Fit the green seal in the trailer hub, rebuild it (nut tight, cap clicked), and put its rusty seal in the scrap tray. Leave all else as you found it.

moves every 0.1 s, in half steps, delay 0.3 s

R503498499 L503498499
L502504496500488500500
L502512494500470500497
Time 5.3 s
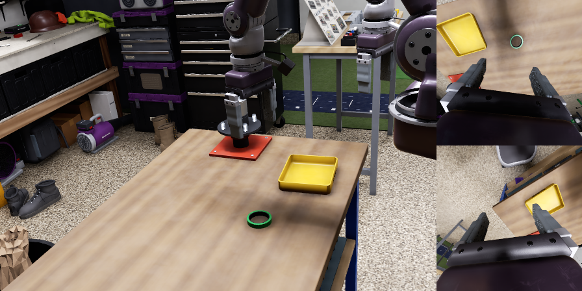C525 R589596519500600500427500431094e614475503 L510594477500600501428500431094e542482449

L502522490498448499500
L501530487499426497500
L500534485499414497500
L500538485499408497495
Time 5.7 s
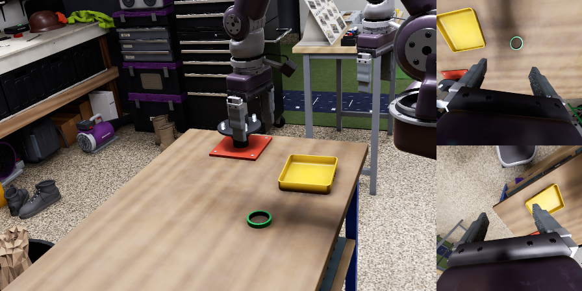C525 R589596519500600500427500431094e614475503 L510596476500600500439500421091e541483449

L500538485499406497500
L501538483499406497500
L501538483501408498500
L502538486503408499494
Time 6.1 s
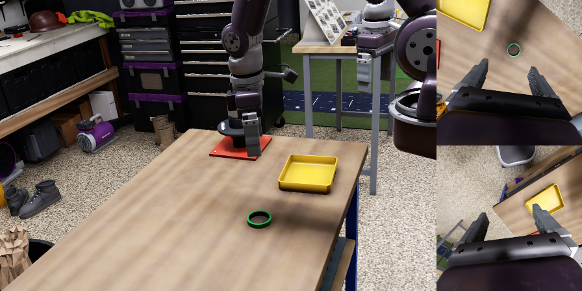C525 R589596519500600500427500431094e614475503 L510604473503600500499500400086e537487451

L504544486509416489500
Re499500502 L507556483524428475500e456554461
L505564485538438468496
L502566486548440470500
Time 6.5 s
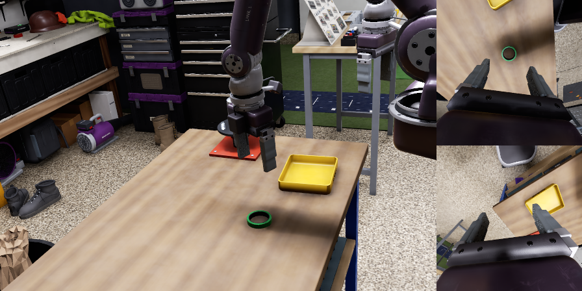C525 R589596519500600500427500431094e614475503 L510613470505600504562500422080e532493451

L496558489549444478500
L497542492540458487500
L498524495528474495500
L500508500513488499500
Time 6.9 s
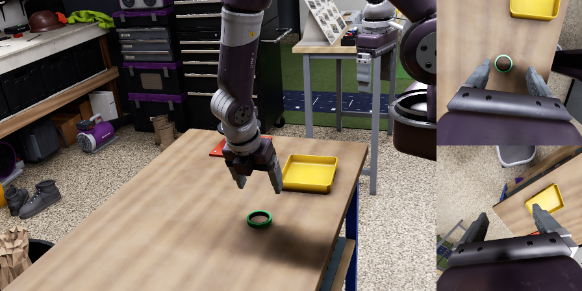C525 R589596519500600500427500431094e615475503 L510627467518592536591498459076e522507441

L502500501504498502497
L502498501502500501497
hold
hold
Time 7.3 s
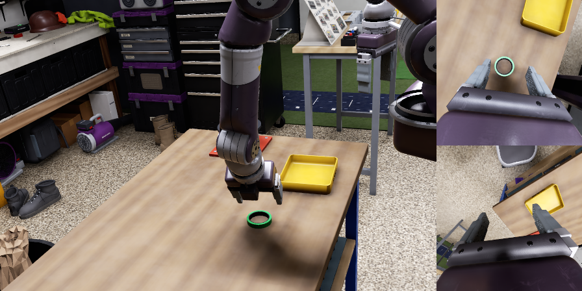C525 R589596519500600500427500431094e614475503 L509632466514584553597499475076e518517431

hold
hold
hold
hold
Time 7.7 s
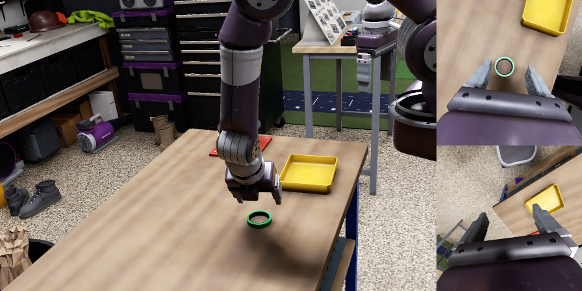C525 R589596519500600500427500431094e614475503 L509632466514583553597500475073e518518431

hold
L504496500
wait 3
L499514508499500502500
L495532515
L498542514
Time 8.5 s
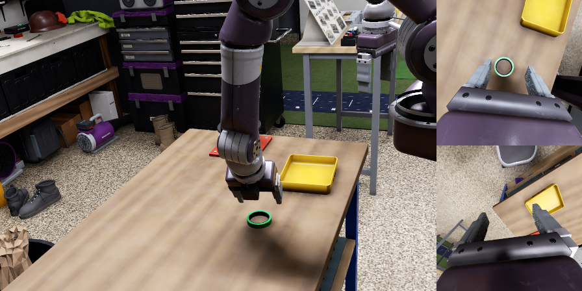C525 R589596519500600500427500431094e614475503 L509632466514583553597500475073e519517431

L500544511
L500542504
L502532501
L503516499
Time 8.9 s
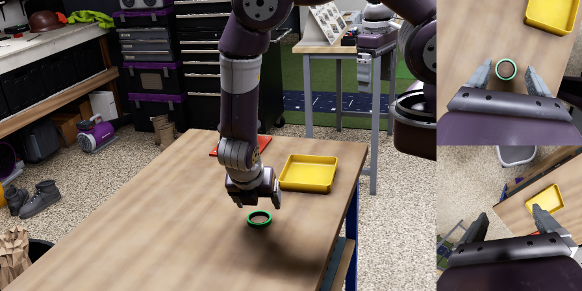C525 R589596519500600500427500431094e614475503 L508638469514584553597500474073e517523433

hold
hold
hold
hold
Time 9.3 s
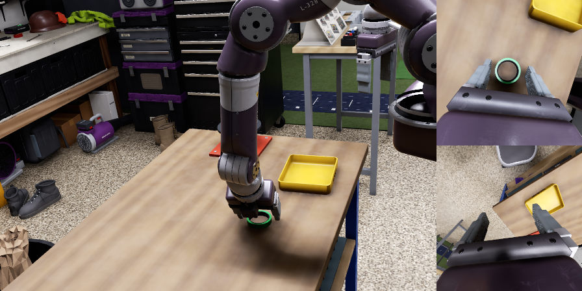C525 R589596519500600500427500431094e614475503 L508645470514584553597500474073e516530434

L503500499500500500479
hold
hold
hold
hold
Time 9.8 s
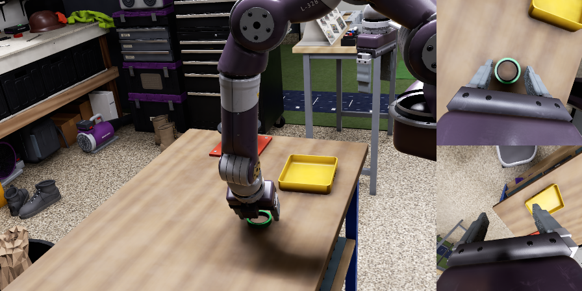C525 R589596519500600500427500431094e614475503 L508645469514584553597500475055e516530434

hold
L502476501
L501450503
L502424510500502500500
L503408523
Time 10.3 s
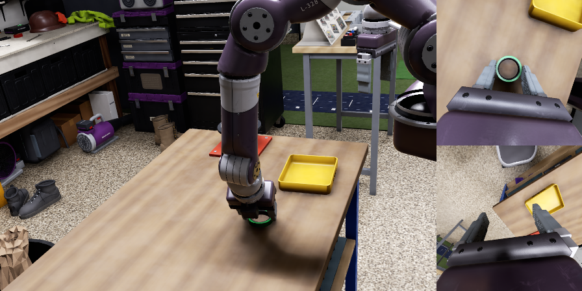C525 R589596519500600500427500431094e614475503 L508645469514584553597500475054e516530434

L504406545500506500500
L505414565500512500500
L503422580501516498500
L504428587501516498500
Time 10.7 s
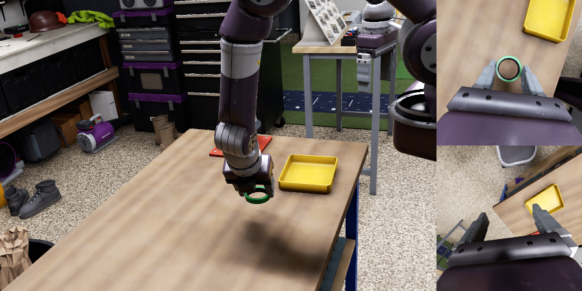C525 R589596519500600500427500431094e614475503 L508628473514584553597501474054e519517435

L503432589501514498500
L504432587501512498500
L503434584502512501500
L503438578502512501500
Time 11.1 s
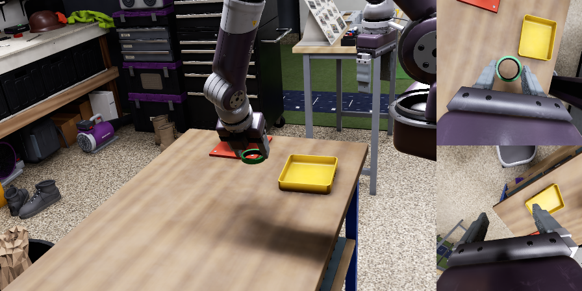C525 R589596520500600500427500431094e614475503 L508613490519584551593500464054e525504444

L503452558502510501500
L503468538501506498500
L502484520
hold
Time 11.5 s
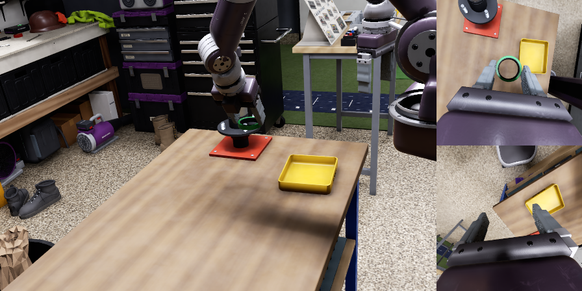C525 R589596519500600500427500431094e614475503 L509599507524584549590500456054e530498452

L500496500502500501500
L501496498
hold
hold
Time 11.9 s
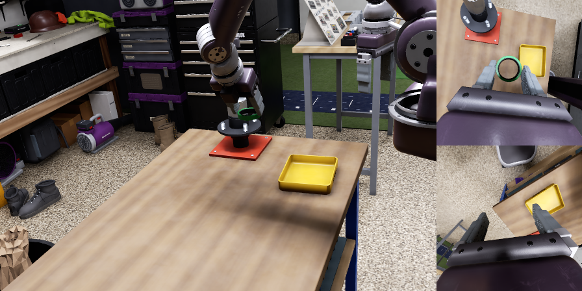C525 R589596520500600500427500431094e614475503 L509597511525584548589499454054e531498454

hold
L503514508
L504534521
L505554535
L505568544
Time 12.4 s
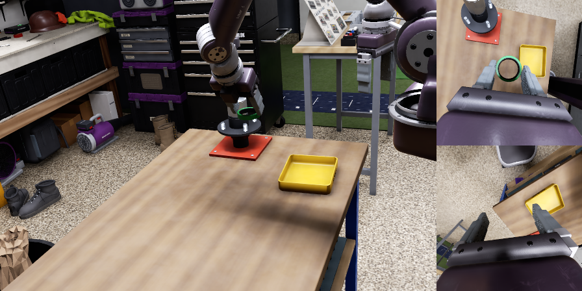C525 R589596519500600500427500431094e614475503 L509597511525584549589500454054e531498454

L505580544502500501500
L506588537
L506594527
L504594517
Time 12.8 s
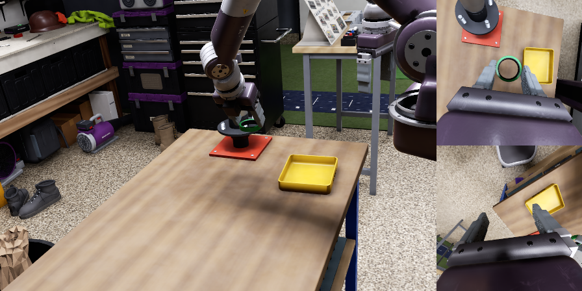C525 R589596520500600500427500431094e614475503 L509610519526584548589499454054e528507460

L504592506
L503586499
L501566498
L501546498
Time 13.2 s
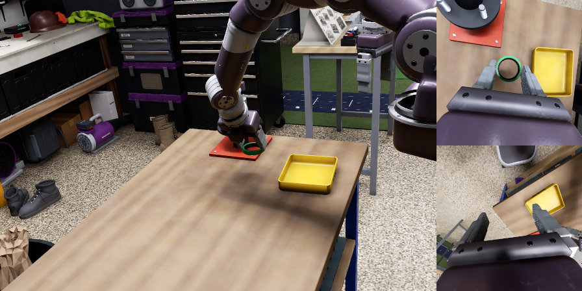C525 R589596520500600500427500431094e614475503 L510630525526584548589499454054e525524467

L501532498
L502522496
L501512498
L501502498499500502519
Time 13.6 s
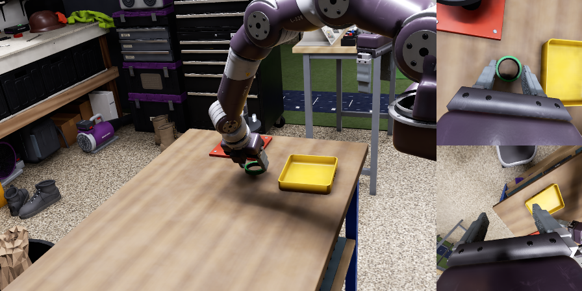C525 R589596520500600500427500431094e615475503 L510643525526583549589500454054e524538469

hold
hold
hold
L503498499
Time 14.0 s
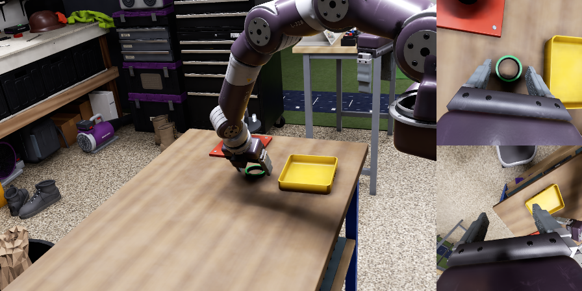C525 R589596519500600500427500431094e614475503 L510645525525584549589500454074e524541469

hold
hold
hold
hold
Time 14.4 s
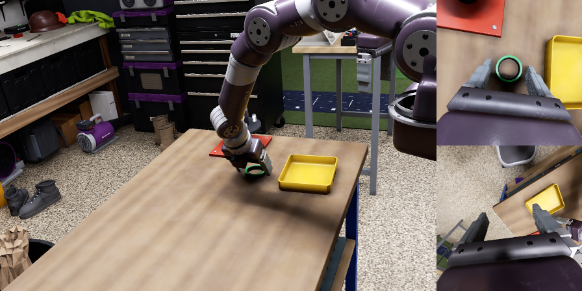C525 R589596520500600500427500431094e614475503 L510646525525584548589500454074e524541469

hold
L501498498
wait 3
L501476498
L502452496
L502424494
L504410486497504501500
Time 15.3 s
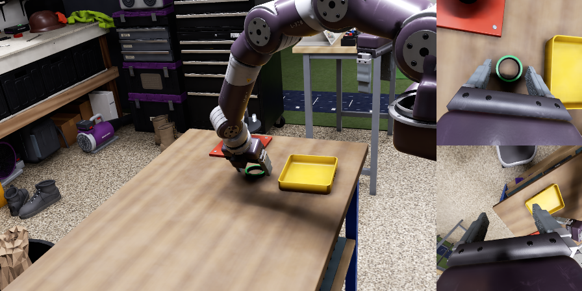C525 R589596520500600500427500431094e614475503 L510645525525584548589500454074e524541469

L505408467484528511500
L507416444469554521500
L505422428460568533500
L503426418461572540500
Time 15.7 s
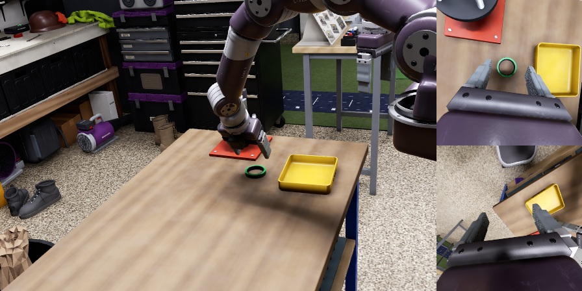C525 R589596519500600500427500431094e614475503 L510629522525585546587501451074e525527467

L502428416466574544500
L501434418475576544500
L503444427485584529500
L507454438493590512500
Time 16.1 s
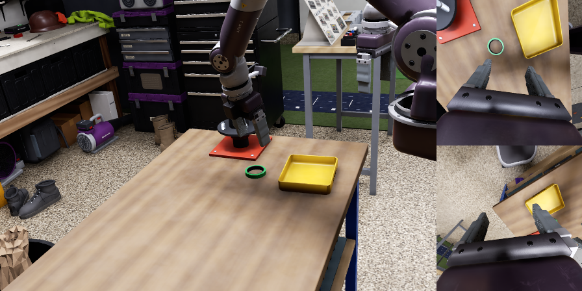C525 R589596520500600500427500431094e614475503 L511614507515598512554502416074e532508466

L506462441497592503500
L506468440498592499500
L508470442498588499500
L508470447498582499500
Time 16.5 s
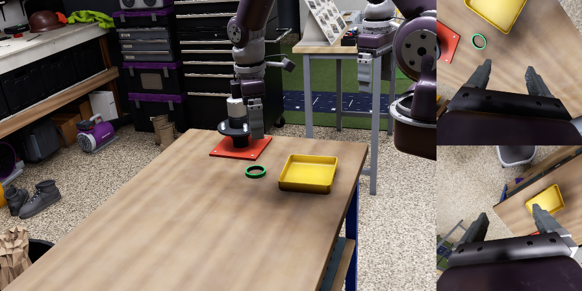C525 R589596519500600500427500431094e614475503 L512603492500600501495501400074e541493460

L507476457498564499500
L506486470498542499500
L505492485500522500500
hold
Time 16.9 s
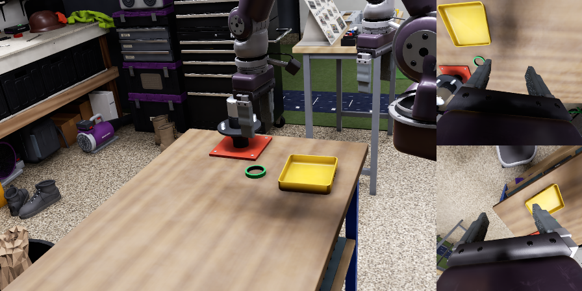C525 R589596519500600500427500431094e614475503 L513597481500600501438500422074e543486452

hold
hold
hold
B500497502
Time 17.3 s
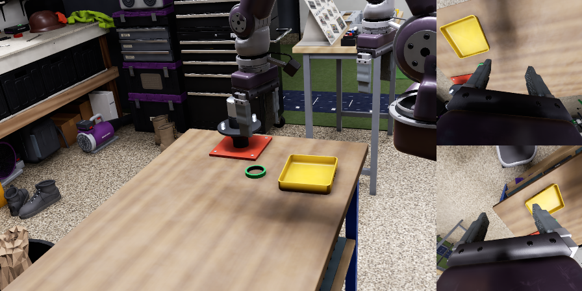C525 R589596520500600500427500431094e614475503 L513596478500600501427501431074e544484449

B500492506
B499486511
L506498502 B499481516
B499475521
B499469525
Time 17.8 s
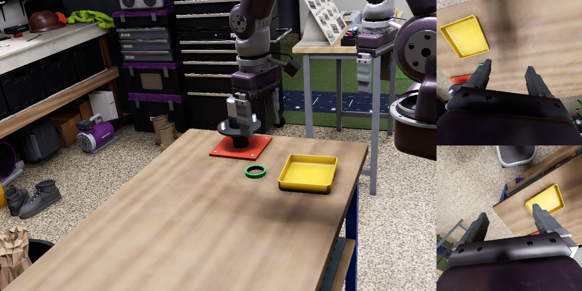C525 R589595520500600500428500431094e615475504 L513596478500600501428501431074e545484450

B499464529
B499459533
R502500501 B499454537
B500449541
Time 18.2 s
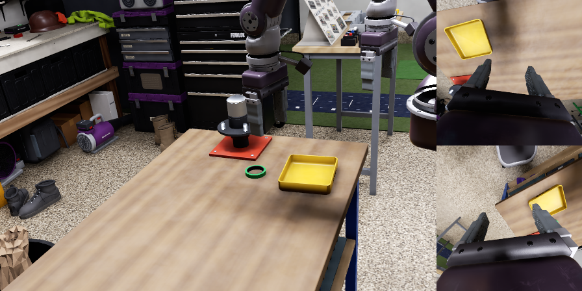C525 R592596525500600500432500427094e619475510 L519596478500600501432501426074e553484452

B500445544
B499442547
B499438550
B500434553
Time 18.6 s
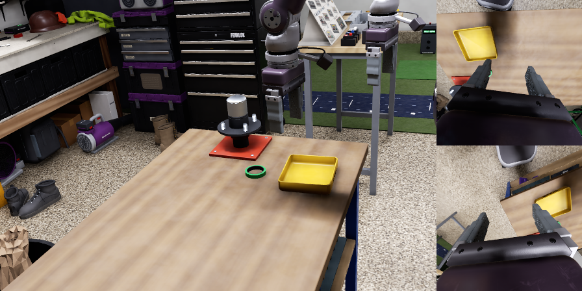C525 R597596534500600500440500420094e625475523 L530596480500600501441501419074e565484457

B500432555
B500430557
B500427559
B500426560
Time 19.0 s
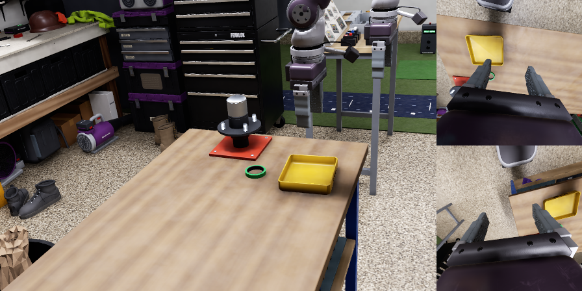C525 R602596547500600500453500412094e631475541 L543596484500600501453501412074e582484467

B500426560
B501424561
B501424562
B500425561
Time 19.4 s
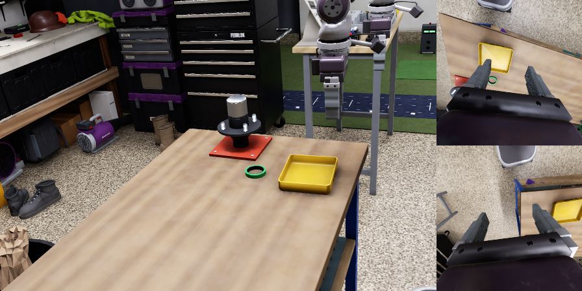C525 R605596564500600500469500405094e635475562 L558596492500600501469501405074e599484481

B500425560
B500426560
B500428559
B500430556
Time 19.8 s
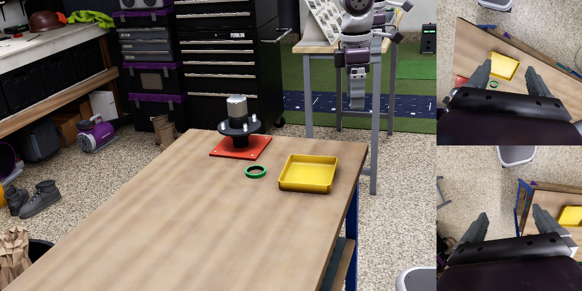C525 R605596582500600500486500401094e635475585 L572596503500600500487500401074e614484499

B500433554
B500436552
B500439550
B500442546
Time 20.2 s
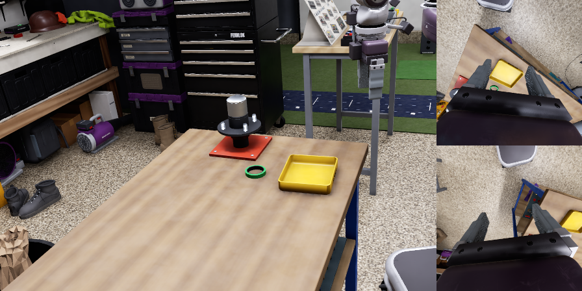C525 R602596599500600500504500400094e631475607 L583595515499600500504500400074e626484519

B499446543
B499452539
B499456536
B499461532
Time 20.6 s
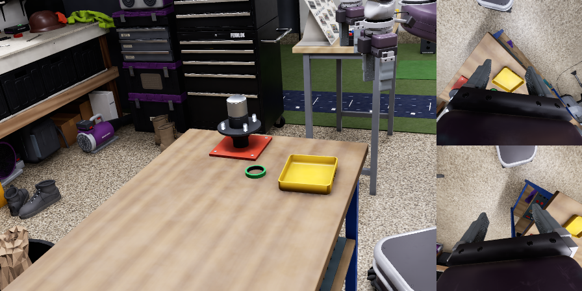C525 R597596613500600500518500402094e624475625 L591596527499600500519500402074e632484537

B499466528
B499471523
B499476519
B500482514
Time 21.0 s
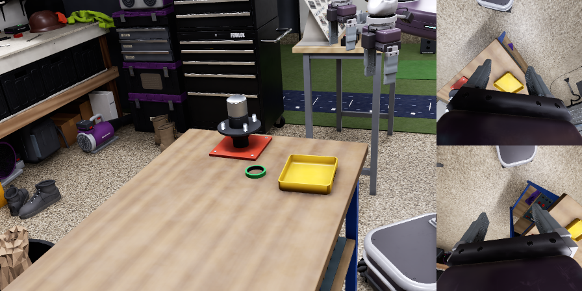C525 R592596622500600500529500404094e618475638 L596596536499600500530500404074e636484551

B500488510
hold
B501497503
B504494506
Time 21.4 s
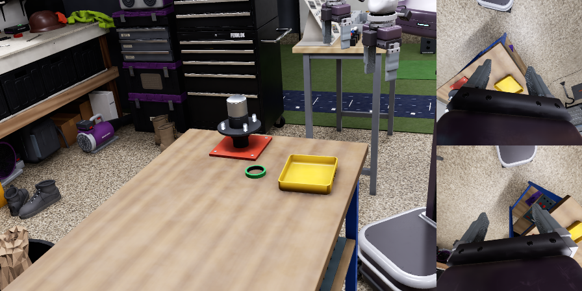C525 R589596628500600500535500406094e614475644 L598595542499600500535500406074e637484559

B508487513
B513480519
B518474525
B522468531
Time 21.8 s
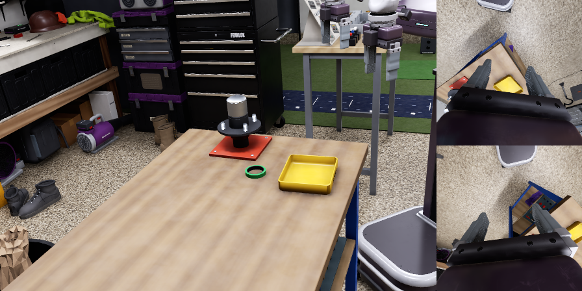C525 R588596627500600500536500407094e613475645 L598596542499600500537501407074e636484560

B525462536
B529458541
B532454545
B535449550
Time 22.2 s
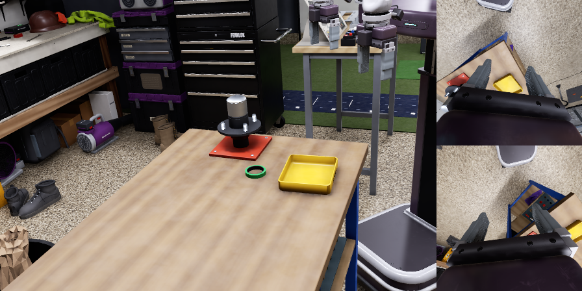C525 R578596629500600500543500410094e601475648 L594595544499600500543500410074e631484565

B537446553
B540444555
B541442557
B542441558
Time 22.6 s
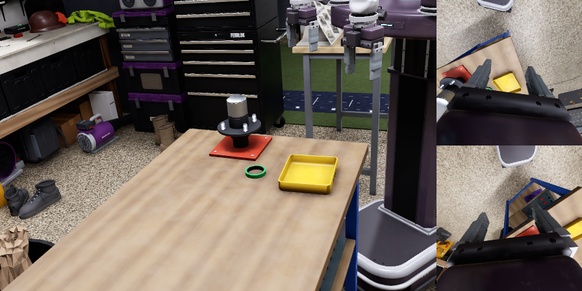C525 R559596628500600500554500416094e579475651 L586596547499600500555501416074e620484572

B542441559
B542441558
B541442557
B540443556
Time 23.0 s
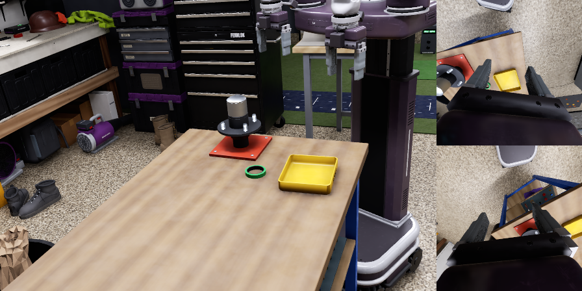C525 R535596625500600500568500426094e552475650 L575596549499600500568500427074e605484579

B538446553
B536449550
B533453546
B530457543
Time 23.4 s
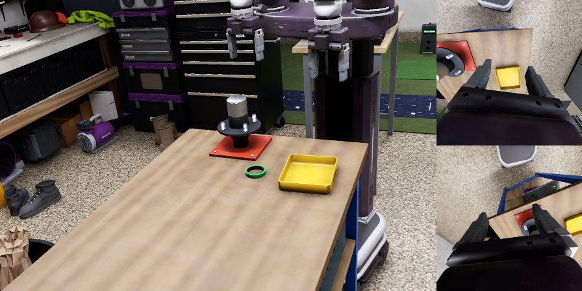C525 R512596617500600500579500439094e524475644 L564596549499600500579500439074e588484584

B526462537
B522467532
B518473526
B514479520
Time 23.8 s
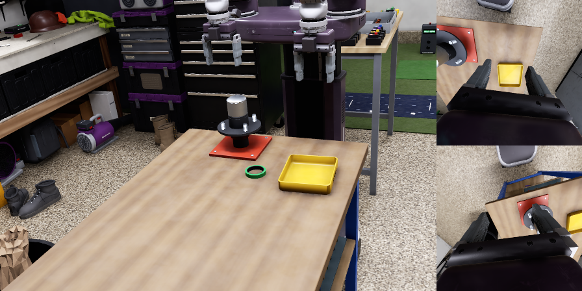C525 R494596607500600500587500450094e502475636 L555596547500600500587500451074e575484585

B509485514
B505492508
L506498502500500500500
hold
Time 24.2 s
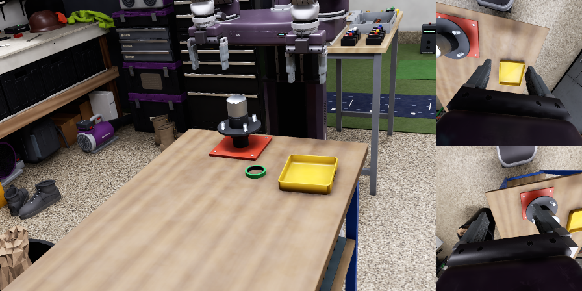C525 R484596601500600500591500458094e490475631 L550596546500600500591500458074e566484586

hold
hold
hold
hold
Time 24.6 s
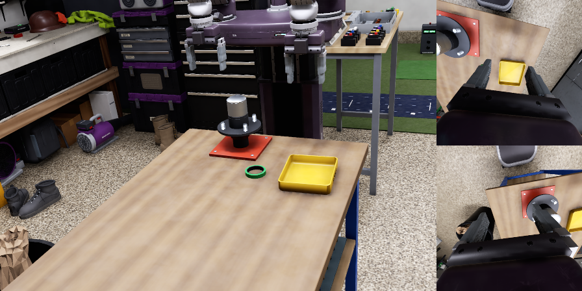C525 R483596600500600500591500459094e488475630 L550595546500600500591500459074e565484586

hold
hold
R511504485
R521508466500500500494
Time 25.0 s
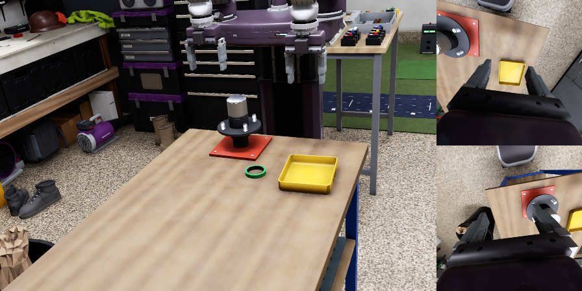C525 R483596600500600500591500459094e488475629 L550596545500600500591500459074e565484585

R532514446
R541520431498502499491
R548522420
R551522417498500499496
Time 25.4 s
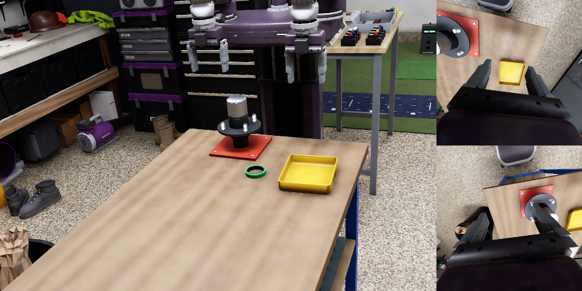C525 R485597596500600501591500459093e490476627 L550595546500600500591500459074e565484585

R549522421498500499500
R544520429498502499500
R533514444
R520510463
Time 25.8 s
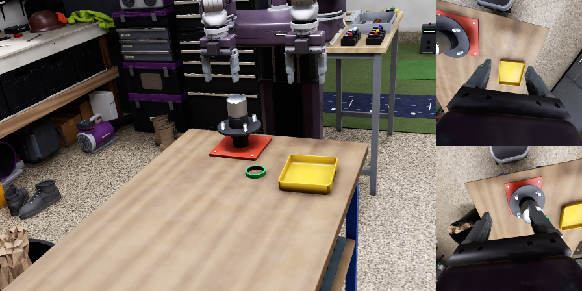C525 R495602580500600501591501458080e495484616 L550596545500600500591500459074e565484586

R510504482
hold
hold
hold
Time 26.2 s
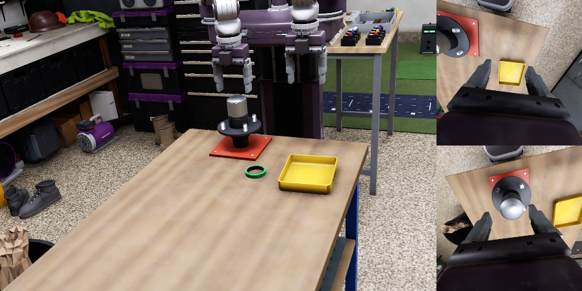C525 R502606567500600501590501457080e499491608 L550596545500600500591500459074e565484586

hold
hold
hold
hold
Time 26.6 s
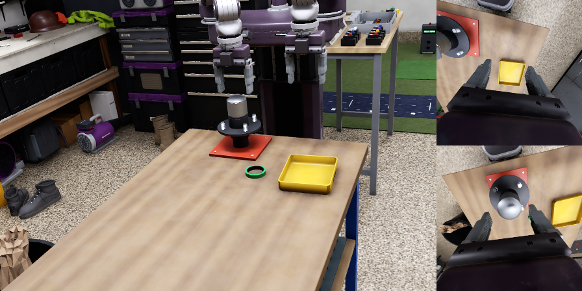C525 R502606567500600500590500457080e499491608 L550596546500600500591500459074e565484586

R498496504
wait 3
R501518503
R501538503
R501552503
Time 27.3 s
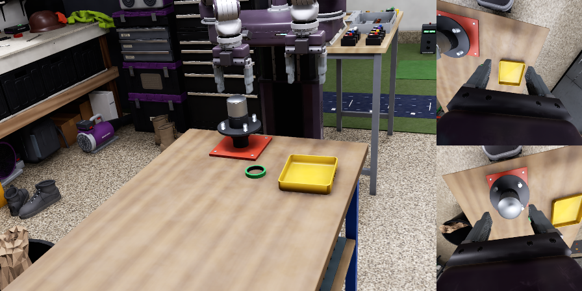C525 R502605567500600500590500457080e499491608 L550596546500600500591500459074e565484586

R499554502
R501548503
R501536503
R500518504
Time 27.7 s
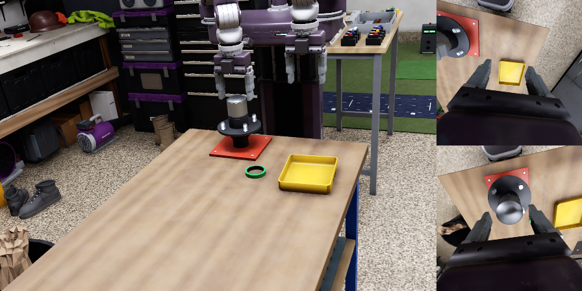C525 R502612567500600501590500457080e500496605 L550596545500600500591500459074e565484586

R498504504
hold
hold
R499498502500500500466
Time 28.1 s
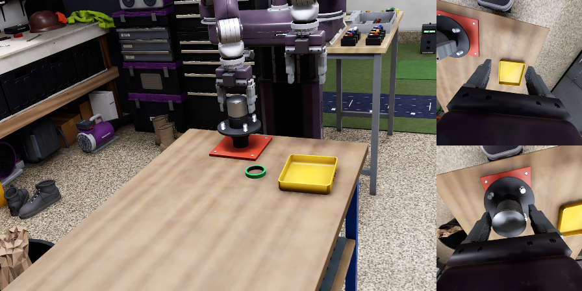C525 R502621567500600500590500457080e500502601 L550596545500600500591500459074e565484586

hold
hold
hold
hold
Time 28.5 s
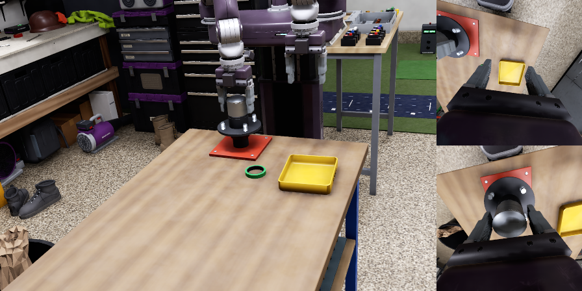C525 R502621567500600500590500457059e500502601 L550596545500600500591500459074e565484586

hold
R500488504
R500474504
R501454503497500501500
R499442502
R497434503500500500500
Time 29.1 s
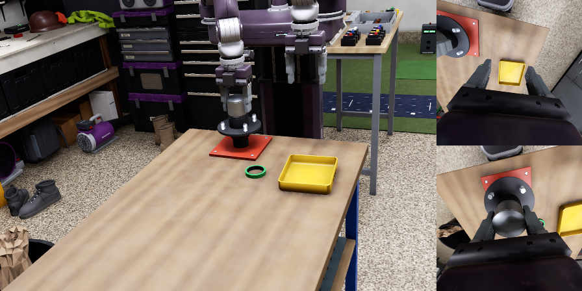C525 R502619567500600500590500457058e500501601 L550596545500600500591500459074e565484586

R492432503
R481452505
R463482504 L497500503
R439514504 L481504509
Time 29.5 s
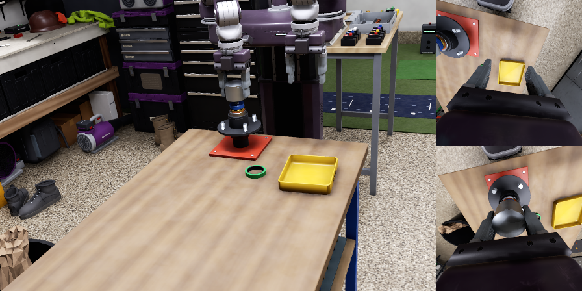C525 R502607567500600499590500457058e500493607 L550596546500600500591500459074e565484586

R420534504 L459508519500500500496
R405546507 L435514529
R398550508 L417518536500502500497
R398554508 L406520542
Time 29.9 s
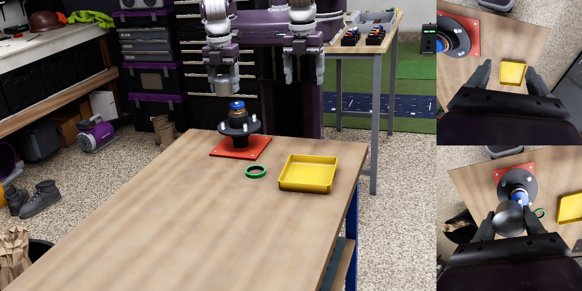C525 R493605568500600500590500457058e495490609 L548596546500600500591500459073e564484585

R405560509 L403522543500502500497
R423572506 L403522543
R446582505 L404522541
R471594503 L409522539
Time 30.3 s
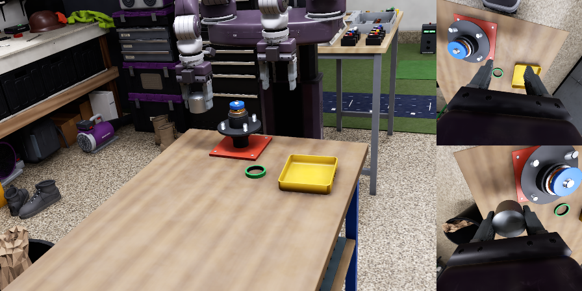C525 R472617569501600500590499457058e482498605 L530601554500600500591500459063e554487587

R488598502 L416520538499502502496
R499584502 L435514529
R502562501 L456510520
R504540502 L480504511
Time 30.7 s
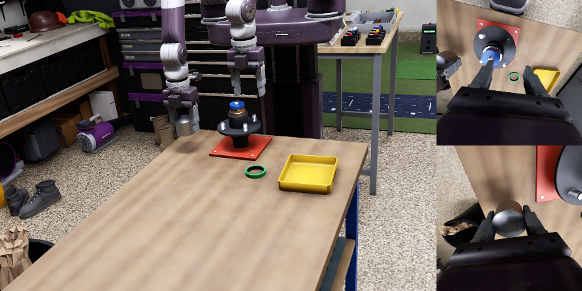C525 R462635570501600500590500457058e472512599 L510606562501600500591499458059e541492590

R504528502
hold
R502504501500500500520
R502500501
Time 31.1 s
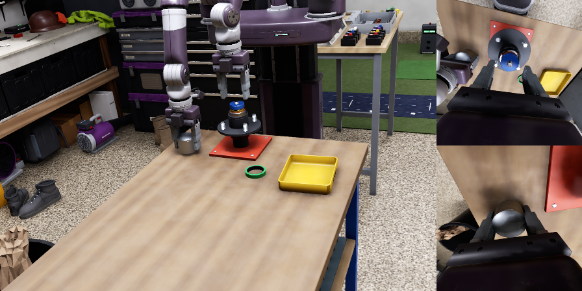C525 R462648570500600500590500457058e471525596 L501608566501600500591499458060e535496592

L501498503
hold
hold
hold
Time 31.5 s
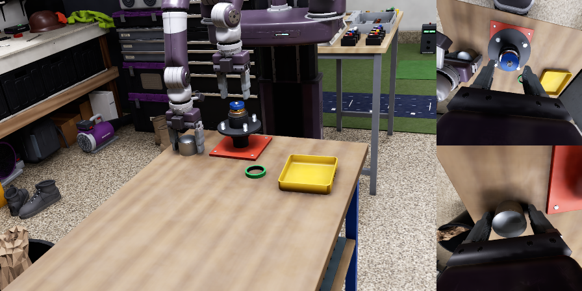C525 R462649569500600500590500457078e471527595 L502608565500600500591500458060e535496592

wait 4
R502498501
hold
hold
R504498502 L501514503
L503528503
R502498501 L503530503
L503524503
L503514503
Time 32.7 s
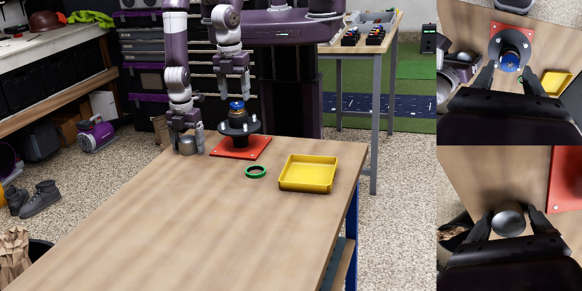C525 R462649569500600500590500457078e471527595 L501610566500600500591500458060e534497592

hold
hold
L502498501499500502477
hold
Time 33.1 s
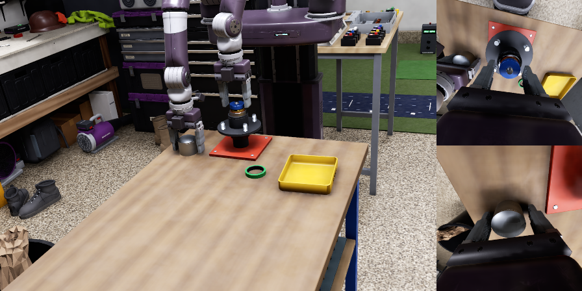C525 R462649569500600500590500457078e471527595 L502614566500600500591500458060e533500591

hold
hold
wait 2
L501480503
L504462502
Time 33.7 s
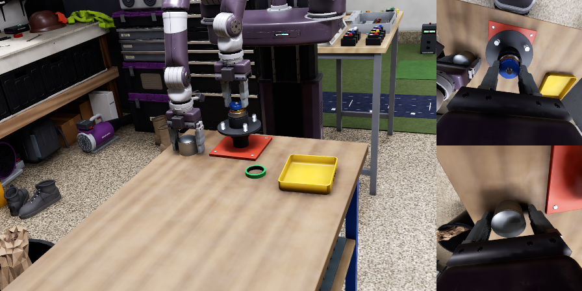C525 R462649569500600500590500457078e471527595 L502614566500600500591500458042e533500591

L504446500
R501494503 L507440499503500499500
R501474503 L516452494
R502450501 L530474487
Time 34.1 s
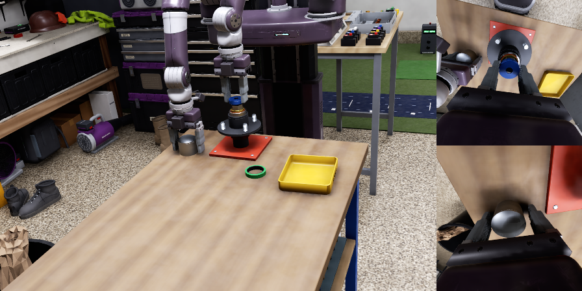C525 R462649569500600500590500457078e471527595 L502609566500600499591500458042e534497592

R502422501 L547500477
R506402502 L564518469
R516396503502506501500 L578530462
R530402500502516501493 L587536459
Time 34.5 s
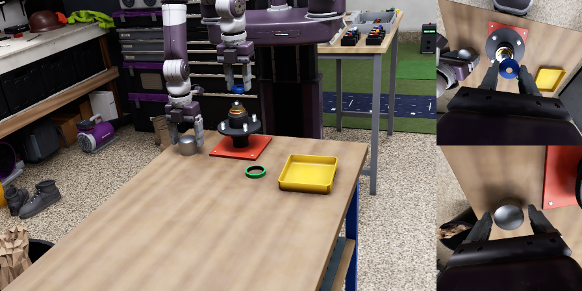C525 R462642569500600499590500457078e471522596 L506601564500600501591501457042e539491593

R545420498500546500500 L589536456
R558438497501576498486 L589536456
R571452498501592498500 L589536456
R580460497501596498479 L589540456
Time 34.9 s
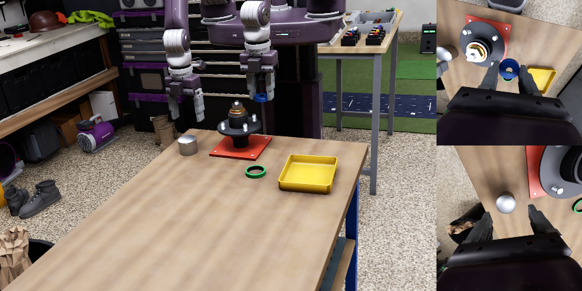C525 R466621569499600499586500449078e476505602 L522608555500600501591501458042e546493586

R587466496501596498500 L580544461
R589474497501596498494 L567552466
R589484497501594498500 L550564476
R582492496498586499497 L532576486
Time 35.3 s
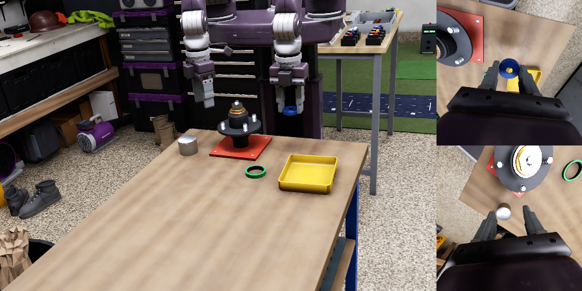C525 R481612568499600500536500407057e485496606 L541617545500600501591501458042e555498576

R564498497498568499500 L515586496
R544502499499548497500 L504588500497500501500
R522502501501524498500 L498572504
L498552504
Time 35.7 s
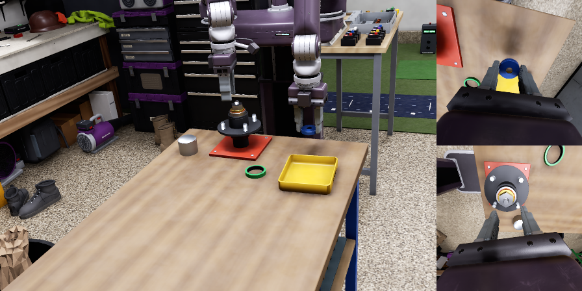C525 R499609567499600500472499404048e497493607 L550631540500600501591500458042e560509567

L498534504
R500498504 L498524504
hold
L499502502500500500518
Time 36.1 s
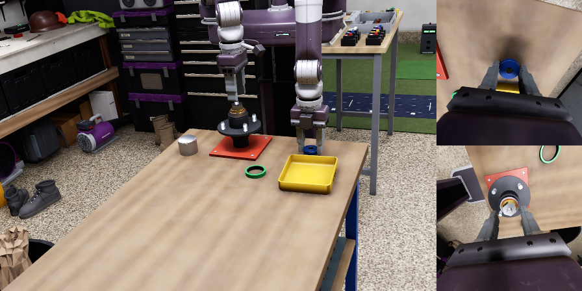C525 R503609567499600500457500410048e500494607 L551646540500600501591500458042e559522562

hold
hold
hold
hold
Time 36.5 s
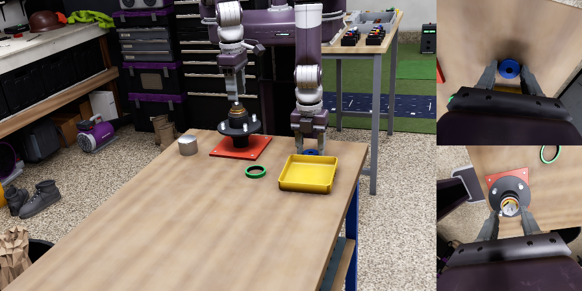C525 R503609567499600500458500409048e500494607 L551648540500600500591500458060e558525562

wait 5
R497498503
hold
R498498504
hold
hold
R499516502498502499500 L501484503
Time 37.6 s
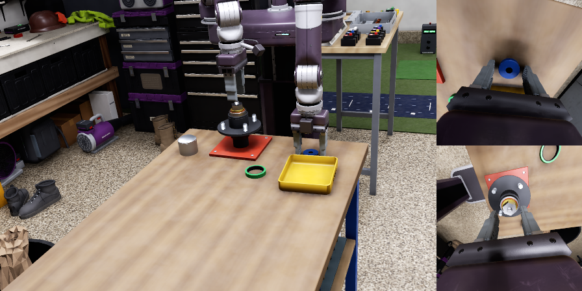C525 R503609567500600500458500409048e500494607 L550648540500600500591500458060e558525562

R499532502 L501466503
R499536502 L499452502
R499530502 L499446502
R499518502 L499454502
L499466502
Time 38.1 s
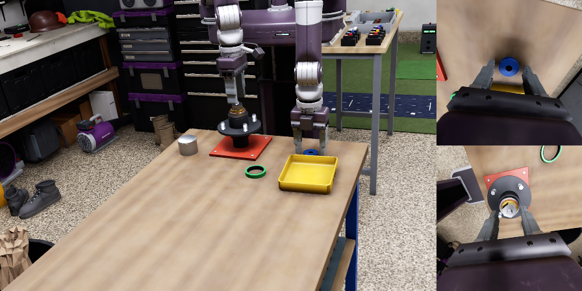C525 R502613567500600500457500410048e500496605 L551645540500600500591500458060e559522562

L499482502
R499498502
hold
R499498502500500500470
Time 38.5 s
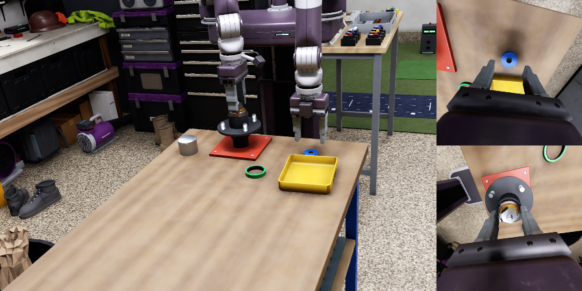C525 R502617567500600500457500410048e500499603 L551636540500600500591500458060e559514565

hold
L500498504498502499500
hold
L499498502500500500500
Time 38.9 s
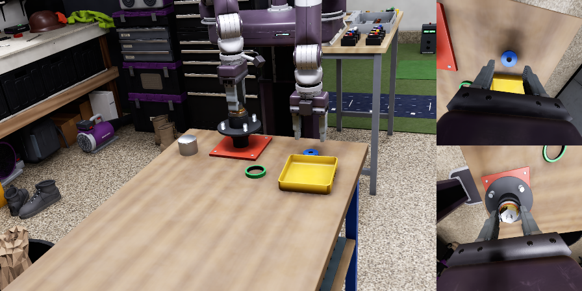C525 R502617567500600500457500410032e500499603 L551635540500600500591500458060e559514565

hold
L499498502
hold
hold
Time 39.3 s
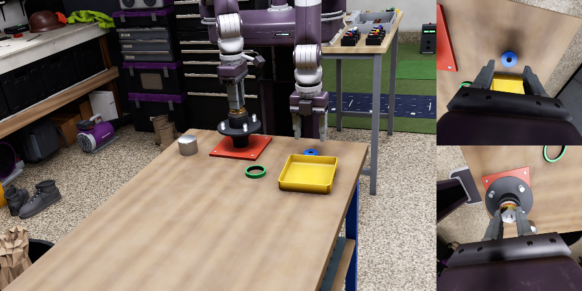C525 R502617567500600500457500410030e500499603 L551635540500600500590500457060e559514565

hold
R499498502500454500500
R499498502500410500500
R499498502500390500500
R499498502500390500500
R499498502500390500500
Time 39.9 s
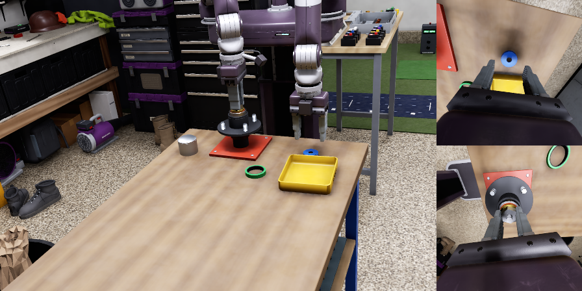C525 R502617567500600500478500402030e500499603 L551635540500600500590500457060e559514565

R499498502500388500500
R499498502499388502500
R499498502499388502500
R500498500499388502500
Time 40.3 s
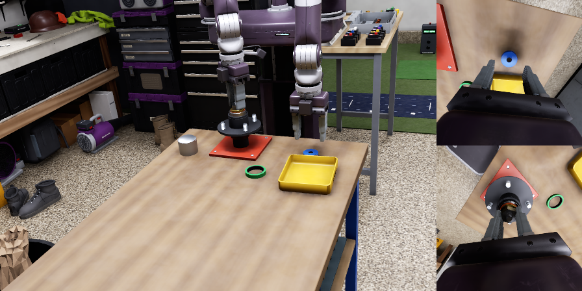C525 R502617567500600500556500417030e500499603 L551635540500600500590500457060e559514565

R500498500499388502500
R500498500499390502500
R500498500499388502500
R502498501499388502500
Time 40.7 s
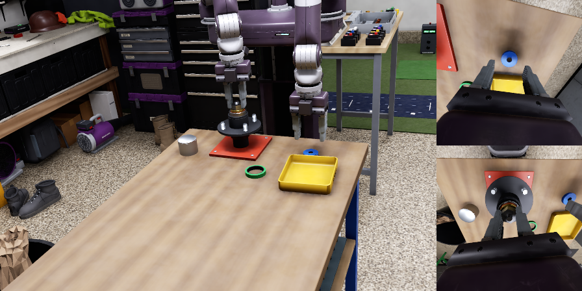C525 R502617567500600500599500485030e500499603 L550635540500600500590500457060e559514565

R502498501499388502500
R502498501497388501500
R502498501497388501500
R502498501497390501500
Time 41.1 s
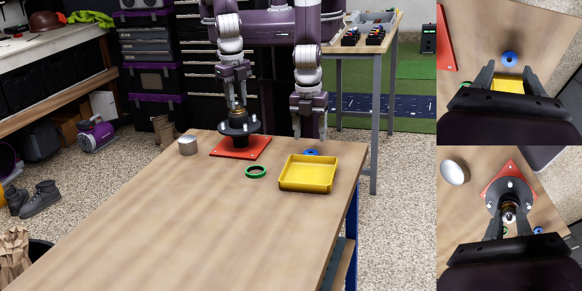C525 R502617567500600500578499562030e500500603 L550635540500600500590500457060e559514565

R502498501497390501500
R502498501497388501500
R502498501497388501500
R501498503497388501500
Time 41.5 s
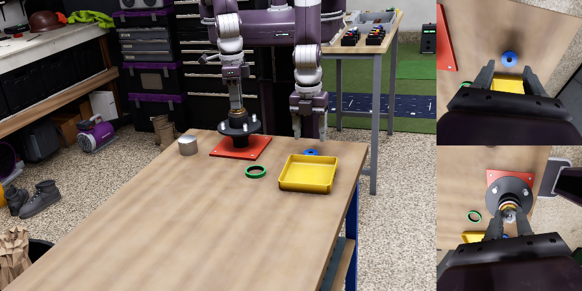C525 R502617567500600500508499600030e500500604 L550635540500600500590500457060e559514565

R501498503498388499500
R501498503498388499500
R501498503498396499500
R501498503498436499500
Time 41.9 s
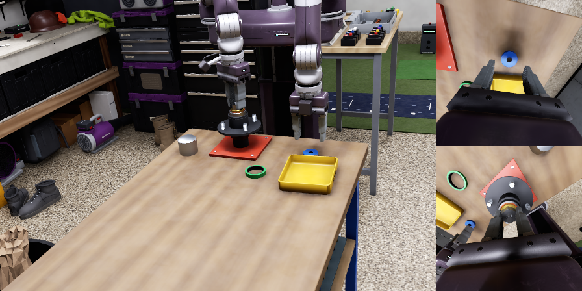C525 R502617567500600500432500573030e500500604 L550635540500600500590500457060e559514565

R501498503498476499500
hold
hold
R501498503498500499512
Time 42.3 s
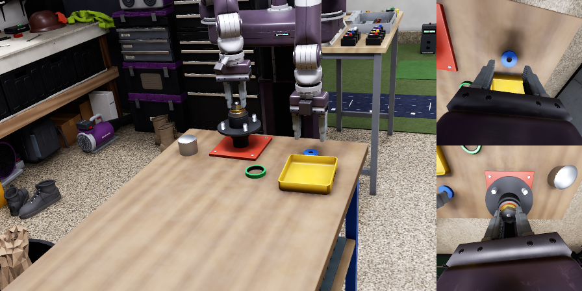C525 R502617567500600500403500523030e500500604 L551635540500600500590500457060e559514565

hold
hold
hold
R499500502500508500500
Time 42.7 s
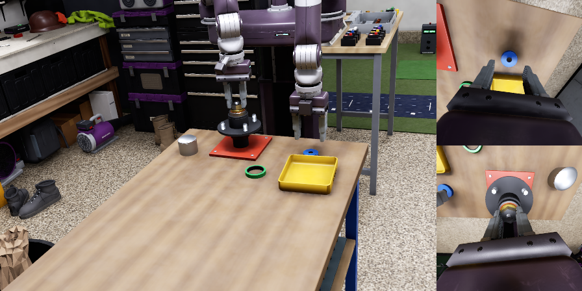C525 R502617567500600500402500522042e500500604 L551635540500600500590500457060e559514565

R499500502500550500500
R499498502500592500500
R499498502498612499500
R501498503498618499500
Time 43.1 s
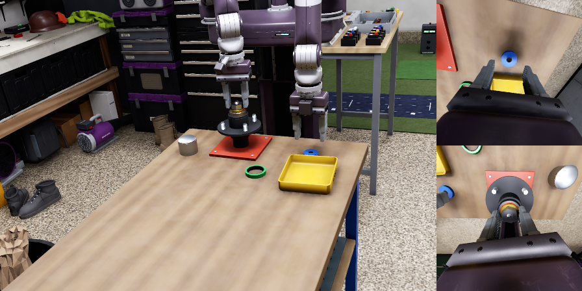C525 R502617567500600500404500528042e500500604 L551635540500600500590500457060e559514565

R500498504500618500500
R498498504501618498500
R499498502501618498500
R499498502500618500500
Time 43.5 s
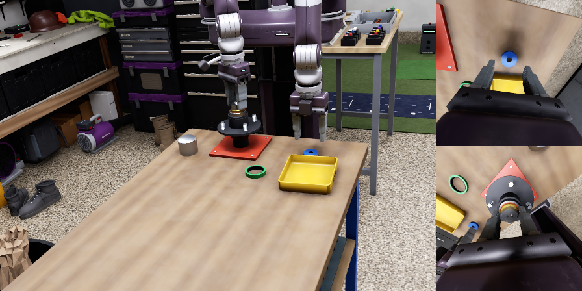C525 R503617567500600499456501590042e500500604 L551635540500600500590500457060e559514565

R499498502500618500500
R499498502500618500500
R498498504500618500500
R500500504500618500500
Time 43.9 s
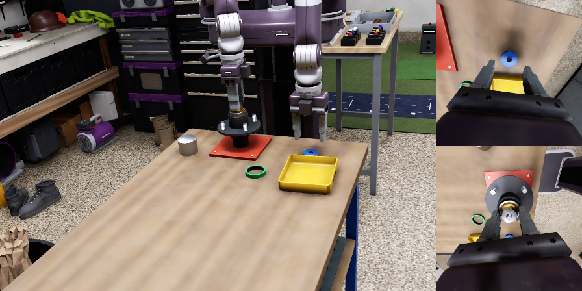C525 R502617567500600500540500592042e500500604 L551635540500600500590500457060e559514565

R501498503500618500500
R499498502499618497500
R499498502499618497500
R498500504500618500500
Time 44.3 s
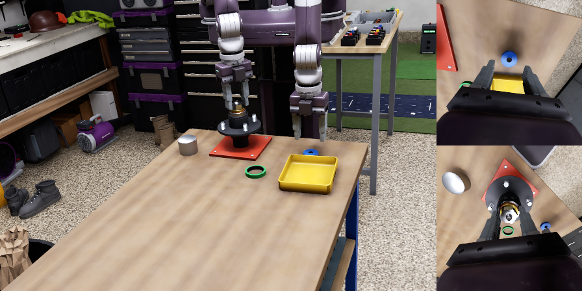C525 R502617567500600500596500528042e500500604 L551635540500600500590500457060e559514565

R499498502500618500500
R501498503500618500500
R501498503498618499500
R498500504498618499500
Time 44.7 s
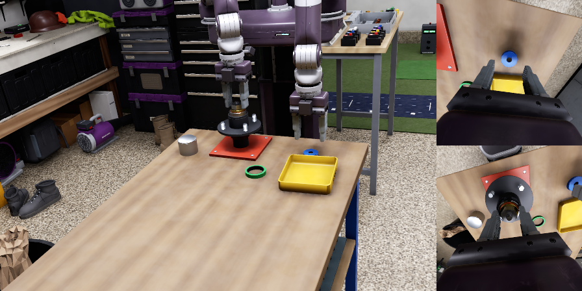C525 R502617567500600500583500445042e500500604 L551635540500600500590500457060e559514565

R498498504498618499500
R499498502501618498500
R499498502501618498500
R499498502500610500500
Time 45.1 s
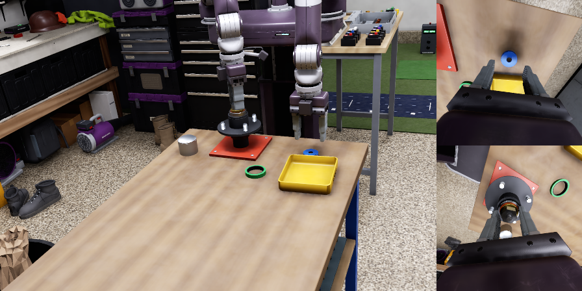C525 R502617567500600500511500401042e500500604 L551635540500600500590500457060e559514565

R499498502500568500500
R501498503498526499477
hold
hold
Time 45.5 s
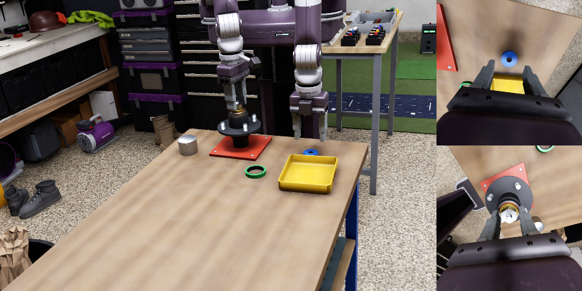C525 R502617567500600500435500424042e500500604 L551635540500600500590500457060e559514565

hold
R498498504499490502500
R498498504499450502500
R499498502499408502500
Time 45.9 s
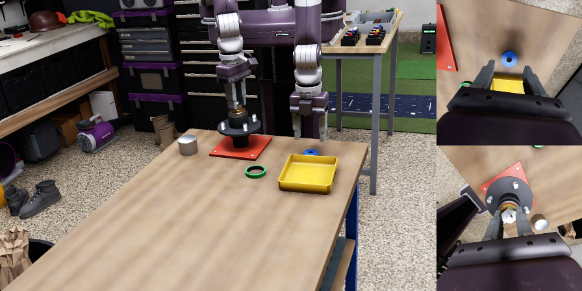C525 R502617567500600500432500427030e500500604 L551635540500600500590500457060e559514565

R499498502499386502500
R499498502499382502500
R499498502499382502500
R499498502499382502500
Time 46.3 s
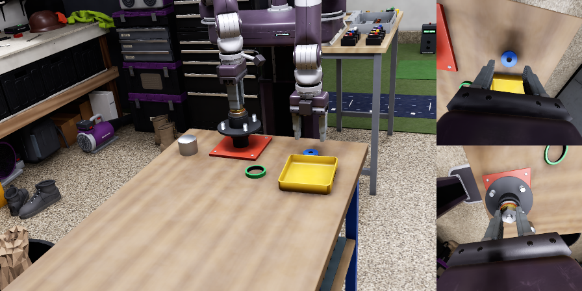C525 R502617567500600500471500404030e500500604 L551635540500600500590500457060e559514565

R499498502499382502500
R499498502499382502500
R499498502499382502500
R499498502499382502500
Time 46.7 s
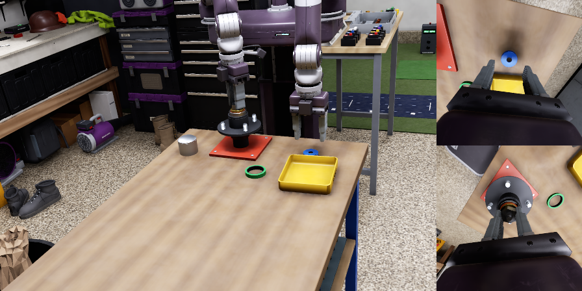C525 R502617567500600500555500416030e500500604 L551635540500600500590500457060e559514565

R499498502497382501500
R499498502497382501500
R499498502497382501500
R499498502499382502500
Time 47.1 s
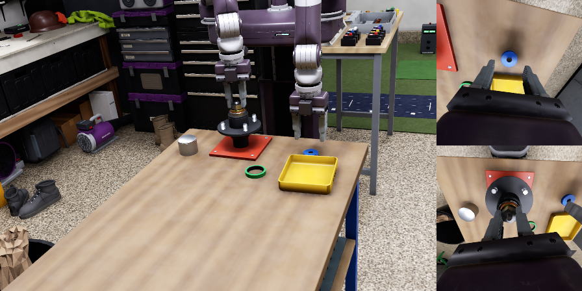C525 R502617567500600500599500488030e500500605 L550635540500600500590500457060e559514565

R499498502497382501500
R499498502497382501500
R499498502499382502500
R501498503499382502500
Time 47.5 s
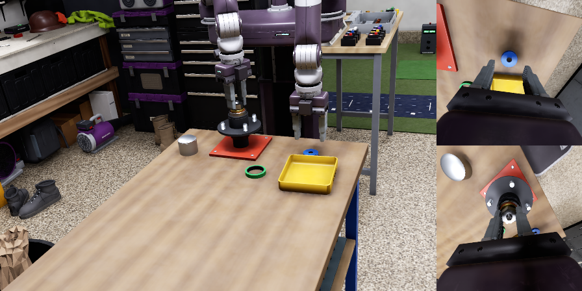C525 R502617567500600500573500568030e500500605 L550635540500600500590500457060e559514565

R501498503497382501500
R501498503498382499500
R501498503500382500500
R501498503499382502500
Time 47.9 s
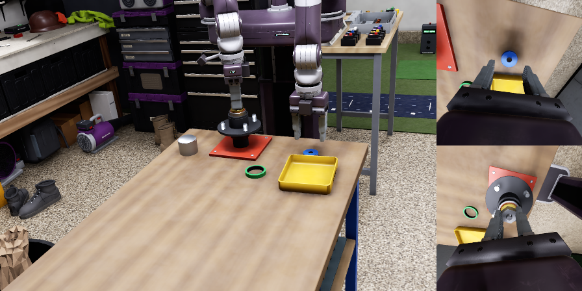C525 R502617567500600500495500600030e500500605 L550635540500600500590500457060e559514565

R501498503498382499500
R501498503500390500500
R501498503500430500500
R501498503498474499500
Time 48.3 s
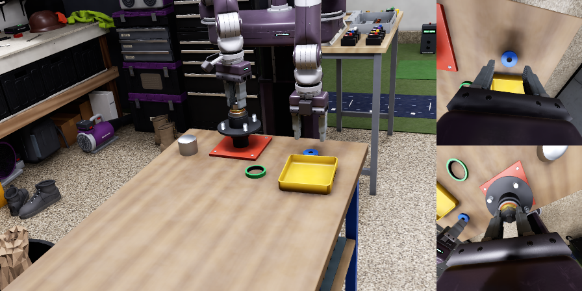C525 R502617567500600500420500560030e500500605 L550635540500600500590500457060e559514565

hold
hold
R501498503500500500512
hold
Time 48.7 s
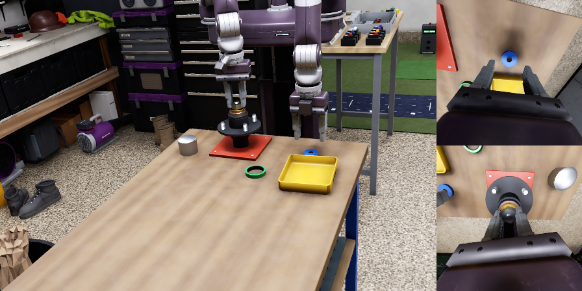C525 R502617567500600500402500522030e500500605 L550635540500600500590500457060e559514565

hold
hold
R497500503498510499500
R497500503498550499500
R499498502500592500500
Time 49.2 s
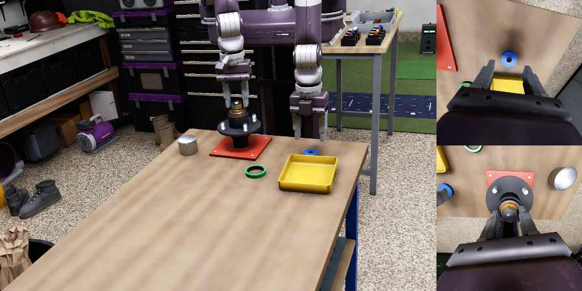C525 R503617567500600500402500522042e500500605 L551635540500600500590500457060e559514565

R501498503500614500500
R501498503500618500500
R499498502500618500500
R499498502500618500500
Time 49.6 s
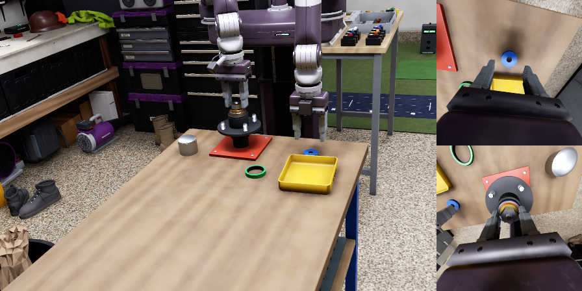C525 R502617567500600500416500554042e500500605 L551635540500600500590500457060e559514565

R499498502500618500500
R499498502498618499500
R499498502498618499500
R500498504500618500500
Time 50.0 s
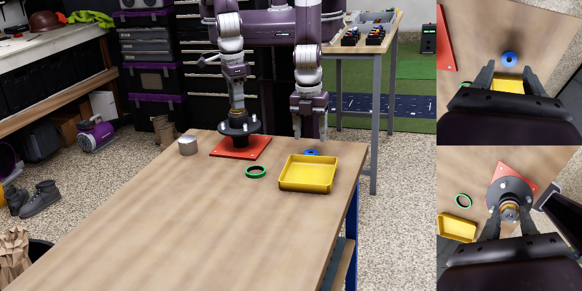C525 R502617567500600500487500599042e500500605 L551635540500600500590500457060e559514565

R500498504501618498500
R499498502501616498500
R499498502500618500500
R499498502500618500500
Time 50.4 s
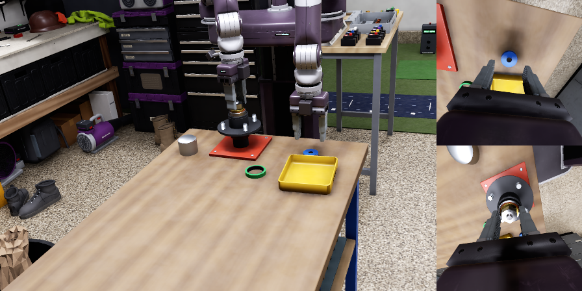C525 R502617567500600500568501573042e500500605 L551635540500600500590500457060e559514565

R501500503498618499500
R499498502498618499500
R498498504501618498500
R499498502501618498500
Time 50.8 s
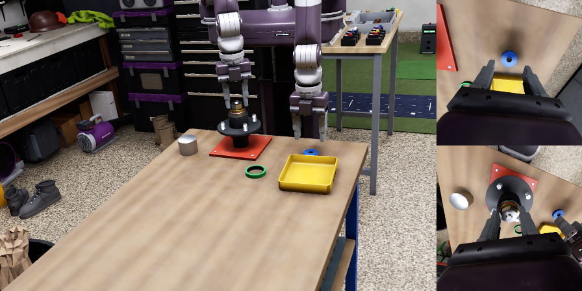C525 R502617567500600500600500496042e500500605 L551635540500600500590500457060e559514565

R501500503500618500500
R501498503500618500500
R498498504498618499500
R498498504498618499500
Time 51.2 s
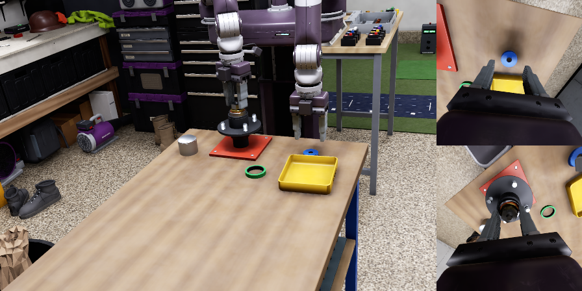C525 R502617567500600500561500421042e500500605 L551635540500600500590500457060e559514565

R499498502500618500500
R499498502500610500500
R501498503500568500500
R501498503498526499477
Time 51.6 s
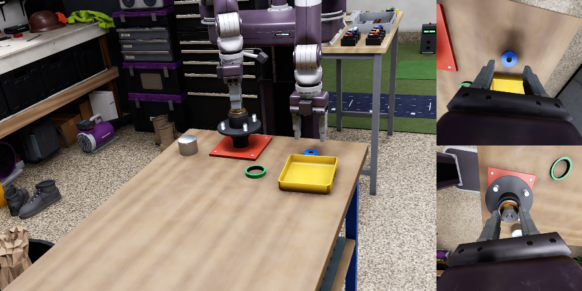C525 R502617567500600500478500402042e500500605 L551635540500600500590500457060e559514565

hold
hold
R498498504500498500500
R498498504500490500500
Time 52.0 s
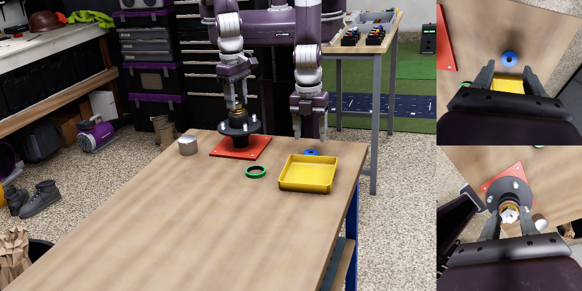C525 R502617567500600500432500427030e500500605 L551635540500600500590500457060e559514565

R498498504500452500500
R498498504500408500500
R498498504499386502500
R498498504499382502500
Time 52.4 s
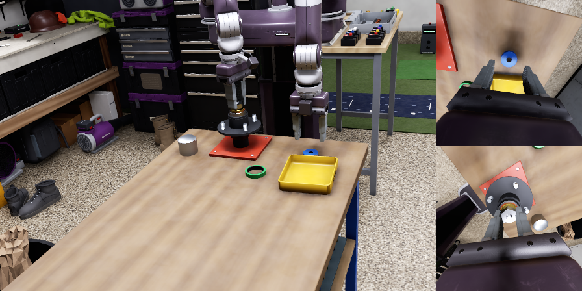C525 R502617567500600500434500425030e500500605 L551635540500600500590500457060e559514565

R499498502499382502500
R499498502499382502500
R499498502499382502500
R499498502499382502500
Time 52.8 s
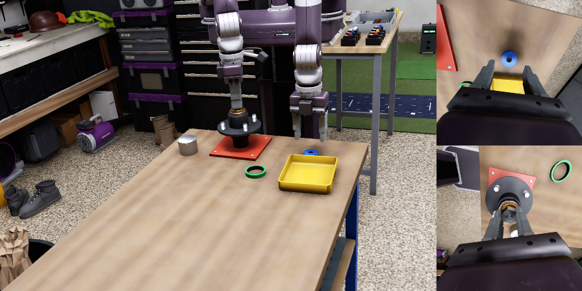C525 R502617567500600500503500400030e500500605 L551635540500600500590500457060e559514565

R499498502499382502500
R499498502499382502500
R499498502499382502500
R499498502497382501500
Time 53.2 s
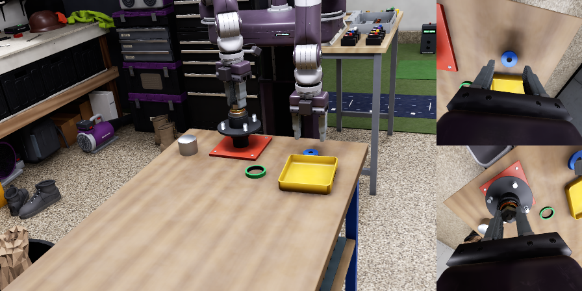C525 R502616567500600500578500438030e500500605 L550635540500600500590500457060e559514565

R499498502497382501500
R499498502499382502500
R499498502499382502500
R499498502498382499500
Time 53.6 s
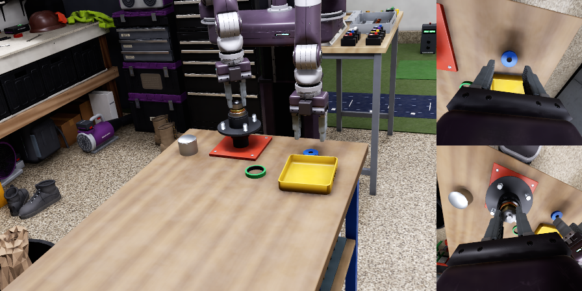C525 R502616567500600500598500520030e500500606 L550635540500600500590500457060e559514565

R499498502500382500500
R501498503499382502500
R501498503497382501500
R501498503500382500500
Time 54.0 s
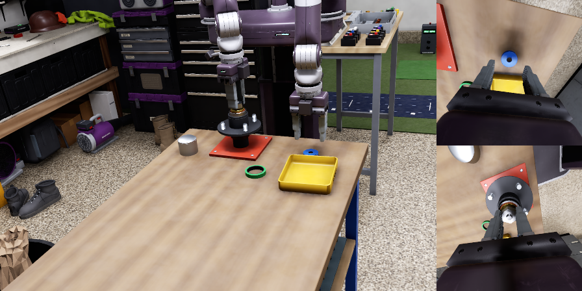C525 R502616567500600500547500588030e500500606 L550635540500600500590500457060e559514565

R501498503500382500500
R501498503498382499500
R501498503498382499500
R501498503500390500500
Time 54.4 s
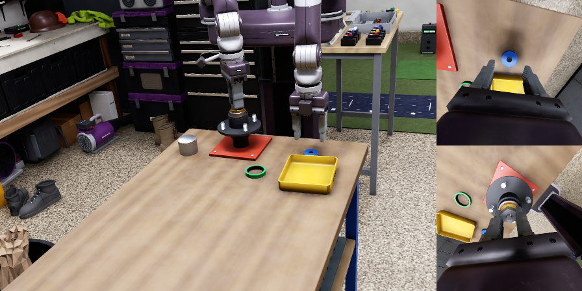C525 R502616567500600500463500593030e500500606 L550635540500600500590500457060e559514565

R500498504500430500500
R500498504498474499500
hold
hold
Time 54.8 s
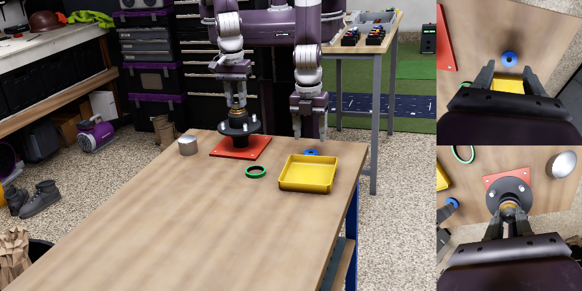C525 R502616567500600500406500533030e500500606 L551635540500600500590500457060e559514565

R500498504500500500512
hold
hold
hold
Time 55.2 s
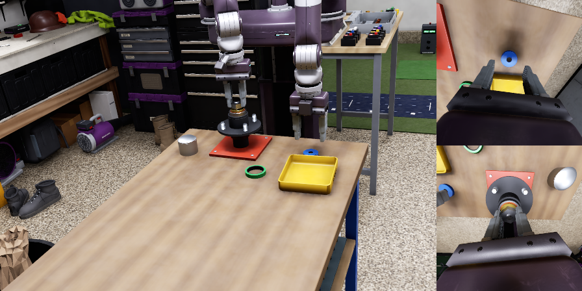C525 R502616567500600500402500522030e500500606 L551635540500600500590500457060e559514565

R497500501498510499500
R498500499498550499500
R499498502500592500500
R501498503500614500500
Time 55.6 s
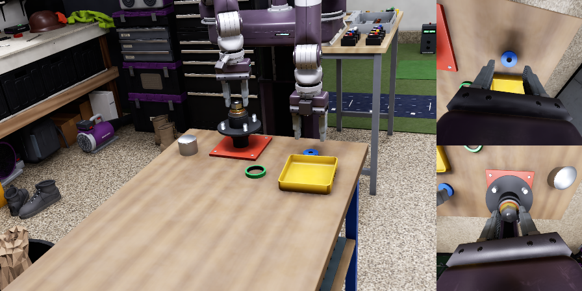C525 R502616567500600500403500522042e500500606 L551635540500600500590500457060e559514565

R501498503500618500500
R499498502500618500500
R498498504500618500500
R498498504500618500500
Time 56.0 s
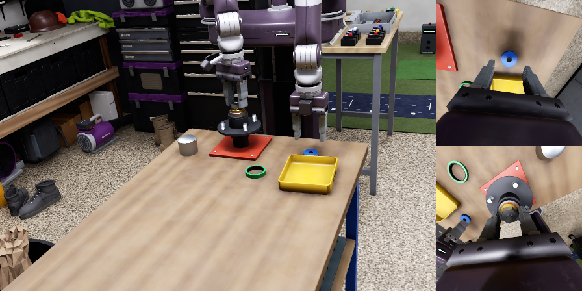C525 R502616567500600500437500578042e500500606 L551635540500600500590500457060e559514565

R499498502498618499500
R499498502498618499500
R501498503501618498500
R501498503501618498500
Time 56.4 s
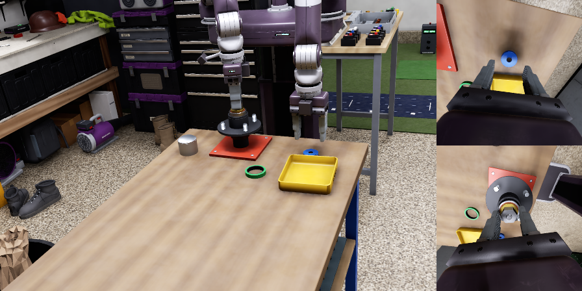C525 R502616567500600500520500598042e500500606 L551635540500600500590500457060e559514565

R499498502500618500500
R499498502500618500500
R499498502500616500500
R499500502498618499500
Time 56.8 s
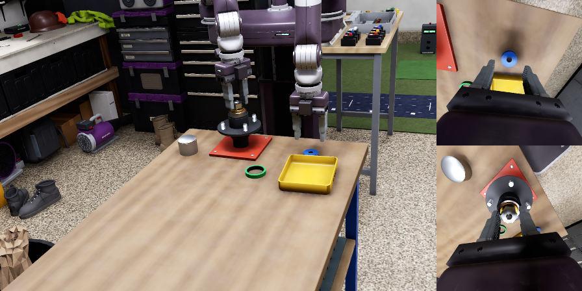C525 R502616567500600500588500548042e500500606 L551635540500600500590500457060e559514565

R501500503498618499500
R500498504501618498500
R498498504501618498500
R499498502500618500500
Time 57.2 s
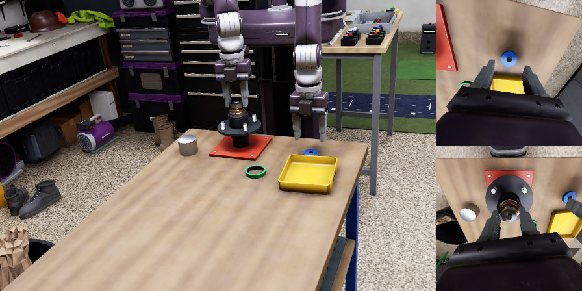C525 R502616567500600499593500463042e500500606 L551635540500600500590500457060e559514565

R499498502498618499500
R501498503498616499500
R500498504500618500500
R499498502500618500500
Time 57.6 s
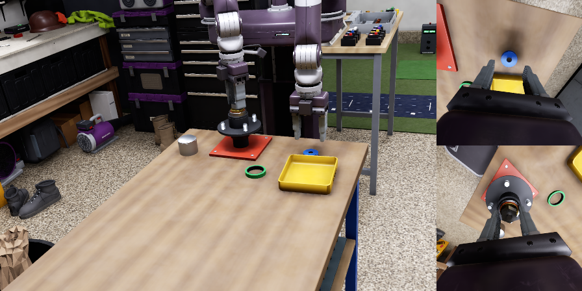C525 R502616567500600500532500405042e500500606 L551635540500600500590500457060e559514565

R499498502500610500500
R499498502500568500500
R499498502498526499477
hold
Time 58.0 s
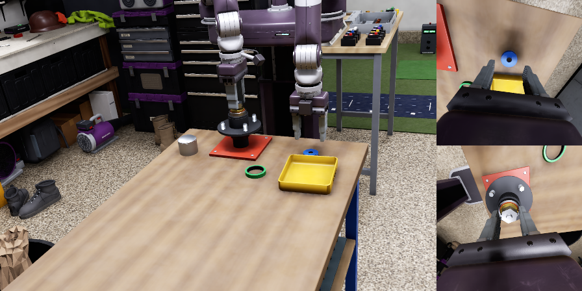C525 R502616567500600500448500414042e500500606 L551635540500600500590500457060e559514565

hold
R498498504500498500500
R498498504500490500500
R498498504500450500500
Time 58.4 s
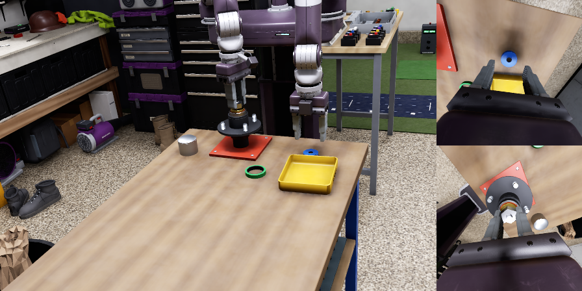C525 R502616567500600500432500427030e500500606 L551635540500600500590500457060e559514565

R498498504500408500500
R498498504500388500500
R499498502499384502500
R499498502499382502500
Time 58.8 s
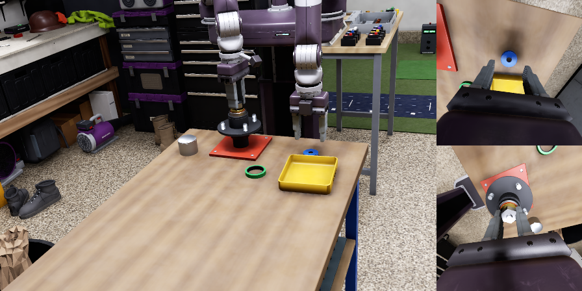C525 R502616567500600500452500412030e500500606 L551635540500600500590500457060e559514565

R499498502499382502500
R499498502499382502500
R499498502499382502500
R499498502499382502500
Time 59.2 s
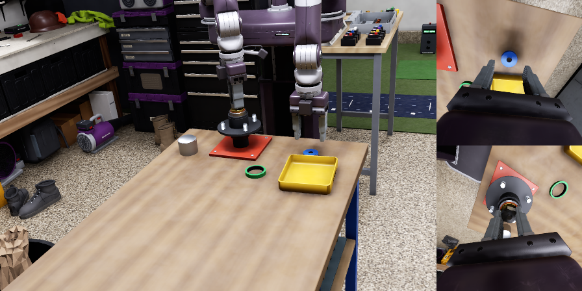C525 R502616567500600500535500406030e500500606 L551635540500600500590500457060e559514565

R499498502499380502500
R499498502499382502500
R499498502499382502500
R499498502500382500500
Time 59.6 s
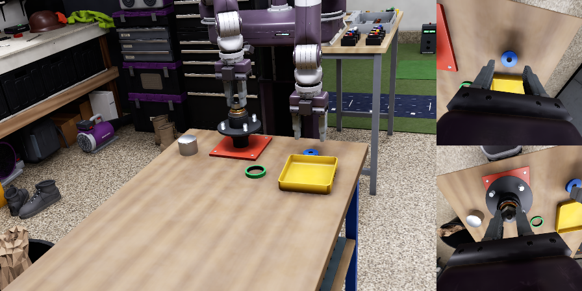C525 R502616567500600500594500467030e500500606 L550635540500600500590500457060e559514565

R499498502500382500500
R499498502497382501500
R499498502499382502500
R499498502499382502500
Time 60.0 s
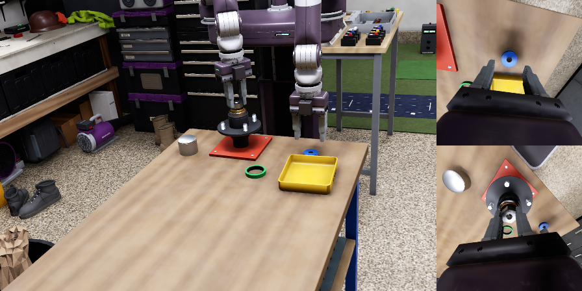C525 R502616567500600500586500551030e500500606 L551635540500600500590500457060e559514565

R499498502500382500500
R501498503500382500500
R501498503497382501500
R501498503499382502500
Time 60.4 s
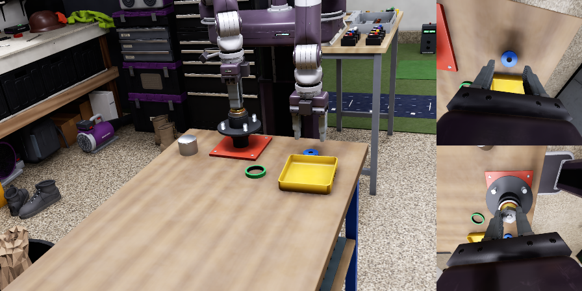C525 R502616567500600500517500599030e500500606 L551635540500600500590500457060e559514565

R501498503499382502500
R501498503500380500500
R501498503500390500500
R501498503498430499500
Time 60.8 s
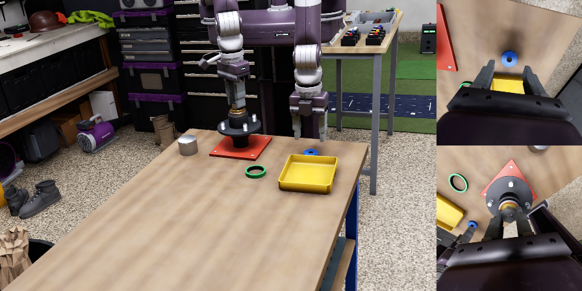C525 R502616567500600500435500576030e500500606 L550635540500600500590500457060e559514565

hold
hold
hold
R498498504500500500512
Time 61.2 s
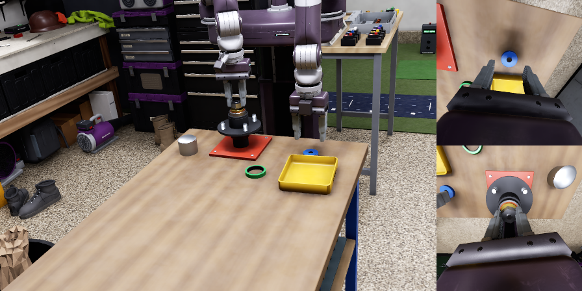C525 R502616567500600500403500522030e500500606 L550635540500600500590500457060e559514565

hold
hold
hold
R499500502498526499500
R501500503498572499500
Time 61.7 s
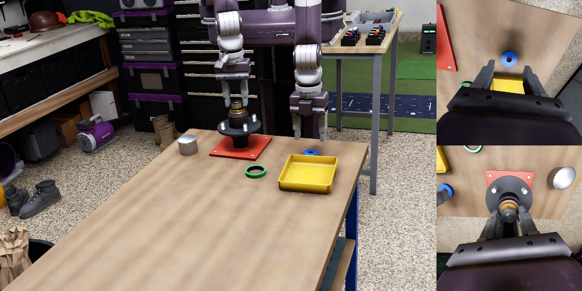C525 R502616567500600500402500522042e500500606 L551635540500600500590500457060e559514565

R501498503500606500500
R499498502500618500500
R499498502500618500500
R499498502500618500500
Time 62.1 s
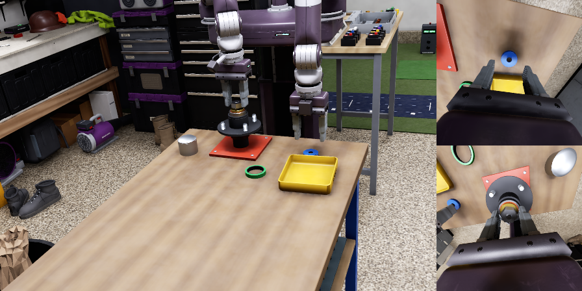C525 R502616567500600500416500554042e500500606 L551635540500600500590500457060e559514565

R499498502500618500500
R501498503500618500500
R501498503500618500500
R499498502498618499500
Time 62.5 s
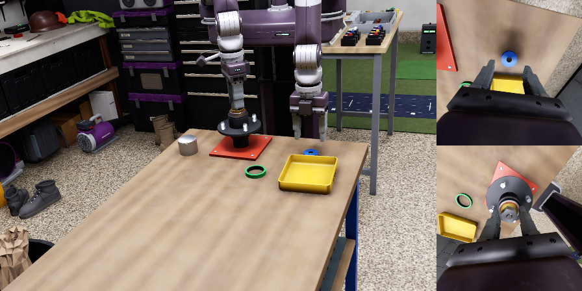C525 R502616567500600500487500599042e500500606 L551635540500600500590500457060e559514565

R499500502498618499500
R498498504501618498500
R498498504501618498500
R499498502500618500500
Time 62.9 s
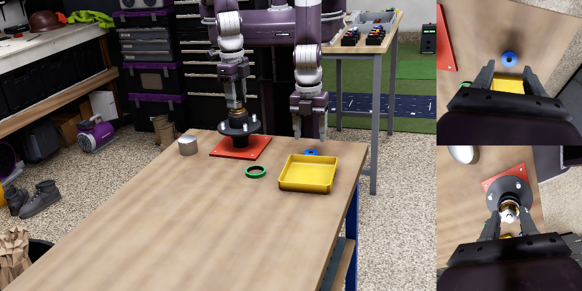C525 R502616567500600499568501574042e500500606 L551635540500600500590500457060e559514565

R501498503500618500500
R501498503498618499500
R499498502498616499500
R499500502500618500500
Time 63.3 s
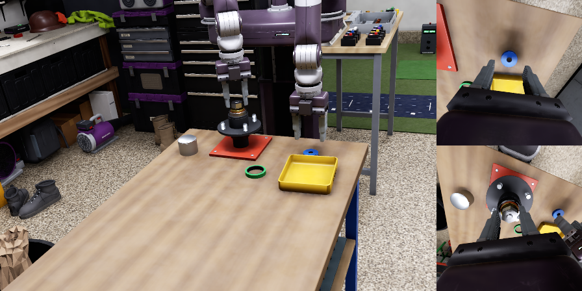C525 R502616567500600500600500495042e500500606 L551635540500600500590500457060e559514565

R499500502501618498500
R501498503499618497500
R499498502498618499500
R498498504500618500500
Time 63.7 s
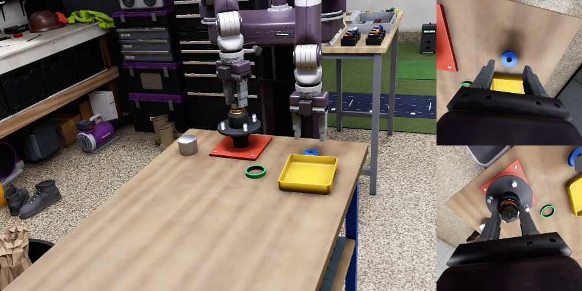C525 R502616567500600500561500421042e500500606 L551635540500600500590500457060e559514565

R500498504500618500500
R501498503500616500500
R499498502500592500500
R499498502498546499500
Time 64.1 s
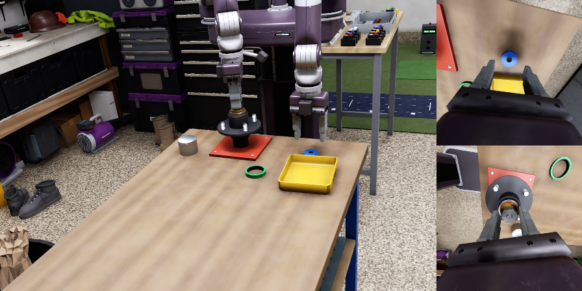C525 R502616567500600500478500402042e500500606 L551635540500600500590500457060e559514565

R499498502498512499477
hold
hold
hold
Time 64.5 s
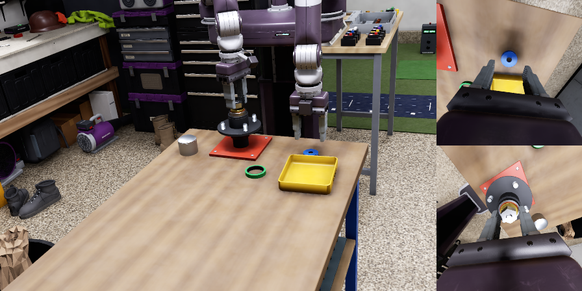C525 R502616567500600500432500427042e500500607 L551635540500600500590500457060e559514565

R499498502500474500500
R499498502500426500500
R499498502499392502500
R499498502499382502500
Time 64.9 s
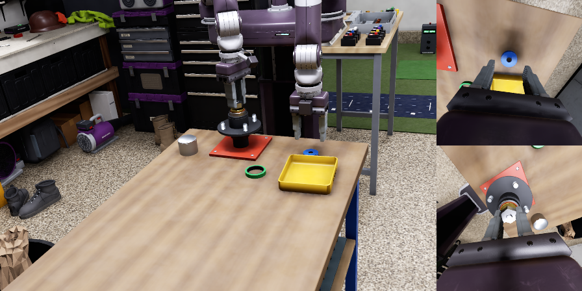C525 R502616567500600500433500425030e500500607 L551635540500600500590500457060e559514565

R499498502499382502500
R499498502499382502500
R499498502499380502500
R499498502499380502500
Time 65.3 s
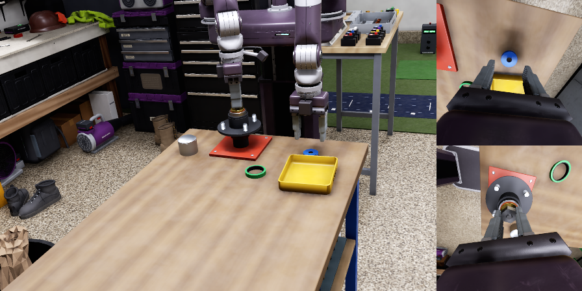C525 R502616567500600500504500400030e500500607 L551635540500600500590500457060e559514565

R499498502500380500500
R499498502500382500500
R499498502499382502500
R499498502499382502500
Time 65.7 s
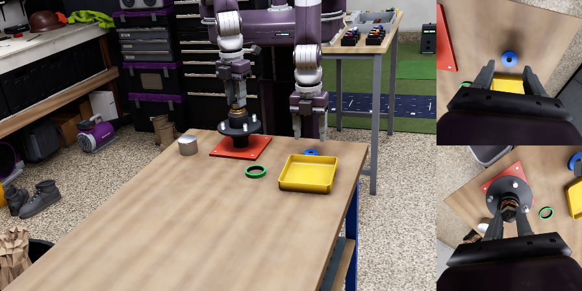C525 R502616567500600500580500440030e500500607 L551635540500600500590500457060e559514565

R499498502500380500500
R499498502499380502500
R499498502499382502500
R499498502499382502500
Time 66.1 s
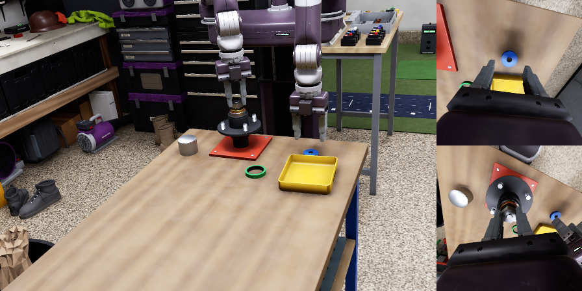C525 R502616567500600500597500522030e500500607 L551635540500600500590500457060e559514565

R499498502499380502500
R499498502499380502500
R499498502497380501500
R499498502498382499500
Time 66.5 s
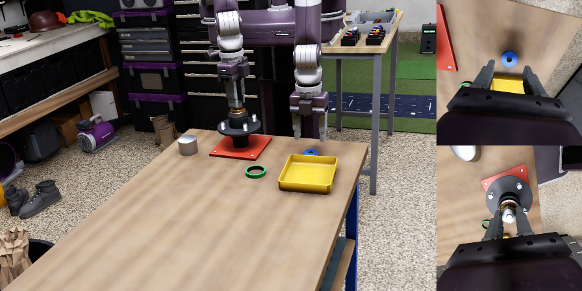C525 R502616567500600500545500589030e500500607 L551635540500600500590500457060e559514565

R499498502499382502500
R499498502497382501500
R499498502498406499500
R499494502500454500500
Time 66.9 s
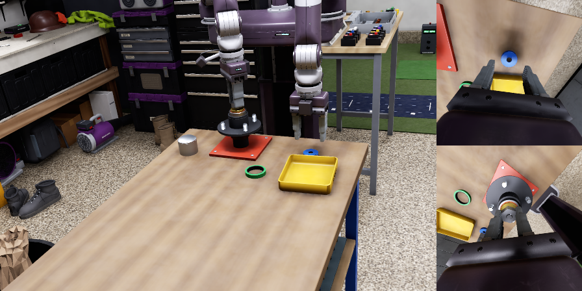C525 R502616567500600500460500592030e499500607 L551635540500600500590500457060e559514565

R500494504500488500500
hold
hold
R499496502
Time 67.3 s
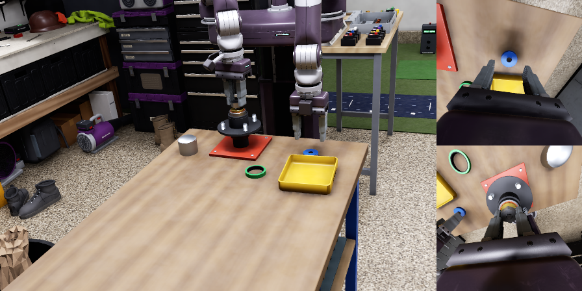C525 R502615567500600500419500558030e500500607 L551635540500600500590500457060e559514565

hold
hold
hold
R498480504
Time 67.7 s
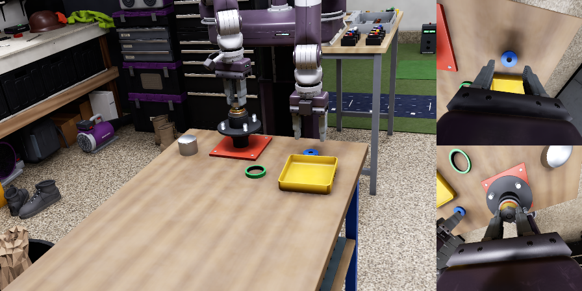C525 R502615567500600500419500558030e500500607 L551635540500600500590500457060e559514565

R498462504 L499494502
R498448506 L499476502
R494444508 L498456504
R482462516500504500500 L490434509
R469490526502508501500 L476424516500500500497
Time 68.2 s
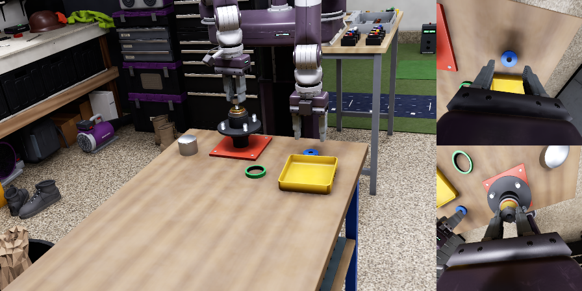C525 R502611567500600500419500558030e499497609 L551635540500600500590500457060e559514565

R451518538502512501500 L455428524
R436538548500516500500 L437442534501500498497
R426548555500518500500 L421454542
R424552559499518502500 L412462547500500500497
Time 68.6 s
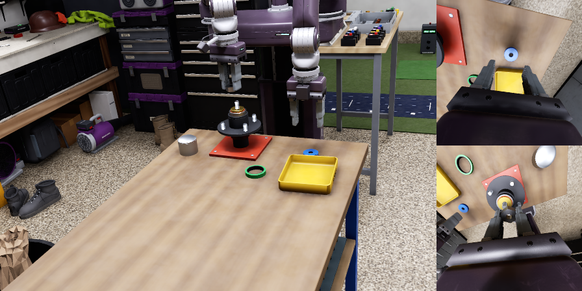C525 R499604570500600500420500560030e497491613 L548623541500600500590500457057e559503571

R425556557499520502500 L409466550
R431562555499518502500e446534483 L410468553502500501497e476492525
R446574544499514502500 L408472552e457494540
R464584528499508502500 L408478552e454496537
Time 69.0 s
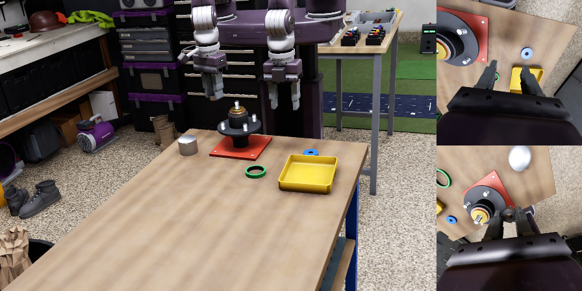C525 R484613580501600500429500570030e488494613 L533612549501600499590499457051e551496580

R480594515 L417488547
R493596506 L429500539
R499578502 L451516529
R502556501 L471528518501500503497
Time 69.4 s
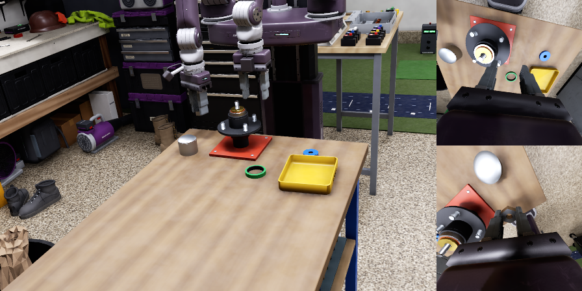C525 R472629589501600500436500577030e478504609 L514607560501600499590499457048e542494589

R504538502 L489536510
R504526502 L498534506499500502500
R502512501 L501520503
R502504501500500500519
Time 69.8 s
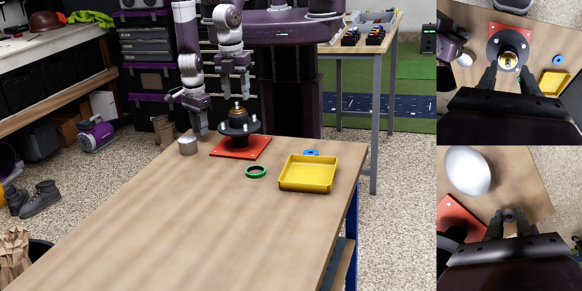C525 R471646590500600500436500577030e475519603 L502609566501600500590499457045e535497592

L502500501
hold
hold
hold
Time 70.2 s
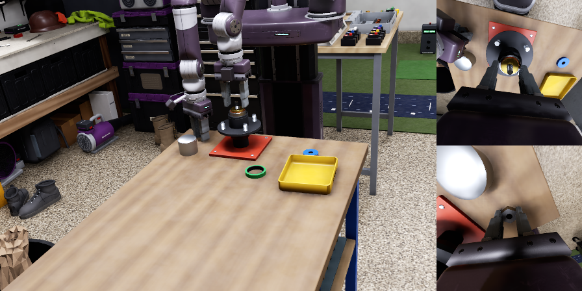C525 R471649590500600500436500577031e475523602 L502614566500600500590500457045e533500591

R502496501
hold
hold
hold
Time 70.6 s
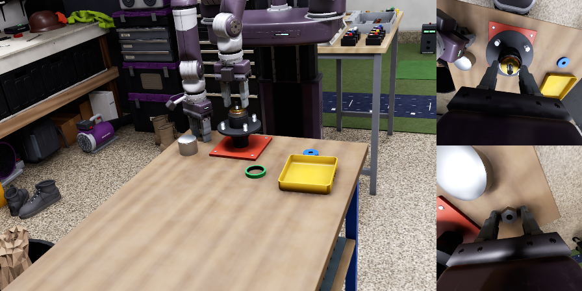C525 R471650590500600500436500577049e475523602 L502614566500600500590500457045e533500591

hold
hold
R502498501
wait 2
L502500501
L502504501
L502508501
L502510501
L502510501
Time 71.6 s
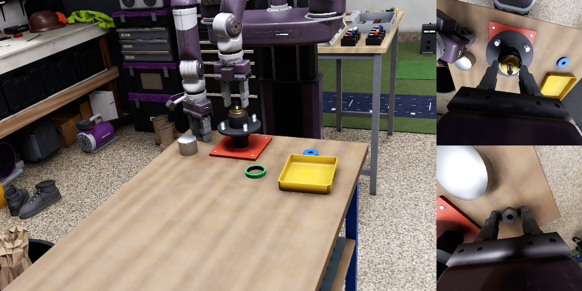C525 R471650590500600500436500577049e475523601 L502615566500600500590500457045e533501591

L502510501
L502510501
L501510503
L502498501
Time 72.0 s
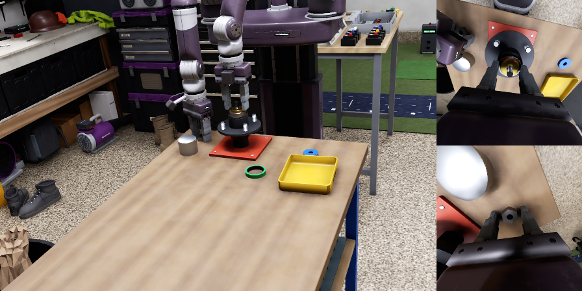C525 R471650590500600500436500577049e475523602 L502617566500600500590500457045e532502590

hold
hold
hold
L503498503
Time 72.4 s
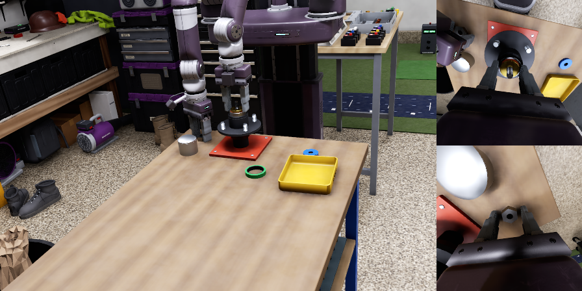C525 R472650590500600500436500577049e475523601 L502618566500600500590500457045e532503590

hold
hold
hold
L502496501500500500489
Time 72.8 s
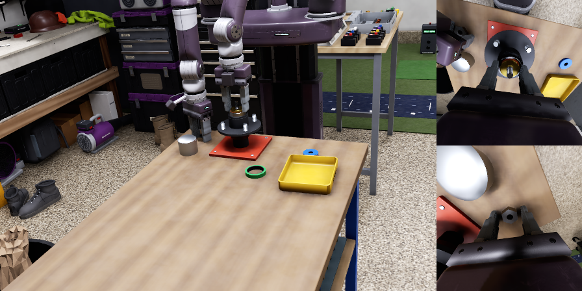C525 R471650590500600500436500577049e475523602 L502618566500600500590500457045e532503590

hold
L501498503
hold
hold
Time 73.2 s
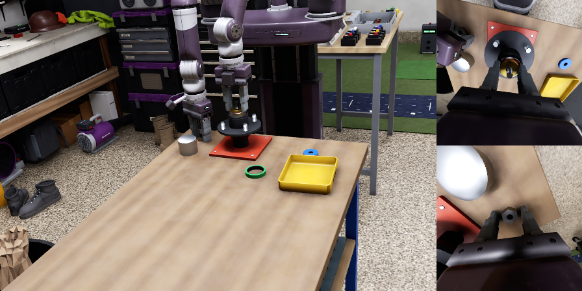C525 R471650590500600500436500577049e475523602 L502617566500600500590500457039e532503590

hold
L503482503
L503462503
L503440503
R501494503 L504430502
R501476503 L513442501
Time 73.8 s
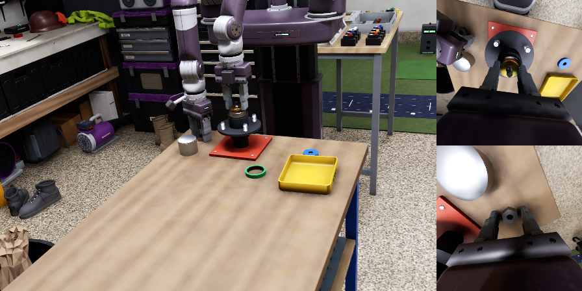C525 R471650590500600500436500577049e475523602 L502615566500600500590500457039e532502590

R501454503 L523462497
R502428501 L541490491
R504408500 L560514487
R511398496 L579530484
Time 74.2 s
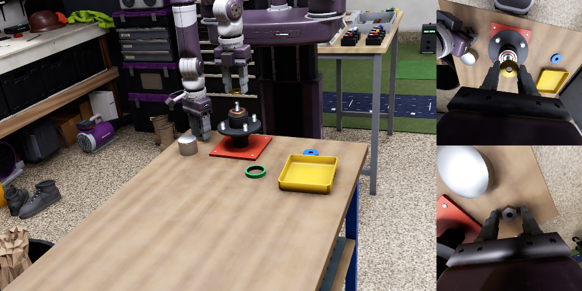C525 R471646590500600500436500577049e475521602 L503603566500600500590500457039e537493594

R519402491502502501503 L591538481
R523428488502514501500 L596542480
R523454486503528499503 L596544480
R522468484501534498500 L594546480
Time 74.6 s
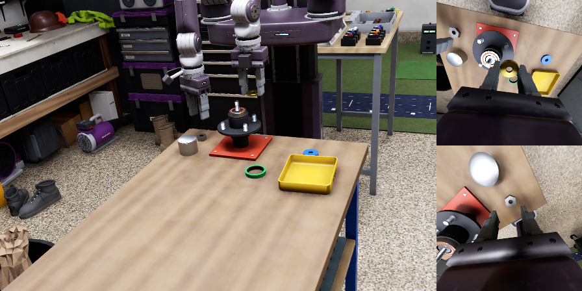C525 R472627589500600499437501577049e478505608 L517607563500600500590500457039e543492591

R525472482500536500503 L589550480
R530474480500536500500 L574560486
R534474478500536500503 L553570493
R534476478501538498500 L532586496500500500500
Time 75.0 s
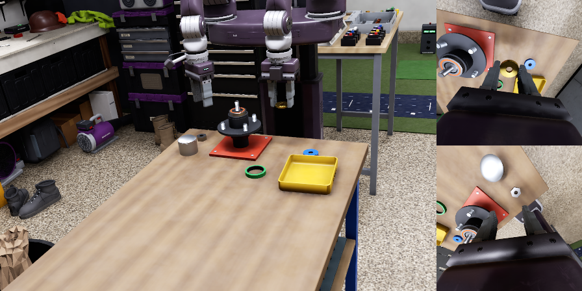C525 R477618586500600500453500588058e483496613 L537617558499600500590501457039e551495583

R534480478501538498503 L513594499
R534484476501536498500 L504584502
R534484476500536500504 L501566503
R536486478498536499500 L501544503
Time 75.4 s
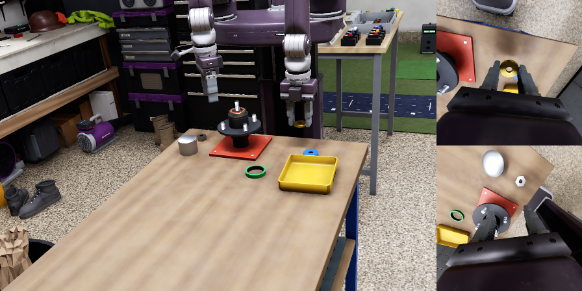C525 R484613580500600500479500598064e488493613 L547633556500600501590501457039e555507573

R538490477498536499503 L501528503
R539494475500538500500 L499516502
R537496475500538500503 L499510502
R534496476499534497500
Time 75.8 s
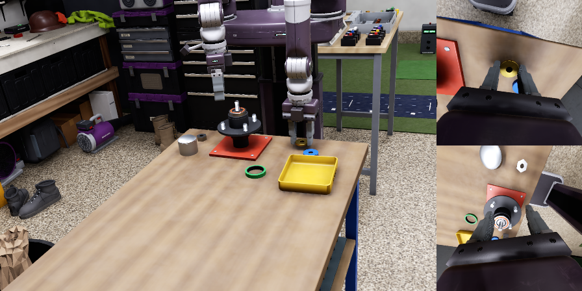C525 R492610575500600500506500600071e493493613 L547646556500600501590500457039e553520568

R531500479499532497500
R525500482500524500500
R517500490500516500500
R509498495498508499500
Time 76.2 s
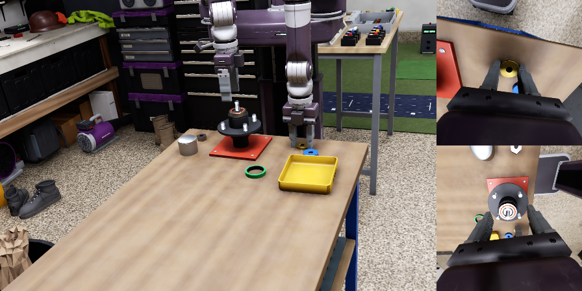C525 R499609569500600500533500595074e497494610 L547649556500600500590500457039e553523567

hold
hold
R498498504500500500500
hold
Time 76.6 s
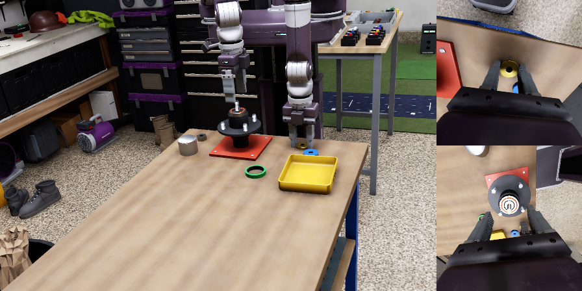C525 R503610567500600500543500591074e500496609 L547649556500600500590500457039e553523567

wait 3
R500500504
R498500504
R498498504
hold
hold
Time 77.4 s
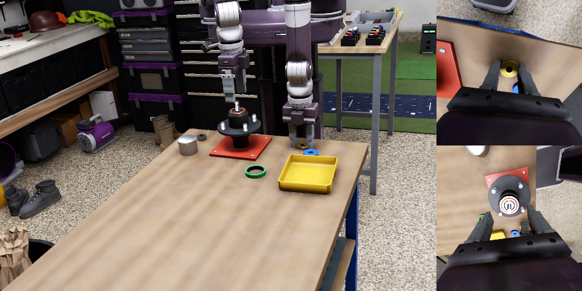C525 R502610567500600500543500591074e500496609 L547649556500600500590500457039e553523567

hold
R499514502
R499532502
R501544503
R500550500 L499498502498500499515
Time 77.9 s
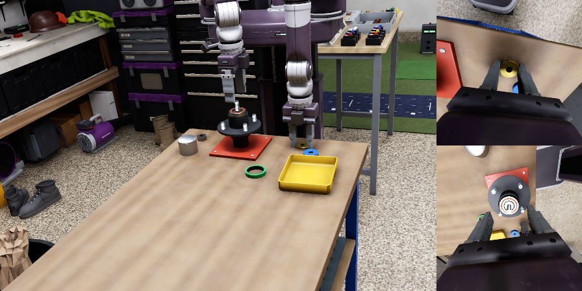C525 R502610567500600500542500591074e499496609 L547648556500600500590500457039e553523567

R499554502
R499552502
R501542503 L499488502
R501530503 L501478503
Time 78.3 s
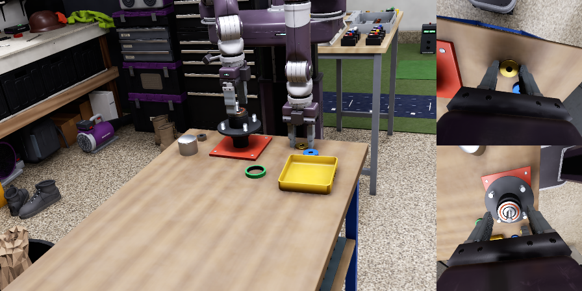C525 R502620567500600500542500591074e500502605 L547648556500600500590500457054e552523567

R499514502 L501474503
L499478502
L499486502
hold
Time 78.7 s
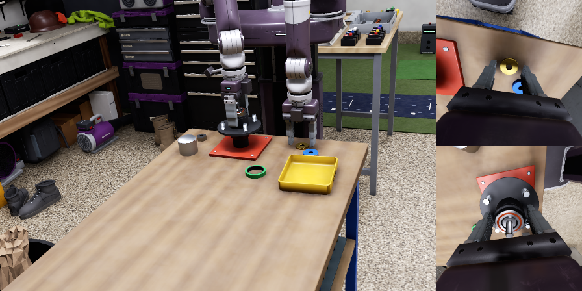C525 R502629567500600500542500591074e500509601 L547646556500600499590500457054e553521568

L499498502
R501498503500500500472
hold
hold
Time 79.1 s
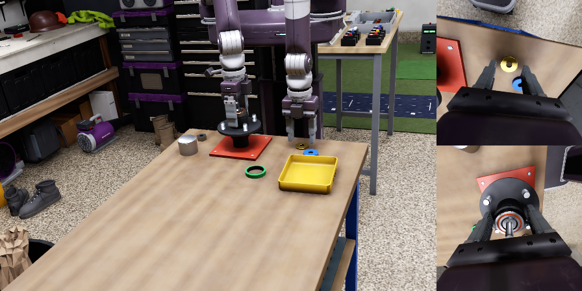C525 R502629567500600500542500591074e500510601 L547644556500600500590500457054e553518569

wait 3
R499482502 L499476502
R499462502 L499454502
R500432500498500499500 L493434506
R501404503 L484430511503496499500
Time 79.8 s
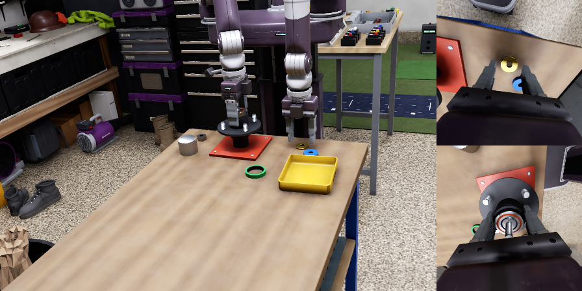C525 R502629567500600500542500591060e500510601 L547644556500600500590500457054e553518569

R500390504 L484448511505484498500
R501394503 L487472510511470496503
R500410500 L488486508512462497500
R496426498 L487490510512458497500
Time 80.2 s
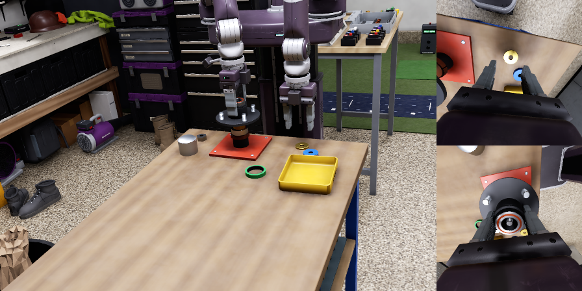C525 R502618567500600500543500591060e500501606 L545632556500600500591500458054e554507574

R490446502 L485490509512458497500
R479464508 L484488513513456499500
R458480517 L481488514514452502500
R440488522 L477490514514450502504
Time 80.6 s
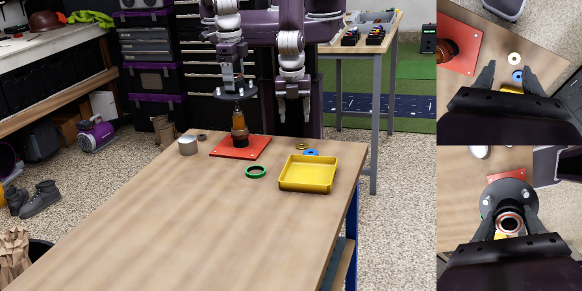C525 R502600567500600500542500591060e499490614 L542627558501600508599500483057e553505574

R427492527 L472492514516446503500
R417494530 L468490514517444505500
R413494530 L468490514517442507500
R415492531 L468492513516442509504
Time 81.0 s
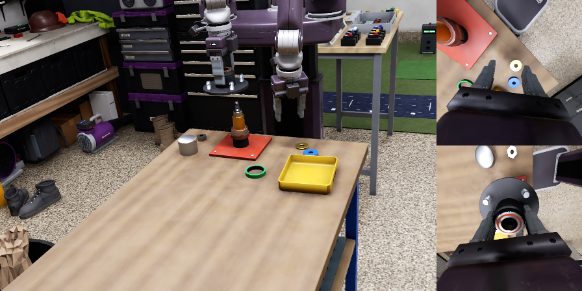C525 R494597570500600500542500591060e494487617 L538625560497598518598500518061e552505573

R419492530 L468492513514442513500
R427492527 L469490511512442514500
R444492519 L468490508512442514500
R463490515 L468492508511442516504
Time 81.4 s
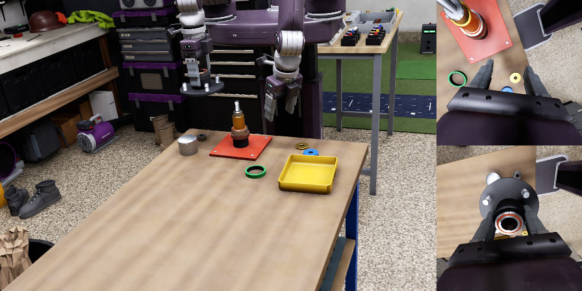C525 R476598575501600500542500591060e485486619 L531624562483595526582499557065e554506572

R482490507 L469492506508440517500
L468492504505442518500
L463494506504448517500
L453496508503456514500
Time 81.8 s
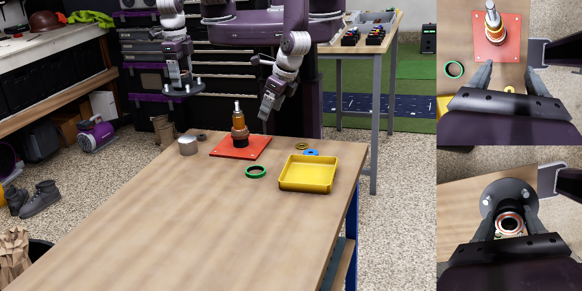C525 R463599580501600500542500591060e478486621 L523622564463590523551499586069e556506573

L434500511501474507500
L421506512
L432506512
L454506511497500501500
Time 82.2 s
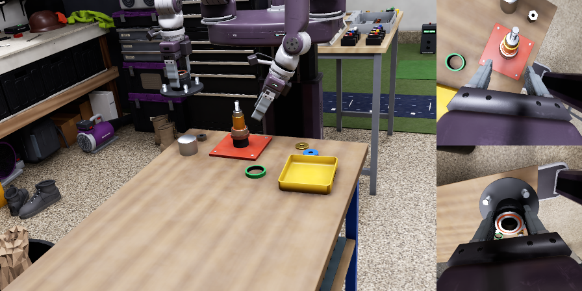C525 R463599580500600500542500591060e478486621 L515621564447584508515499599069e556507579

L480502507
L496498505
hold
hold
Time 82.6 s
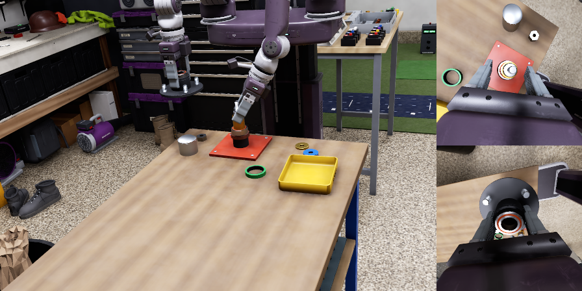C525 R462599580500600500542500591060e478486621 L500623566446584506510499599069e547510582

hold
hold
hold
R506488502 L506498502
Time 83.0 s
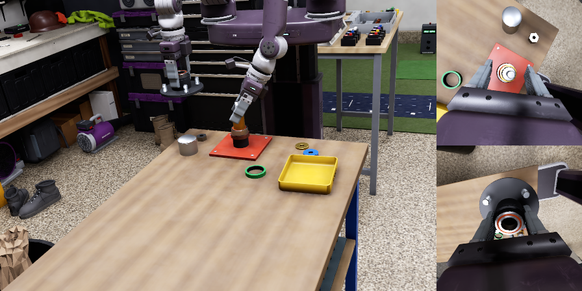C525 R463599580500600500542500591060e478486621 L499623566446584506511500599069e546510583

hold
hold
L503498503
hold
hold
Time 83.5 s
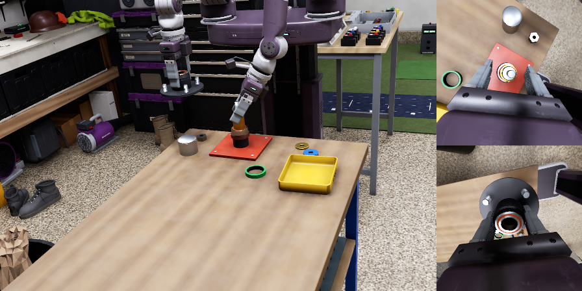C525 R463599580500600500542500591060e478486621 L500623566446584506511500599069e546510583

L504510502
L504524502
L504534502
L504536502
L504530502
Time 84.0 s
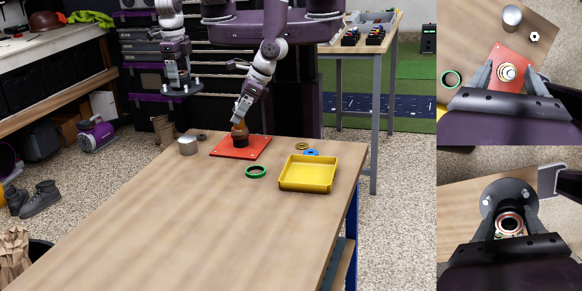C525 R463599580500600500542500591060e478486621 L500625566446584506511500599069e546511582

L503520503
R503488503 L503510503
hold
hold
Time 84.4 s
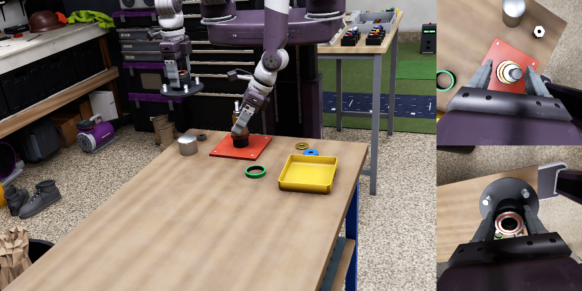C525 R463599580500600500542500591060e478486621 L500632566446584506511500599069e545518580

L504498502500500500473
hold
hold
L501496503
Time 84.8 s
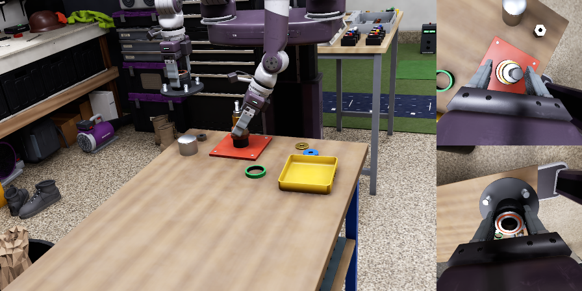C525 R463599580500600500542500591060e478486621 L500633566446584506511500599069e545519580

hold
hold
L501482503
L501466503
L501450503
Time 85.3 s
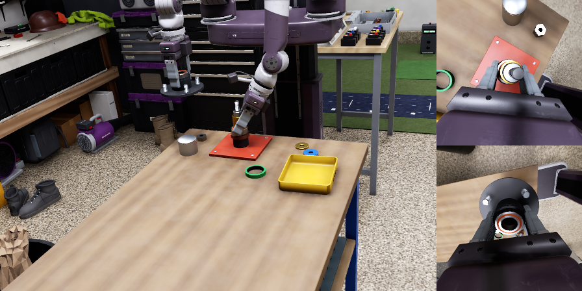C525 R463599580500600500542500591060e478486621 L500633566446584506511500599046e545519580

L501436503
L502420501499502502500
L502412501
L501416503
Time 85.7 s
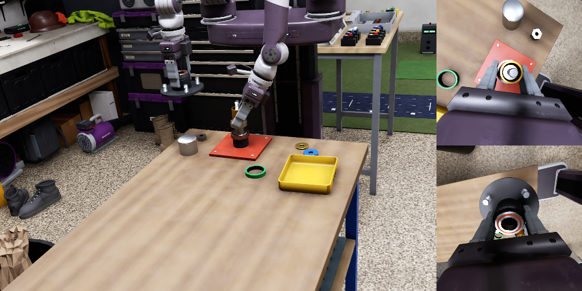C525 R463599580500600500542500591060e478486621 L500626566446584506511500599046e546514582

L501424503
L504436502
L507450499
L512470497
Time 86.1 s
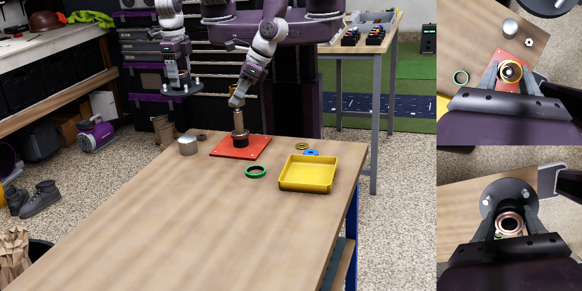C525 R463599580500600500542500591060e478486621 L500608566445584506511501599046e550500586

L518484495
L528500490
L536514487
L547528483
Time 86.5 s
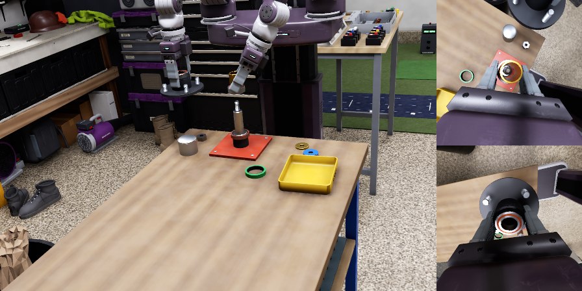C525 R463599580500600500542500591060e478486621 L502600565445584506511500599046e553491589

L555536478
L560540476
L561542474
L558546477
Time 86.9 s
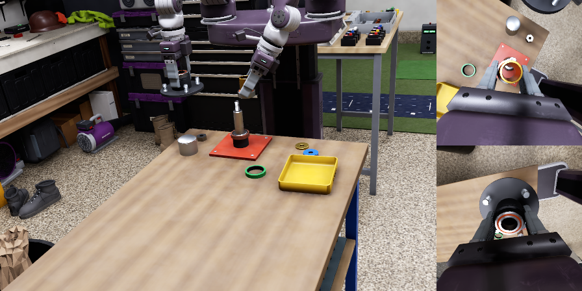C525 R463599580500600500542500591060e478486621 L509604561445583506512500599046e556493585

L554552480
L544558484
L533562488
L522568494
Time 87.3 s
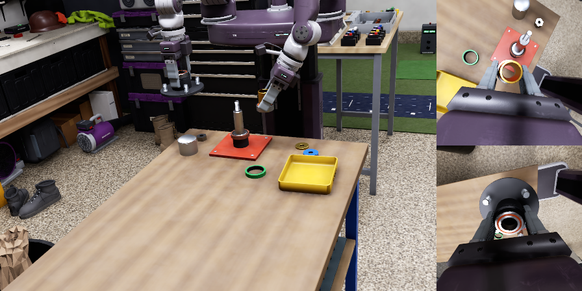C525 R463599580500600500542500591060e478486621 L522615556445583506512500599046e562501577

L513572499500498500500
L506568502
L503562503
L501548503
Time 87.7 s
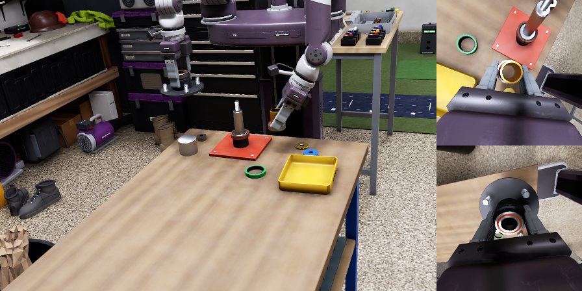C525 R463599580500600500542500591060e478486621 L528629553445583507512500599046e565513570

L501536503
L501526503
L501520503
L501510503
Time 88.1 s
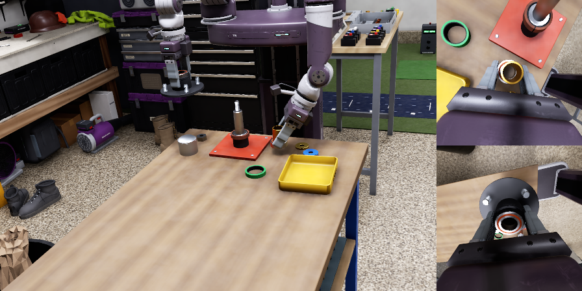C525 R463599580500600500542500591060e478486621 L528642553445583506511500599046e565526567

L502502505500500500524
hold
L501498503
hold
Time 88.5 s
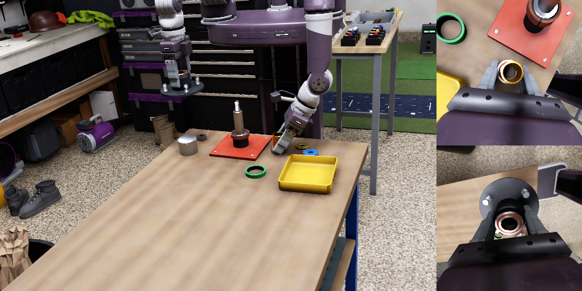C525 R463599580500600500542500591060e478486621 L528646553445584506511500599046e565531566

hold
hold
hold
hold
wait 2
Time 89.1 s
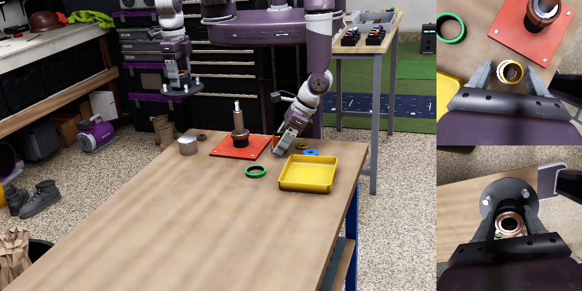C525 R463599580500600500542500591060e478486621 L528646553445583506511500599070e565531566

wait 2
L501474503
L501448503
L498426504
L494416508
L485424520
L470444533500502500504
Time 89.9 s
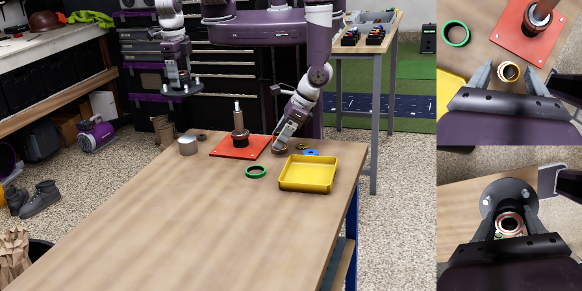C525 R463599580500600500542500591060e478486621 L528639553445584506511500599070e565526567

L448466549
L428482556
L413496545
L409504528
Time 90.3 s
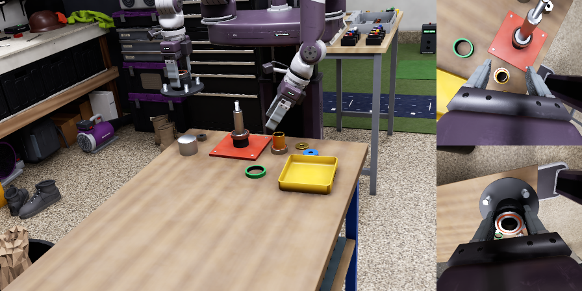C525 R463599580500600500542500591060e478486621 L523625557446584506511501599074e563512573

L427506517
L450504509
L476500505
L494498504
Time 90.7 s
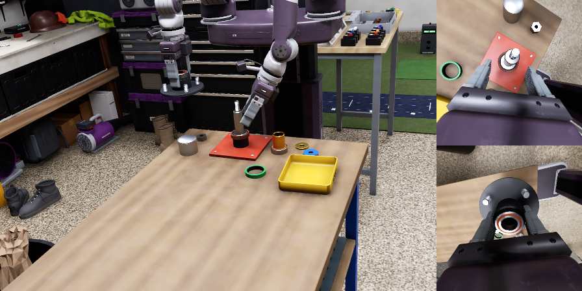C525 R463599580500600500542500591060e478486621 L505625566446584506512500599074e551511580

hold
hold
hold
L502510501
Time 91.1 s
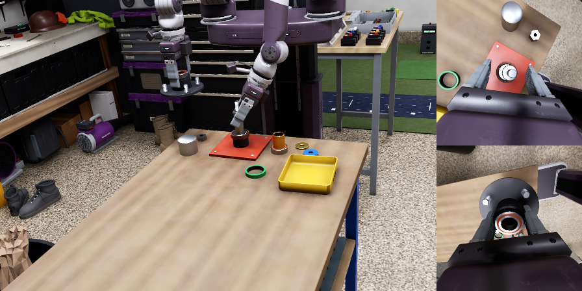C525 R463599580500600500542500591060e478486621 L500626566445584506511500599074e546513582

L502524501498498499500
L504534502
L503536503500500500500
L503532503
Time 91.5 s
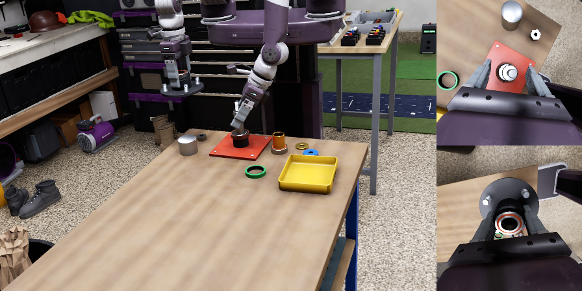C525 R463599580500600500542500591060e478486621 L500628566445584506511500599074e546514581

L502522501
hold
L504500502
hold
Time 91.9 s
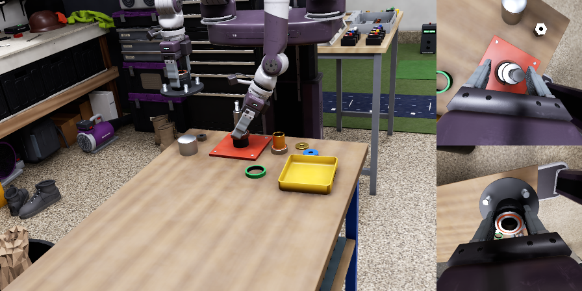C525 R463599580500600500542500591060e478486621 L500635566446584506511500599074e545521580

hold
L501498503500500500478
hold
hold
hold
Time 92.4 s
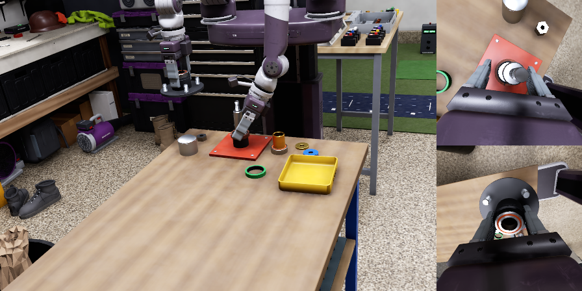C525 R463599580500600500542500591060e478486621 L500636566446584506511500599074e545522580

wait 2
L503476503
L503452503
L501424503
L501404503
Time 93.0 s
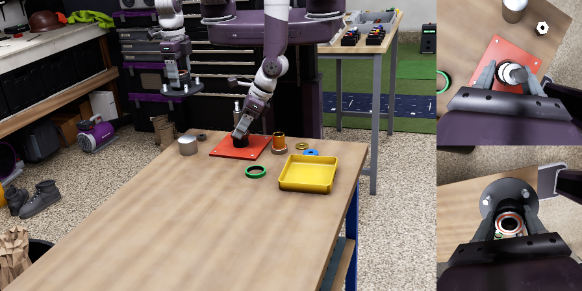C525 R463599580500600500542500591060e478486621 L500636566446584506511500599055e545522580

L501394503
L502394501500500500500
L501410494
L502430486
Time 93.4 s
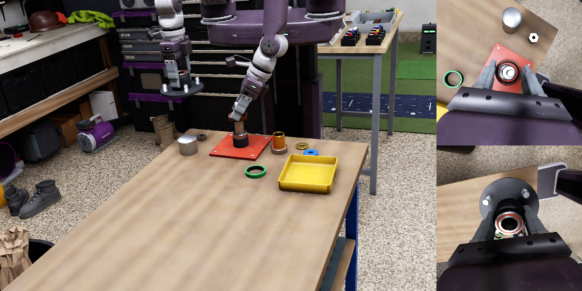C525 R463599580500600500542500591060e478486621 L500619566446584505511500599055e547509583

L503458468502494501500
L506482450502484501500
L508504427500478500500
L508520410500474500500
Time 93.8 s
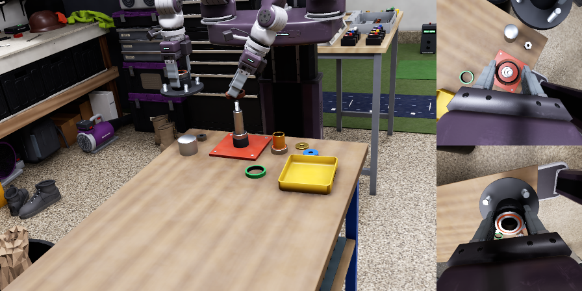C525 R463599580500600500542500591060e478486621 L500602564446584505510501599054e551494588

L509526397500472500500
L509526393498470499500
L510526391497470501500
L509526393497470501500
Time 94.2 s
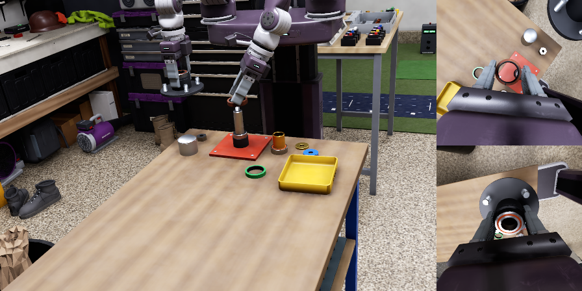C525 R463599580500600500542500591060e478486621 L501604547445584497493499600054e552496582

L512526392497470501500
L511526394497470501500
L511534404497470501500
L508544421496472498500
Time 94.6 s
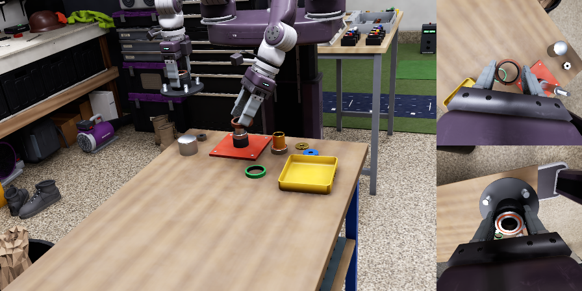C525 R463599580500600500542500591060e478486621 L502610524447584486473499596054e552506571

L507560444496482498500
L504574465497492501500
L503586484
L503590497
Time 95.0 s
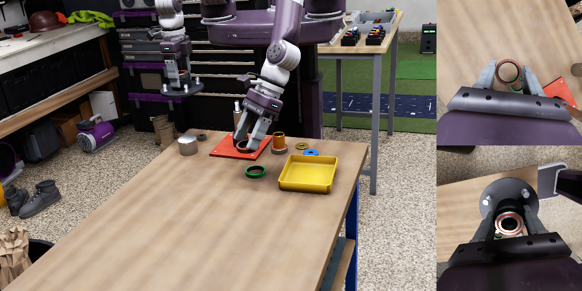C525 R463599580500600500542500591060e478486621 L504619504452584476455500589054e552518562

L503578503
L503558503
L503538503
L502524505
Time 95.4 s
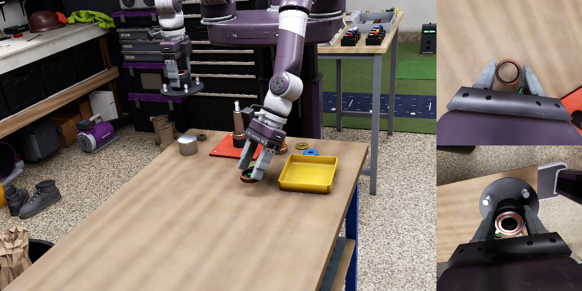C525 R463599580500600500542500591060e478486621 L504638501452584475453499588054e551535558

L502512505
L501504503498500499519
hold
L501500503500500500500
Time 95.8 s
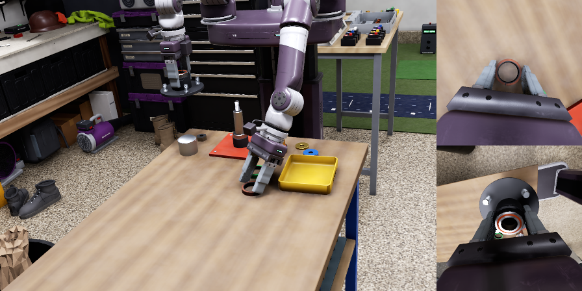C525 R463599580500600500542500591060e478486621 L504645501451584474453500588055e551545558

hold
hold
hold
hold
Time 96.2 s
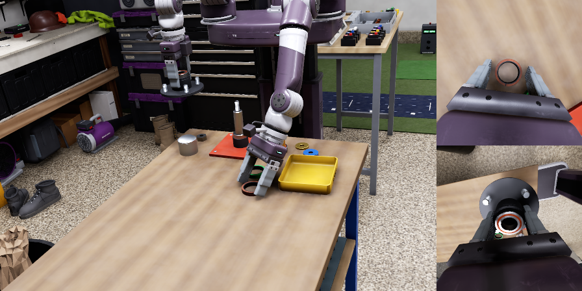C525 R463599580500600500542500591060e478486621 L504646500452584474453500588074e551546558

hold
hold
L503476503
L502452505
L503432508
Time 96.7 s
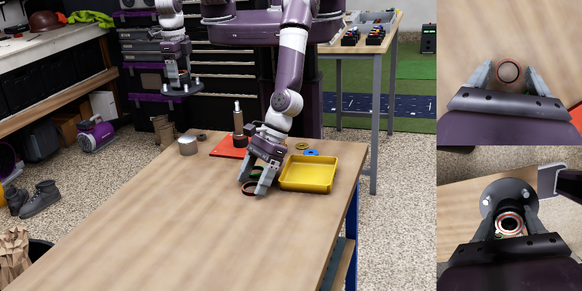C525 R463599580500600500542500591060e478486621 L504646501452584474453500588074e551545558

L503430514
L503446519500508500500
L504468521500514500500
L505484524502520501500
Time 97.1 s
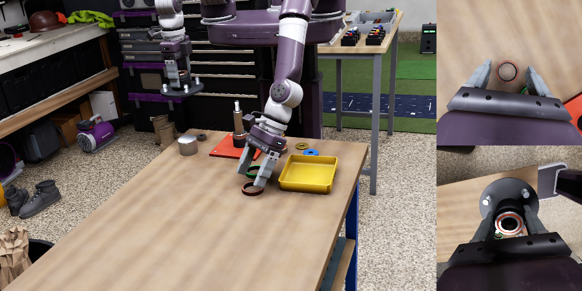C525 R463599580500600500542500591060e478486621 L505638501452584474453500588074e551537558

L503488528502524501500
L505490535500526500500
L508492543500530500500
L508494547500534500500
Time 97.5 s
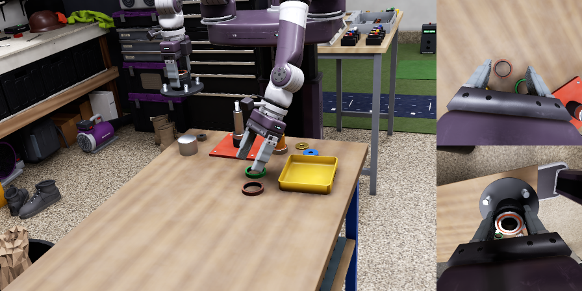C525 R463599580500600500542500591060e478486621 L505631505450584478461500592074e552530559

L507496549502534501500
L508500543502532501500
L505500533502528501500
L505502528500524500500
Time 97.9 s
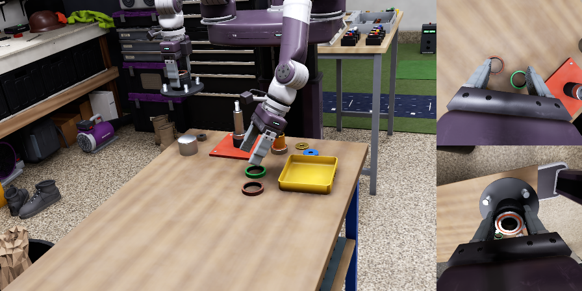C525 R463599580500600500542500591060e478486621 L506629512446584489482501598074e554527560

L505506524500520500500
L505518524500516500500
L505528524501510503500
L505534519
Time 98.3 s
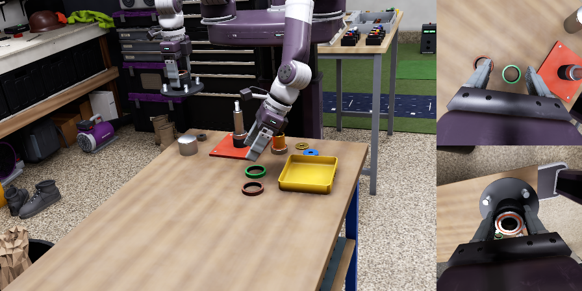C525 R463599580500600500542500591060e478486621 L507630520445584501502500600074e554527559

L504534511500502500500
L502522505
hold
hold
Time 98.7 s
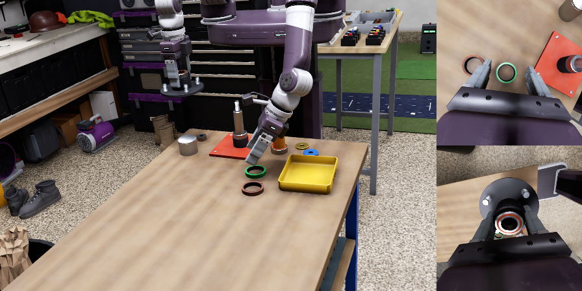C525 R463599580500600500542500591060e478486621 L507636524445583506511500599074e555532559

L503496503
hold
hold
hold
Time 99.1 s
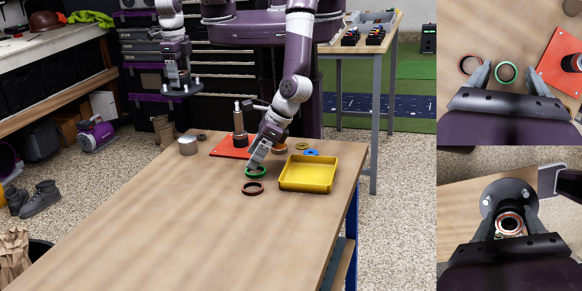C525 R463599580500600500542500591060e478486621 L507639524446584506511500599074e554535558

L503512499
L503526497
L505532498
L503528499
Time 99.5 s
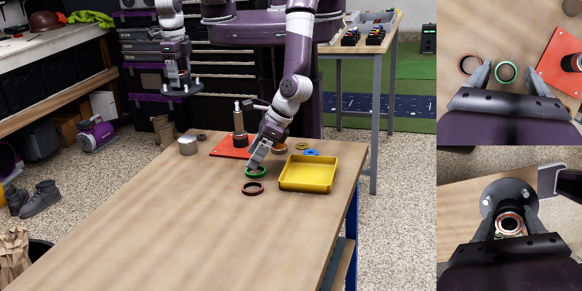C525 R463599580500600500542500591060e478486621 L507639524446584506511500599074e554534558

L501516503
hold
L503498503
hold
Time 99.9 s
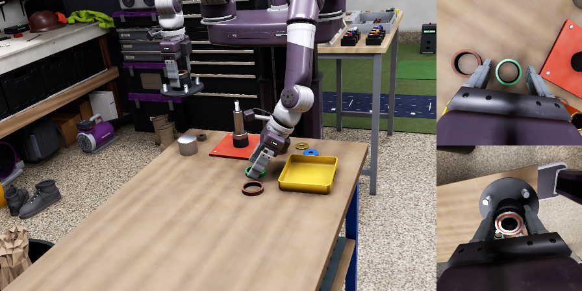C525 R463599580500600500542500591060e478486621 L508646523446584506511500599074e554541558

L501498503500498500478
hold
hold
hold
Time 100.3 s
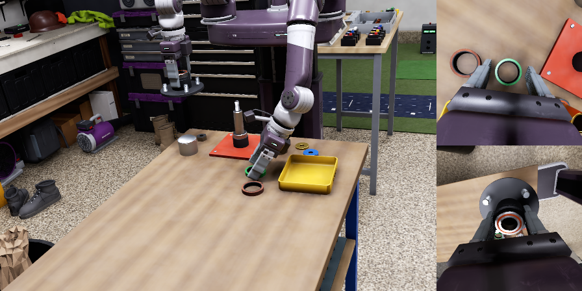C525 R463599580500600500542500591060e478486621 L508646523446584506511500599074e554542558

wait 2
L503474503
L503448503
L501420503500502500500
L500402504
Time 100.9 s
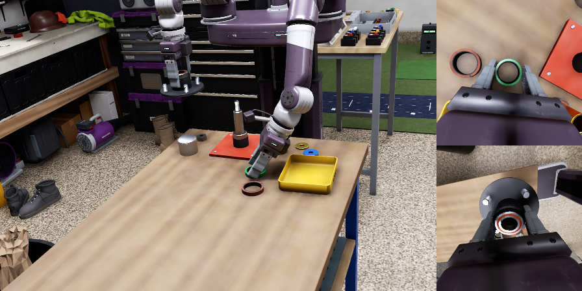C525 R463599580500600500542500591060e478486621 L508646523446584506510500599056e554542558

L500392509
L499394517
L495406537
L490422559
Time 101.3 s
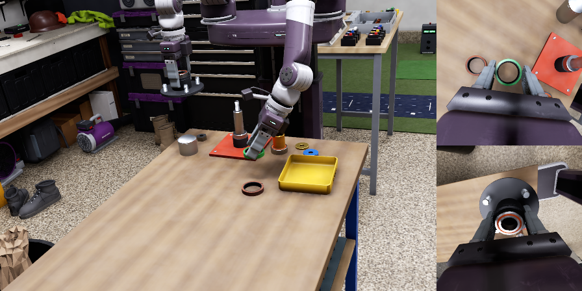C525 R463599580500600500542500591060e478486621 L508629523446584505511501599056e555528559

L486438583
L485450600
L484456608
L483458606
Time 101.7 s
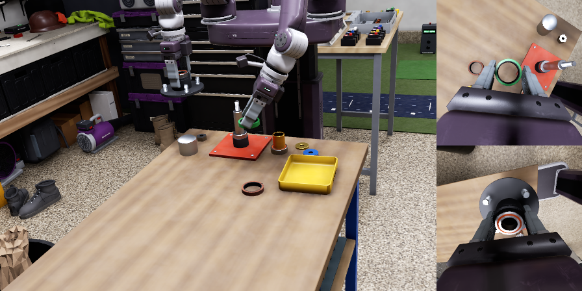C525 R463599580500600500542500591060e478486621 L506611532446584505511501599056e555509567

L484464598
L488472588e490462548
L491490566
L495508541
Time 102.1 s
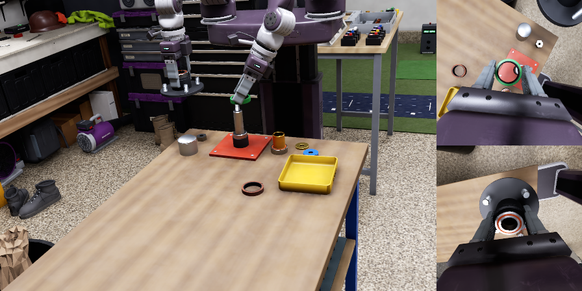C525 R463599580500600500542500591060e478486621 L502602554446584505511501599056e553496580

L498524525
L501530513
L503520508
hold
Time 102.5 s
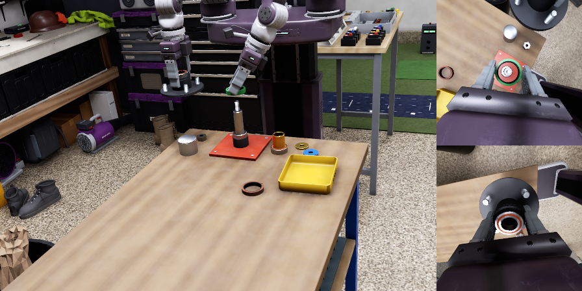C525 R463599580500600500542500591060e478486621 L500602565446584506511500599056e551492587

L503498503
hold
hold
hold
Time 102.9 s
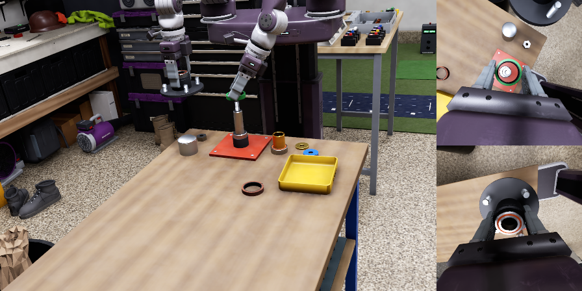C525 R463599580500600500542500591060e478486621 L500605566445584506511500599056e550495587

L504516502
L504536502
L504556502497500501500
L502568501
L504574502
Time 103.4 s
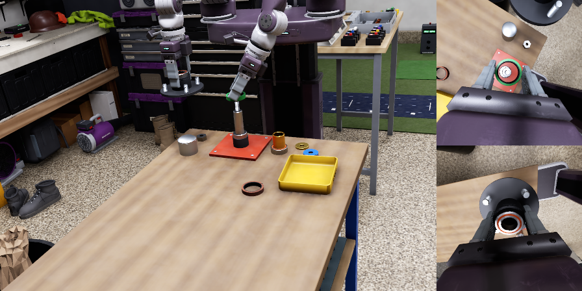C525 R463599580500600500542500591060e478486621 L500607566446584506511500599056e550496586

L504572502
L503562503
L503550503
L505534504
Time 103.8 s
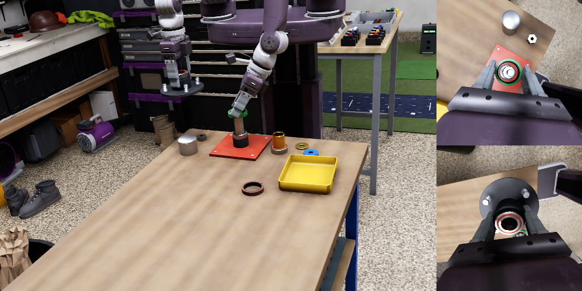C525 R463599580500600500542500591060e478486621 L500621566445584506512500599056e547508582

L504522502
L504516502
L504516502
hold
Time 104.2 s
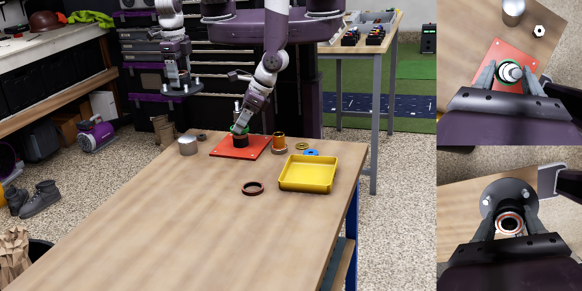C525 R463599580500600500542500591060e478486621 L500633566445584506511500599056e545519580

L501502503500500500518
hold
hold
hold
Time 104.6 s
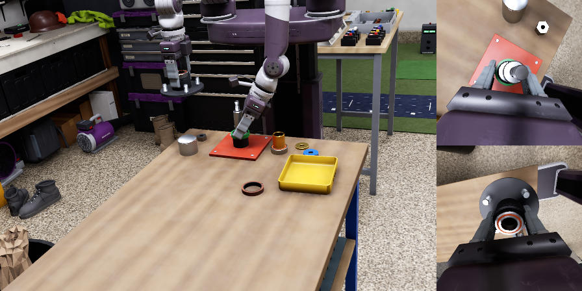C525 R463599580500600500542500591060e478486621 L500636566445583506511501599056e545522579

hold
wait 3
L504476502
L508454501
L524450500
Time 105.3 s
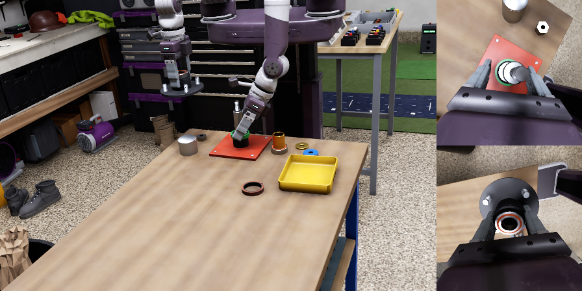C525 R463599580500600500542500591060e478486621 L500636566445584506511500599074e545522579

L543458497
L568472488
L588484479502500501497
L591498461
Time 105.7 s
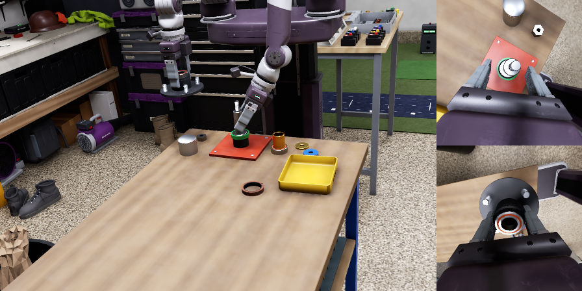C525 R463599580500600500542500591060e478486621 L503628565445584505511501599074e547516580

L585508450
L566510454
L543506466
L522502484
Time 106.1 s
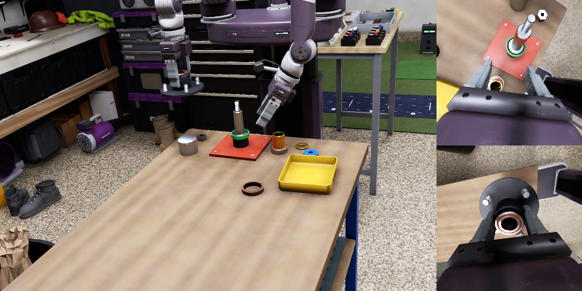C525 R463599580500600500542500591060e478486621 L520626559445583506511500599071e559512575

hold
hold
hold
hold
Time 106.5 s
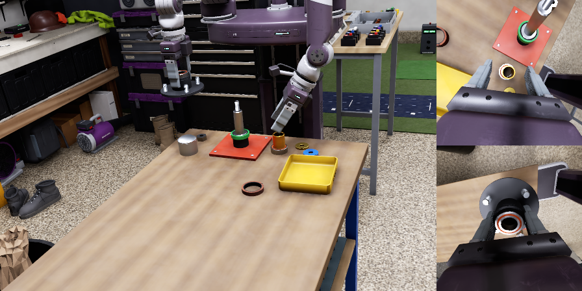C525 R463599580500600500542500591060e478486621 L528627552445583506511500599071e566514570

L503516503
L503534503
L501544503
L501546503
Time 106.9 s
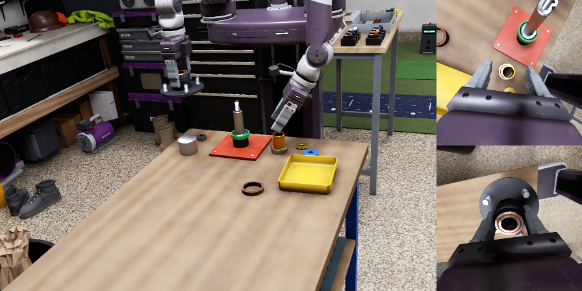C525 R463599580500600500542500591060e478486621 L528628553445584506511500599071e566514570

L503546503
L503546503
L501540503
L501532503
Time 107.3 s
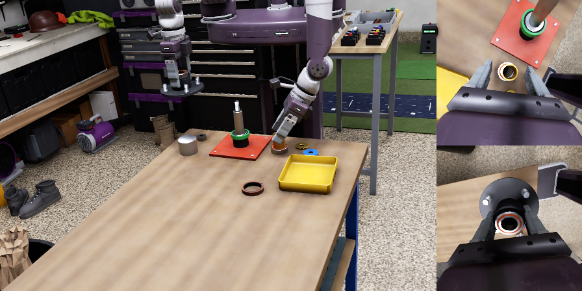C525 R463599580500600500542500591060e478486621 L528638553445583506511500599071e565522567

L501518503
hold
hold
hold
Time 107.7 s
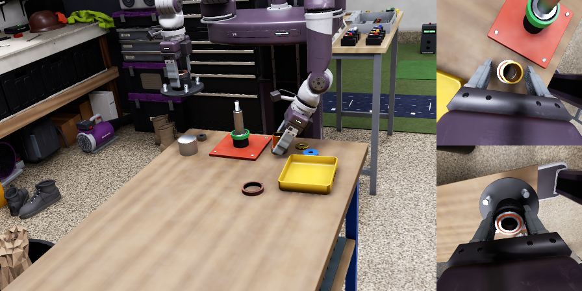C525 R463599580500600500542500591060e478486621 L528646553445583506511500599071e565531566

hold
L502498501500500500471
hold
hold
hold
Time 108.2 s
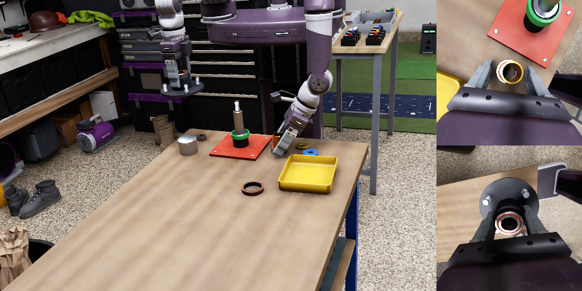C525 R463599580500600500542500591060e478486621 L528646553445584506511500599071e565531566

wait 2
L501482503
L501464503
L501446503
L501434503500500500500
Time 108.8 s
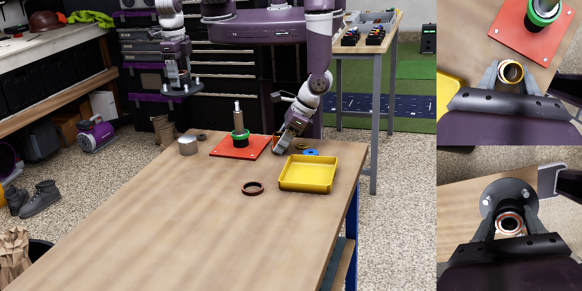C525 R463599580500600500542500591060e478486621 L528646553445584506511500599046e565531566

L501424503
L500420504
L496418505
L491420507
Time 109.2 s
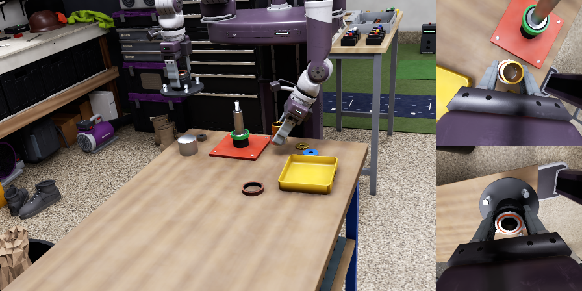C525 R463599580500600500542500591060e478486621 L528636553446584506511500599046e565522568

L481428509
L469436515
L457442523
L447448527
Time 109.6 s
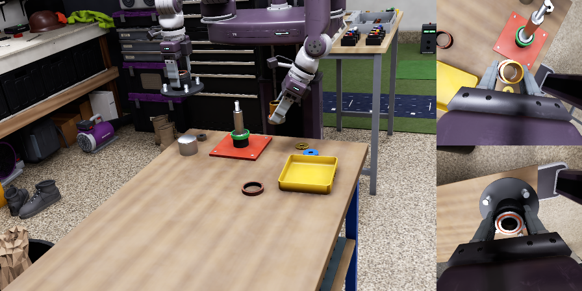C525 R463599580500600500542500591060e478486621 L527620553446584505510500599046e566507573

L442454529
L439458530
L443462530
L450468526
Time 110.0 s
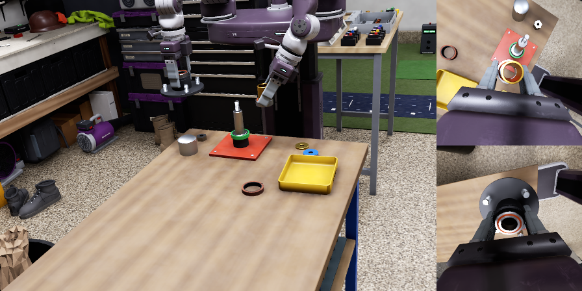C525 R463599580500600500542500591060e478486621 L518608557446584506511500599046e561497580

L460478522
L471490518500500500500
L479504513
L487516510
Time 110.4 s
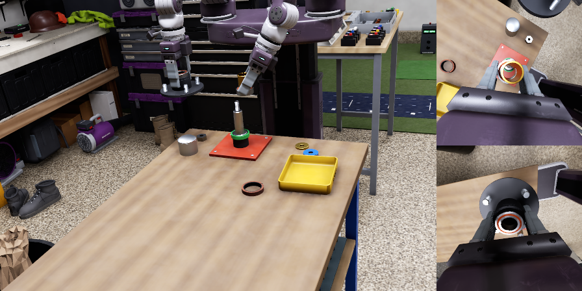C525 R463599580500600500542500591060e478486621 L506601563446584506511500599046e555492587

L495522507
L500522504
L503512503
hold
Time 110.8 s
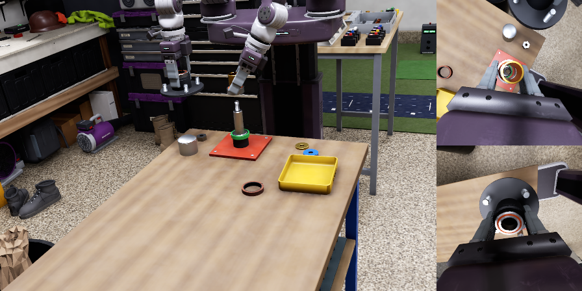C525 R463599580500600500542500591060e478486621 L500602566446584506511500599046e551493588

hold
hold
hold
L506512502
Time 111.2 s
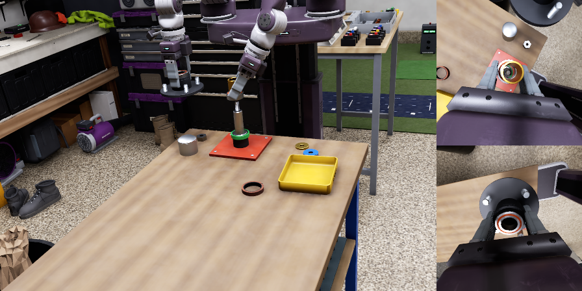C525 R463599580500600500542500591060e478486621 L500605566446584506511500599046e550495588

L506528502
L506536502
L504536502
L503530503
L503524503
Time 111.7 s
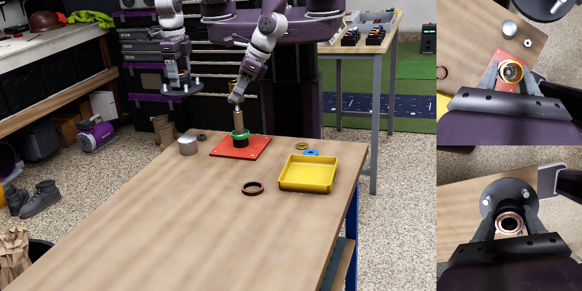C525 R463599580500600500542500591060e478486621 L500608566446584506511500599046e550498586

Re501500503 L503520503497500501500e492520488
L503520503
L503522503
L504524502
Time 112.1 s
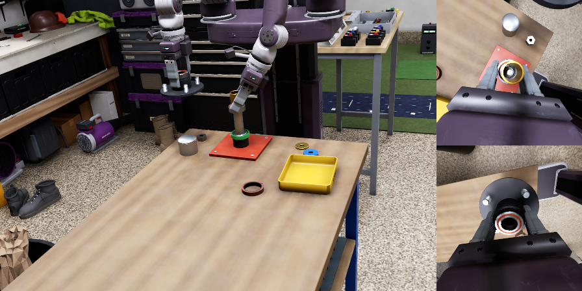C525 R463599580500600500542500591060e478486621 L500616566446584506511500599046e548504584

L504532502
L503538503
L503538503
L503534503
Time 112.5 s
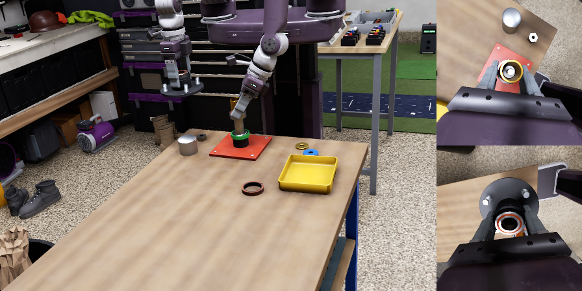C525 R463599580500600500542500591060e478486621 L500621566446584506511500599046e547509582

L503528503
L502518501
L504508502
L503502503500500500524
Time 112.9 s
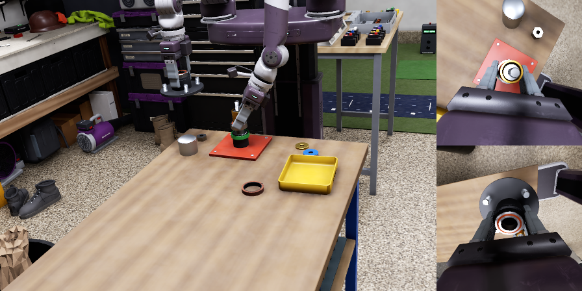C525 R463599580500600500542500591060e478486621 L500630566446584506511500599046e545516580

L503498503
hold
hold
hold
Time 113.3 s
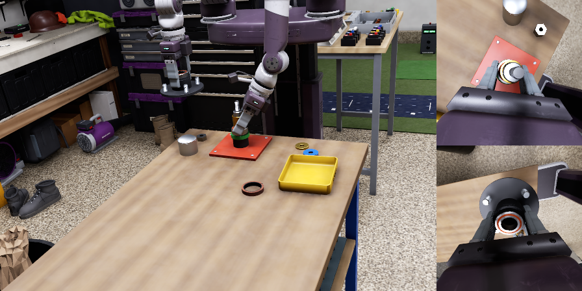C525 R463599580500600500542500591060e478486621 L500633566446584506511500599054e545519580

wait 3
L506480502
L514464502500498500497
L533462499
L552472496500502500500
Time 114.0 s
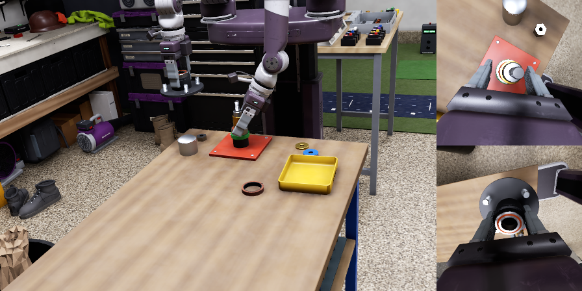C525 R463599580500600500542500591060e478486621 L500633566446584506511500599070e545519580

L570484493501512498497
R506488501 L579494493499524493496
R519488495 L570504495497544488500
R537488490 L555508498495564482500
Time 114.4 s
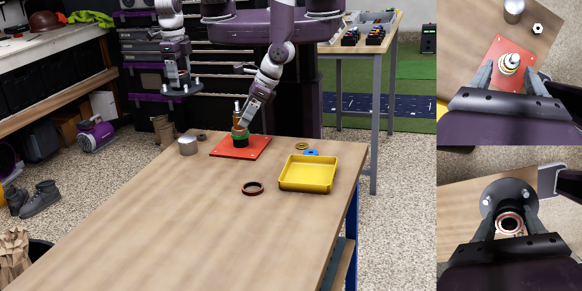C525 R463599580500600500542500591060e478486621 L506626565446584505511501599067e550512580

R557486483 L549510497492574479500
R572486479 L550510495487574479497
R582484477 L549512493484574482500
R586484476 L549512493483576484500
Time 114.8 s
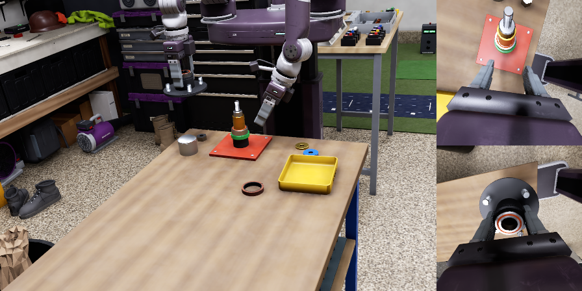C525 R467599579500600500543500590060e480486620 L520627564456588518540501592063e555510573

R587486475 L548510490480576487500
R585486476 L547510488479574489497
R575486478 L543510486477572492500
R563488481 L539510486478572495500
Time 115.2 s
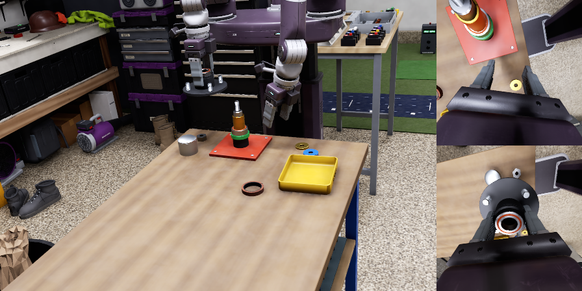C525 R483598573500600500543500590060e489486618 L530629562481595526582501557060e553510570

R544498489 L533510488479566498500
R529508493 L526510490480560500500
R514526497 L520510493482554501500
R504540500 L516512494484548502497
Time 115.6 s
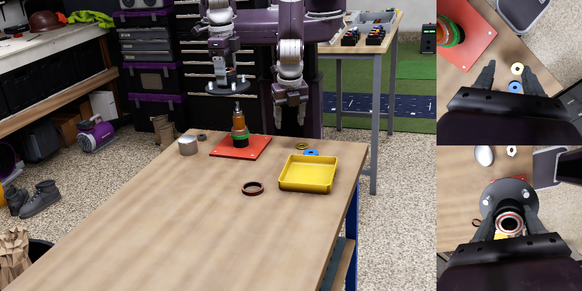C525 R499598568500600500543500590060e497488615 L540632559497599516600501508057e552510571

R501550503 L517520496488536502500
R501550503 L517528496493524501500
R501538503 L512534498
R498524504 L506534501497504501500
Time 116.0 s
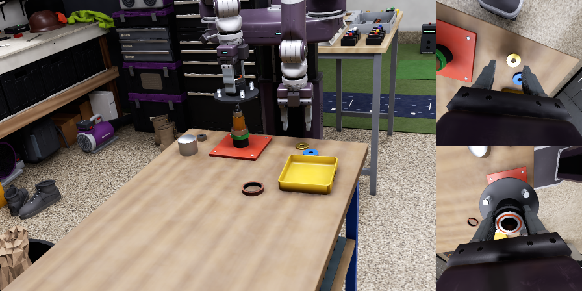C525 R503605567500600500543500591060e499493611 L544634557500600503595501468054e552510571

R498506504 L504520502
L501504503
R501488503
hold
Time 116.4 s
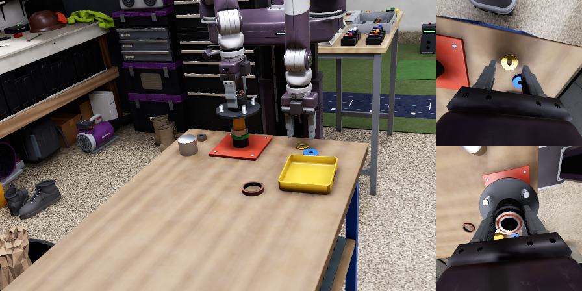C525 R503615567500600500542500591060e500499606 L547642556500600500590500457054e553516569

hold
hold
hold
hold
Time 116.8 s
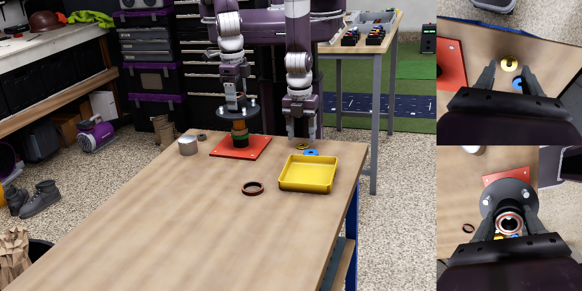C525 R503616567500600500542500591060e500500606 L547643556500600500590500457054e553517568

R498488504
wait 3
R498492504
R498496504
R498500504
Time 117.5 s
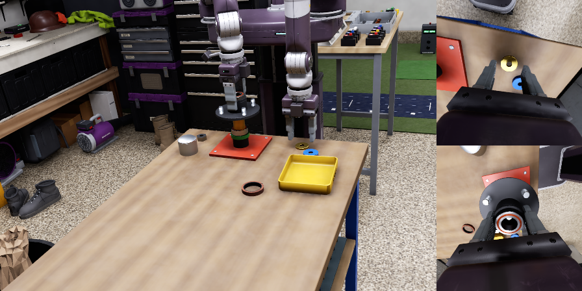C525 R502616567500600500542500591060e500500606 L547643556500600500590500457054e553517568

R501500503
R501500503
R500500504
R500500504
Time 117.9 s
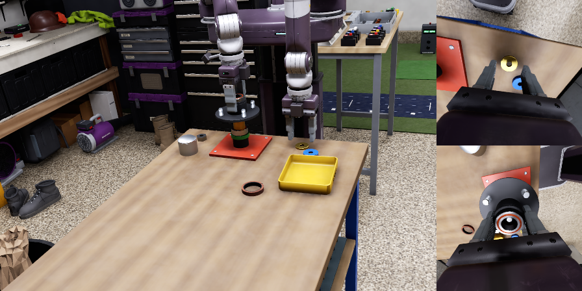C525 R502618567500600500542500591060e500501606 L547643556500600500590500457054e553517568

R500498504
R499498502
R499500502
R501500503
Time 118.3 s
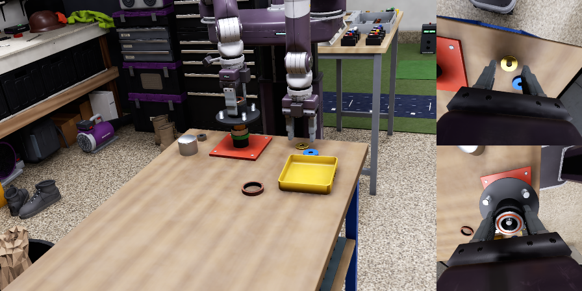C525 R502620567500600500542500591060e500503605 L547643556500600500590500457054e553517568

R500500504
R501498503
R499498502
R499498502
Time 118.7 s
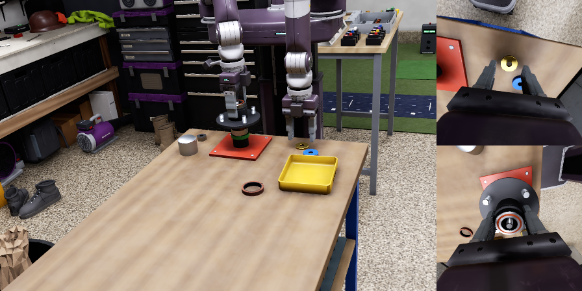C525 R502623567500600500542500591060e500504604 L547643556500600500590500457054e553517568

R501500503
R501500503
R501500503
R498500504
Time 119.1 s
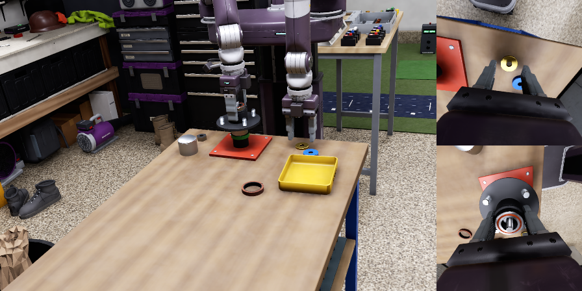C525 R502625567500600500542500591060e500506603 L547643556500600500590500457054e553517568

R498500504
R501500503
R501498503
R501496503
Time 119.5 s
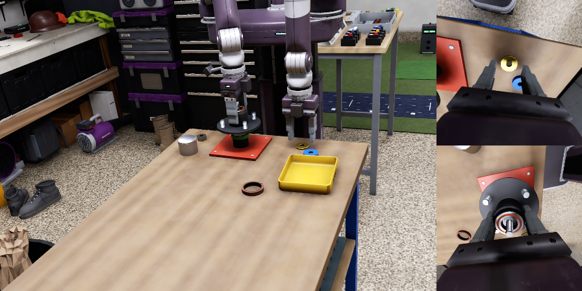C525 R502627567500600500542500591060e500508602 L547643556500600500590500457054e553517568

hold
hold
L499510502
R498498504500500500514 L499522502
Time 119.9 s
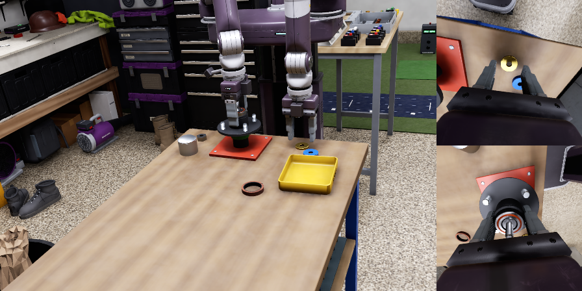C525 R502629567500600500542500591060e500509601 L547643556500600500590500457054e553517568

L500524504
R500500504 L501518503
L499512502
L499506502
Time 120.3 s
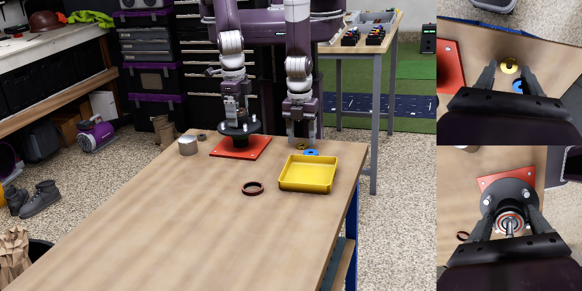C525 R502628567500600500542500591074e500509601 L547646556500600500590500457054e552520568

L499502502500498500500
hold
L499498502500500500500
L499496502500500500480
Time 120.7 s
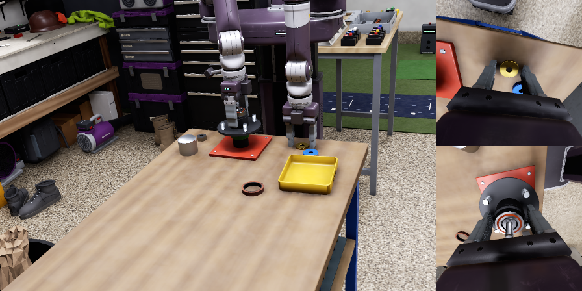C525 R502629567500600500542500591074e500510601 L547649556500600500590500457054e552523567

hold
hold
hold
hold
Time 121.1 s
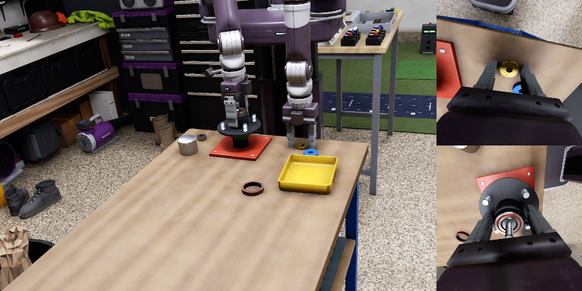C525 R502629567500600500542500591074e500510601 L547649556500600500591500458039e552523567

hold
R498476504
R498452504 L501498503500502500500
R499430502
R500420504
R494430508
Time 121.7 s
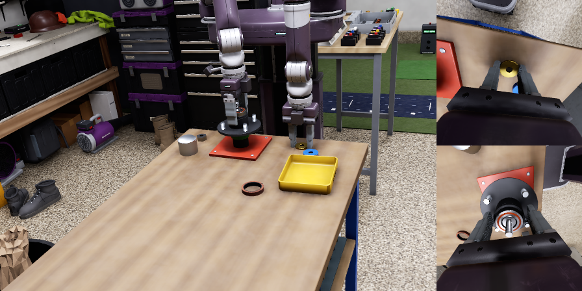C525 R502626567500600500542500591074e500508602 L547649556500600500591500458039e552523567

R488452512500498500500
R487476510500492500500
R490490509500486500497
R489496510500484500500
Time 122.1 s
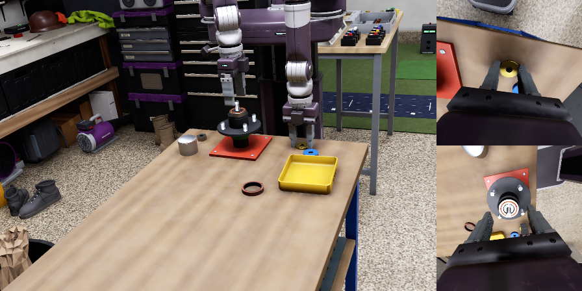C525 R501611568500600500542500591074e499497608 L547649556500600500590500457039e552523567

R486498512500482500500
R481504518500476500500
R475510522500472500495 L499494502
R469512526500468500500 L499478502
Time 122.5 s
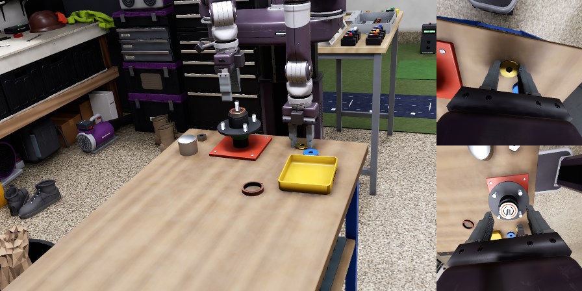C525 R499609569500600499533501594071e498494610 L547649556500600500590500457039e552523567

R466514529502464501496 L499456502
R466514529499464502500 L499432502
R465516531499464502497 L499412502
R465516531500464500500 L497402503
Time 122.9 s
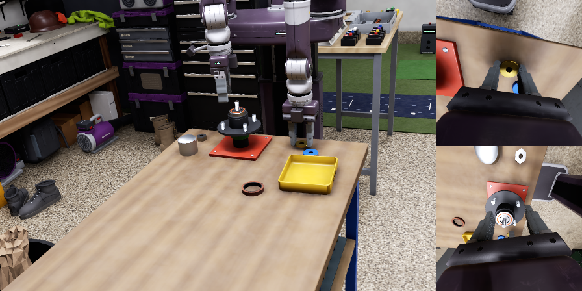C525 R493612574501600500511500599062e495494611 L547646556500600500590500457039e552521567

R464516528500462500497 L491400505
R464516528499462502500 L475410507
R464516528499464502497 L457424510
R467516527500464500500 L436440516
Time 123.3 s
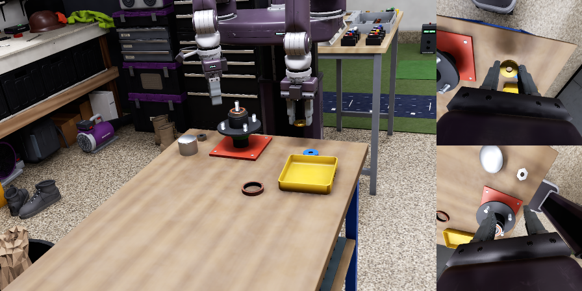C525 R486615580501600500484500599056e490495611 L546627556500600499590500457039e555506573

R469518526500464500497 L417452521
R473520523499464502500 L407460523500500500500
R476524520499468502500 L405464524
R479530517499474502500 L405464524
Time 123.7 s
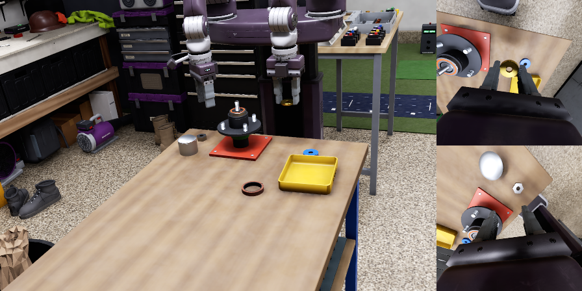C525 R479619585501600500458500591050e484497612 L536612559500600500590500457039e553493583

R480540515500480500500 L407466523
R486562513 L419474522
R490576509 L434486517
R496568505499500502500 L454504511
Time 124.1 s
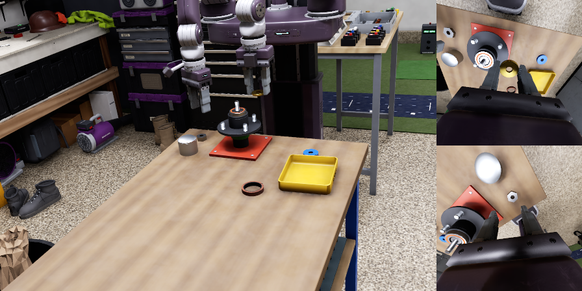C525 R473625589500600500439500579050e480500611 L516605563501600499590499457039e544490590

R499546502 L473520508
R504522502 L487528505
R503506503 L496528505
L501518503
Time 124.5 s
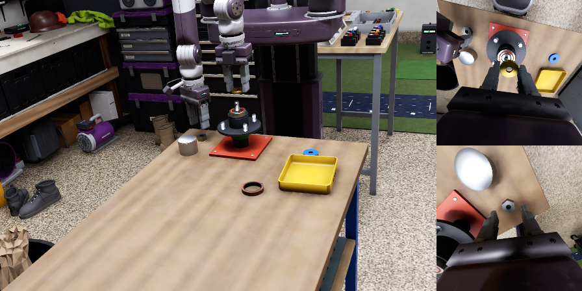C525 R471640591500600500436500577050e476512606 L503603566500600500590500457039e538492594

hold
hold
L501498503
hold
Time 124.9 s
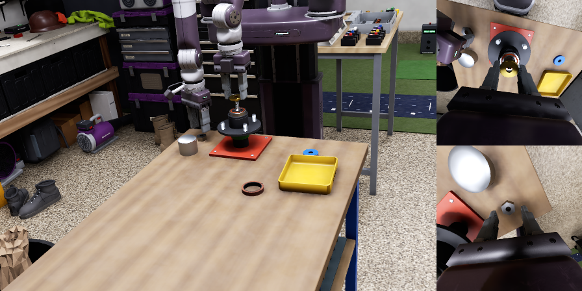C525 R471642591500600500436500577050e476515605 L502608566500600500590500457039e535496592

R502498501
L502498501
hold
hold
hold
R502498501
R503498499
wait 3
L502500501
L502504501
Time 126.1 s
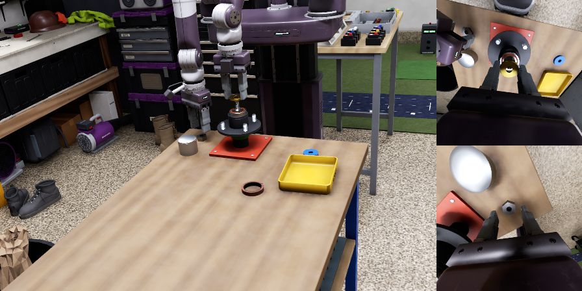C525 R472642590500600500437500577050e476515604 L502608566500600500590500457039e535496592

L504508502
L503508503
L501508503
L502508501
L503510503
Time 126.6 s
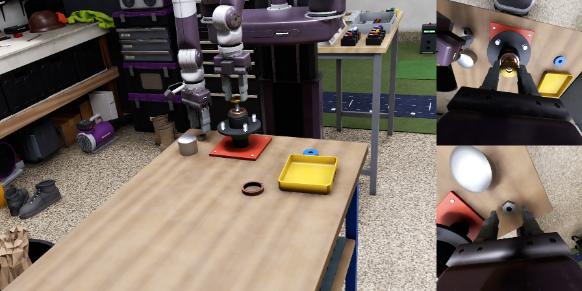C525 R471642590500600500437500577050e476515604 L502610566500600500590500457039e534497592

L501510503
L501510503
L501508503
L503508503
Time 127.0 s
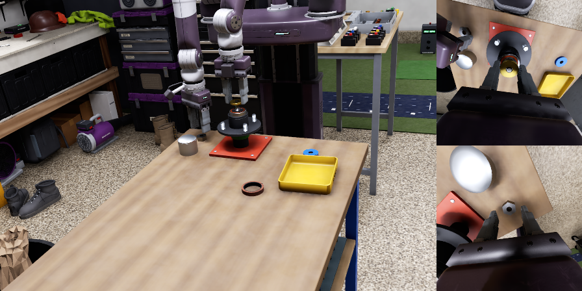C525 R471642590500600500437500577050e476515604 L502612566500600500590500457039e534498591

L503508503
L503508503
L503510503
L503510503
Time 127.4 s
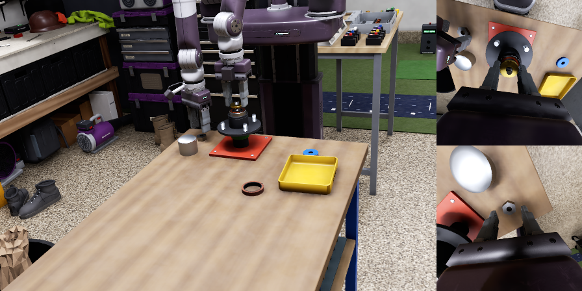C525 R471642590500600500437500577050e476515604 L502614566500600500590500457039e533500591

L503510503
L503506503
hold
hold
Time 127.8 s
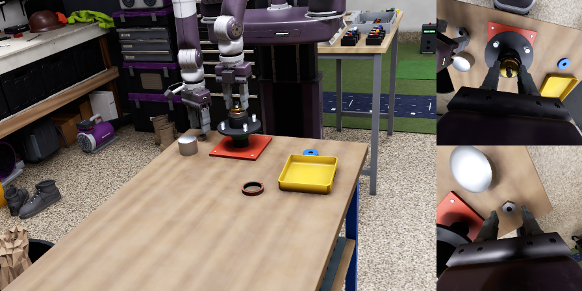C525 R471642590500600500437500577050e476515604 L502617566500600500590500457039e532501590

R501516503
R501534503
R501538503 L501498503
R502530501 L501498503500500500515
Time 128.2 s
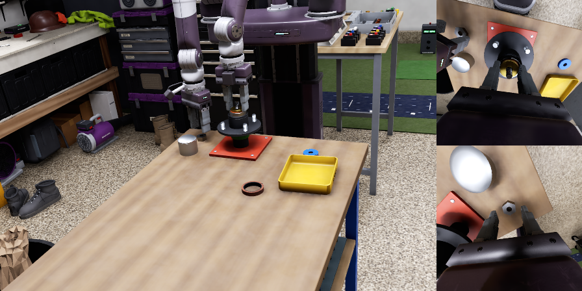C525 R471642590500600500437500577050e476515604 L502617566500600500590500457039e532502590

R502518501
hold
hold
R501498503500500500468
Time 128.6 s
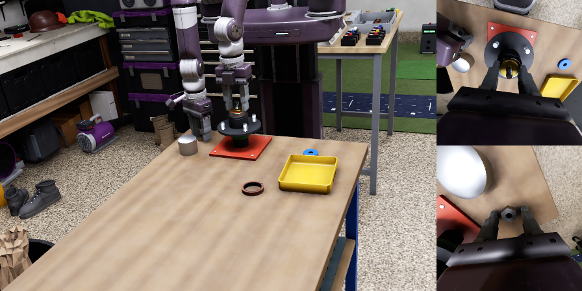C525 R471649590500600500437500577050e475522602 L502617566500600500590500457054e532502590

hold
hold
hold
hold
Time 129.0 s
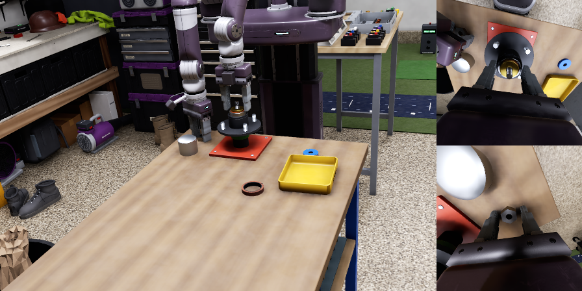C525 R471650590500600500437500577032e475523602 L502617566500600500590500457054e532502590

hold
L502478501
R502494501 L504458502
R502476501 L510450498
R504452502 L518454493
R502422501 L533472484
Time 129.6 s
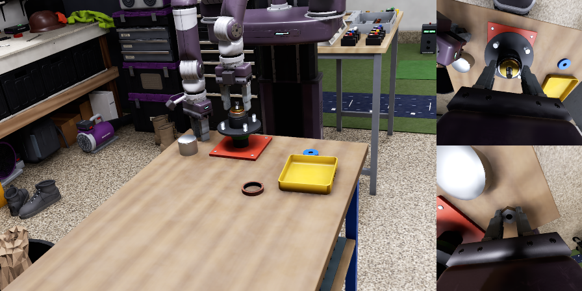C525 R471650590500600500437500577030e475523602 L502616566500600500590500457054e532501590

R502402501 L550492476501500498503
R507392499 L570510465
R514394493502498501500 L582520457500500500500
R529408482502490501500 L590526454
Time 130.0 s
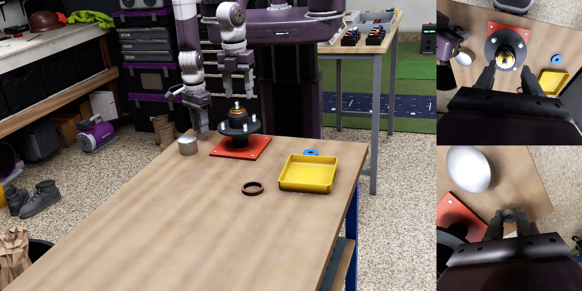C525 R471640590500600499437500577030e476514605 L506607564500600500590500457054e537494591

R547422468503478499500 L592526455
R564438453503470499500 L592526455
R577448442501466498500 L590528454498500499503
R583454440501464498500 L585532454
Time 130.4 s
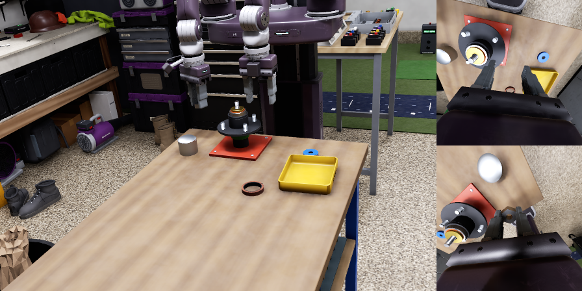C525 R474619588499600499434500575030e481496613 L522611556500600500590500457057e545495584

R580456441499466497500 L578538460
R570466450498470499500 L561548470
R553480462498476499500 L541558481
R535498474499484497500 L522570490
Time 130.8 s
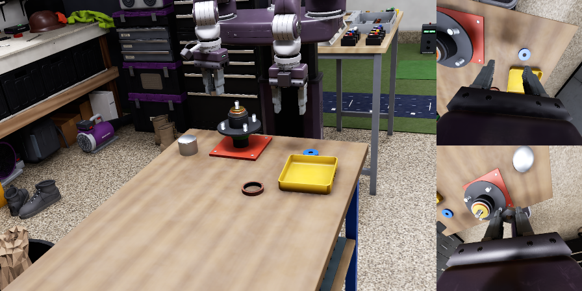C525 R489608577499600501419499558030e492491614 L540617546499600500590501457060e555499575

R520514485501490498500 L508576497
R509528493 L502566501
R505532498 L501546503
R502520501 L501522503
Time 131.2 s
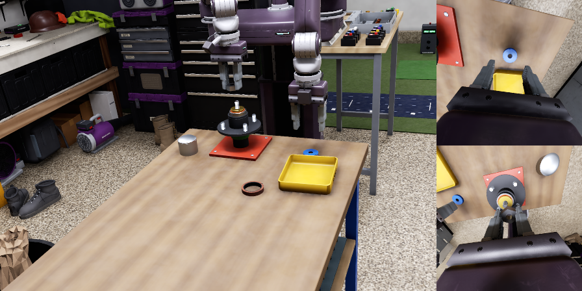C525 R501604568500600500410500543030e498491612 L550630540500600500590500457060e560509567

hold
hold
L498498504500500500500
hold
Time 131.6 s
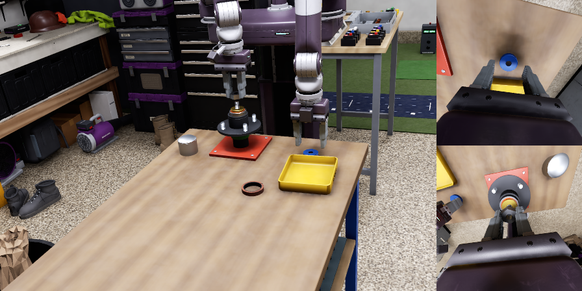C525 R502610567500600501409500541030e500496609 L551640540500600500590500457060e559518564

hold
hold
R501498503
hold
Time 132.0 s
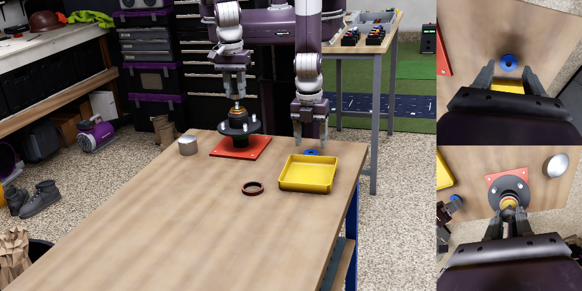C525 R502609567500600500409500541030e499496609 L551640540500600500590500457060e559518564

L499498502
R498498504 L497498501
hold
R498498504
L499498502
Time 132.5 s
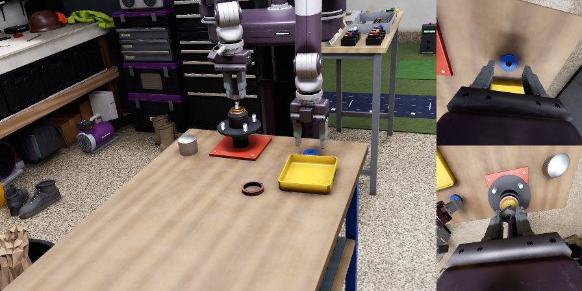C525 R502609567500600500409500541030e500496609 L551640540500600500590500457060e559518564

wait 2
R499500502
R499506502498500499500
R501508503
R500510504
R499510502
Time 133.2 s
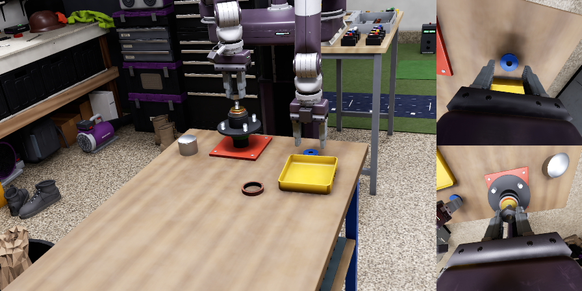C525 R502610567500600500409500541030e499496609 L551640540500600500590500457060e559518564

R499510502
R499508502
R499508502
R501508503
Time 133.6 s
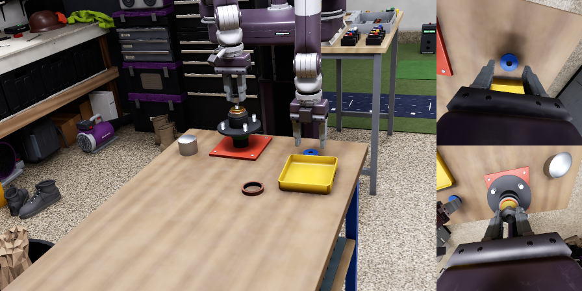C525 R502612567500600500409500541030e499497608 L551640540500600500590500457060e559518564

R500510504
R498510504
R499510502
R501506503
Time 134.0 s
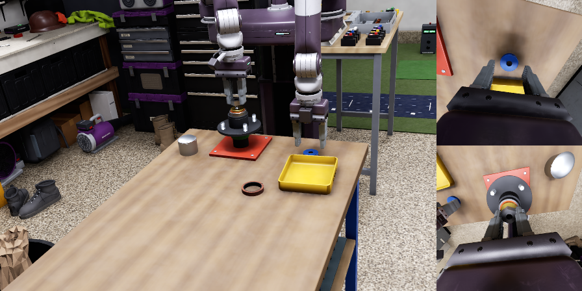C525 R502614567500600500409500541030e500499607 L551640540500600500590500457060e559518564

R499498502
hold
hold
hold
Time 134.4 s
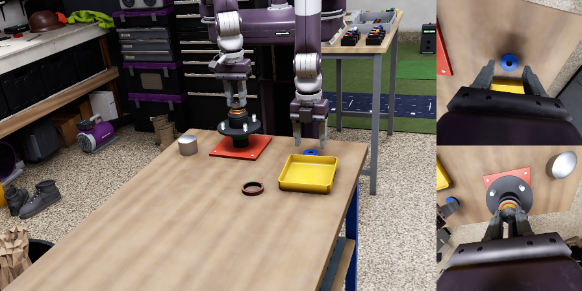C525 R502616567500600500409500541030e500500606 L551640540500600500590500457060e559518563

hold
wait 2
R499500502500508500500
R499500502500546500500
R499500502500588500500
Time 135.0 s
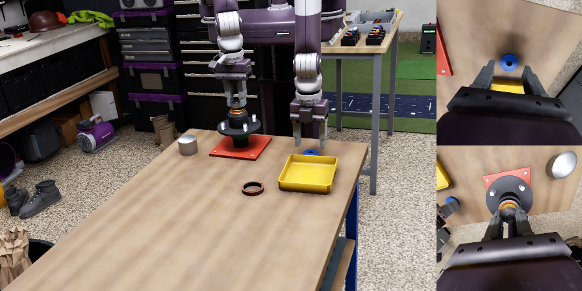C525 R502616567500600500409500541030e500500606 L551640540500600500590500457060e559518564

R499500502500610500500
R499500502500614500500
R499500502501614498500
R499500502501614498500
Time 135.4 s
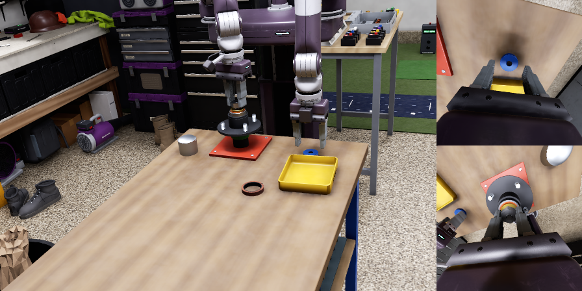C525 R502616567500600500427500569030e500500606 L551640540500600500590500457060e559518563

R499500502500614500500
R499500502500616500500
R498500504499614497500
R498500504499614497500
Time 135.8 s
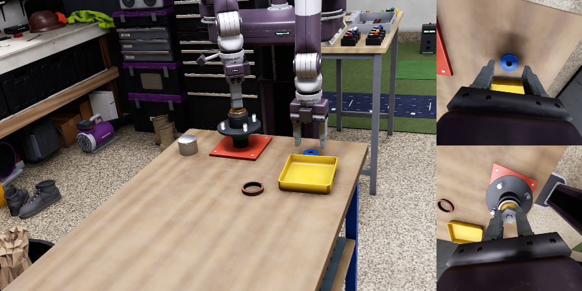C525 R502616567500600500503500600030e500500606 L551640540500600500590500457060e559518563

R498500504500614500500
R500500504500616500500
R500500504499614497500
R500500504499614497500
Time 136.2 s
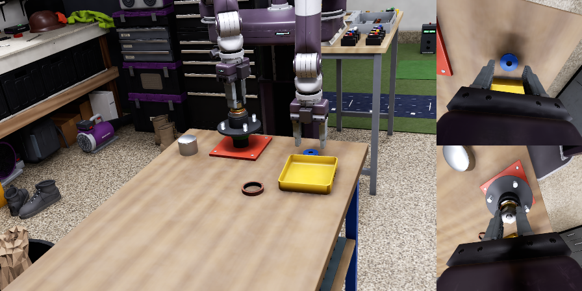C525 R502616567500600500577500564030e500500606 L551641540500600500590500457060e559518563

R500500504500614500500
R500500504500614500500
R500500504499614497500
R500500504499614497500
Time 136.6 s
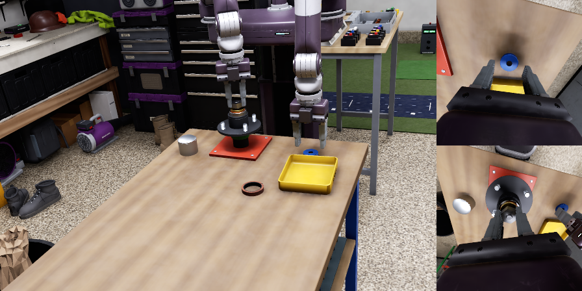C525 R502616567500600500599500485030e500500606 L551641540500600500590500457060e559518563

R501500503498614499500
R501500503498616499500
R501500503498614499500
R501500503498614499500
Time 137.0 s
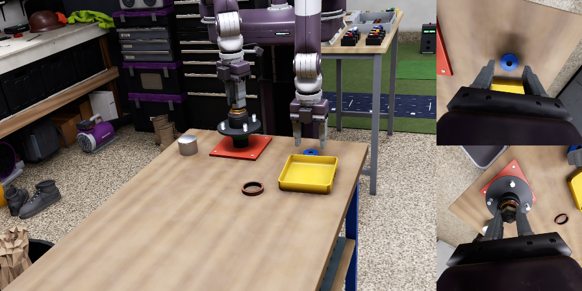C525 R502616567500600500554500416030e500500606 L551641540500600500590500457060e559518564

R501500503498614499500
R501500503498614499500
R501500503498614499500
R501500503498606499500
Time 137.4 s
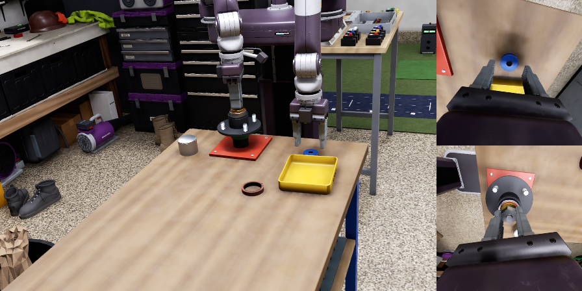C525 R502616567500600500473500404030e500500606 L550640540500600500590500457060e559518564

R501500503498568499500
R501500503498526499500
hold
hold
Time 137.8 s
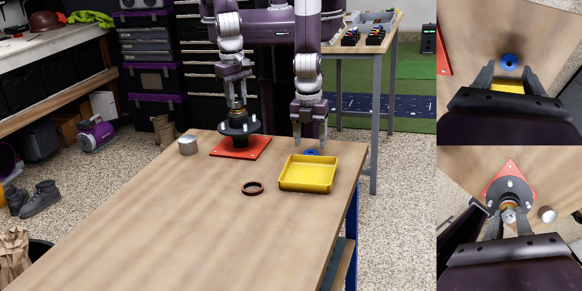C525 R502616567500600500411500454030e500500606 L550640540500600500590500457060e559518564

R499498502500500500500
hold
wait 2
R501498503500500500512
hold
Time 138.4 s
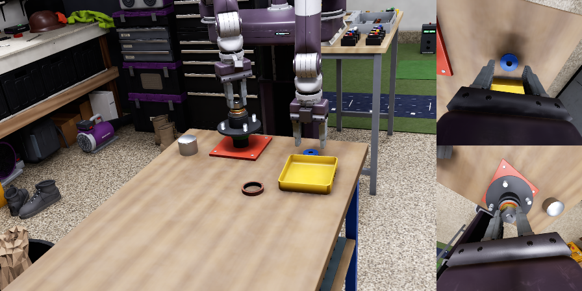C525 R502616567500600500406500465030e500500606 L551640540500600500590500457060e559518564

R499498502500496500500
R499500502498460499500
R498500504498414499500
R498500504500388500500
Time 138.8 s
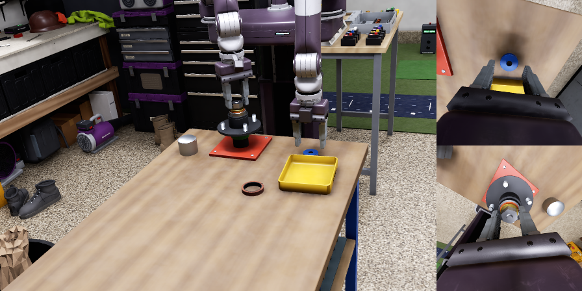C525 R502616567500600500406500465042e500500606 L551640540500600500590500457060e559518564

R499498502500382500500
R501498503500382500500
R501498503500382500500
R499498502500382500500
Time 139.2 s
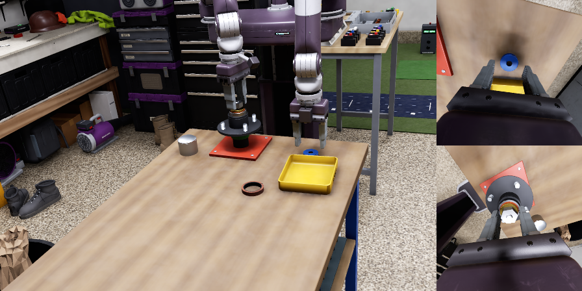C525 R502617567500600500445500416042e500501606 L551640540500600500590500457060e559518564

R499498502498382499500
R499498502498382499500
R498498504500382500500
R498498504499382502500
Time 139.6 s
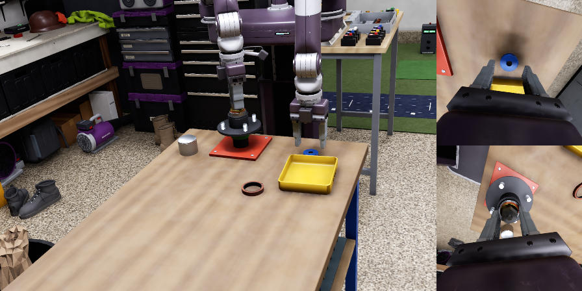C525 R502616567500600500529500404042e500501606 L551640540500600500590500457060e559518564

R499498502499382502500
R501498503500382500500
R501498503500382500500
R499500502500382500500
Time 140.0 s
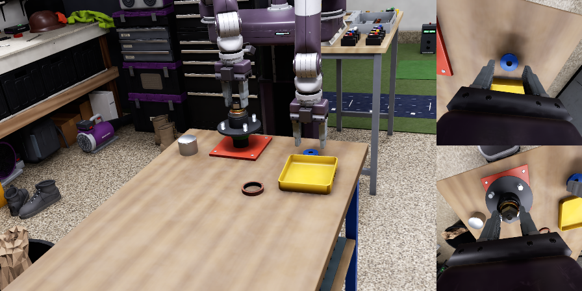C525 R502616567500600499592500461042e500500606 L551640540500600500590500457060e559518564

R499500502499382502500
R499498502499382502500
R499496502500382500500
R499498502500384500500
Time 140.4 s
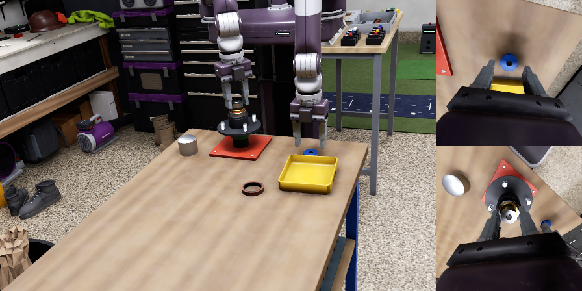C525 R502617567501600500589499545042e499501606 L551640540500600500590500457060e559518564

R498498504499382502500
R500498504499382502500
R501498503500382500500
R499498502500382500500
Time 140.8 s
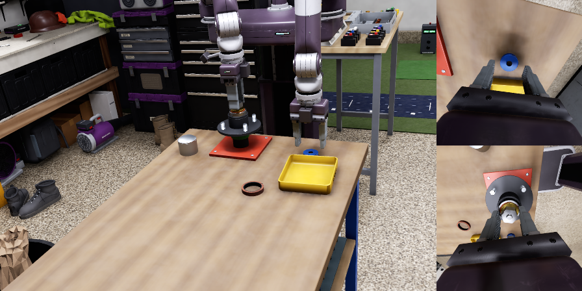C525 R502616567500600500523500597042e499501606 L551640540500600500590500457060e559518564

R499498502500386500500
R499498502498422499500
R499498502498466499477
hold
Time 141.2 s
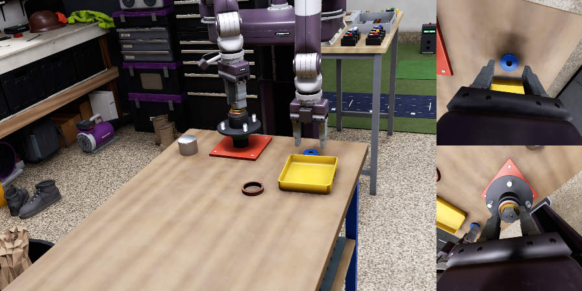C525 R502616567500600500441500580042e500501606 L551640540500600500590500457060e559518564

hold
hold
R501498503500504500500
R501500503500540500500
R501500503500586500500
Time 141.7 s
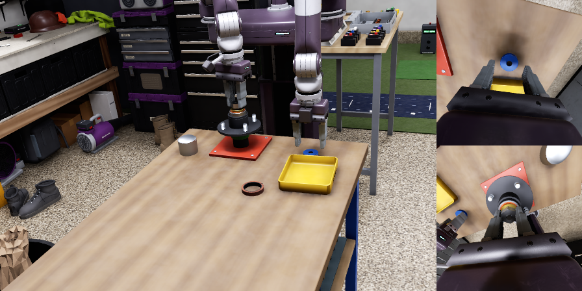C525 R502616567500600500422500563030e499500606 L550640540500600500590500457060e559518564

R501500503500612500500
R501500503500616500500
R501500503500618500500
R501500503501618498500
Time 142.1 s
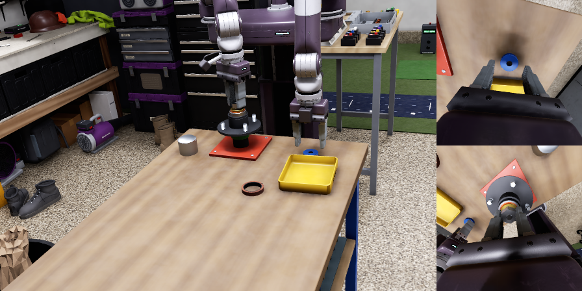C525 R502616567500600500445500584030e500500606 L550640540500600500590500457060e559518564

R501500503501618498500
R501500503501618498500
R501500503501618498500
R501500503501618498500
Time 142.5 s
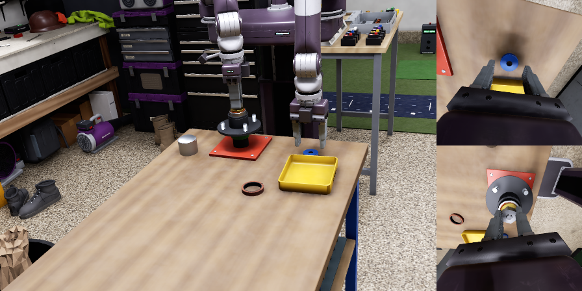C525 R502616567500600500528500596030e500500606 L550640540500600500590500457060e559518563

R501500503499620497500
R501500503499620497500
R499500502499618497500
R499500502498618499500
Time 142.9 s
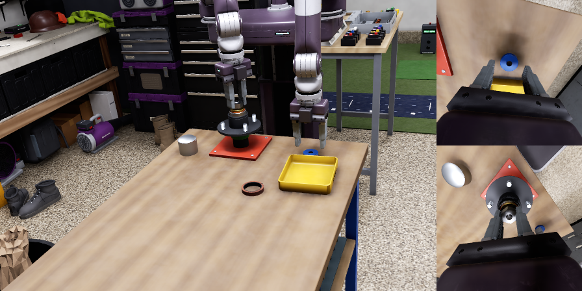C525 R502616567500600500591500540030e500501606 L550640540500600500590500457060e559518564

R499500502498618499500
R499500502499618497500
R499500502498618499500
R499500502498618499500
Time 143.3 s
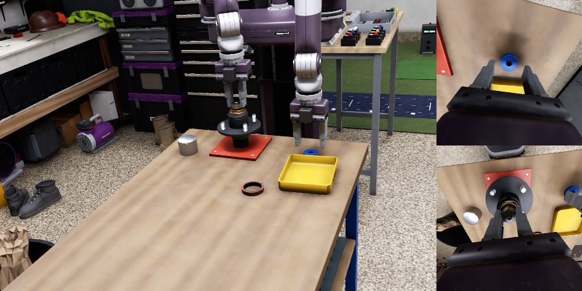C525 R502616567500600500589500455030e500501606 L551640540500600500590500457060e559518564

R499500502498616499500
R499500502498618499500
R499500502498618499500
R499500502498618499500
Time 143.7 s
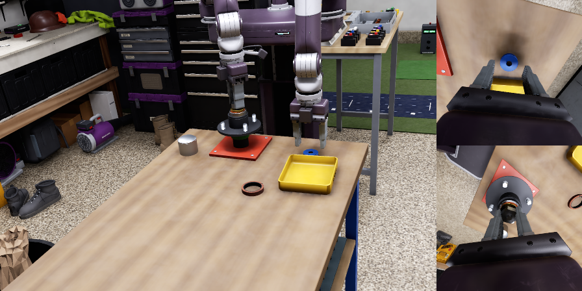C525 R502617567500600500523500403030e500501606 L551640540500600500590500457060e559518564

R499500502498618499500
R499500502498616499500
R499500502498580499500
R499500502498534499500
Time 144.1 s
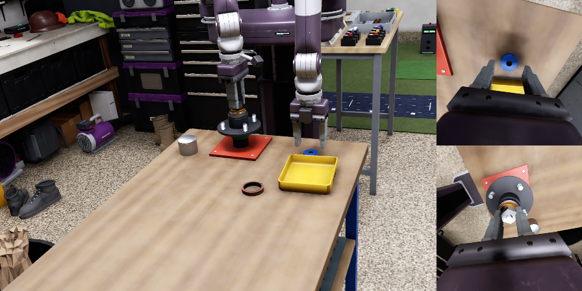C525 R502617567500600500441500419030e500501606 L551640540500600500590500457060e559518563

hold
hold
R499500502500498500512
hold
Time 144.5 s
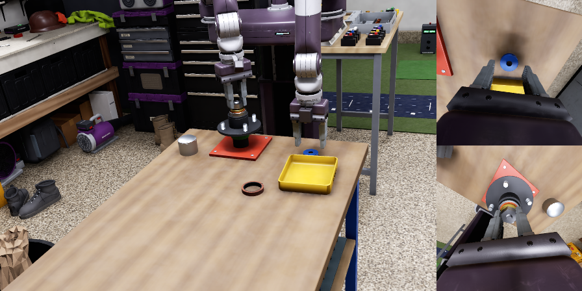C525 R502617567500600500406500465030e499501606 L551640540500600500590500457060e559518563

R499498502
hold
R500498504498498499500
R500498504498462499500
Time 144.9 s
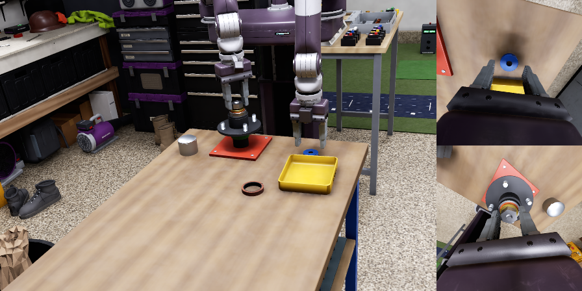C525 R502617567500600501407501465042e500501606 L551641540500600500590500457060e559518564

R499498502499414502500
R499498502499388502500
R499500502500382500500
R499500502500382500500
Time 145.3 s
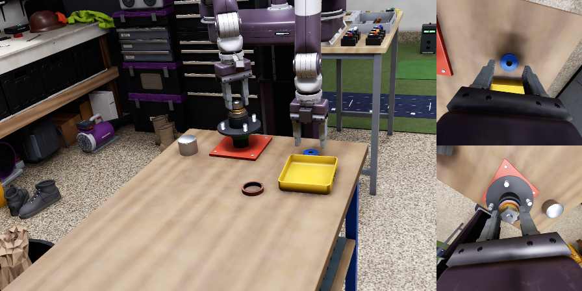C525 R502617567501600500411501455042e499501606 L551640540500600500590500457060e559518564

R499498502500382500500
R501498503500382500500
R501498503500382500500
R498498504500382500500
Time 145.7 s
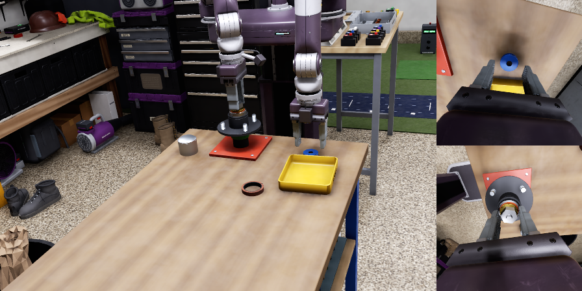C525 R502617567500600500475500403042e500501606 L551640540500600500590500457060e559518564

R498498504500382500500
R499498502500382500500
R501498503500382500500
R499498502500382500500
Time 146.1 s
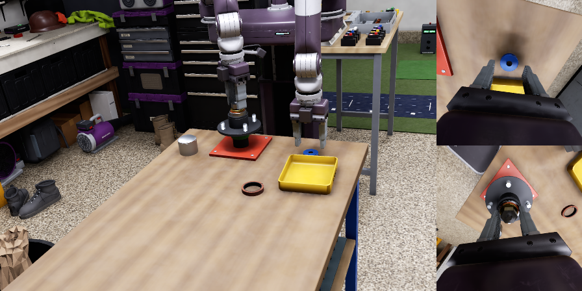C525 R502617567500600500558500418042e500501606 L551640540500600500590500457060e559518564

R499500502500382500500
R499500502500382500500
R498498504499382502500
R498498504499382502500
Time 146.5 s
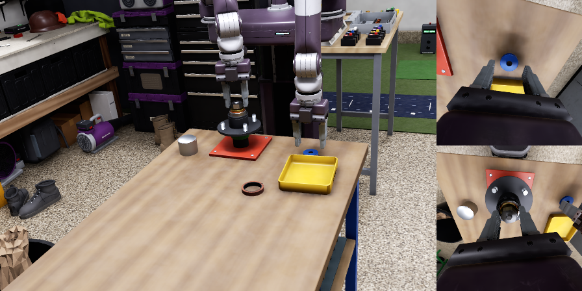C525 R502617567500600500600500492042e500501606 L551640540500600500590500457060e559518564

R501498503500382500500
R501498503500382500500
R499498502498382499500
R499498502498382499500
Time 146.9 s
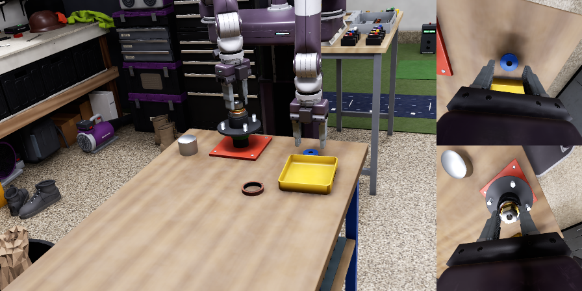C525 R502617567500600500570500571042e500501606 L551640540500600500590500457060e559518564

R499498502499382502500
R498498504499382502500
R500500504500384500500
R501500503500422500500
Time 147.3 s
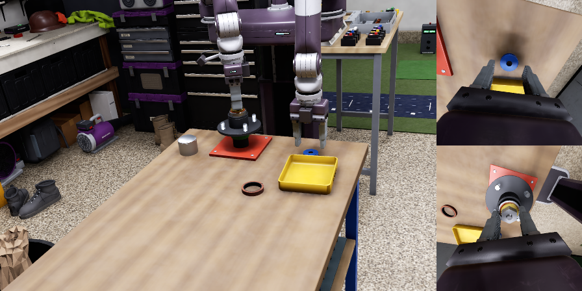C525 R502617567501600500491500600042e499501606 L551640540500600500590500457060e559518564

R499498502500468500477
hold
hold
hold
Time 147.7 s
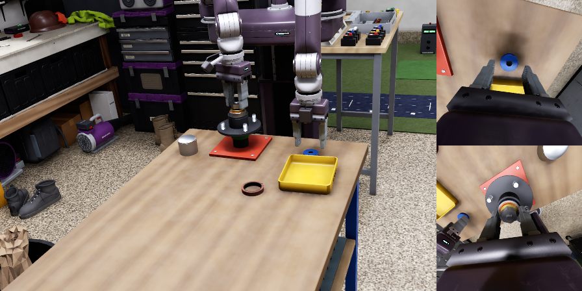C525 R502617567500600500424500565042e500501606 L551640540500600500590500457060e559518564

R499498502498504499500
R499498502498538499500
R499498502500584500500
R499498502500612500500
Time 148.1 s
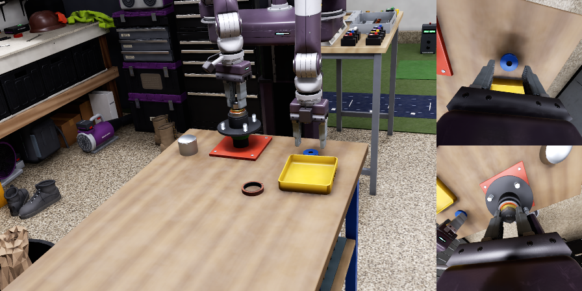C525 R502617567500600500423500563030e500501606 L551640540500600500590500457060e559518564

R499498502500618500500
R499498502500618500500
R499498502500618500500
R499498502500618500500
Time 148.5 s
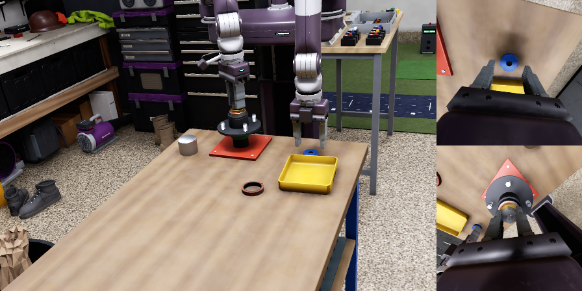C525 R502617567500600500464500593030e500501606 L551640540500600500590500457060e559518564

R499498502500618500500
R499498502498618499500
R499498502498618499500
R499498502501618498500
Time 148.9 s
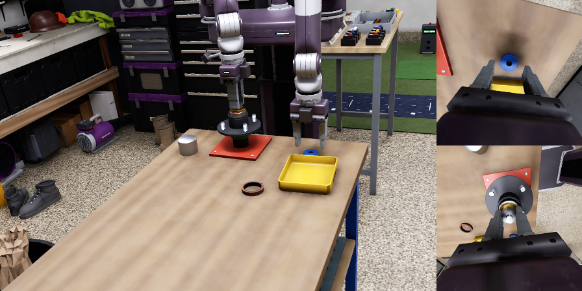C525 R502617567500600500548500588030e500501606 L551640540500600500590500457060e559518564

R499498502500618500500
R499498502498618499500
R499498502498618499500
R499498502500618500500
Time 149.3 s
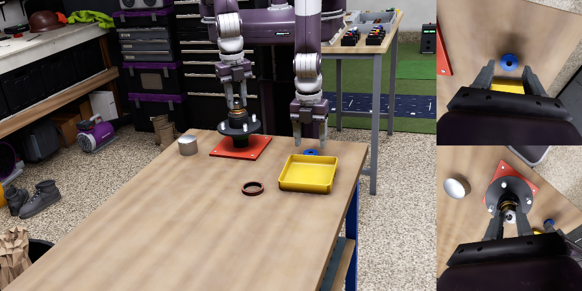C525 R502617567500600500598500519030e500501606 L551640540500600500590500457060e559518564

R499498502498618499500
R499498502498618499500
R499498502500618500500
R499498502498618499500
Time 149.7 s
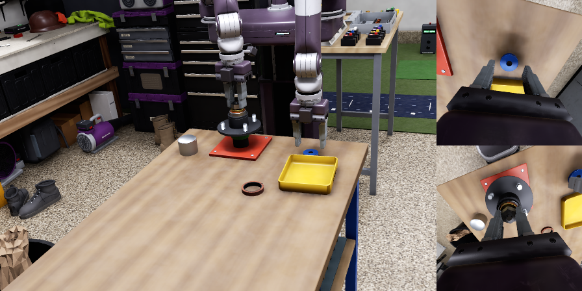C525 R502617567500600500578500437030e500501606 L551640540500600500590500457060e559518564

R499498502498618499500
R499498502498618499500
R499498502498618499500
R499498502498618499500
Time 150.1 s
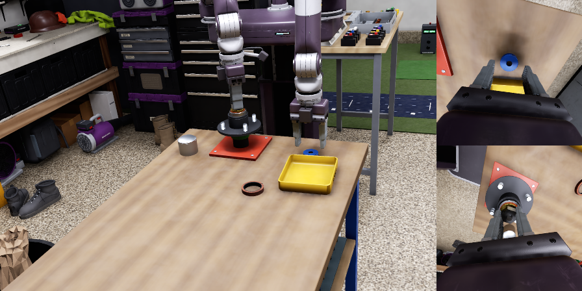C525 R502617567500600500502500400030e500501606 L551640540500600500590500457060e559518564

R499498502500616500500
R499498502500580500500
hold
R499498502498506499500
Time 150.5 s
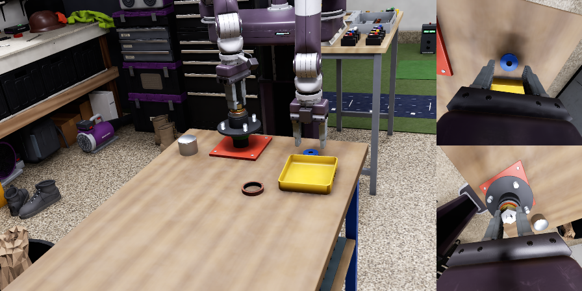C525 R502617567500600500425500434030e500501606 L551640540500600500590500457060e559518564

hold
hold
R499498502500500500512
hold
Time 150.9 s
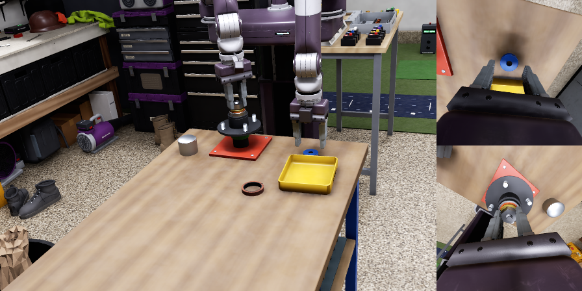C525 R502617567500600500406500465030e500501606 L551640540500600500590500457060e559518564

R500498504498496499500
R500498504498460499500
R501498503500416500500
R499500502500390500500
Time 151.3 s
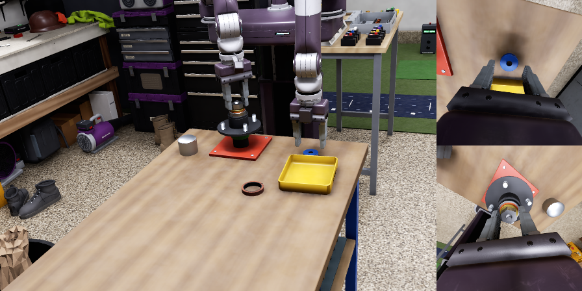C525 R502617567500600500406500465042e500501606 L551640540500600500590500457060e559518563

R499500502500382500500
R499498502500382500500
R499498502500382500500
R498498504498382499500
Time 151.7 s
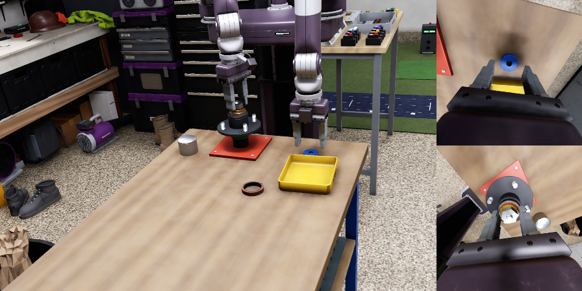C525 R502617567500600500436500423042e500501606 L551640540500600500590500457060e559518564

R500498504500382500500
R501498503500382500500
R499498502500382500500
R499500502500382500500
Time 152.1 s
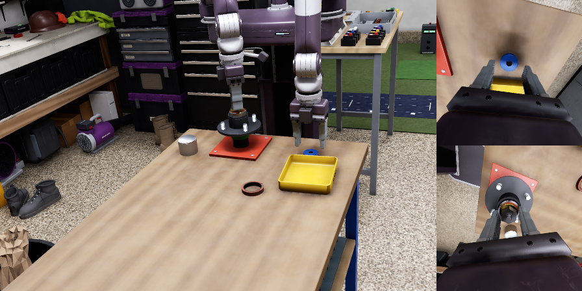C525 R502617567500600500518500402042e499501606 L551641540500600500590500457060e559518564

R499498502500382500500
R499498502500382500500
R498498504497382501500
R500500504497382501500
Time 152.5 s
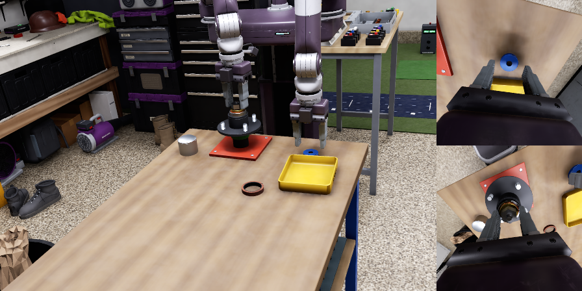C525 R502617567500600500587500451042e500501606 L551640540500600500590500457060e559518564

R501498503500382500500
R499498502502382501500
R499498502499382502500
R499498502500382500500
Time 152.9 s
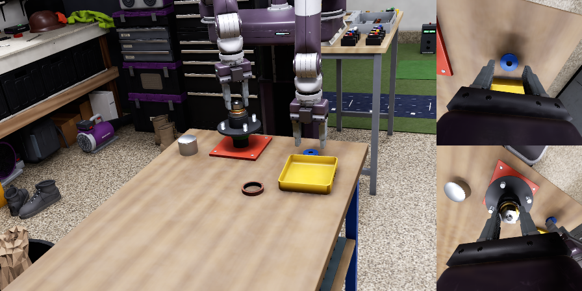C525 R502617567500600499594500535042e500501606 L551640540500600500590500457060e559518564

R499498502500382500500
R498498504498382499500
R500498504498382499500
R499498502499382502500
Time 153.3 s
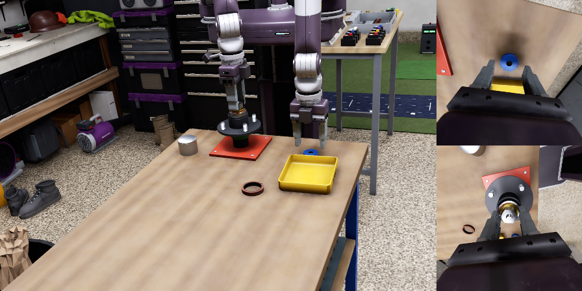C525 R502617567500600500533500594042e500501606 L551640540500600500590500457060e559518564

R499498502499386502500
R501498503500422500500
R501498503500468500477
hold
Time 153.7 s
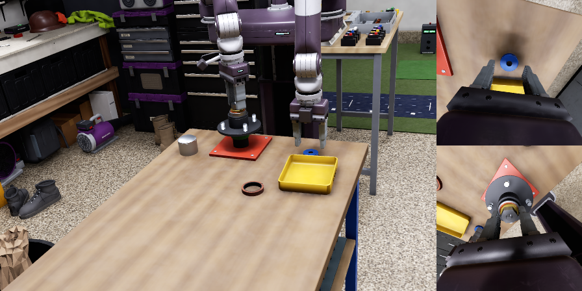C525 R502617567500600500449500586042e500501606 L550640540500600500590500457060e559518564

R499500502498500499500
hold
R499500502500504500500
R499500502500540500500
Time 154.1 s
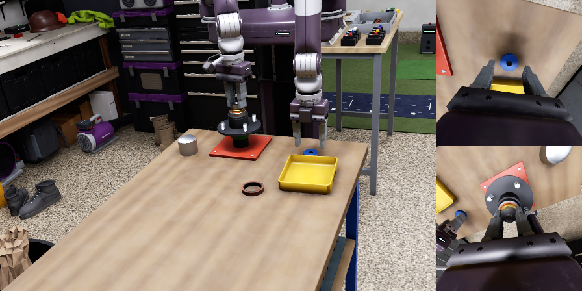C525 R502617567500600500423500563030e500501606 L550640540500600500590500457060e559518564

R499500502498586499500
R499500502498612499500
R499500502500616500500
R499500502500616500500
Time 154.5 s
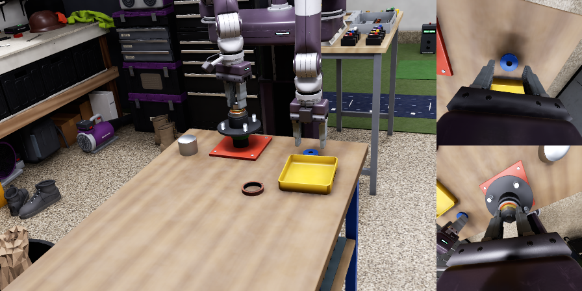C525 R502617567500600500430500572030e500501606 L551640540500600500590500457060e559518563

R499500502500618500500
R499500502498620499500
R499500502498618499500
R499500502498618499500
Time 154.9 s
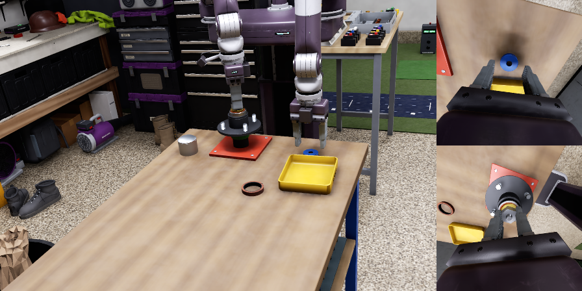C525 R502617567500600500506500600030e500501606 L551640540500600500590500457060e559518563

R499500502500618500500
R498500504498618499500
R498500504498618499500
R500500504500618500500
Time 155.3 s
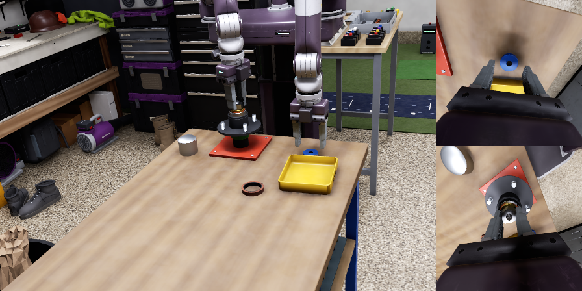C525 R502617567500600500581500559030e500501606 L551641540500600500590500457060e559518563

R501500503500618500500
R501500503498618499500
R501500503498618499500
R501500503498618499500
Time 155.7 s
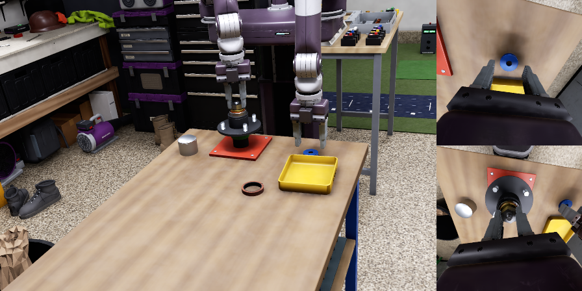C525 R502617567500600500597500476030e500501606 L551641540500600500590500457060e559518563

R501500503498618499500
R501500503498618499500
R501500503498618499500
R501500503498618499500
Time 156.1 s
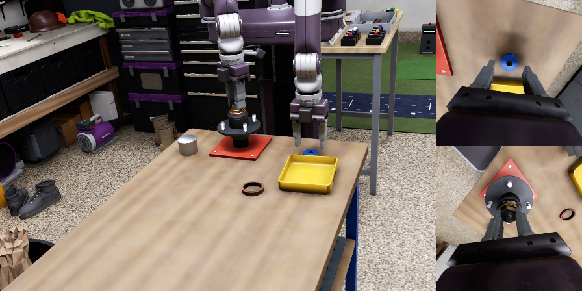C525 R502617567500600500544500410030e500501606 L550640540500600500590500457060e559518564

R501500503498618499500
R501500503498618499500
R501500503498616499500
R501500503498578499500
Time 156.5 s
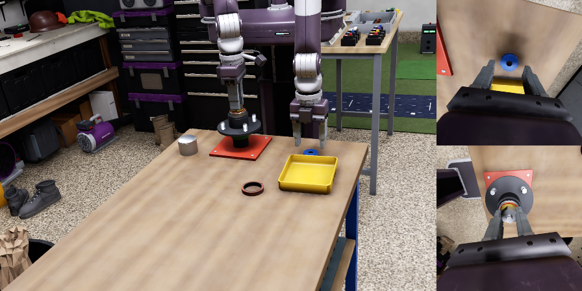C525 R502617567500600500460500409030e500501606 L550640540500600500590500457060e559518564

R501500503498532499500
hold
hold
R499500502498500499512
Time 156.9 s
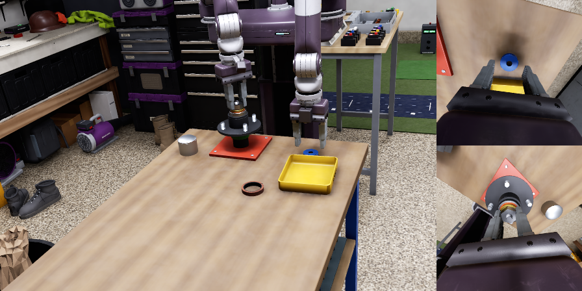C525 R502617567500600500408500462030e500501606 L550640540500600500590500457060e559518564

hold
hold
hold
R499498502500496500500
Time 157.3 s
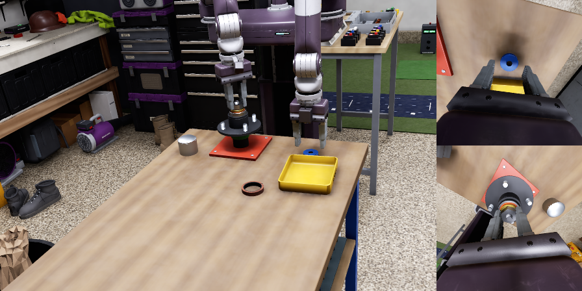C525 R502617567500600500406500465035e500501606 L550640540500600500590500457060e559518564

R501498503500460500500
R501498503500414500500
R499498502500390500500
R499498502500384500500
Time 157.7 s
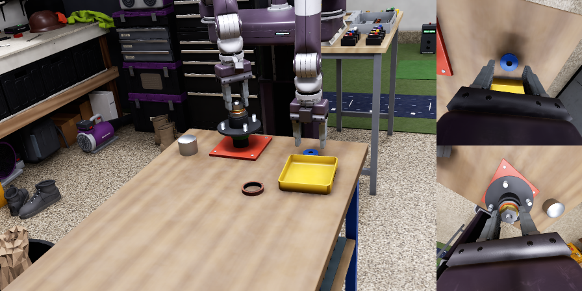C525 R502618567500600500408500461042e500502606 L551640540500600500590500457060e559518564

R499498502498382499500
R499498502498380499500
R498498504500382500500
R500498504499382502500
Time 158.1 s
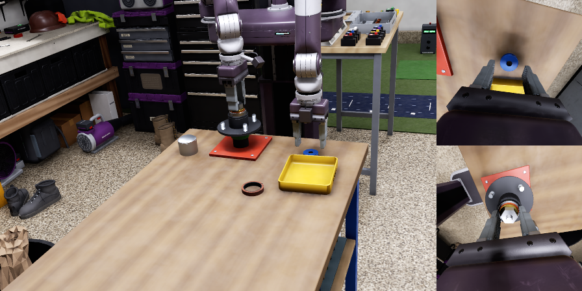C525 R502617567500600500464500407042e500502606 L551640540500600500590500457060e559518564

R501498503500382500500
R499498502500382500500
R499498502500382500500
R499498502500382500500
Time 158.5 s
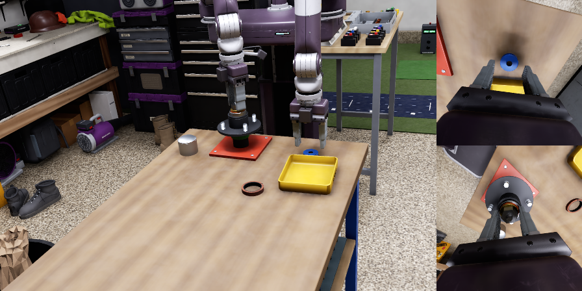C525 R502617567500600499549499413042e500501606 L550640540500600500590500457060e559518564

R499498502499382502500
R499500502499382502500
R500500504500382500500
R501498503500382500500
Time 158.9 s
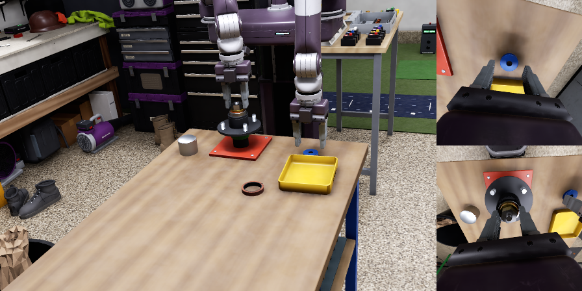C525 R502617567501600500598499481042e499501606 L551640540500600500590500457060e559518564

R499498502500382500500
R499498502500382500500
R498498504500382500500
R498498504497382501500
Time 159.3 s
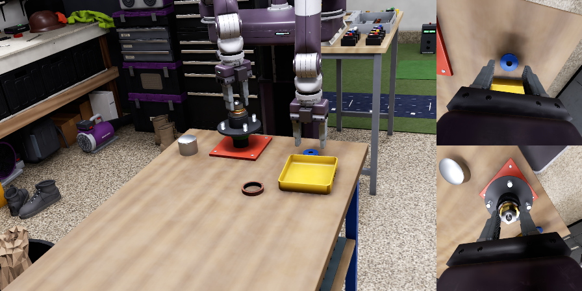C525 R502617567500600500577500563042e500502606 L551640540500600500590500457060e559518564

R499498502497382501500
R501498503500382500500
R501498503500382500500
R499500502500386500500
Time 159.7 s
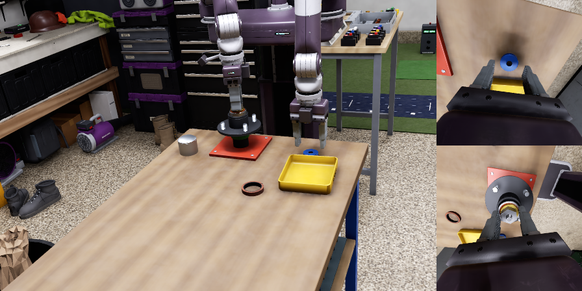C525 R502617567500600500501500600042e499501606 L551640540500600500590500457060e559518564

R499500502499422502500
R499498502500468500477
R498498504498494499500
hold
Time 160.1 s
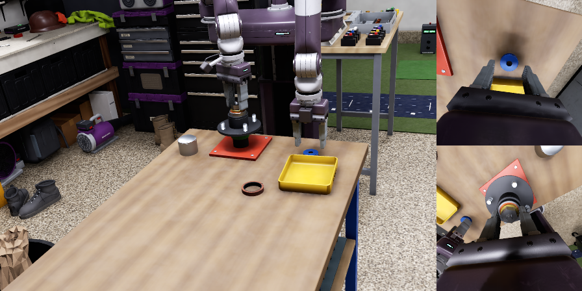C525 R502618567500600500427500568042e500502606 L551640540500600500590500457060e559518564

R499498502
R499498502500504500500
R499498502500538500500
R499498502500584500500
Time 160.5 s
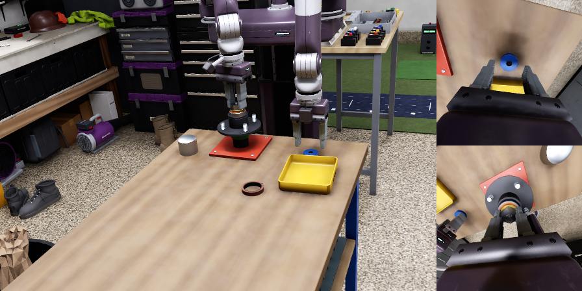C525 R502617567500600500422500563030e500502606 L551640540500600500590500457060e559518564

R499498502500610500500
R499498502500616500500
R499498502500614500500
R499498502500614500500
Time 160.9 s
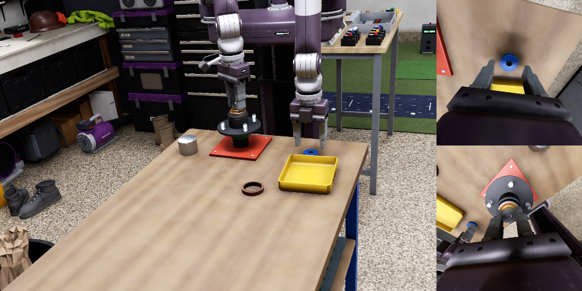C525 R502618567500600500454500589030e500502606 L551640540500600500590500457060e559518564

R499498502500616500500
R499498502500616500500
R499498502498616499500
R499498502498616499500
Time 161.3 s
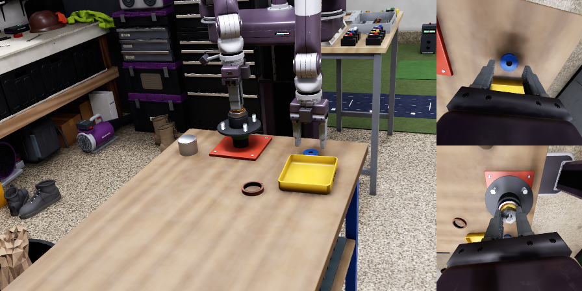C525 R502618567500600500536500593030e500502606 L551640540500600500590500457060e559518564

R499498502498616499500
R499498502498616499500
R501498503498616499500
R501498503498616499500
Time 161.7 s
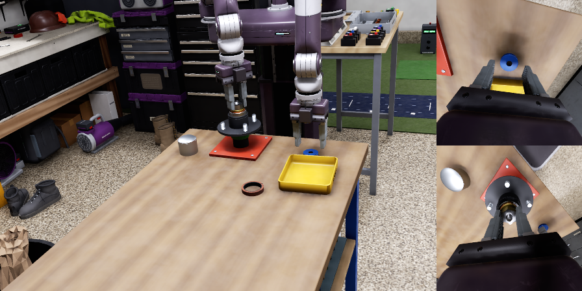C525 R502618567500600500594500534030e500502606 L551640540500600500590500457060e559518564

R501498503498616499500
R501498503498616499500
R501498503498616499500
R501498503498616499500
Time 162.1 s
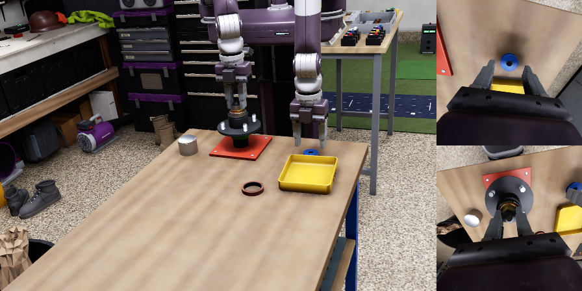C525 R502618567500600500587500451030e500502606 L550640540500600500590500457060e559518564

R501498503498616499500
R501498503498614499500
R501498503498616499500
R501498503498614499500
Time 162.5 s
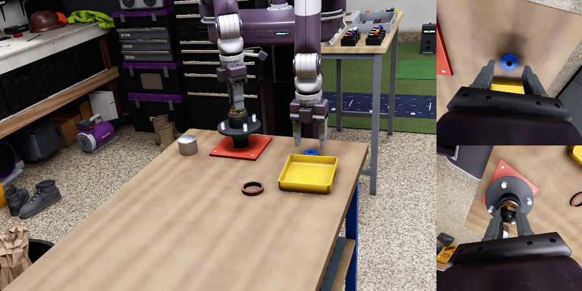C525 R502618567500600500520500402030e500502606 L550640540500600500590500457060e559518564

R501498503498580499500
hold
R501498503500510500500
hold
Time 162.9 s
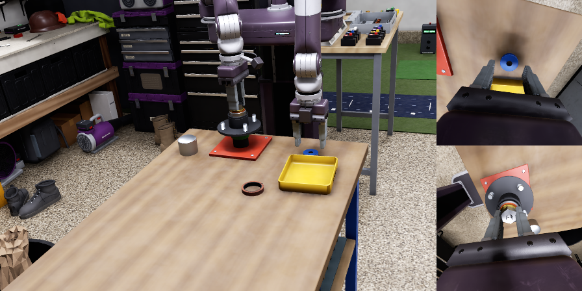C525 R502618567500600500444500417030e500502606 L550640540500600500590500457060e559518564

hold
R499498502500504500519 L501514503
L501530503
L501536503
L499530502
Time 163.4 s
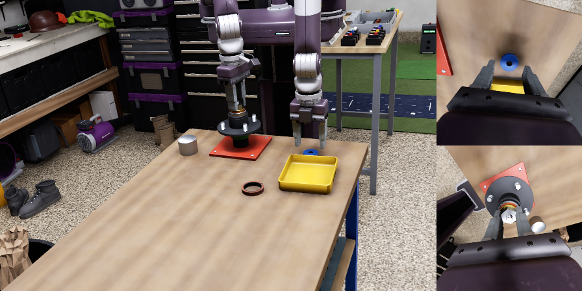C525 R502618567500600500438500421030e500502606 L550640540500600500590500457060e559518564

L498516504
hold
hold
hold
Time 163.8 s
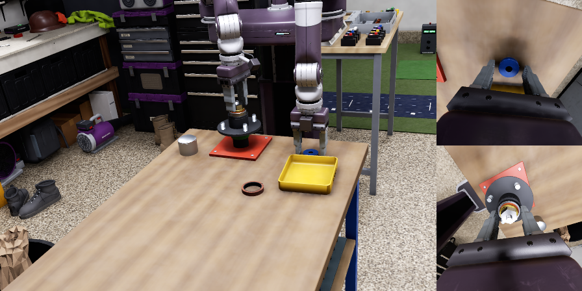C525 R502618567500600500437500422049e500502606 L551647540500600500590500457060e558525562

L499498502500500500477
hold
hold
hold
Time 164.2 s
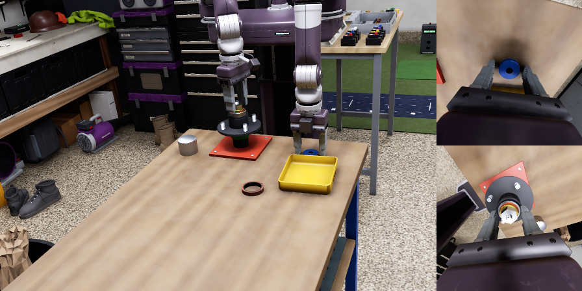C525 R502618567500600500437500422049e500502606 L550648540500600500590500457060e558525562

L501498503
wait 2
L499498502
hold
R501494503
R498476504
R496460505499498502500
R489458504499494502500
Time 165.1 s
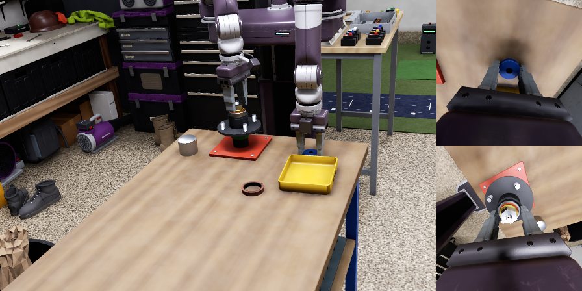C525 R502618567500600500437500422049e500502606 L551648540500600500590500457042e558525562

R483468504500488500503 L499494502
R481482503500478500500 L499476502
R479492504500468500503 L499450502
R472502505500456500500 L499422502
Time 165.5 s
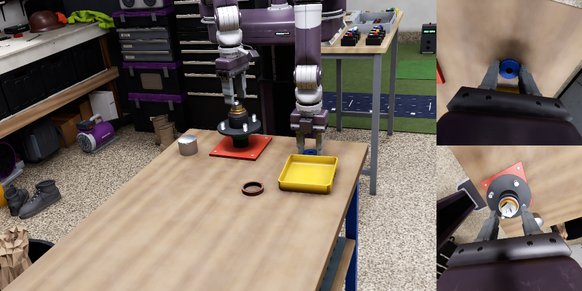C525 R501611567499600499439499421049e499497609 L551648540500600500590500457042e558525562

R461508505500444500505 L499402502500500500500
R449514506502434501500 L493394506
R441518505500428500505 L484396511
R439520506500424500500 L465410520
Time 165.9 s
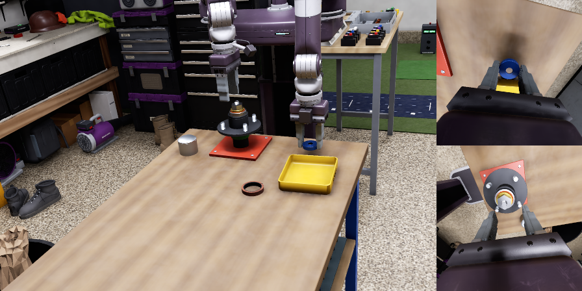C525 R497610567500600499458499409055e496496610 L550639540500600500590500457042e559517564

R439522506499422502505 L445428531
R439522506499420502500 L425448542
R439520506499422502504 L411460549
R441520505499424502500 L405464555
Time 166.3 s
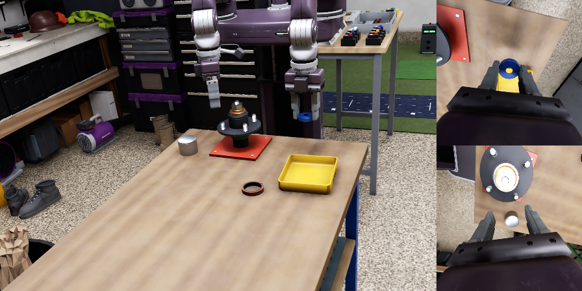C525 R485613568500600500509500400065e489498608 L547618542500600499590500457042e559499573

R446520505499426502504 L403466554
R455520504500432500500 L403468554
R463522504500442500500 L405468553
R472532503499460502500 L416474549
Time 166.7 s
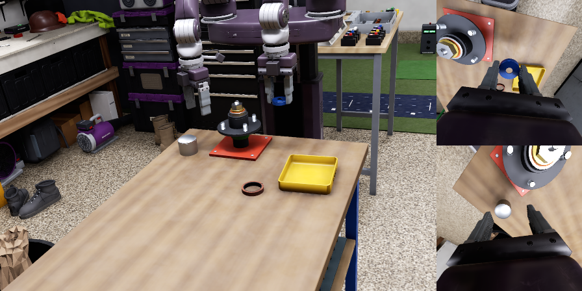C525 R472618569500600500562500421074e481502607 L529608551500600499591499457042e550493583

R477540503499476502500 L428484541
R486542503 L451504529
R496538500499498502500 L471522518500500500500
R502522501 L487532510
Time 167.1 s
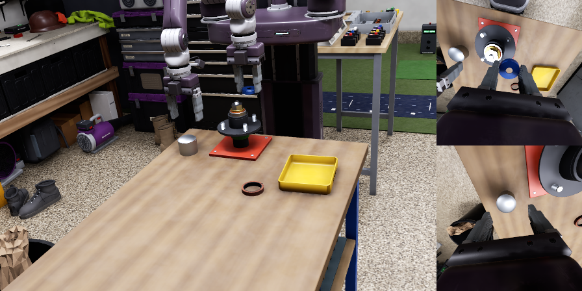C525 R464624569501600500589499454078e475507605 L510602562500600500590499457042e541491592

L495534507
L500522504
hold
hold
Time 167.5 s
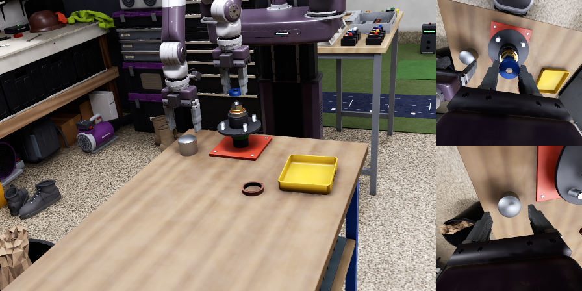C525 R462632569500600500591500458078e473514603 L502605566501600500591499457042e536494593

hold
hold
hold
hold
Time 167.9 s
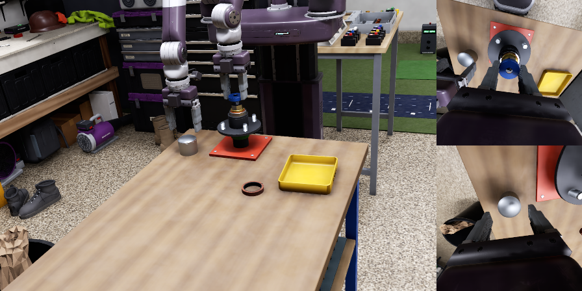C525 R462632569500600500591500458078e474514603 L502608566500600500591500457042e535496592

R503498499 L504498502
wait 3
L502502501
L502506501
L502508501
L502508501499500502500
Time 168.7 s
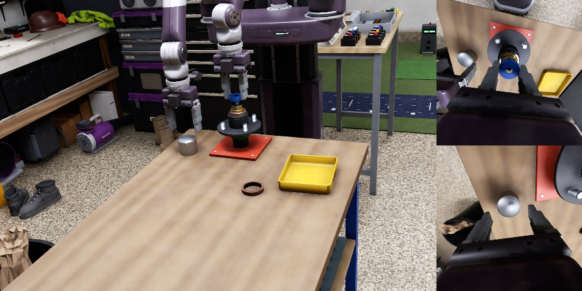C525 R462632569500600500591500458078e474514603 L502608566500600500591500457042e535496592

L502508501
L504508502
L504508502
L501508503
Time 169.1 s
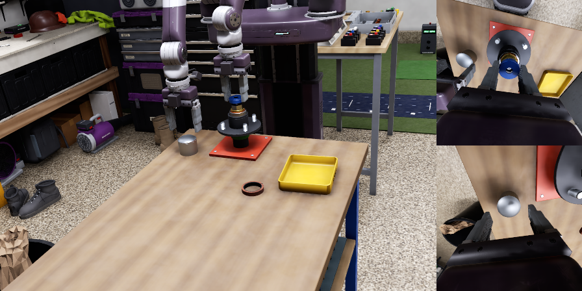C525 R462632569500600500591500458078e474514603 L502610566500600500590500457042e534497592

L501508503
L501508503
L502508501
L502508501
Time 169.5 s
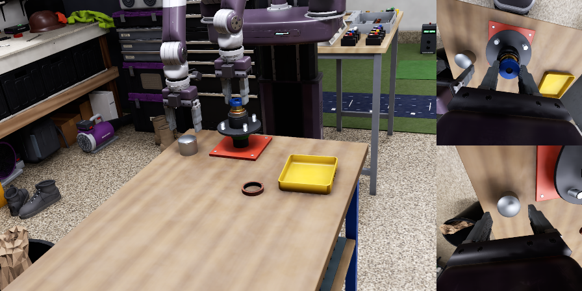C525 R462632569500600500591500458078e474514603 L502612566500600500591500457042e534498591

L504506502
hold
hold
R502514501 L501500503500500500518
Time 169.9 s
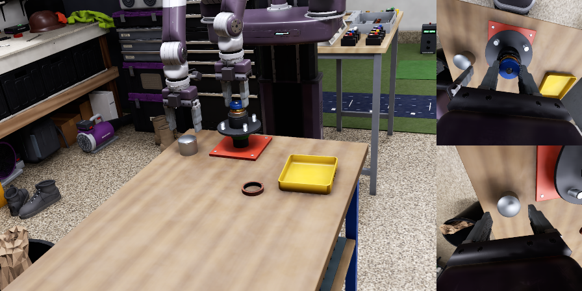C525 R462632569500600500591500458078e474514603 L502614566500600500591500457042e533500591

R502530501
R501540503 L502500501
R501542503
R502544501
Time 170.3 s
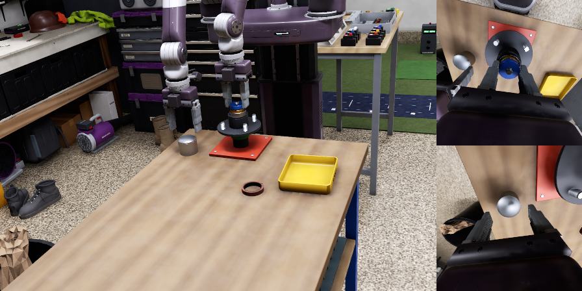C525 R462633569500600500591500458078e474515603 L502615566500600500591500458057e533500590

R502544501
R502538501
R501528503
R501514503
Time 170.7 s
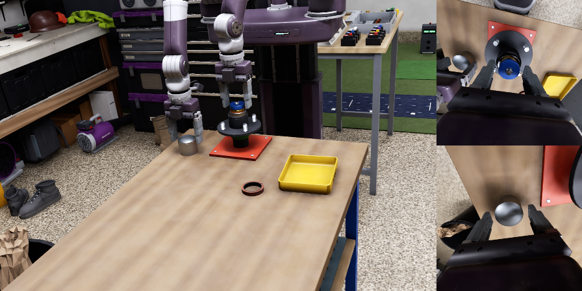C525 R462642569500600500591500458078e473523600 L502615566500600500591500458060e533500590

hold
hold
R502498501500500500468
hold
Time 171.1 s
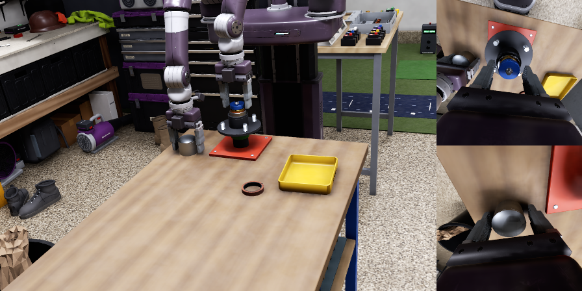C525 R462649569500600500591500458078e472528599 L502615566500600500591500457060e533500590

hold
hold
hold
hold
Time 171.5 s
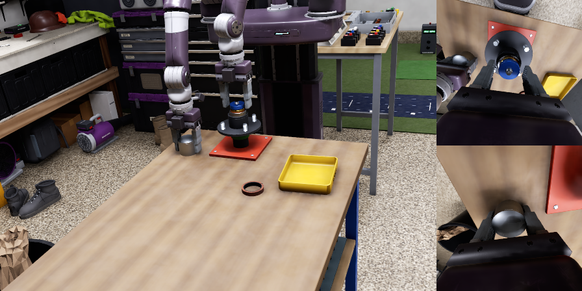C525 R462649569500600500591500458058e472529599 L502615566500600500591500457060e533500590

L502478501
L502458496
L502460490501494498500
L503472482503484499500
L503490473503468499500
R500494500 L505504463503452499503
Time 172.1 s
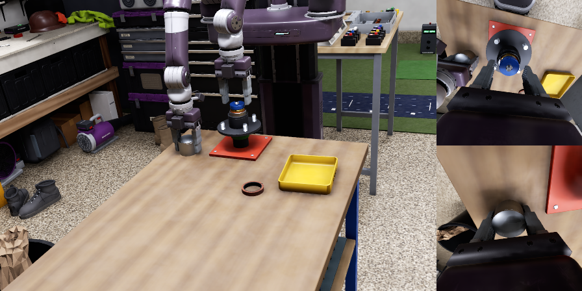C525 R462649569500600500591500458058e472529599 L502611565499600499591500458060e534497591

R502476501 L507522444503434499500
R501452503 L508532425503418499500
R503426503 L510538417502410501500
R504406502 L510540415502408501504
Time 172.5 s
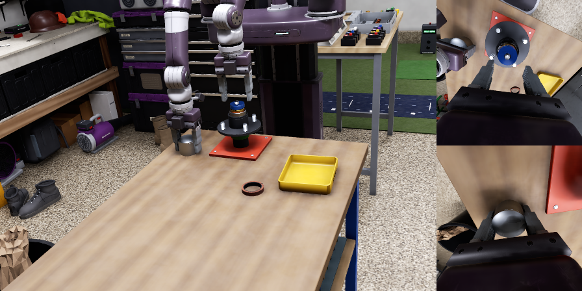C525 R462649569500600500591500458058e472528599 L503608560500600502598500479063e536498588

R507396503 L510542415505408504500
R514396504 L507540418509408510500
R534406502 L503538418514410519500
R555420500 L500538419518414529504
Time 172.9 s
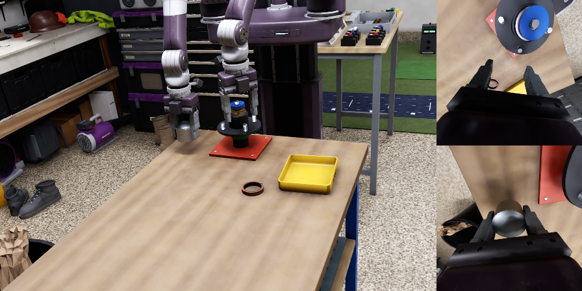C525 R462635569500600499591500458058e473516602 L504616542499600505591499541067e536509577

R578436497 L499536417515416537500
R596448496 L500534415509416539500
R604454497 L499532417503418538500
R603458499 L500528419499424537503
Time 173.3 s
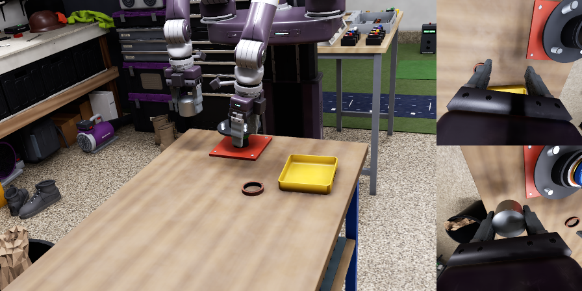C525 R468615569499600499591500458058e479500609 L505624525482598511547499588071e543524564

R592464498 L501522437494440528500
R579474499 L501514457494460519500
R557492499 L499506478493480510500
R538512499 L499500493497492503500
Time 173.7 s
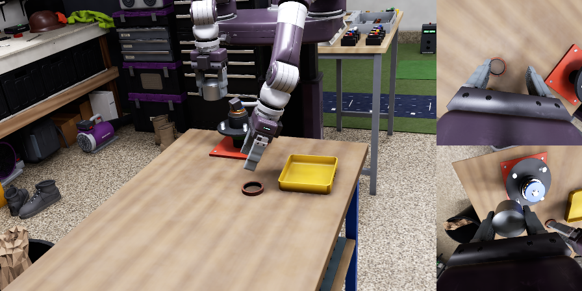C525 R489606568499600499591501457058e492493612 L504631507453588496490499600074e552536558

R520526500
R508530501 L499498502
R504520502
hold
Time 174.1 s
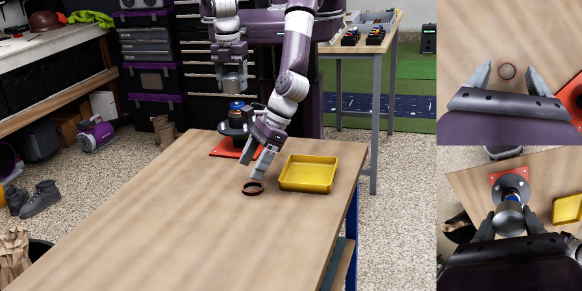C525 R501604567500600500591500458058e499493612 L505634501448584485472499596074e554539557

hold
hold
hold
hold
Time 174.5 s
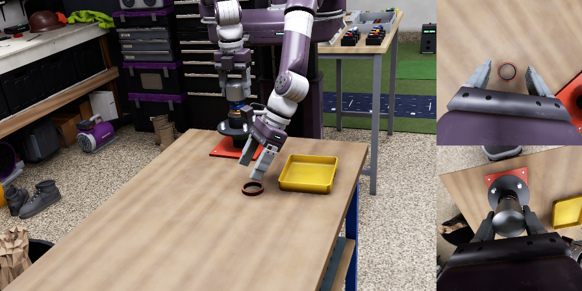C525 R503609567500600500591500458058e500496610 L505634500448584485471500596074e554539557

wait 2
R498498504 L498496504
hold
R498498504 L500498504
L500498504
hold
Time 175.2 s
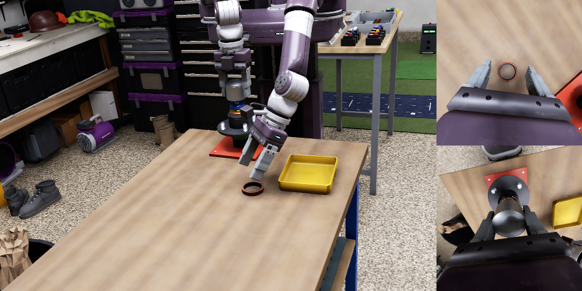C525 R503608567500600500591500458058e500495610 L504634501448584485471500596074e554539557

R499500502
R499514502
R499530502
R499536502
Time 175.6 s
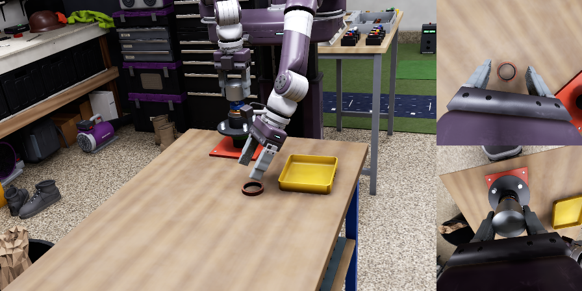C525 R502608567500600500591500458058e499495610 L504634501448584485471500596074e554539557

R499534502
R499524502
R500514504
R500510504
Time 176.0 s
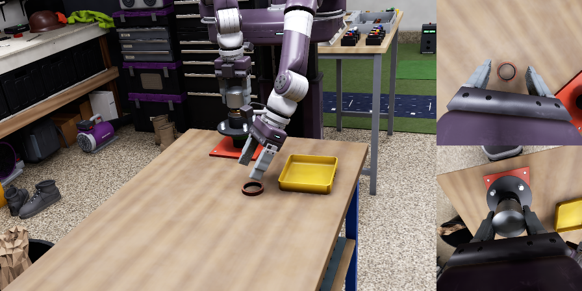C525 R502615567500600500591500458058e500499608 L504634501448584485471500596074e554539557

R499510502
R499506502
hold
hold
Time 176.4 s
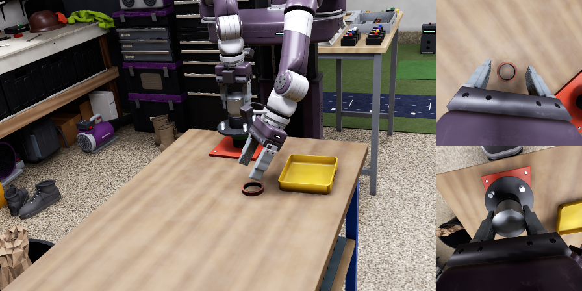C525 R502619567500600500591500458058e500502606 L504634501448584485471500596074e554539557

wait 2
R499502502
R499506502
R499508502
R501508503
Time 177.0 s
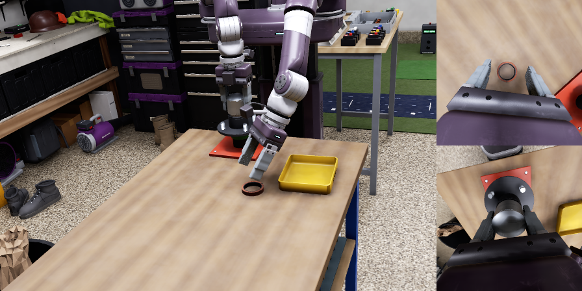C525 R502619567500600500591500458058e500503605 L504634501448584485471500596074e554539557

R501510503
R501512503
R501514503
R499512502
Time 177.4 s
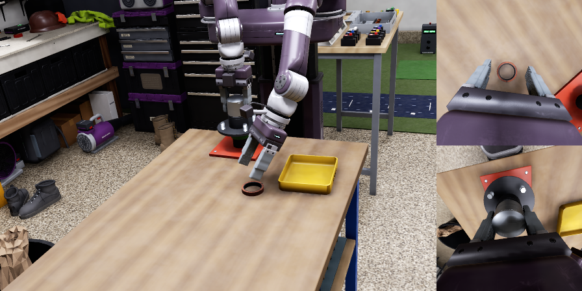C525 R502620567500600500591500458058e500504605 L504633501448584485471500596074e554539557

hold
hold
hold
R499506502
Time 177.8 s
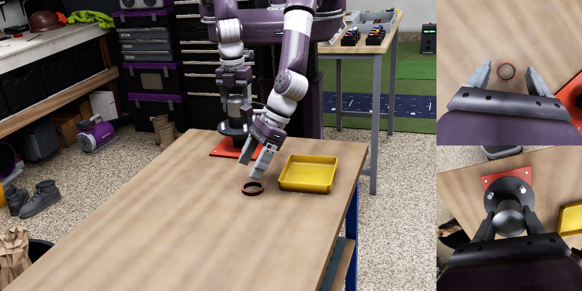C525 R502621567500600500591500458058e500504605 L504633501448584485471500596074e553539557

R499502502
R499498502
R499494502
R499492502
hold
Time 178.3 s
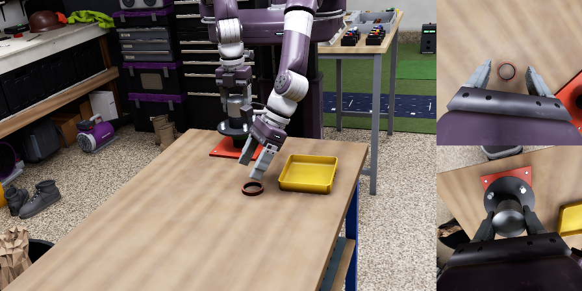C525 R502621567500600500591500458058e500504605 L504634501448584485471500596074e553539557

hold
hold
hold
R499496502 L498514504499500502500
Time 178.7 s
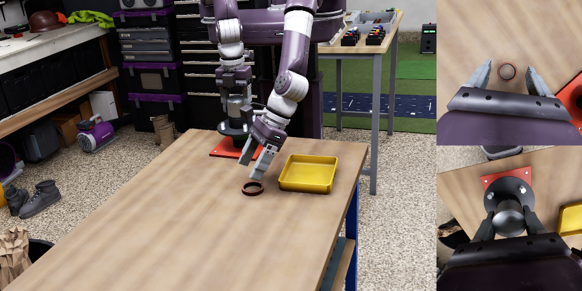C525 R502621567500600500591500458058e500504605 L504634501448584485471500596074e554539557

R499498502500500500520 L498530504
L501540503
L501542503
L501538503
R500500504 L499528502
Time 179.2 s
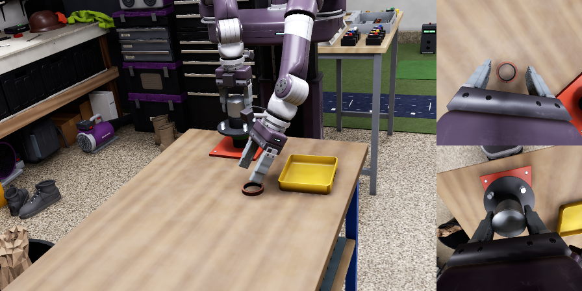C525 R502620567500600500591500458078e500504605 L504637501447583485471500596074e554542557

L499514502
hold
L501498503
hold
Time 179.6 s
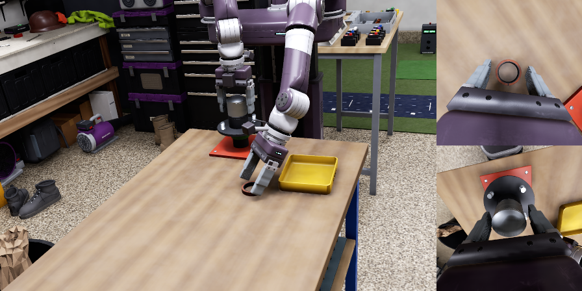C525 R502621567500600500591500458078e500504605 L504645501447584485472499596074e554550557

hold
L499498502500500500478
hold
hold
hold
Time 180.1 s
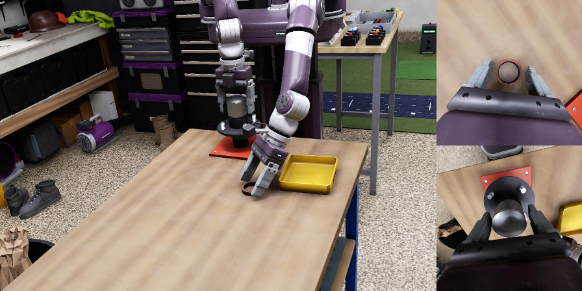C525 R502621567500600500591500458078e500504605 L504646501447583484471500596074e554551557

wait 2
R499478502 L500478504498500499500
R498454504 L501456503
R500434504 L502438505
R497428507 L508434508
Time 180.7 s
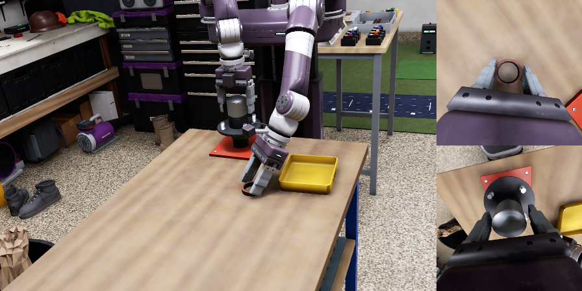C525 R502620567500600500591500458078e500504605 L504646501447584485471500596056e554551557

R489440510 L520446509
R475462518 L536466511
R454482530 L557486514502498501500
R437494540 L575500519
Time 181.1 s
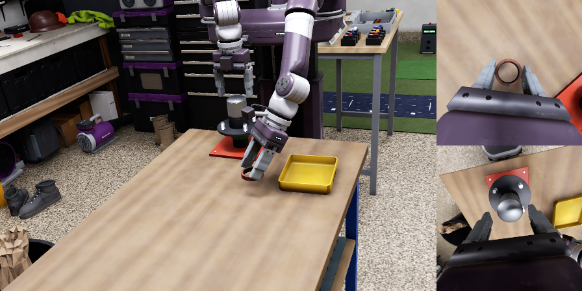C525 R502607567500600499591500458078e499495610 L506633501447583483471501596056e554539558

R423500552 L587508525501498498500
R416502559 L596510526501498498500
R416504559 L592510524500498500500
R421502553 L584510523
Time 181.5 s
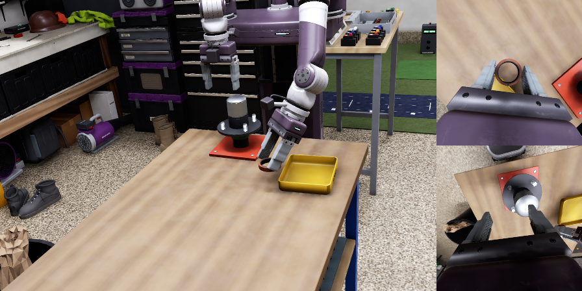C525 R491604574500600500591500458078e494490615 L519631504447583483470500595056e561532558

R439502541 L565508517501498498500
R458502527 L543506512
R478500515 L523504508
hold
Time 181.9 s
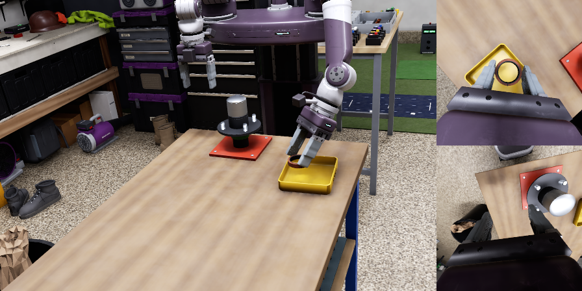C525 R474604585501600500591499458078e484487621 L538634508448583482469501595056e572530559

hold
hold
hold
L500512500
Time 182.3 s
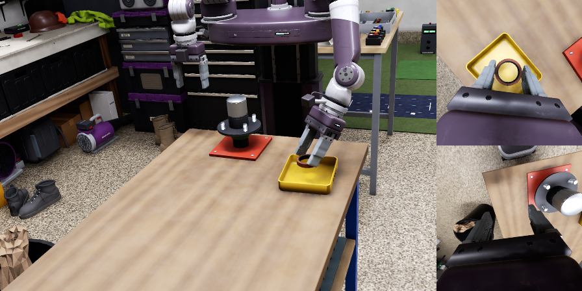C525 R470605587500600500591500458078e481487622 L542635509448584482468500595056e575530559

L501528498501500503500
L503536499
L503536499
L502528501
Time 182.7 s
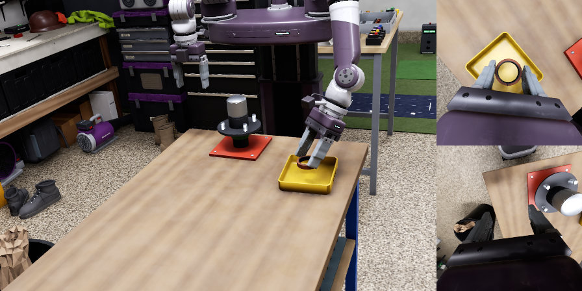C525 R470605587500600500591500458078e481487622 L542637509448584483469500595056e575531558

L501520503
hold
L499500502498500499518
L499498502
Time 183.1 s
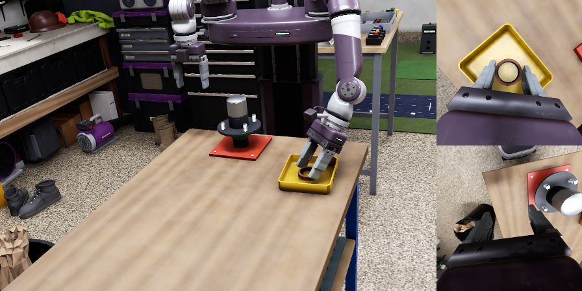C525 R471605587500600500591500458078e481487622 L542644508447583483468499595056e576539557

hold
hold
hold
hold
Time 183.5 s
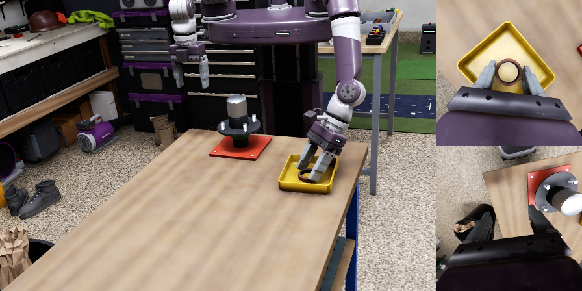C525 R471605587500600500591500458078e481487622 L542645508448583482468500595056e576540557

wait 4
L501476503
L501452503500498500500
L506426502
L512412507
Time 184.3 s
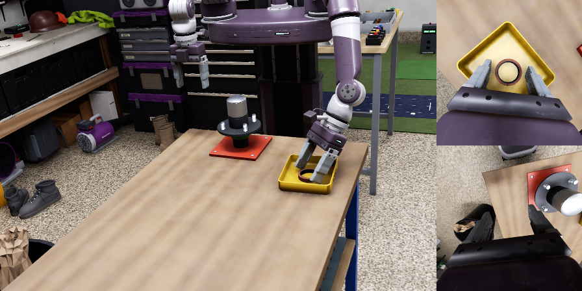C525 R471605587500600500591500458078e481487622 L542645508448583483468500595074e576540557

L529410513
L541418516
L539438515
L528460512
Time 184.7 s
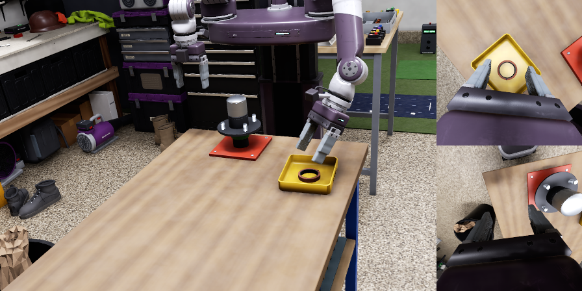C525 R470605587500600500591500458078e481487622 L544629509448583481467501595074e577527559

L515480506
hold
hold
hold
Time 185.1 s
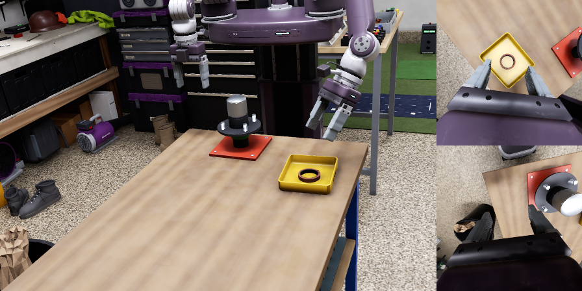C525 R471605587500600500591500458078e481487622 L552618512448583482467500595074e582515563

R500498504
hold
hold
hold
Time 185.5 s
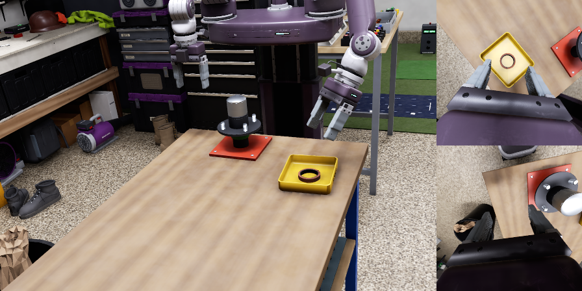C525 R470605587500600500591500458078e481487622 L552618511448583482468500595074e582514563

hold
hold
hold
hold
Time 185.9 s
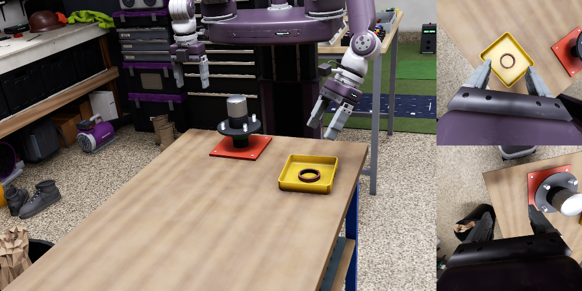C525 R471605587500600500591500458078e481487622 L552618511448583482468500595074e582514563

hold
hold
hold
hold
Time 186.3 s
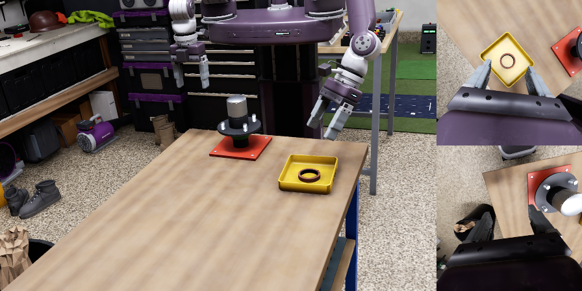C525 R471605587500600500591500458078e481487622 L552618511448583482468500595074e582514563

done
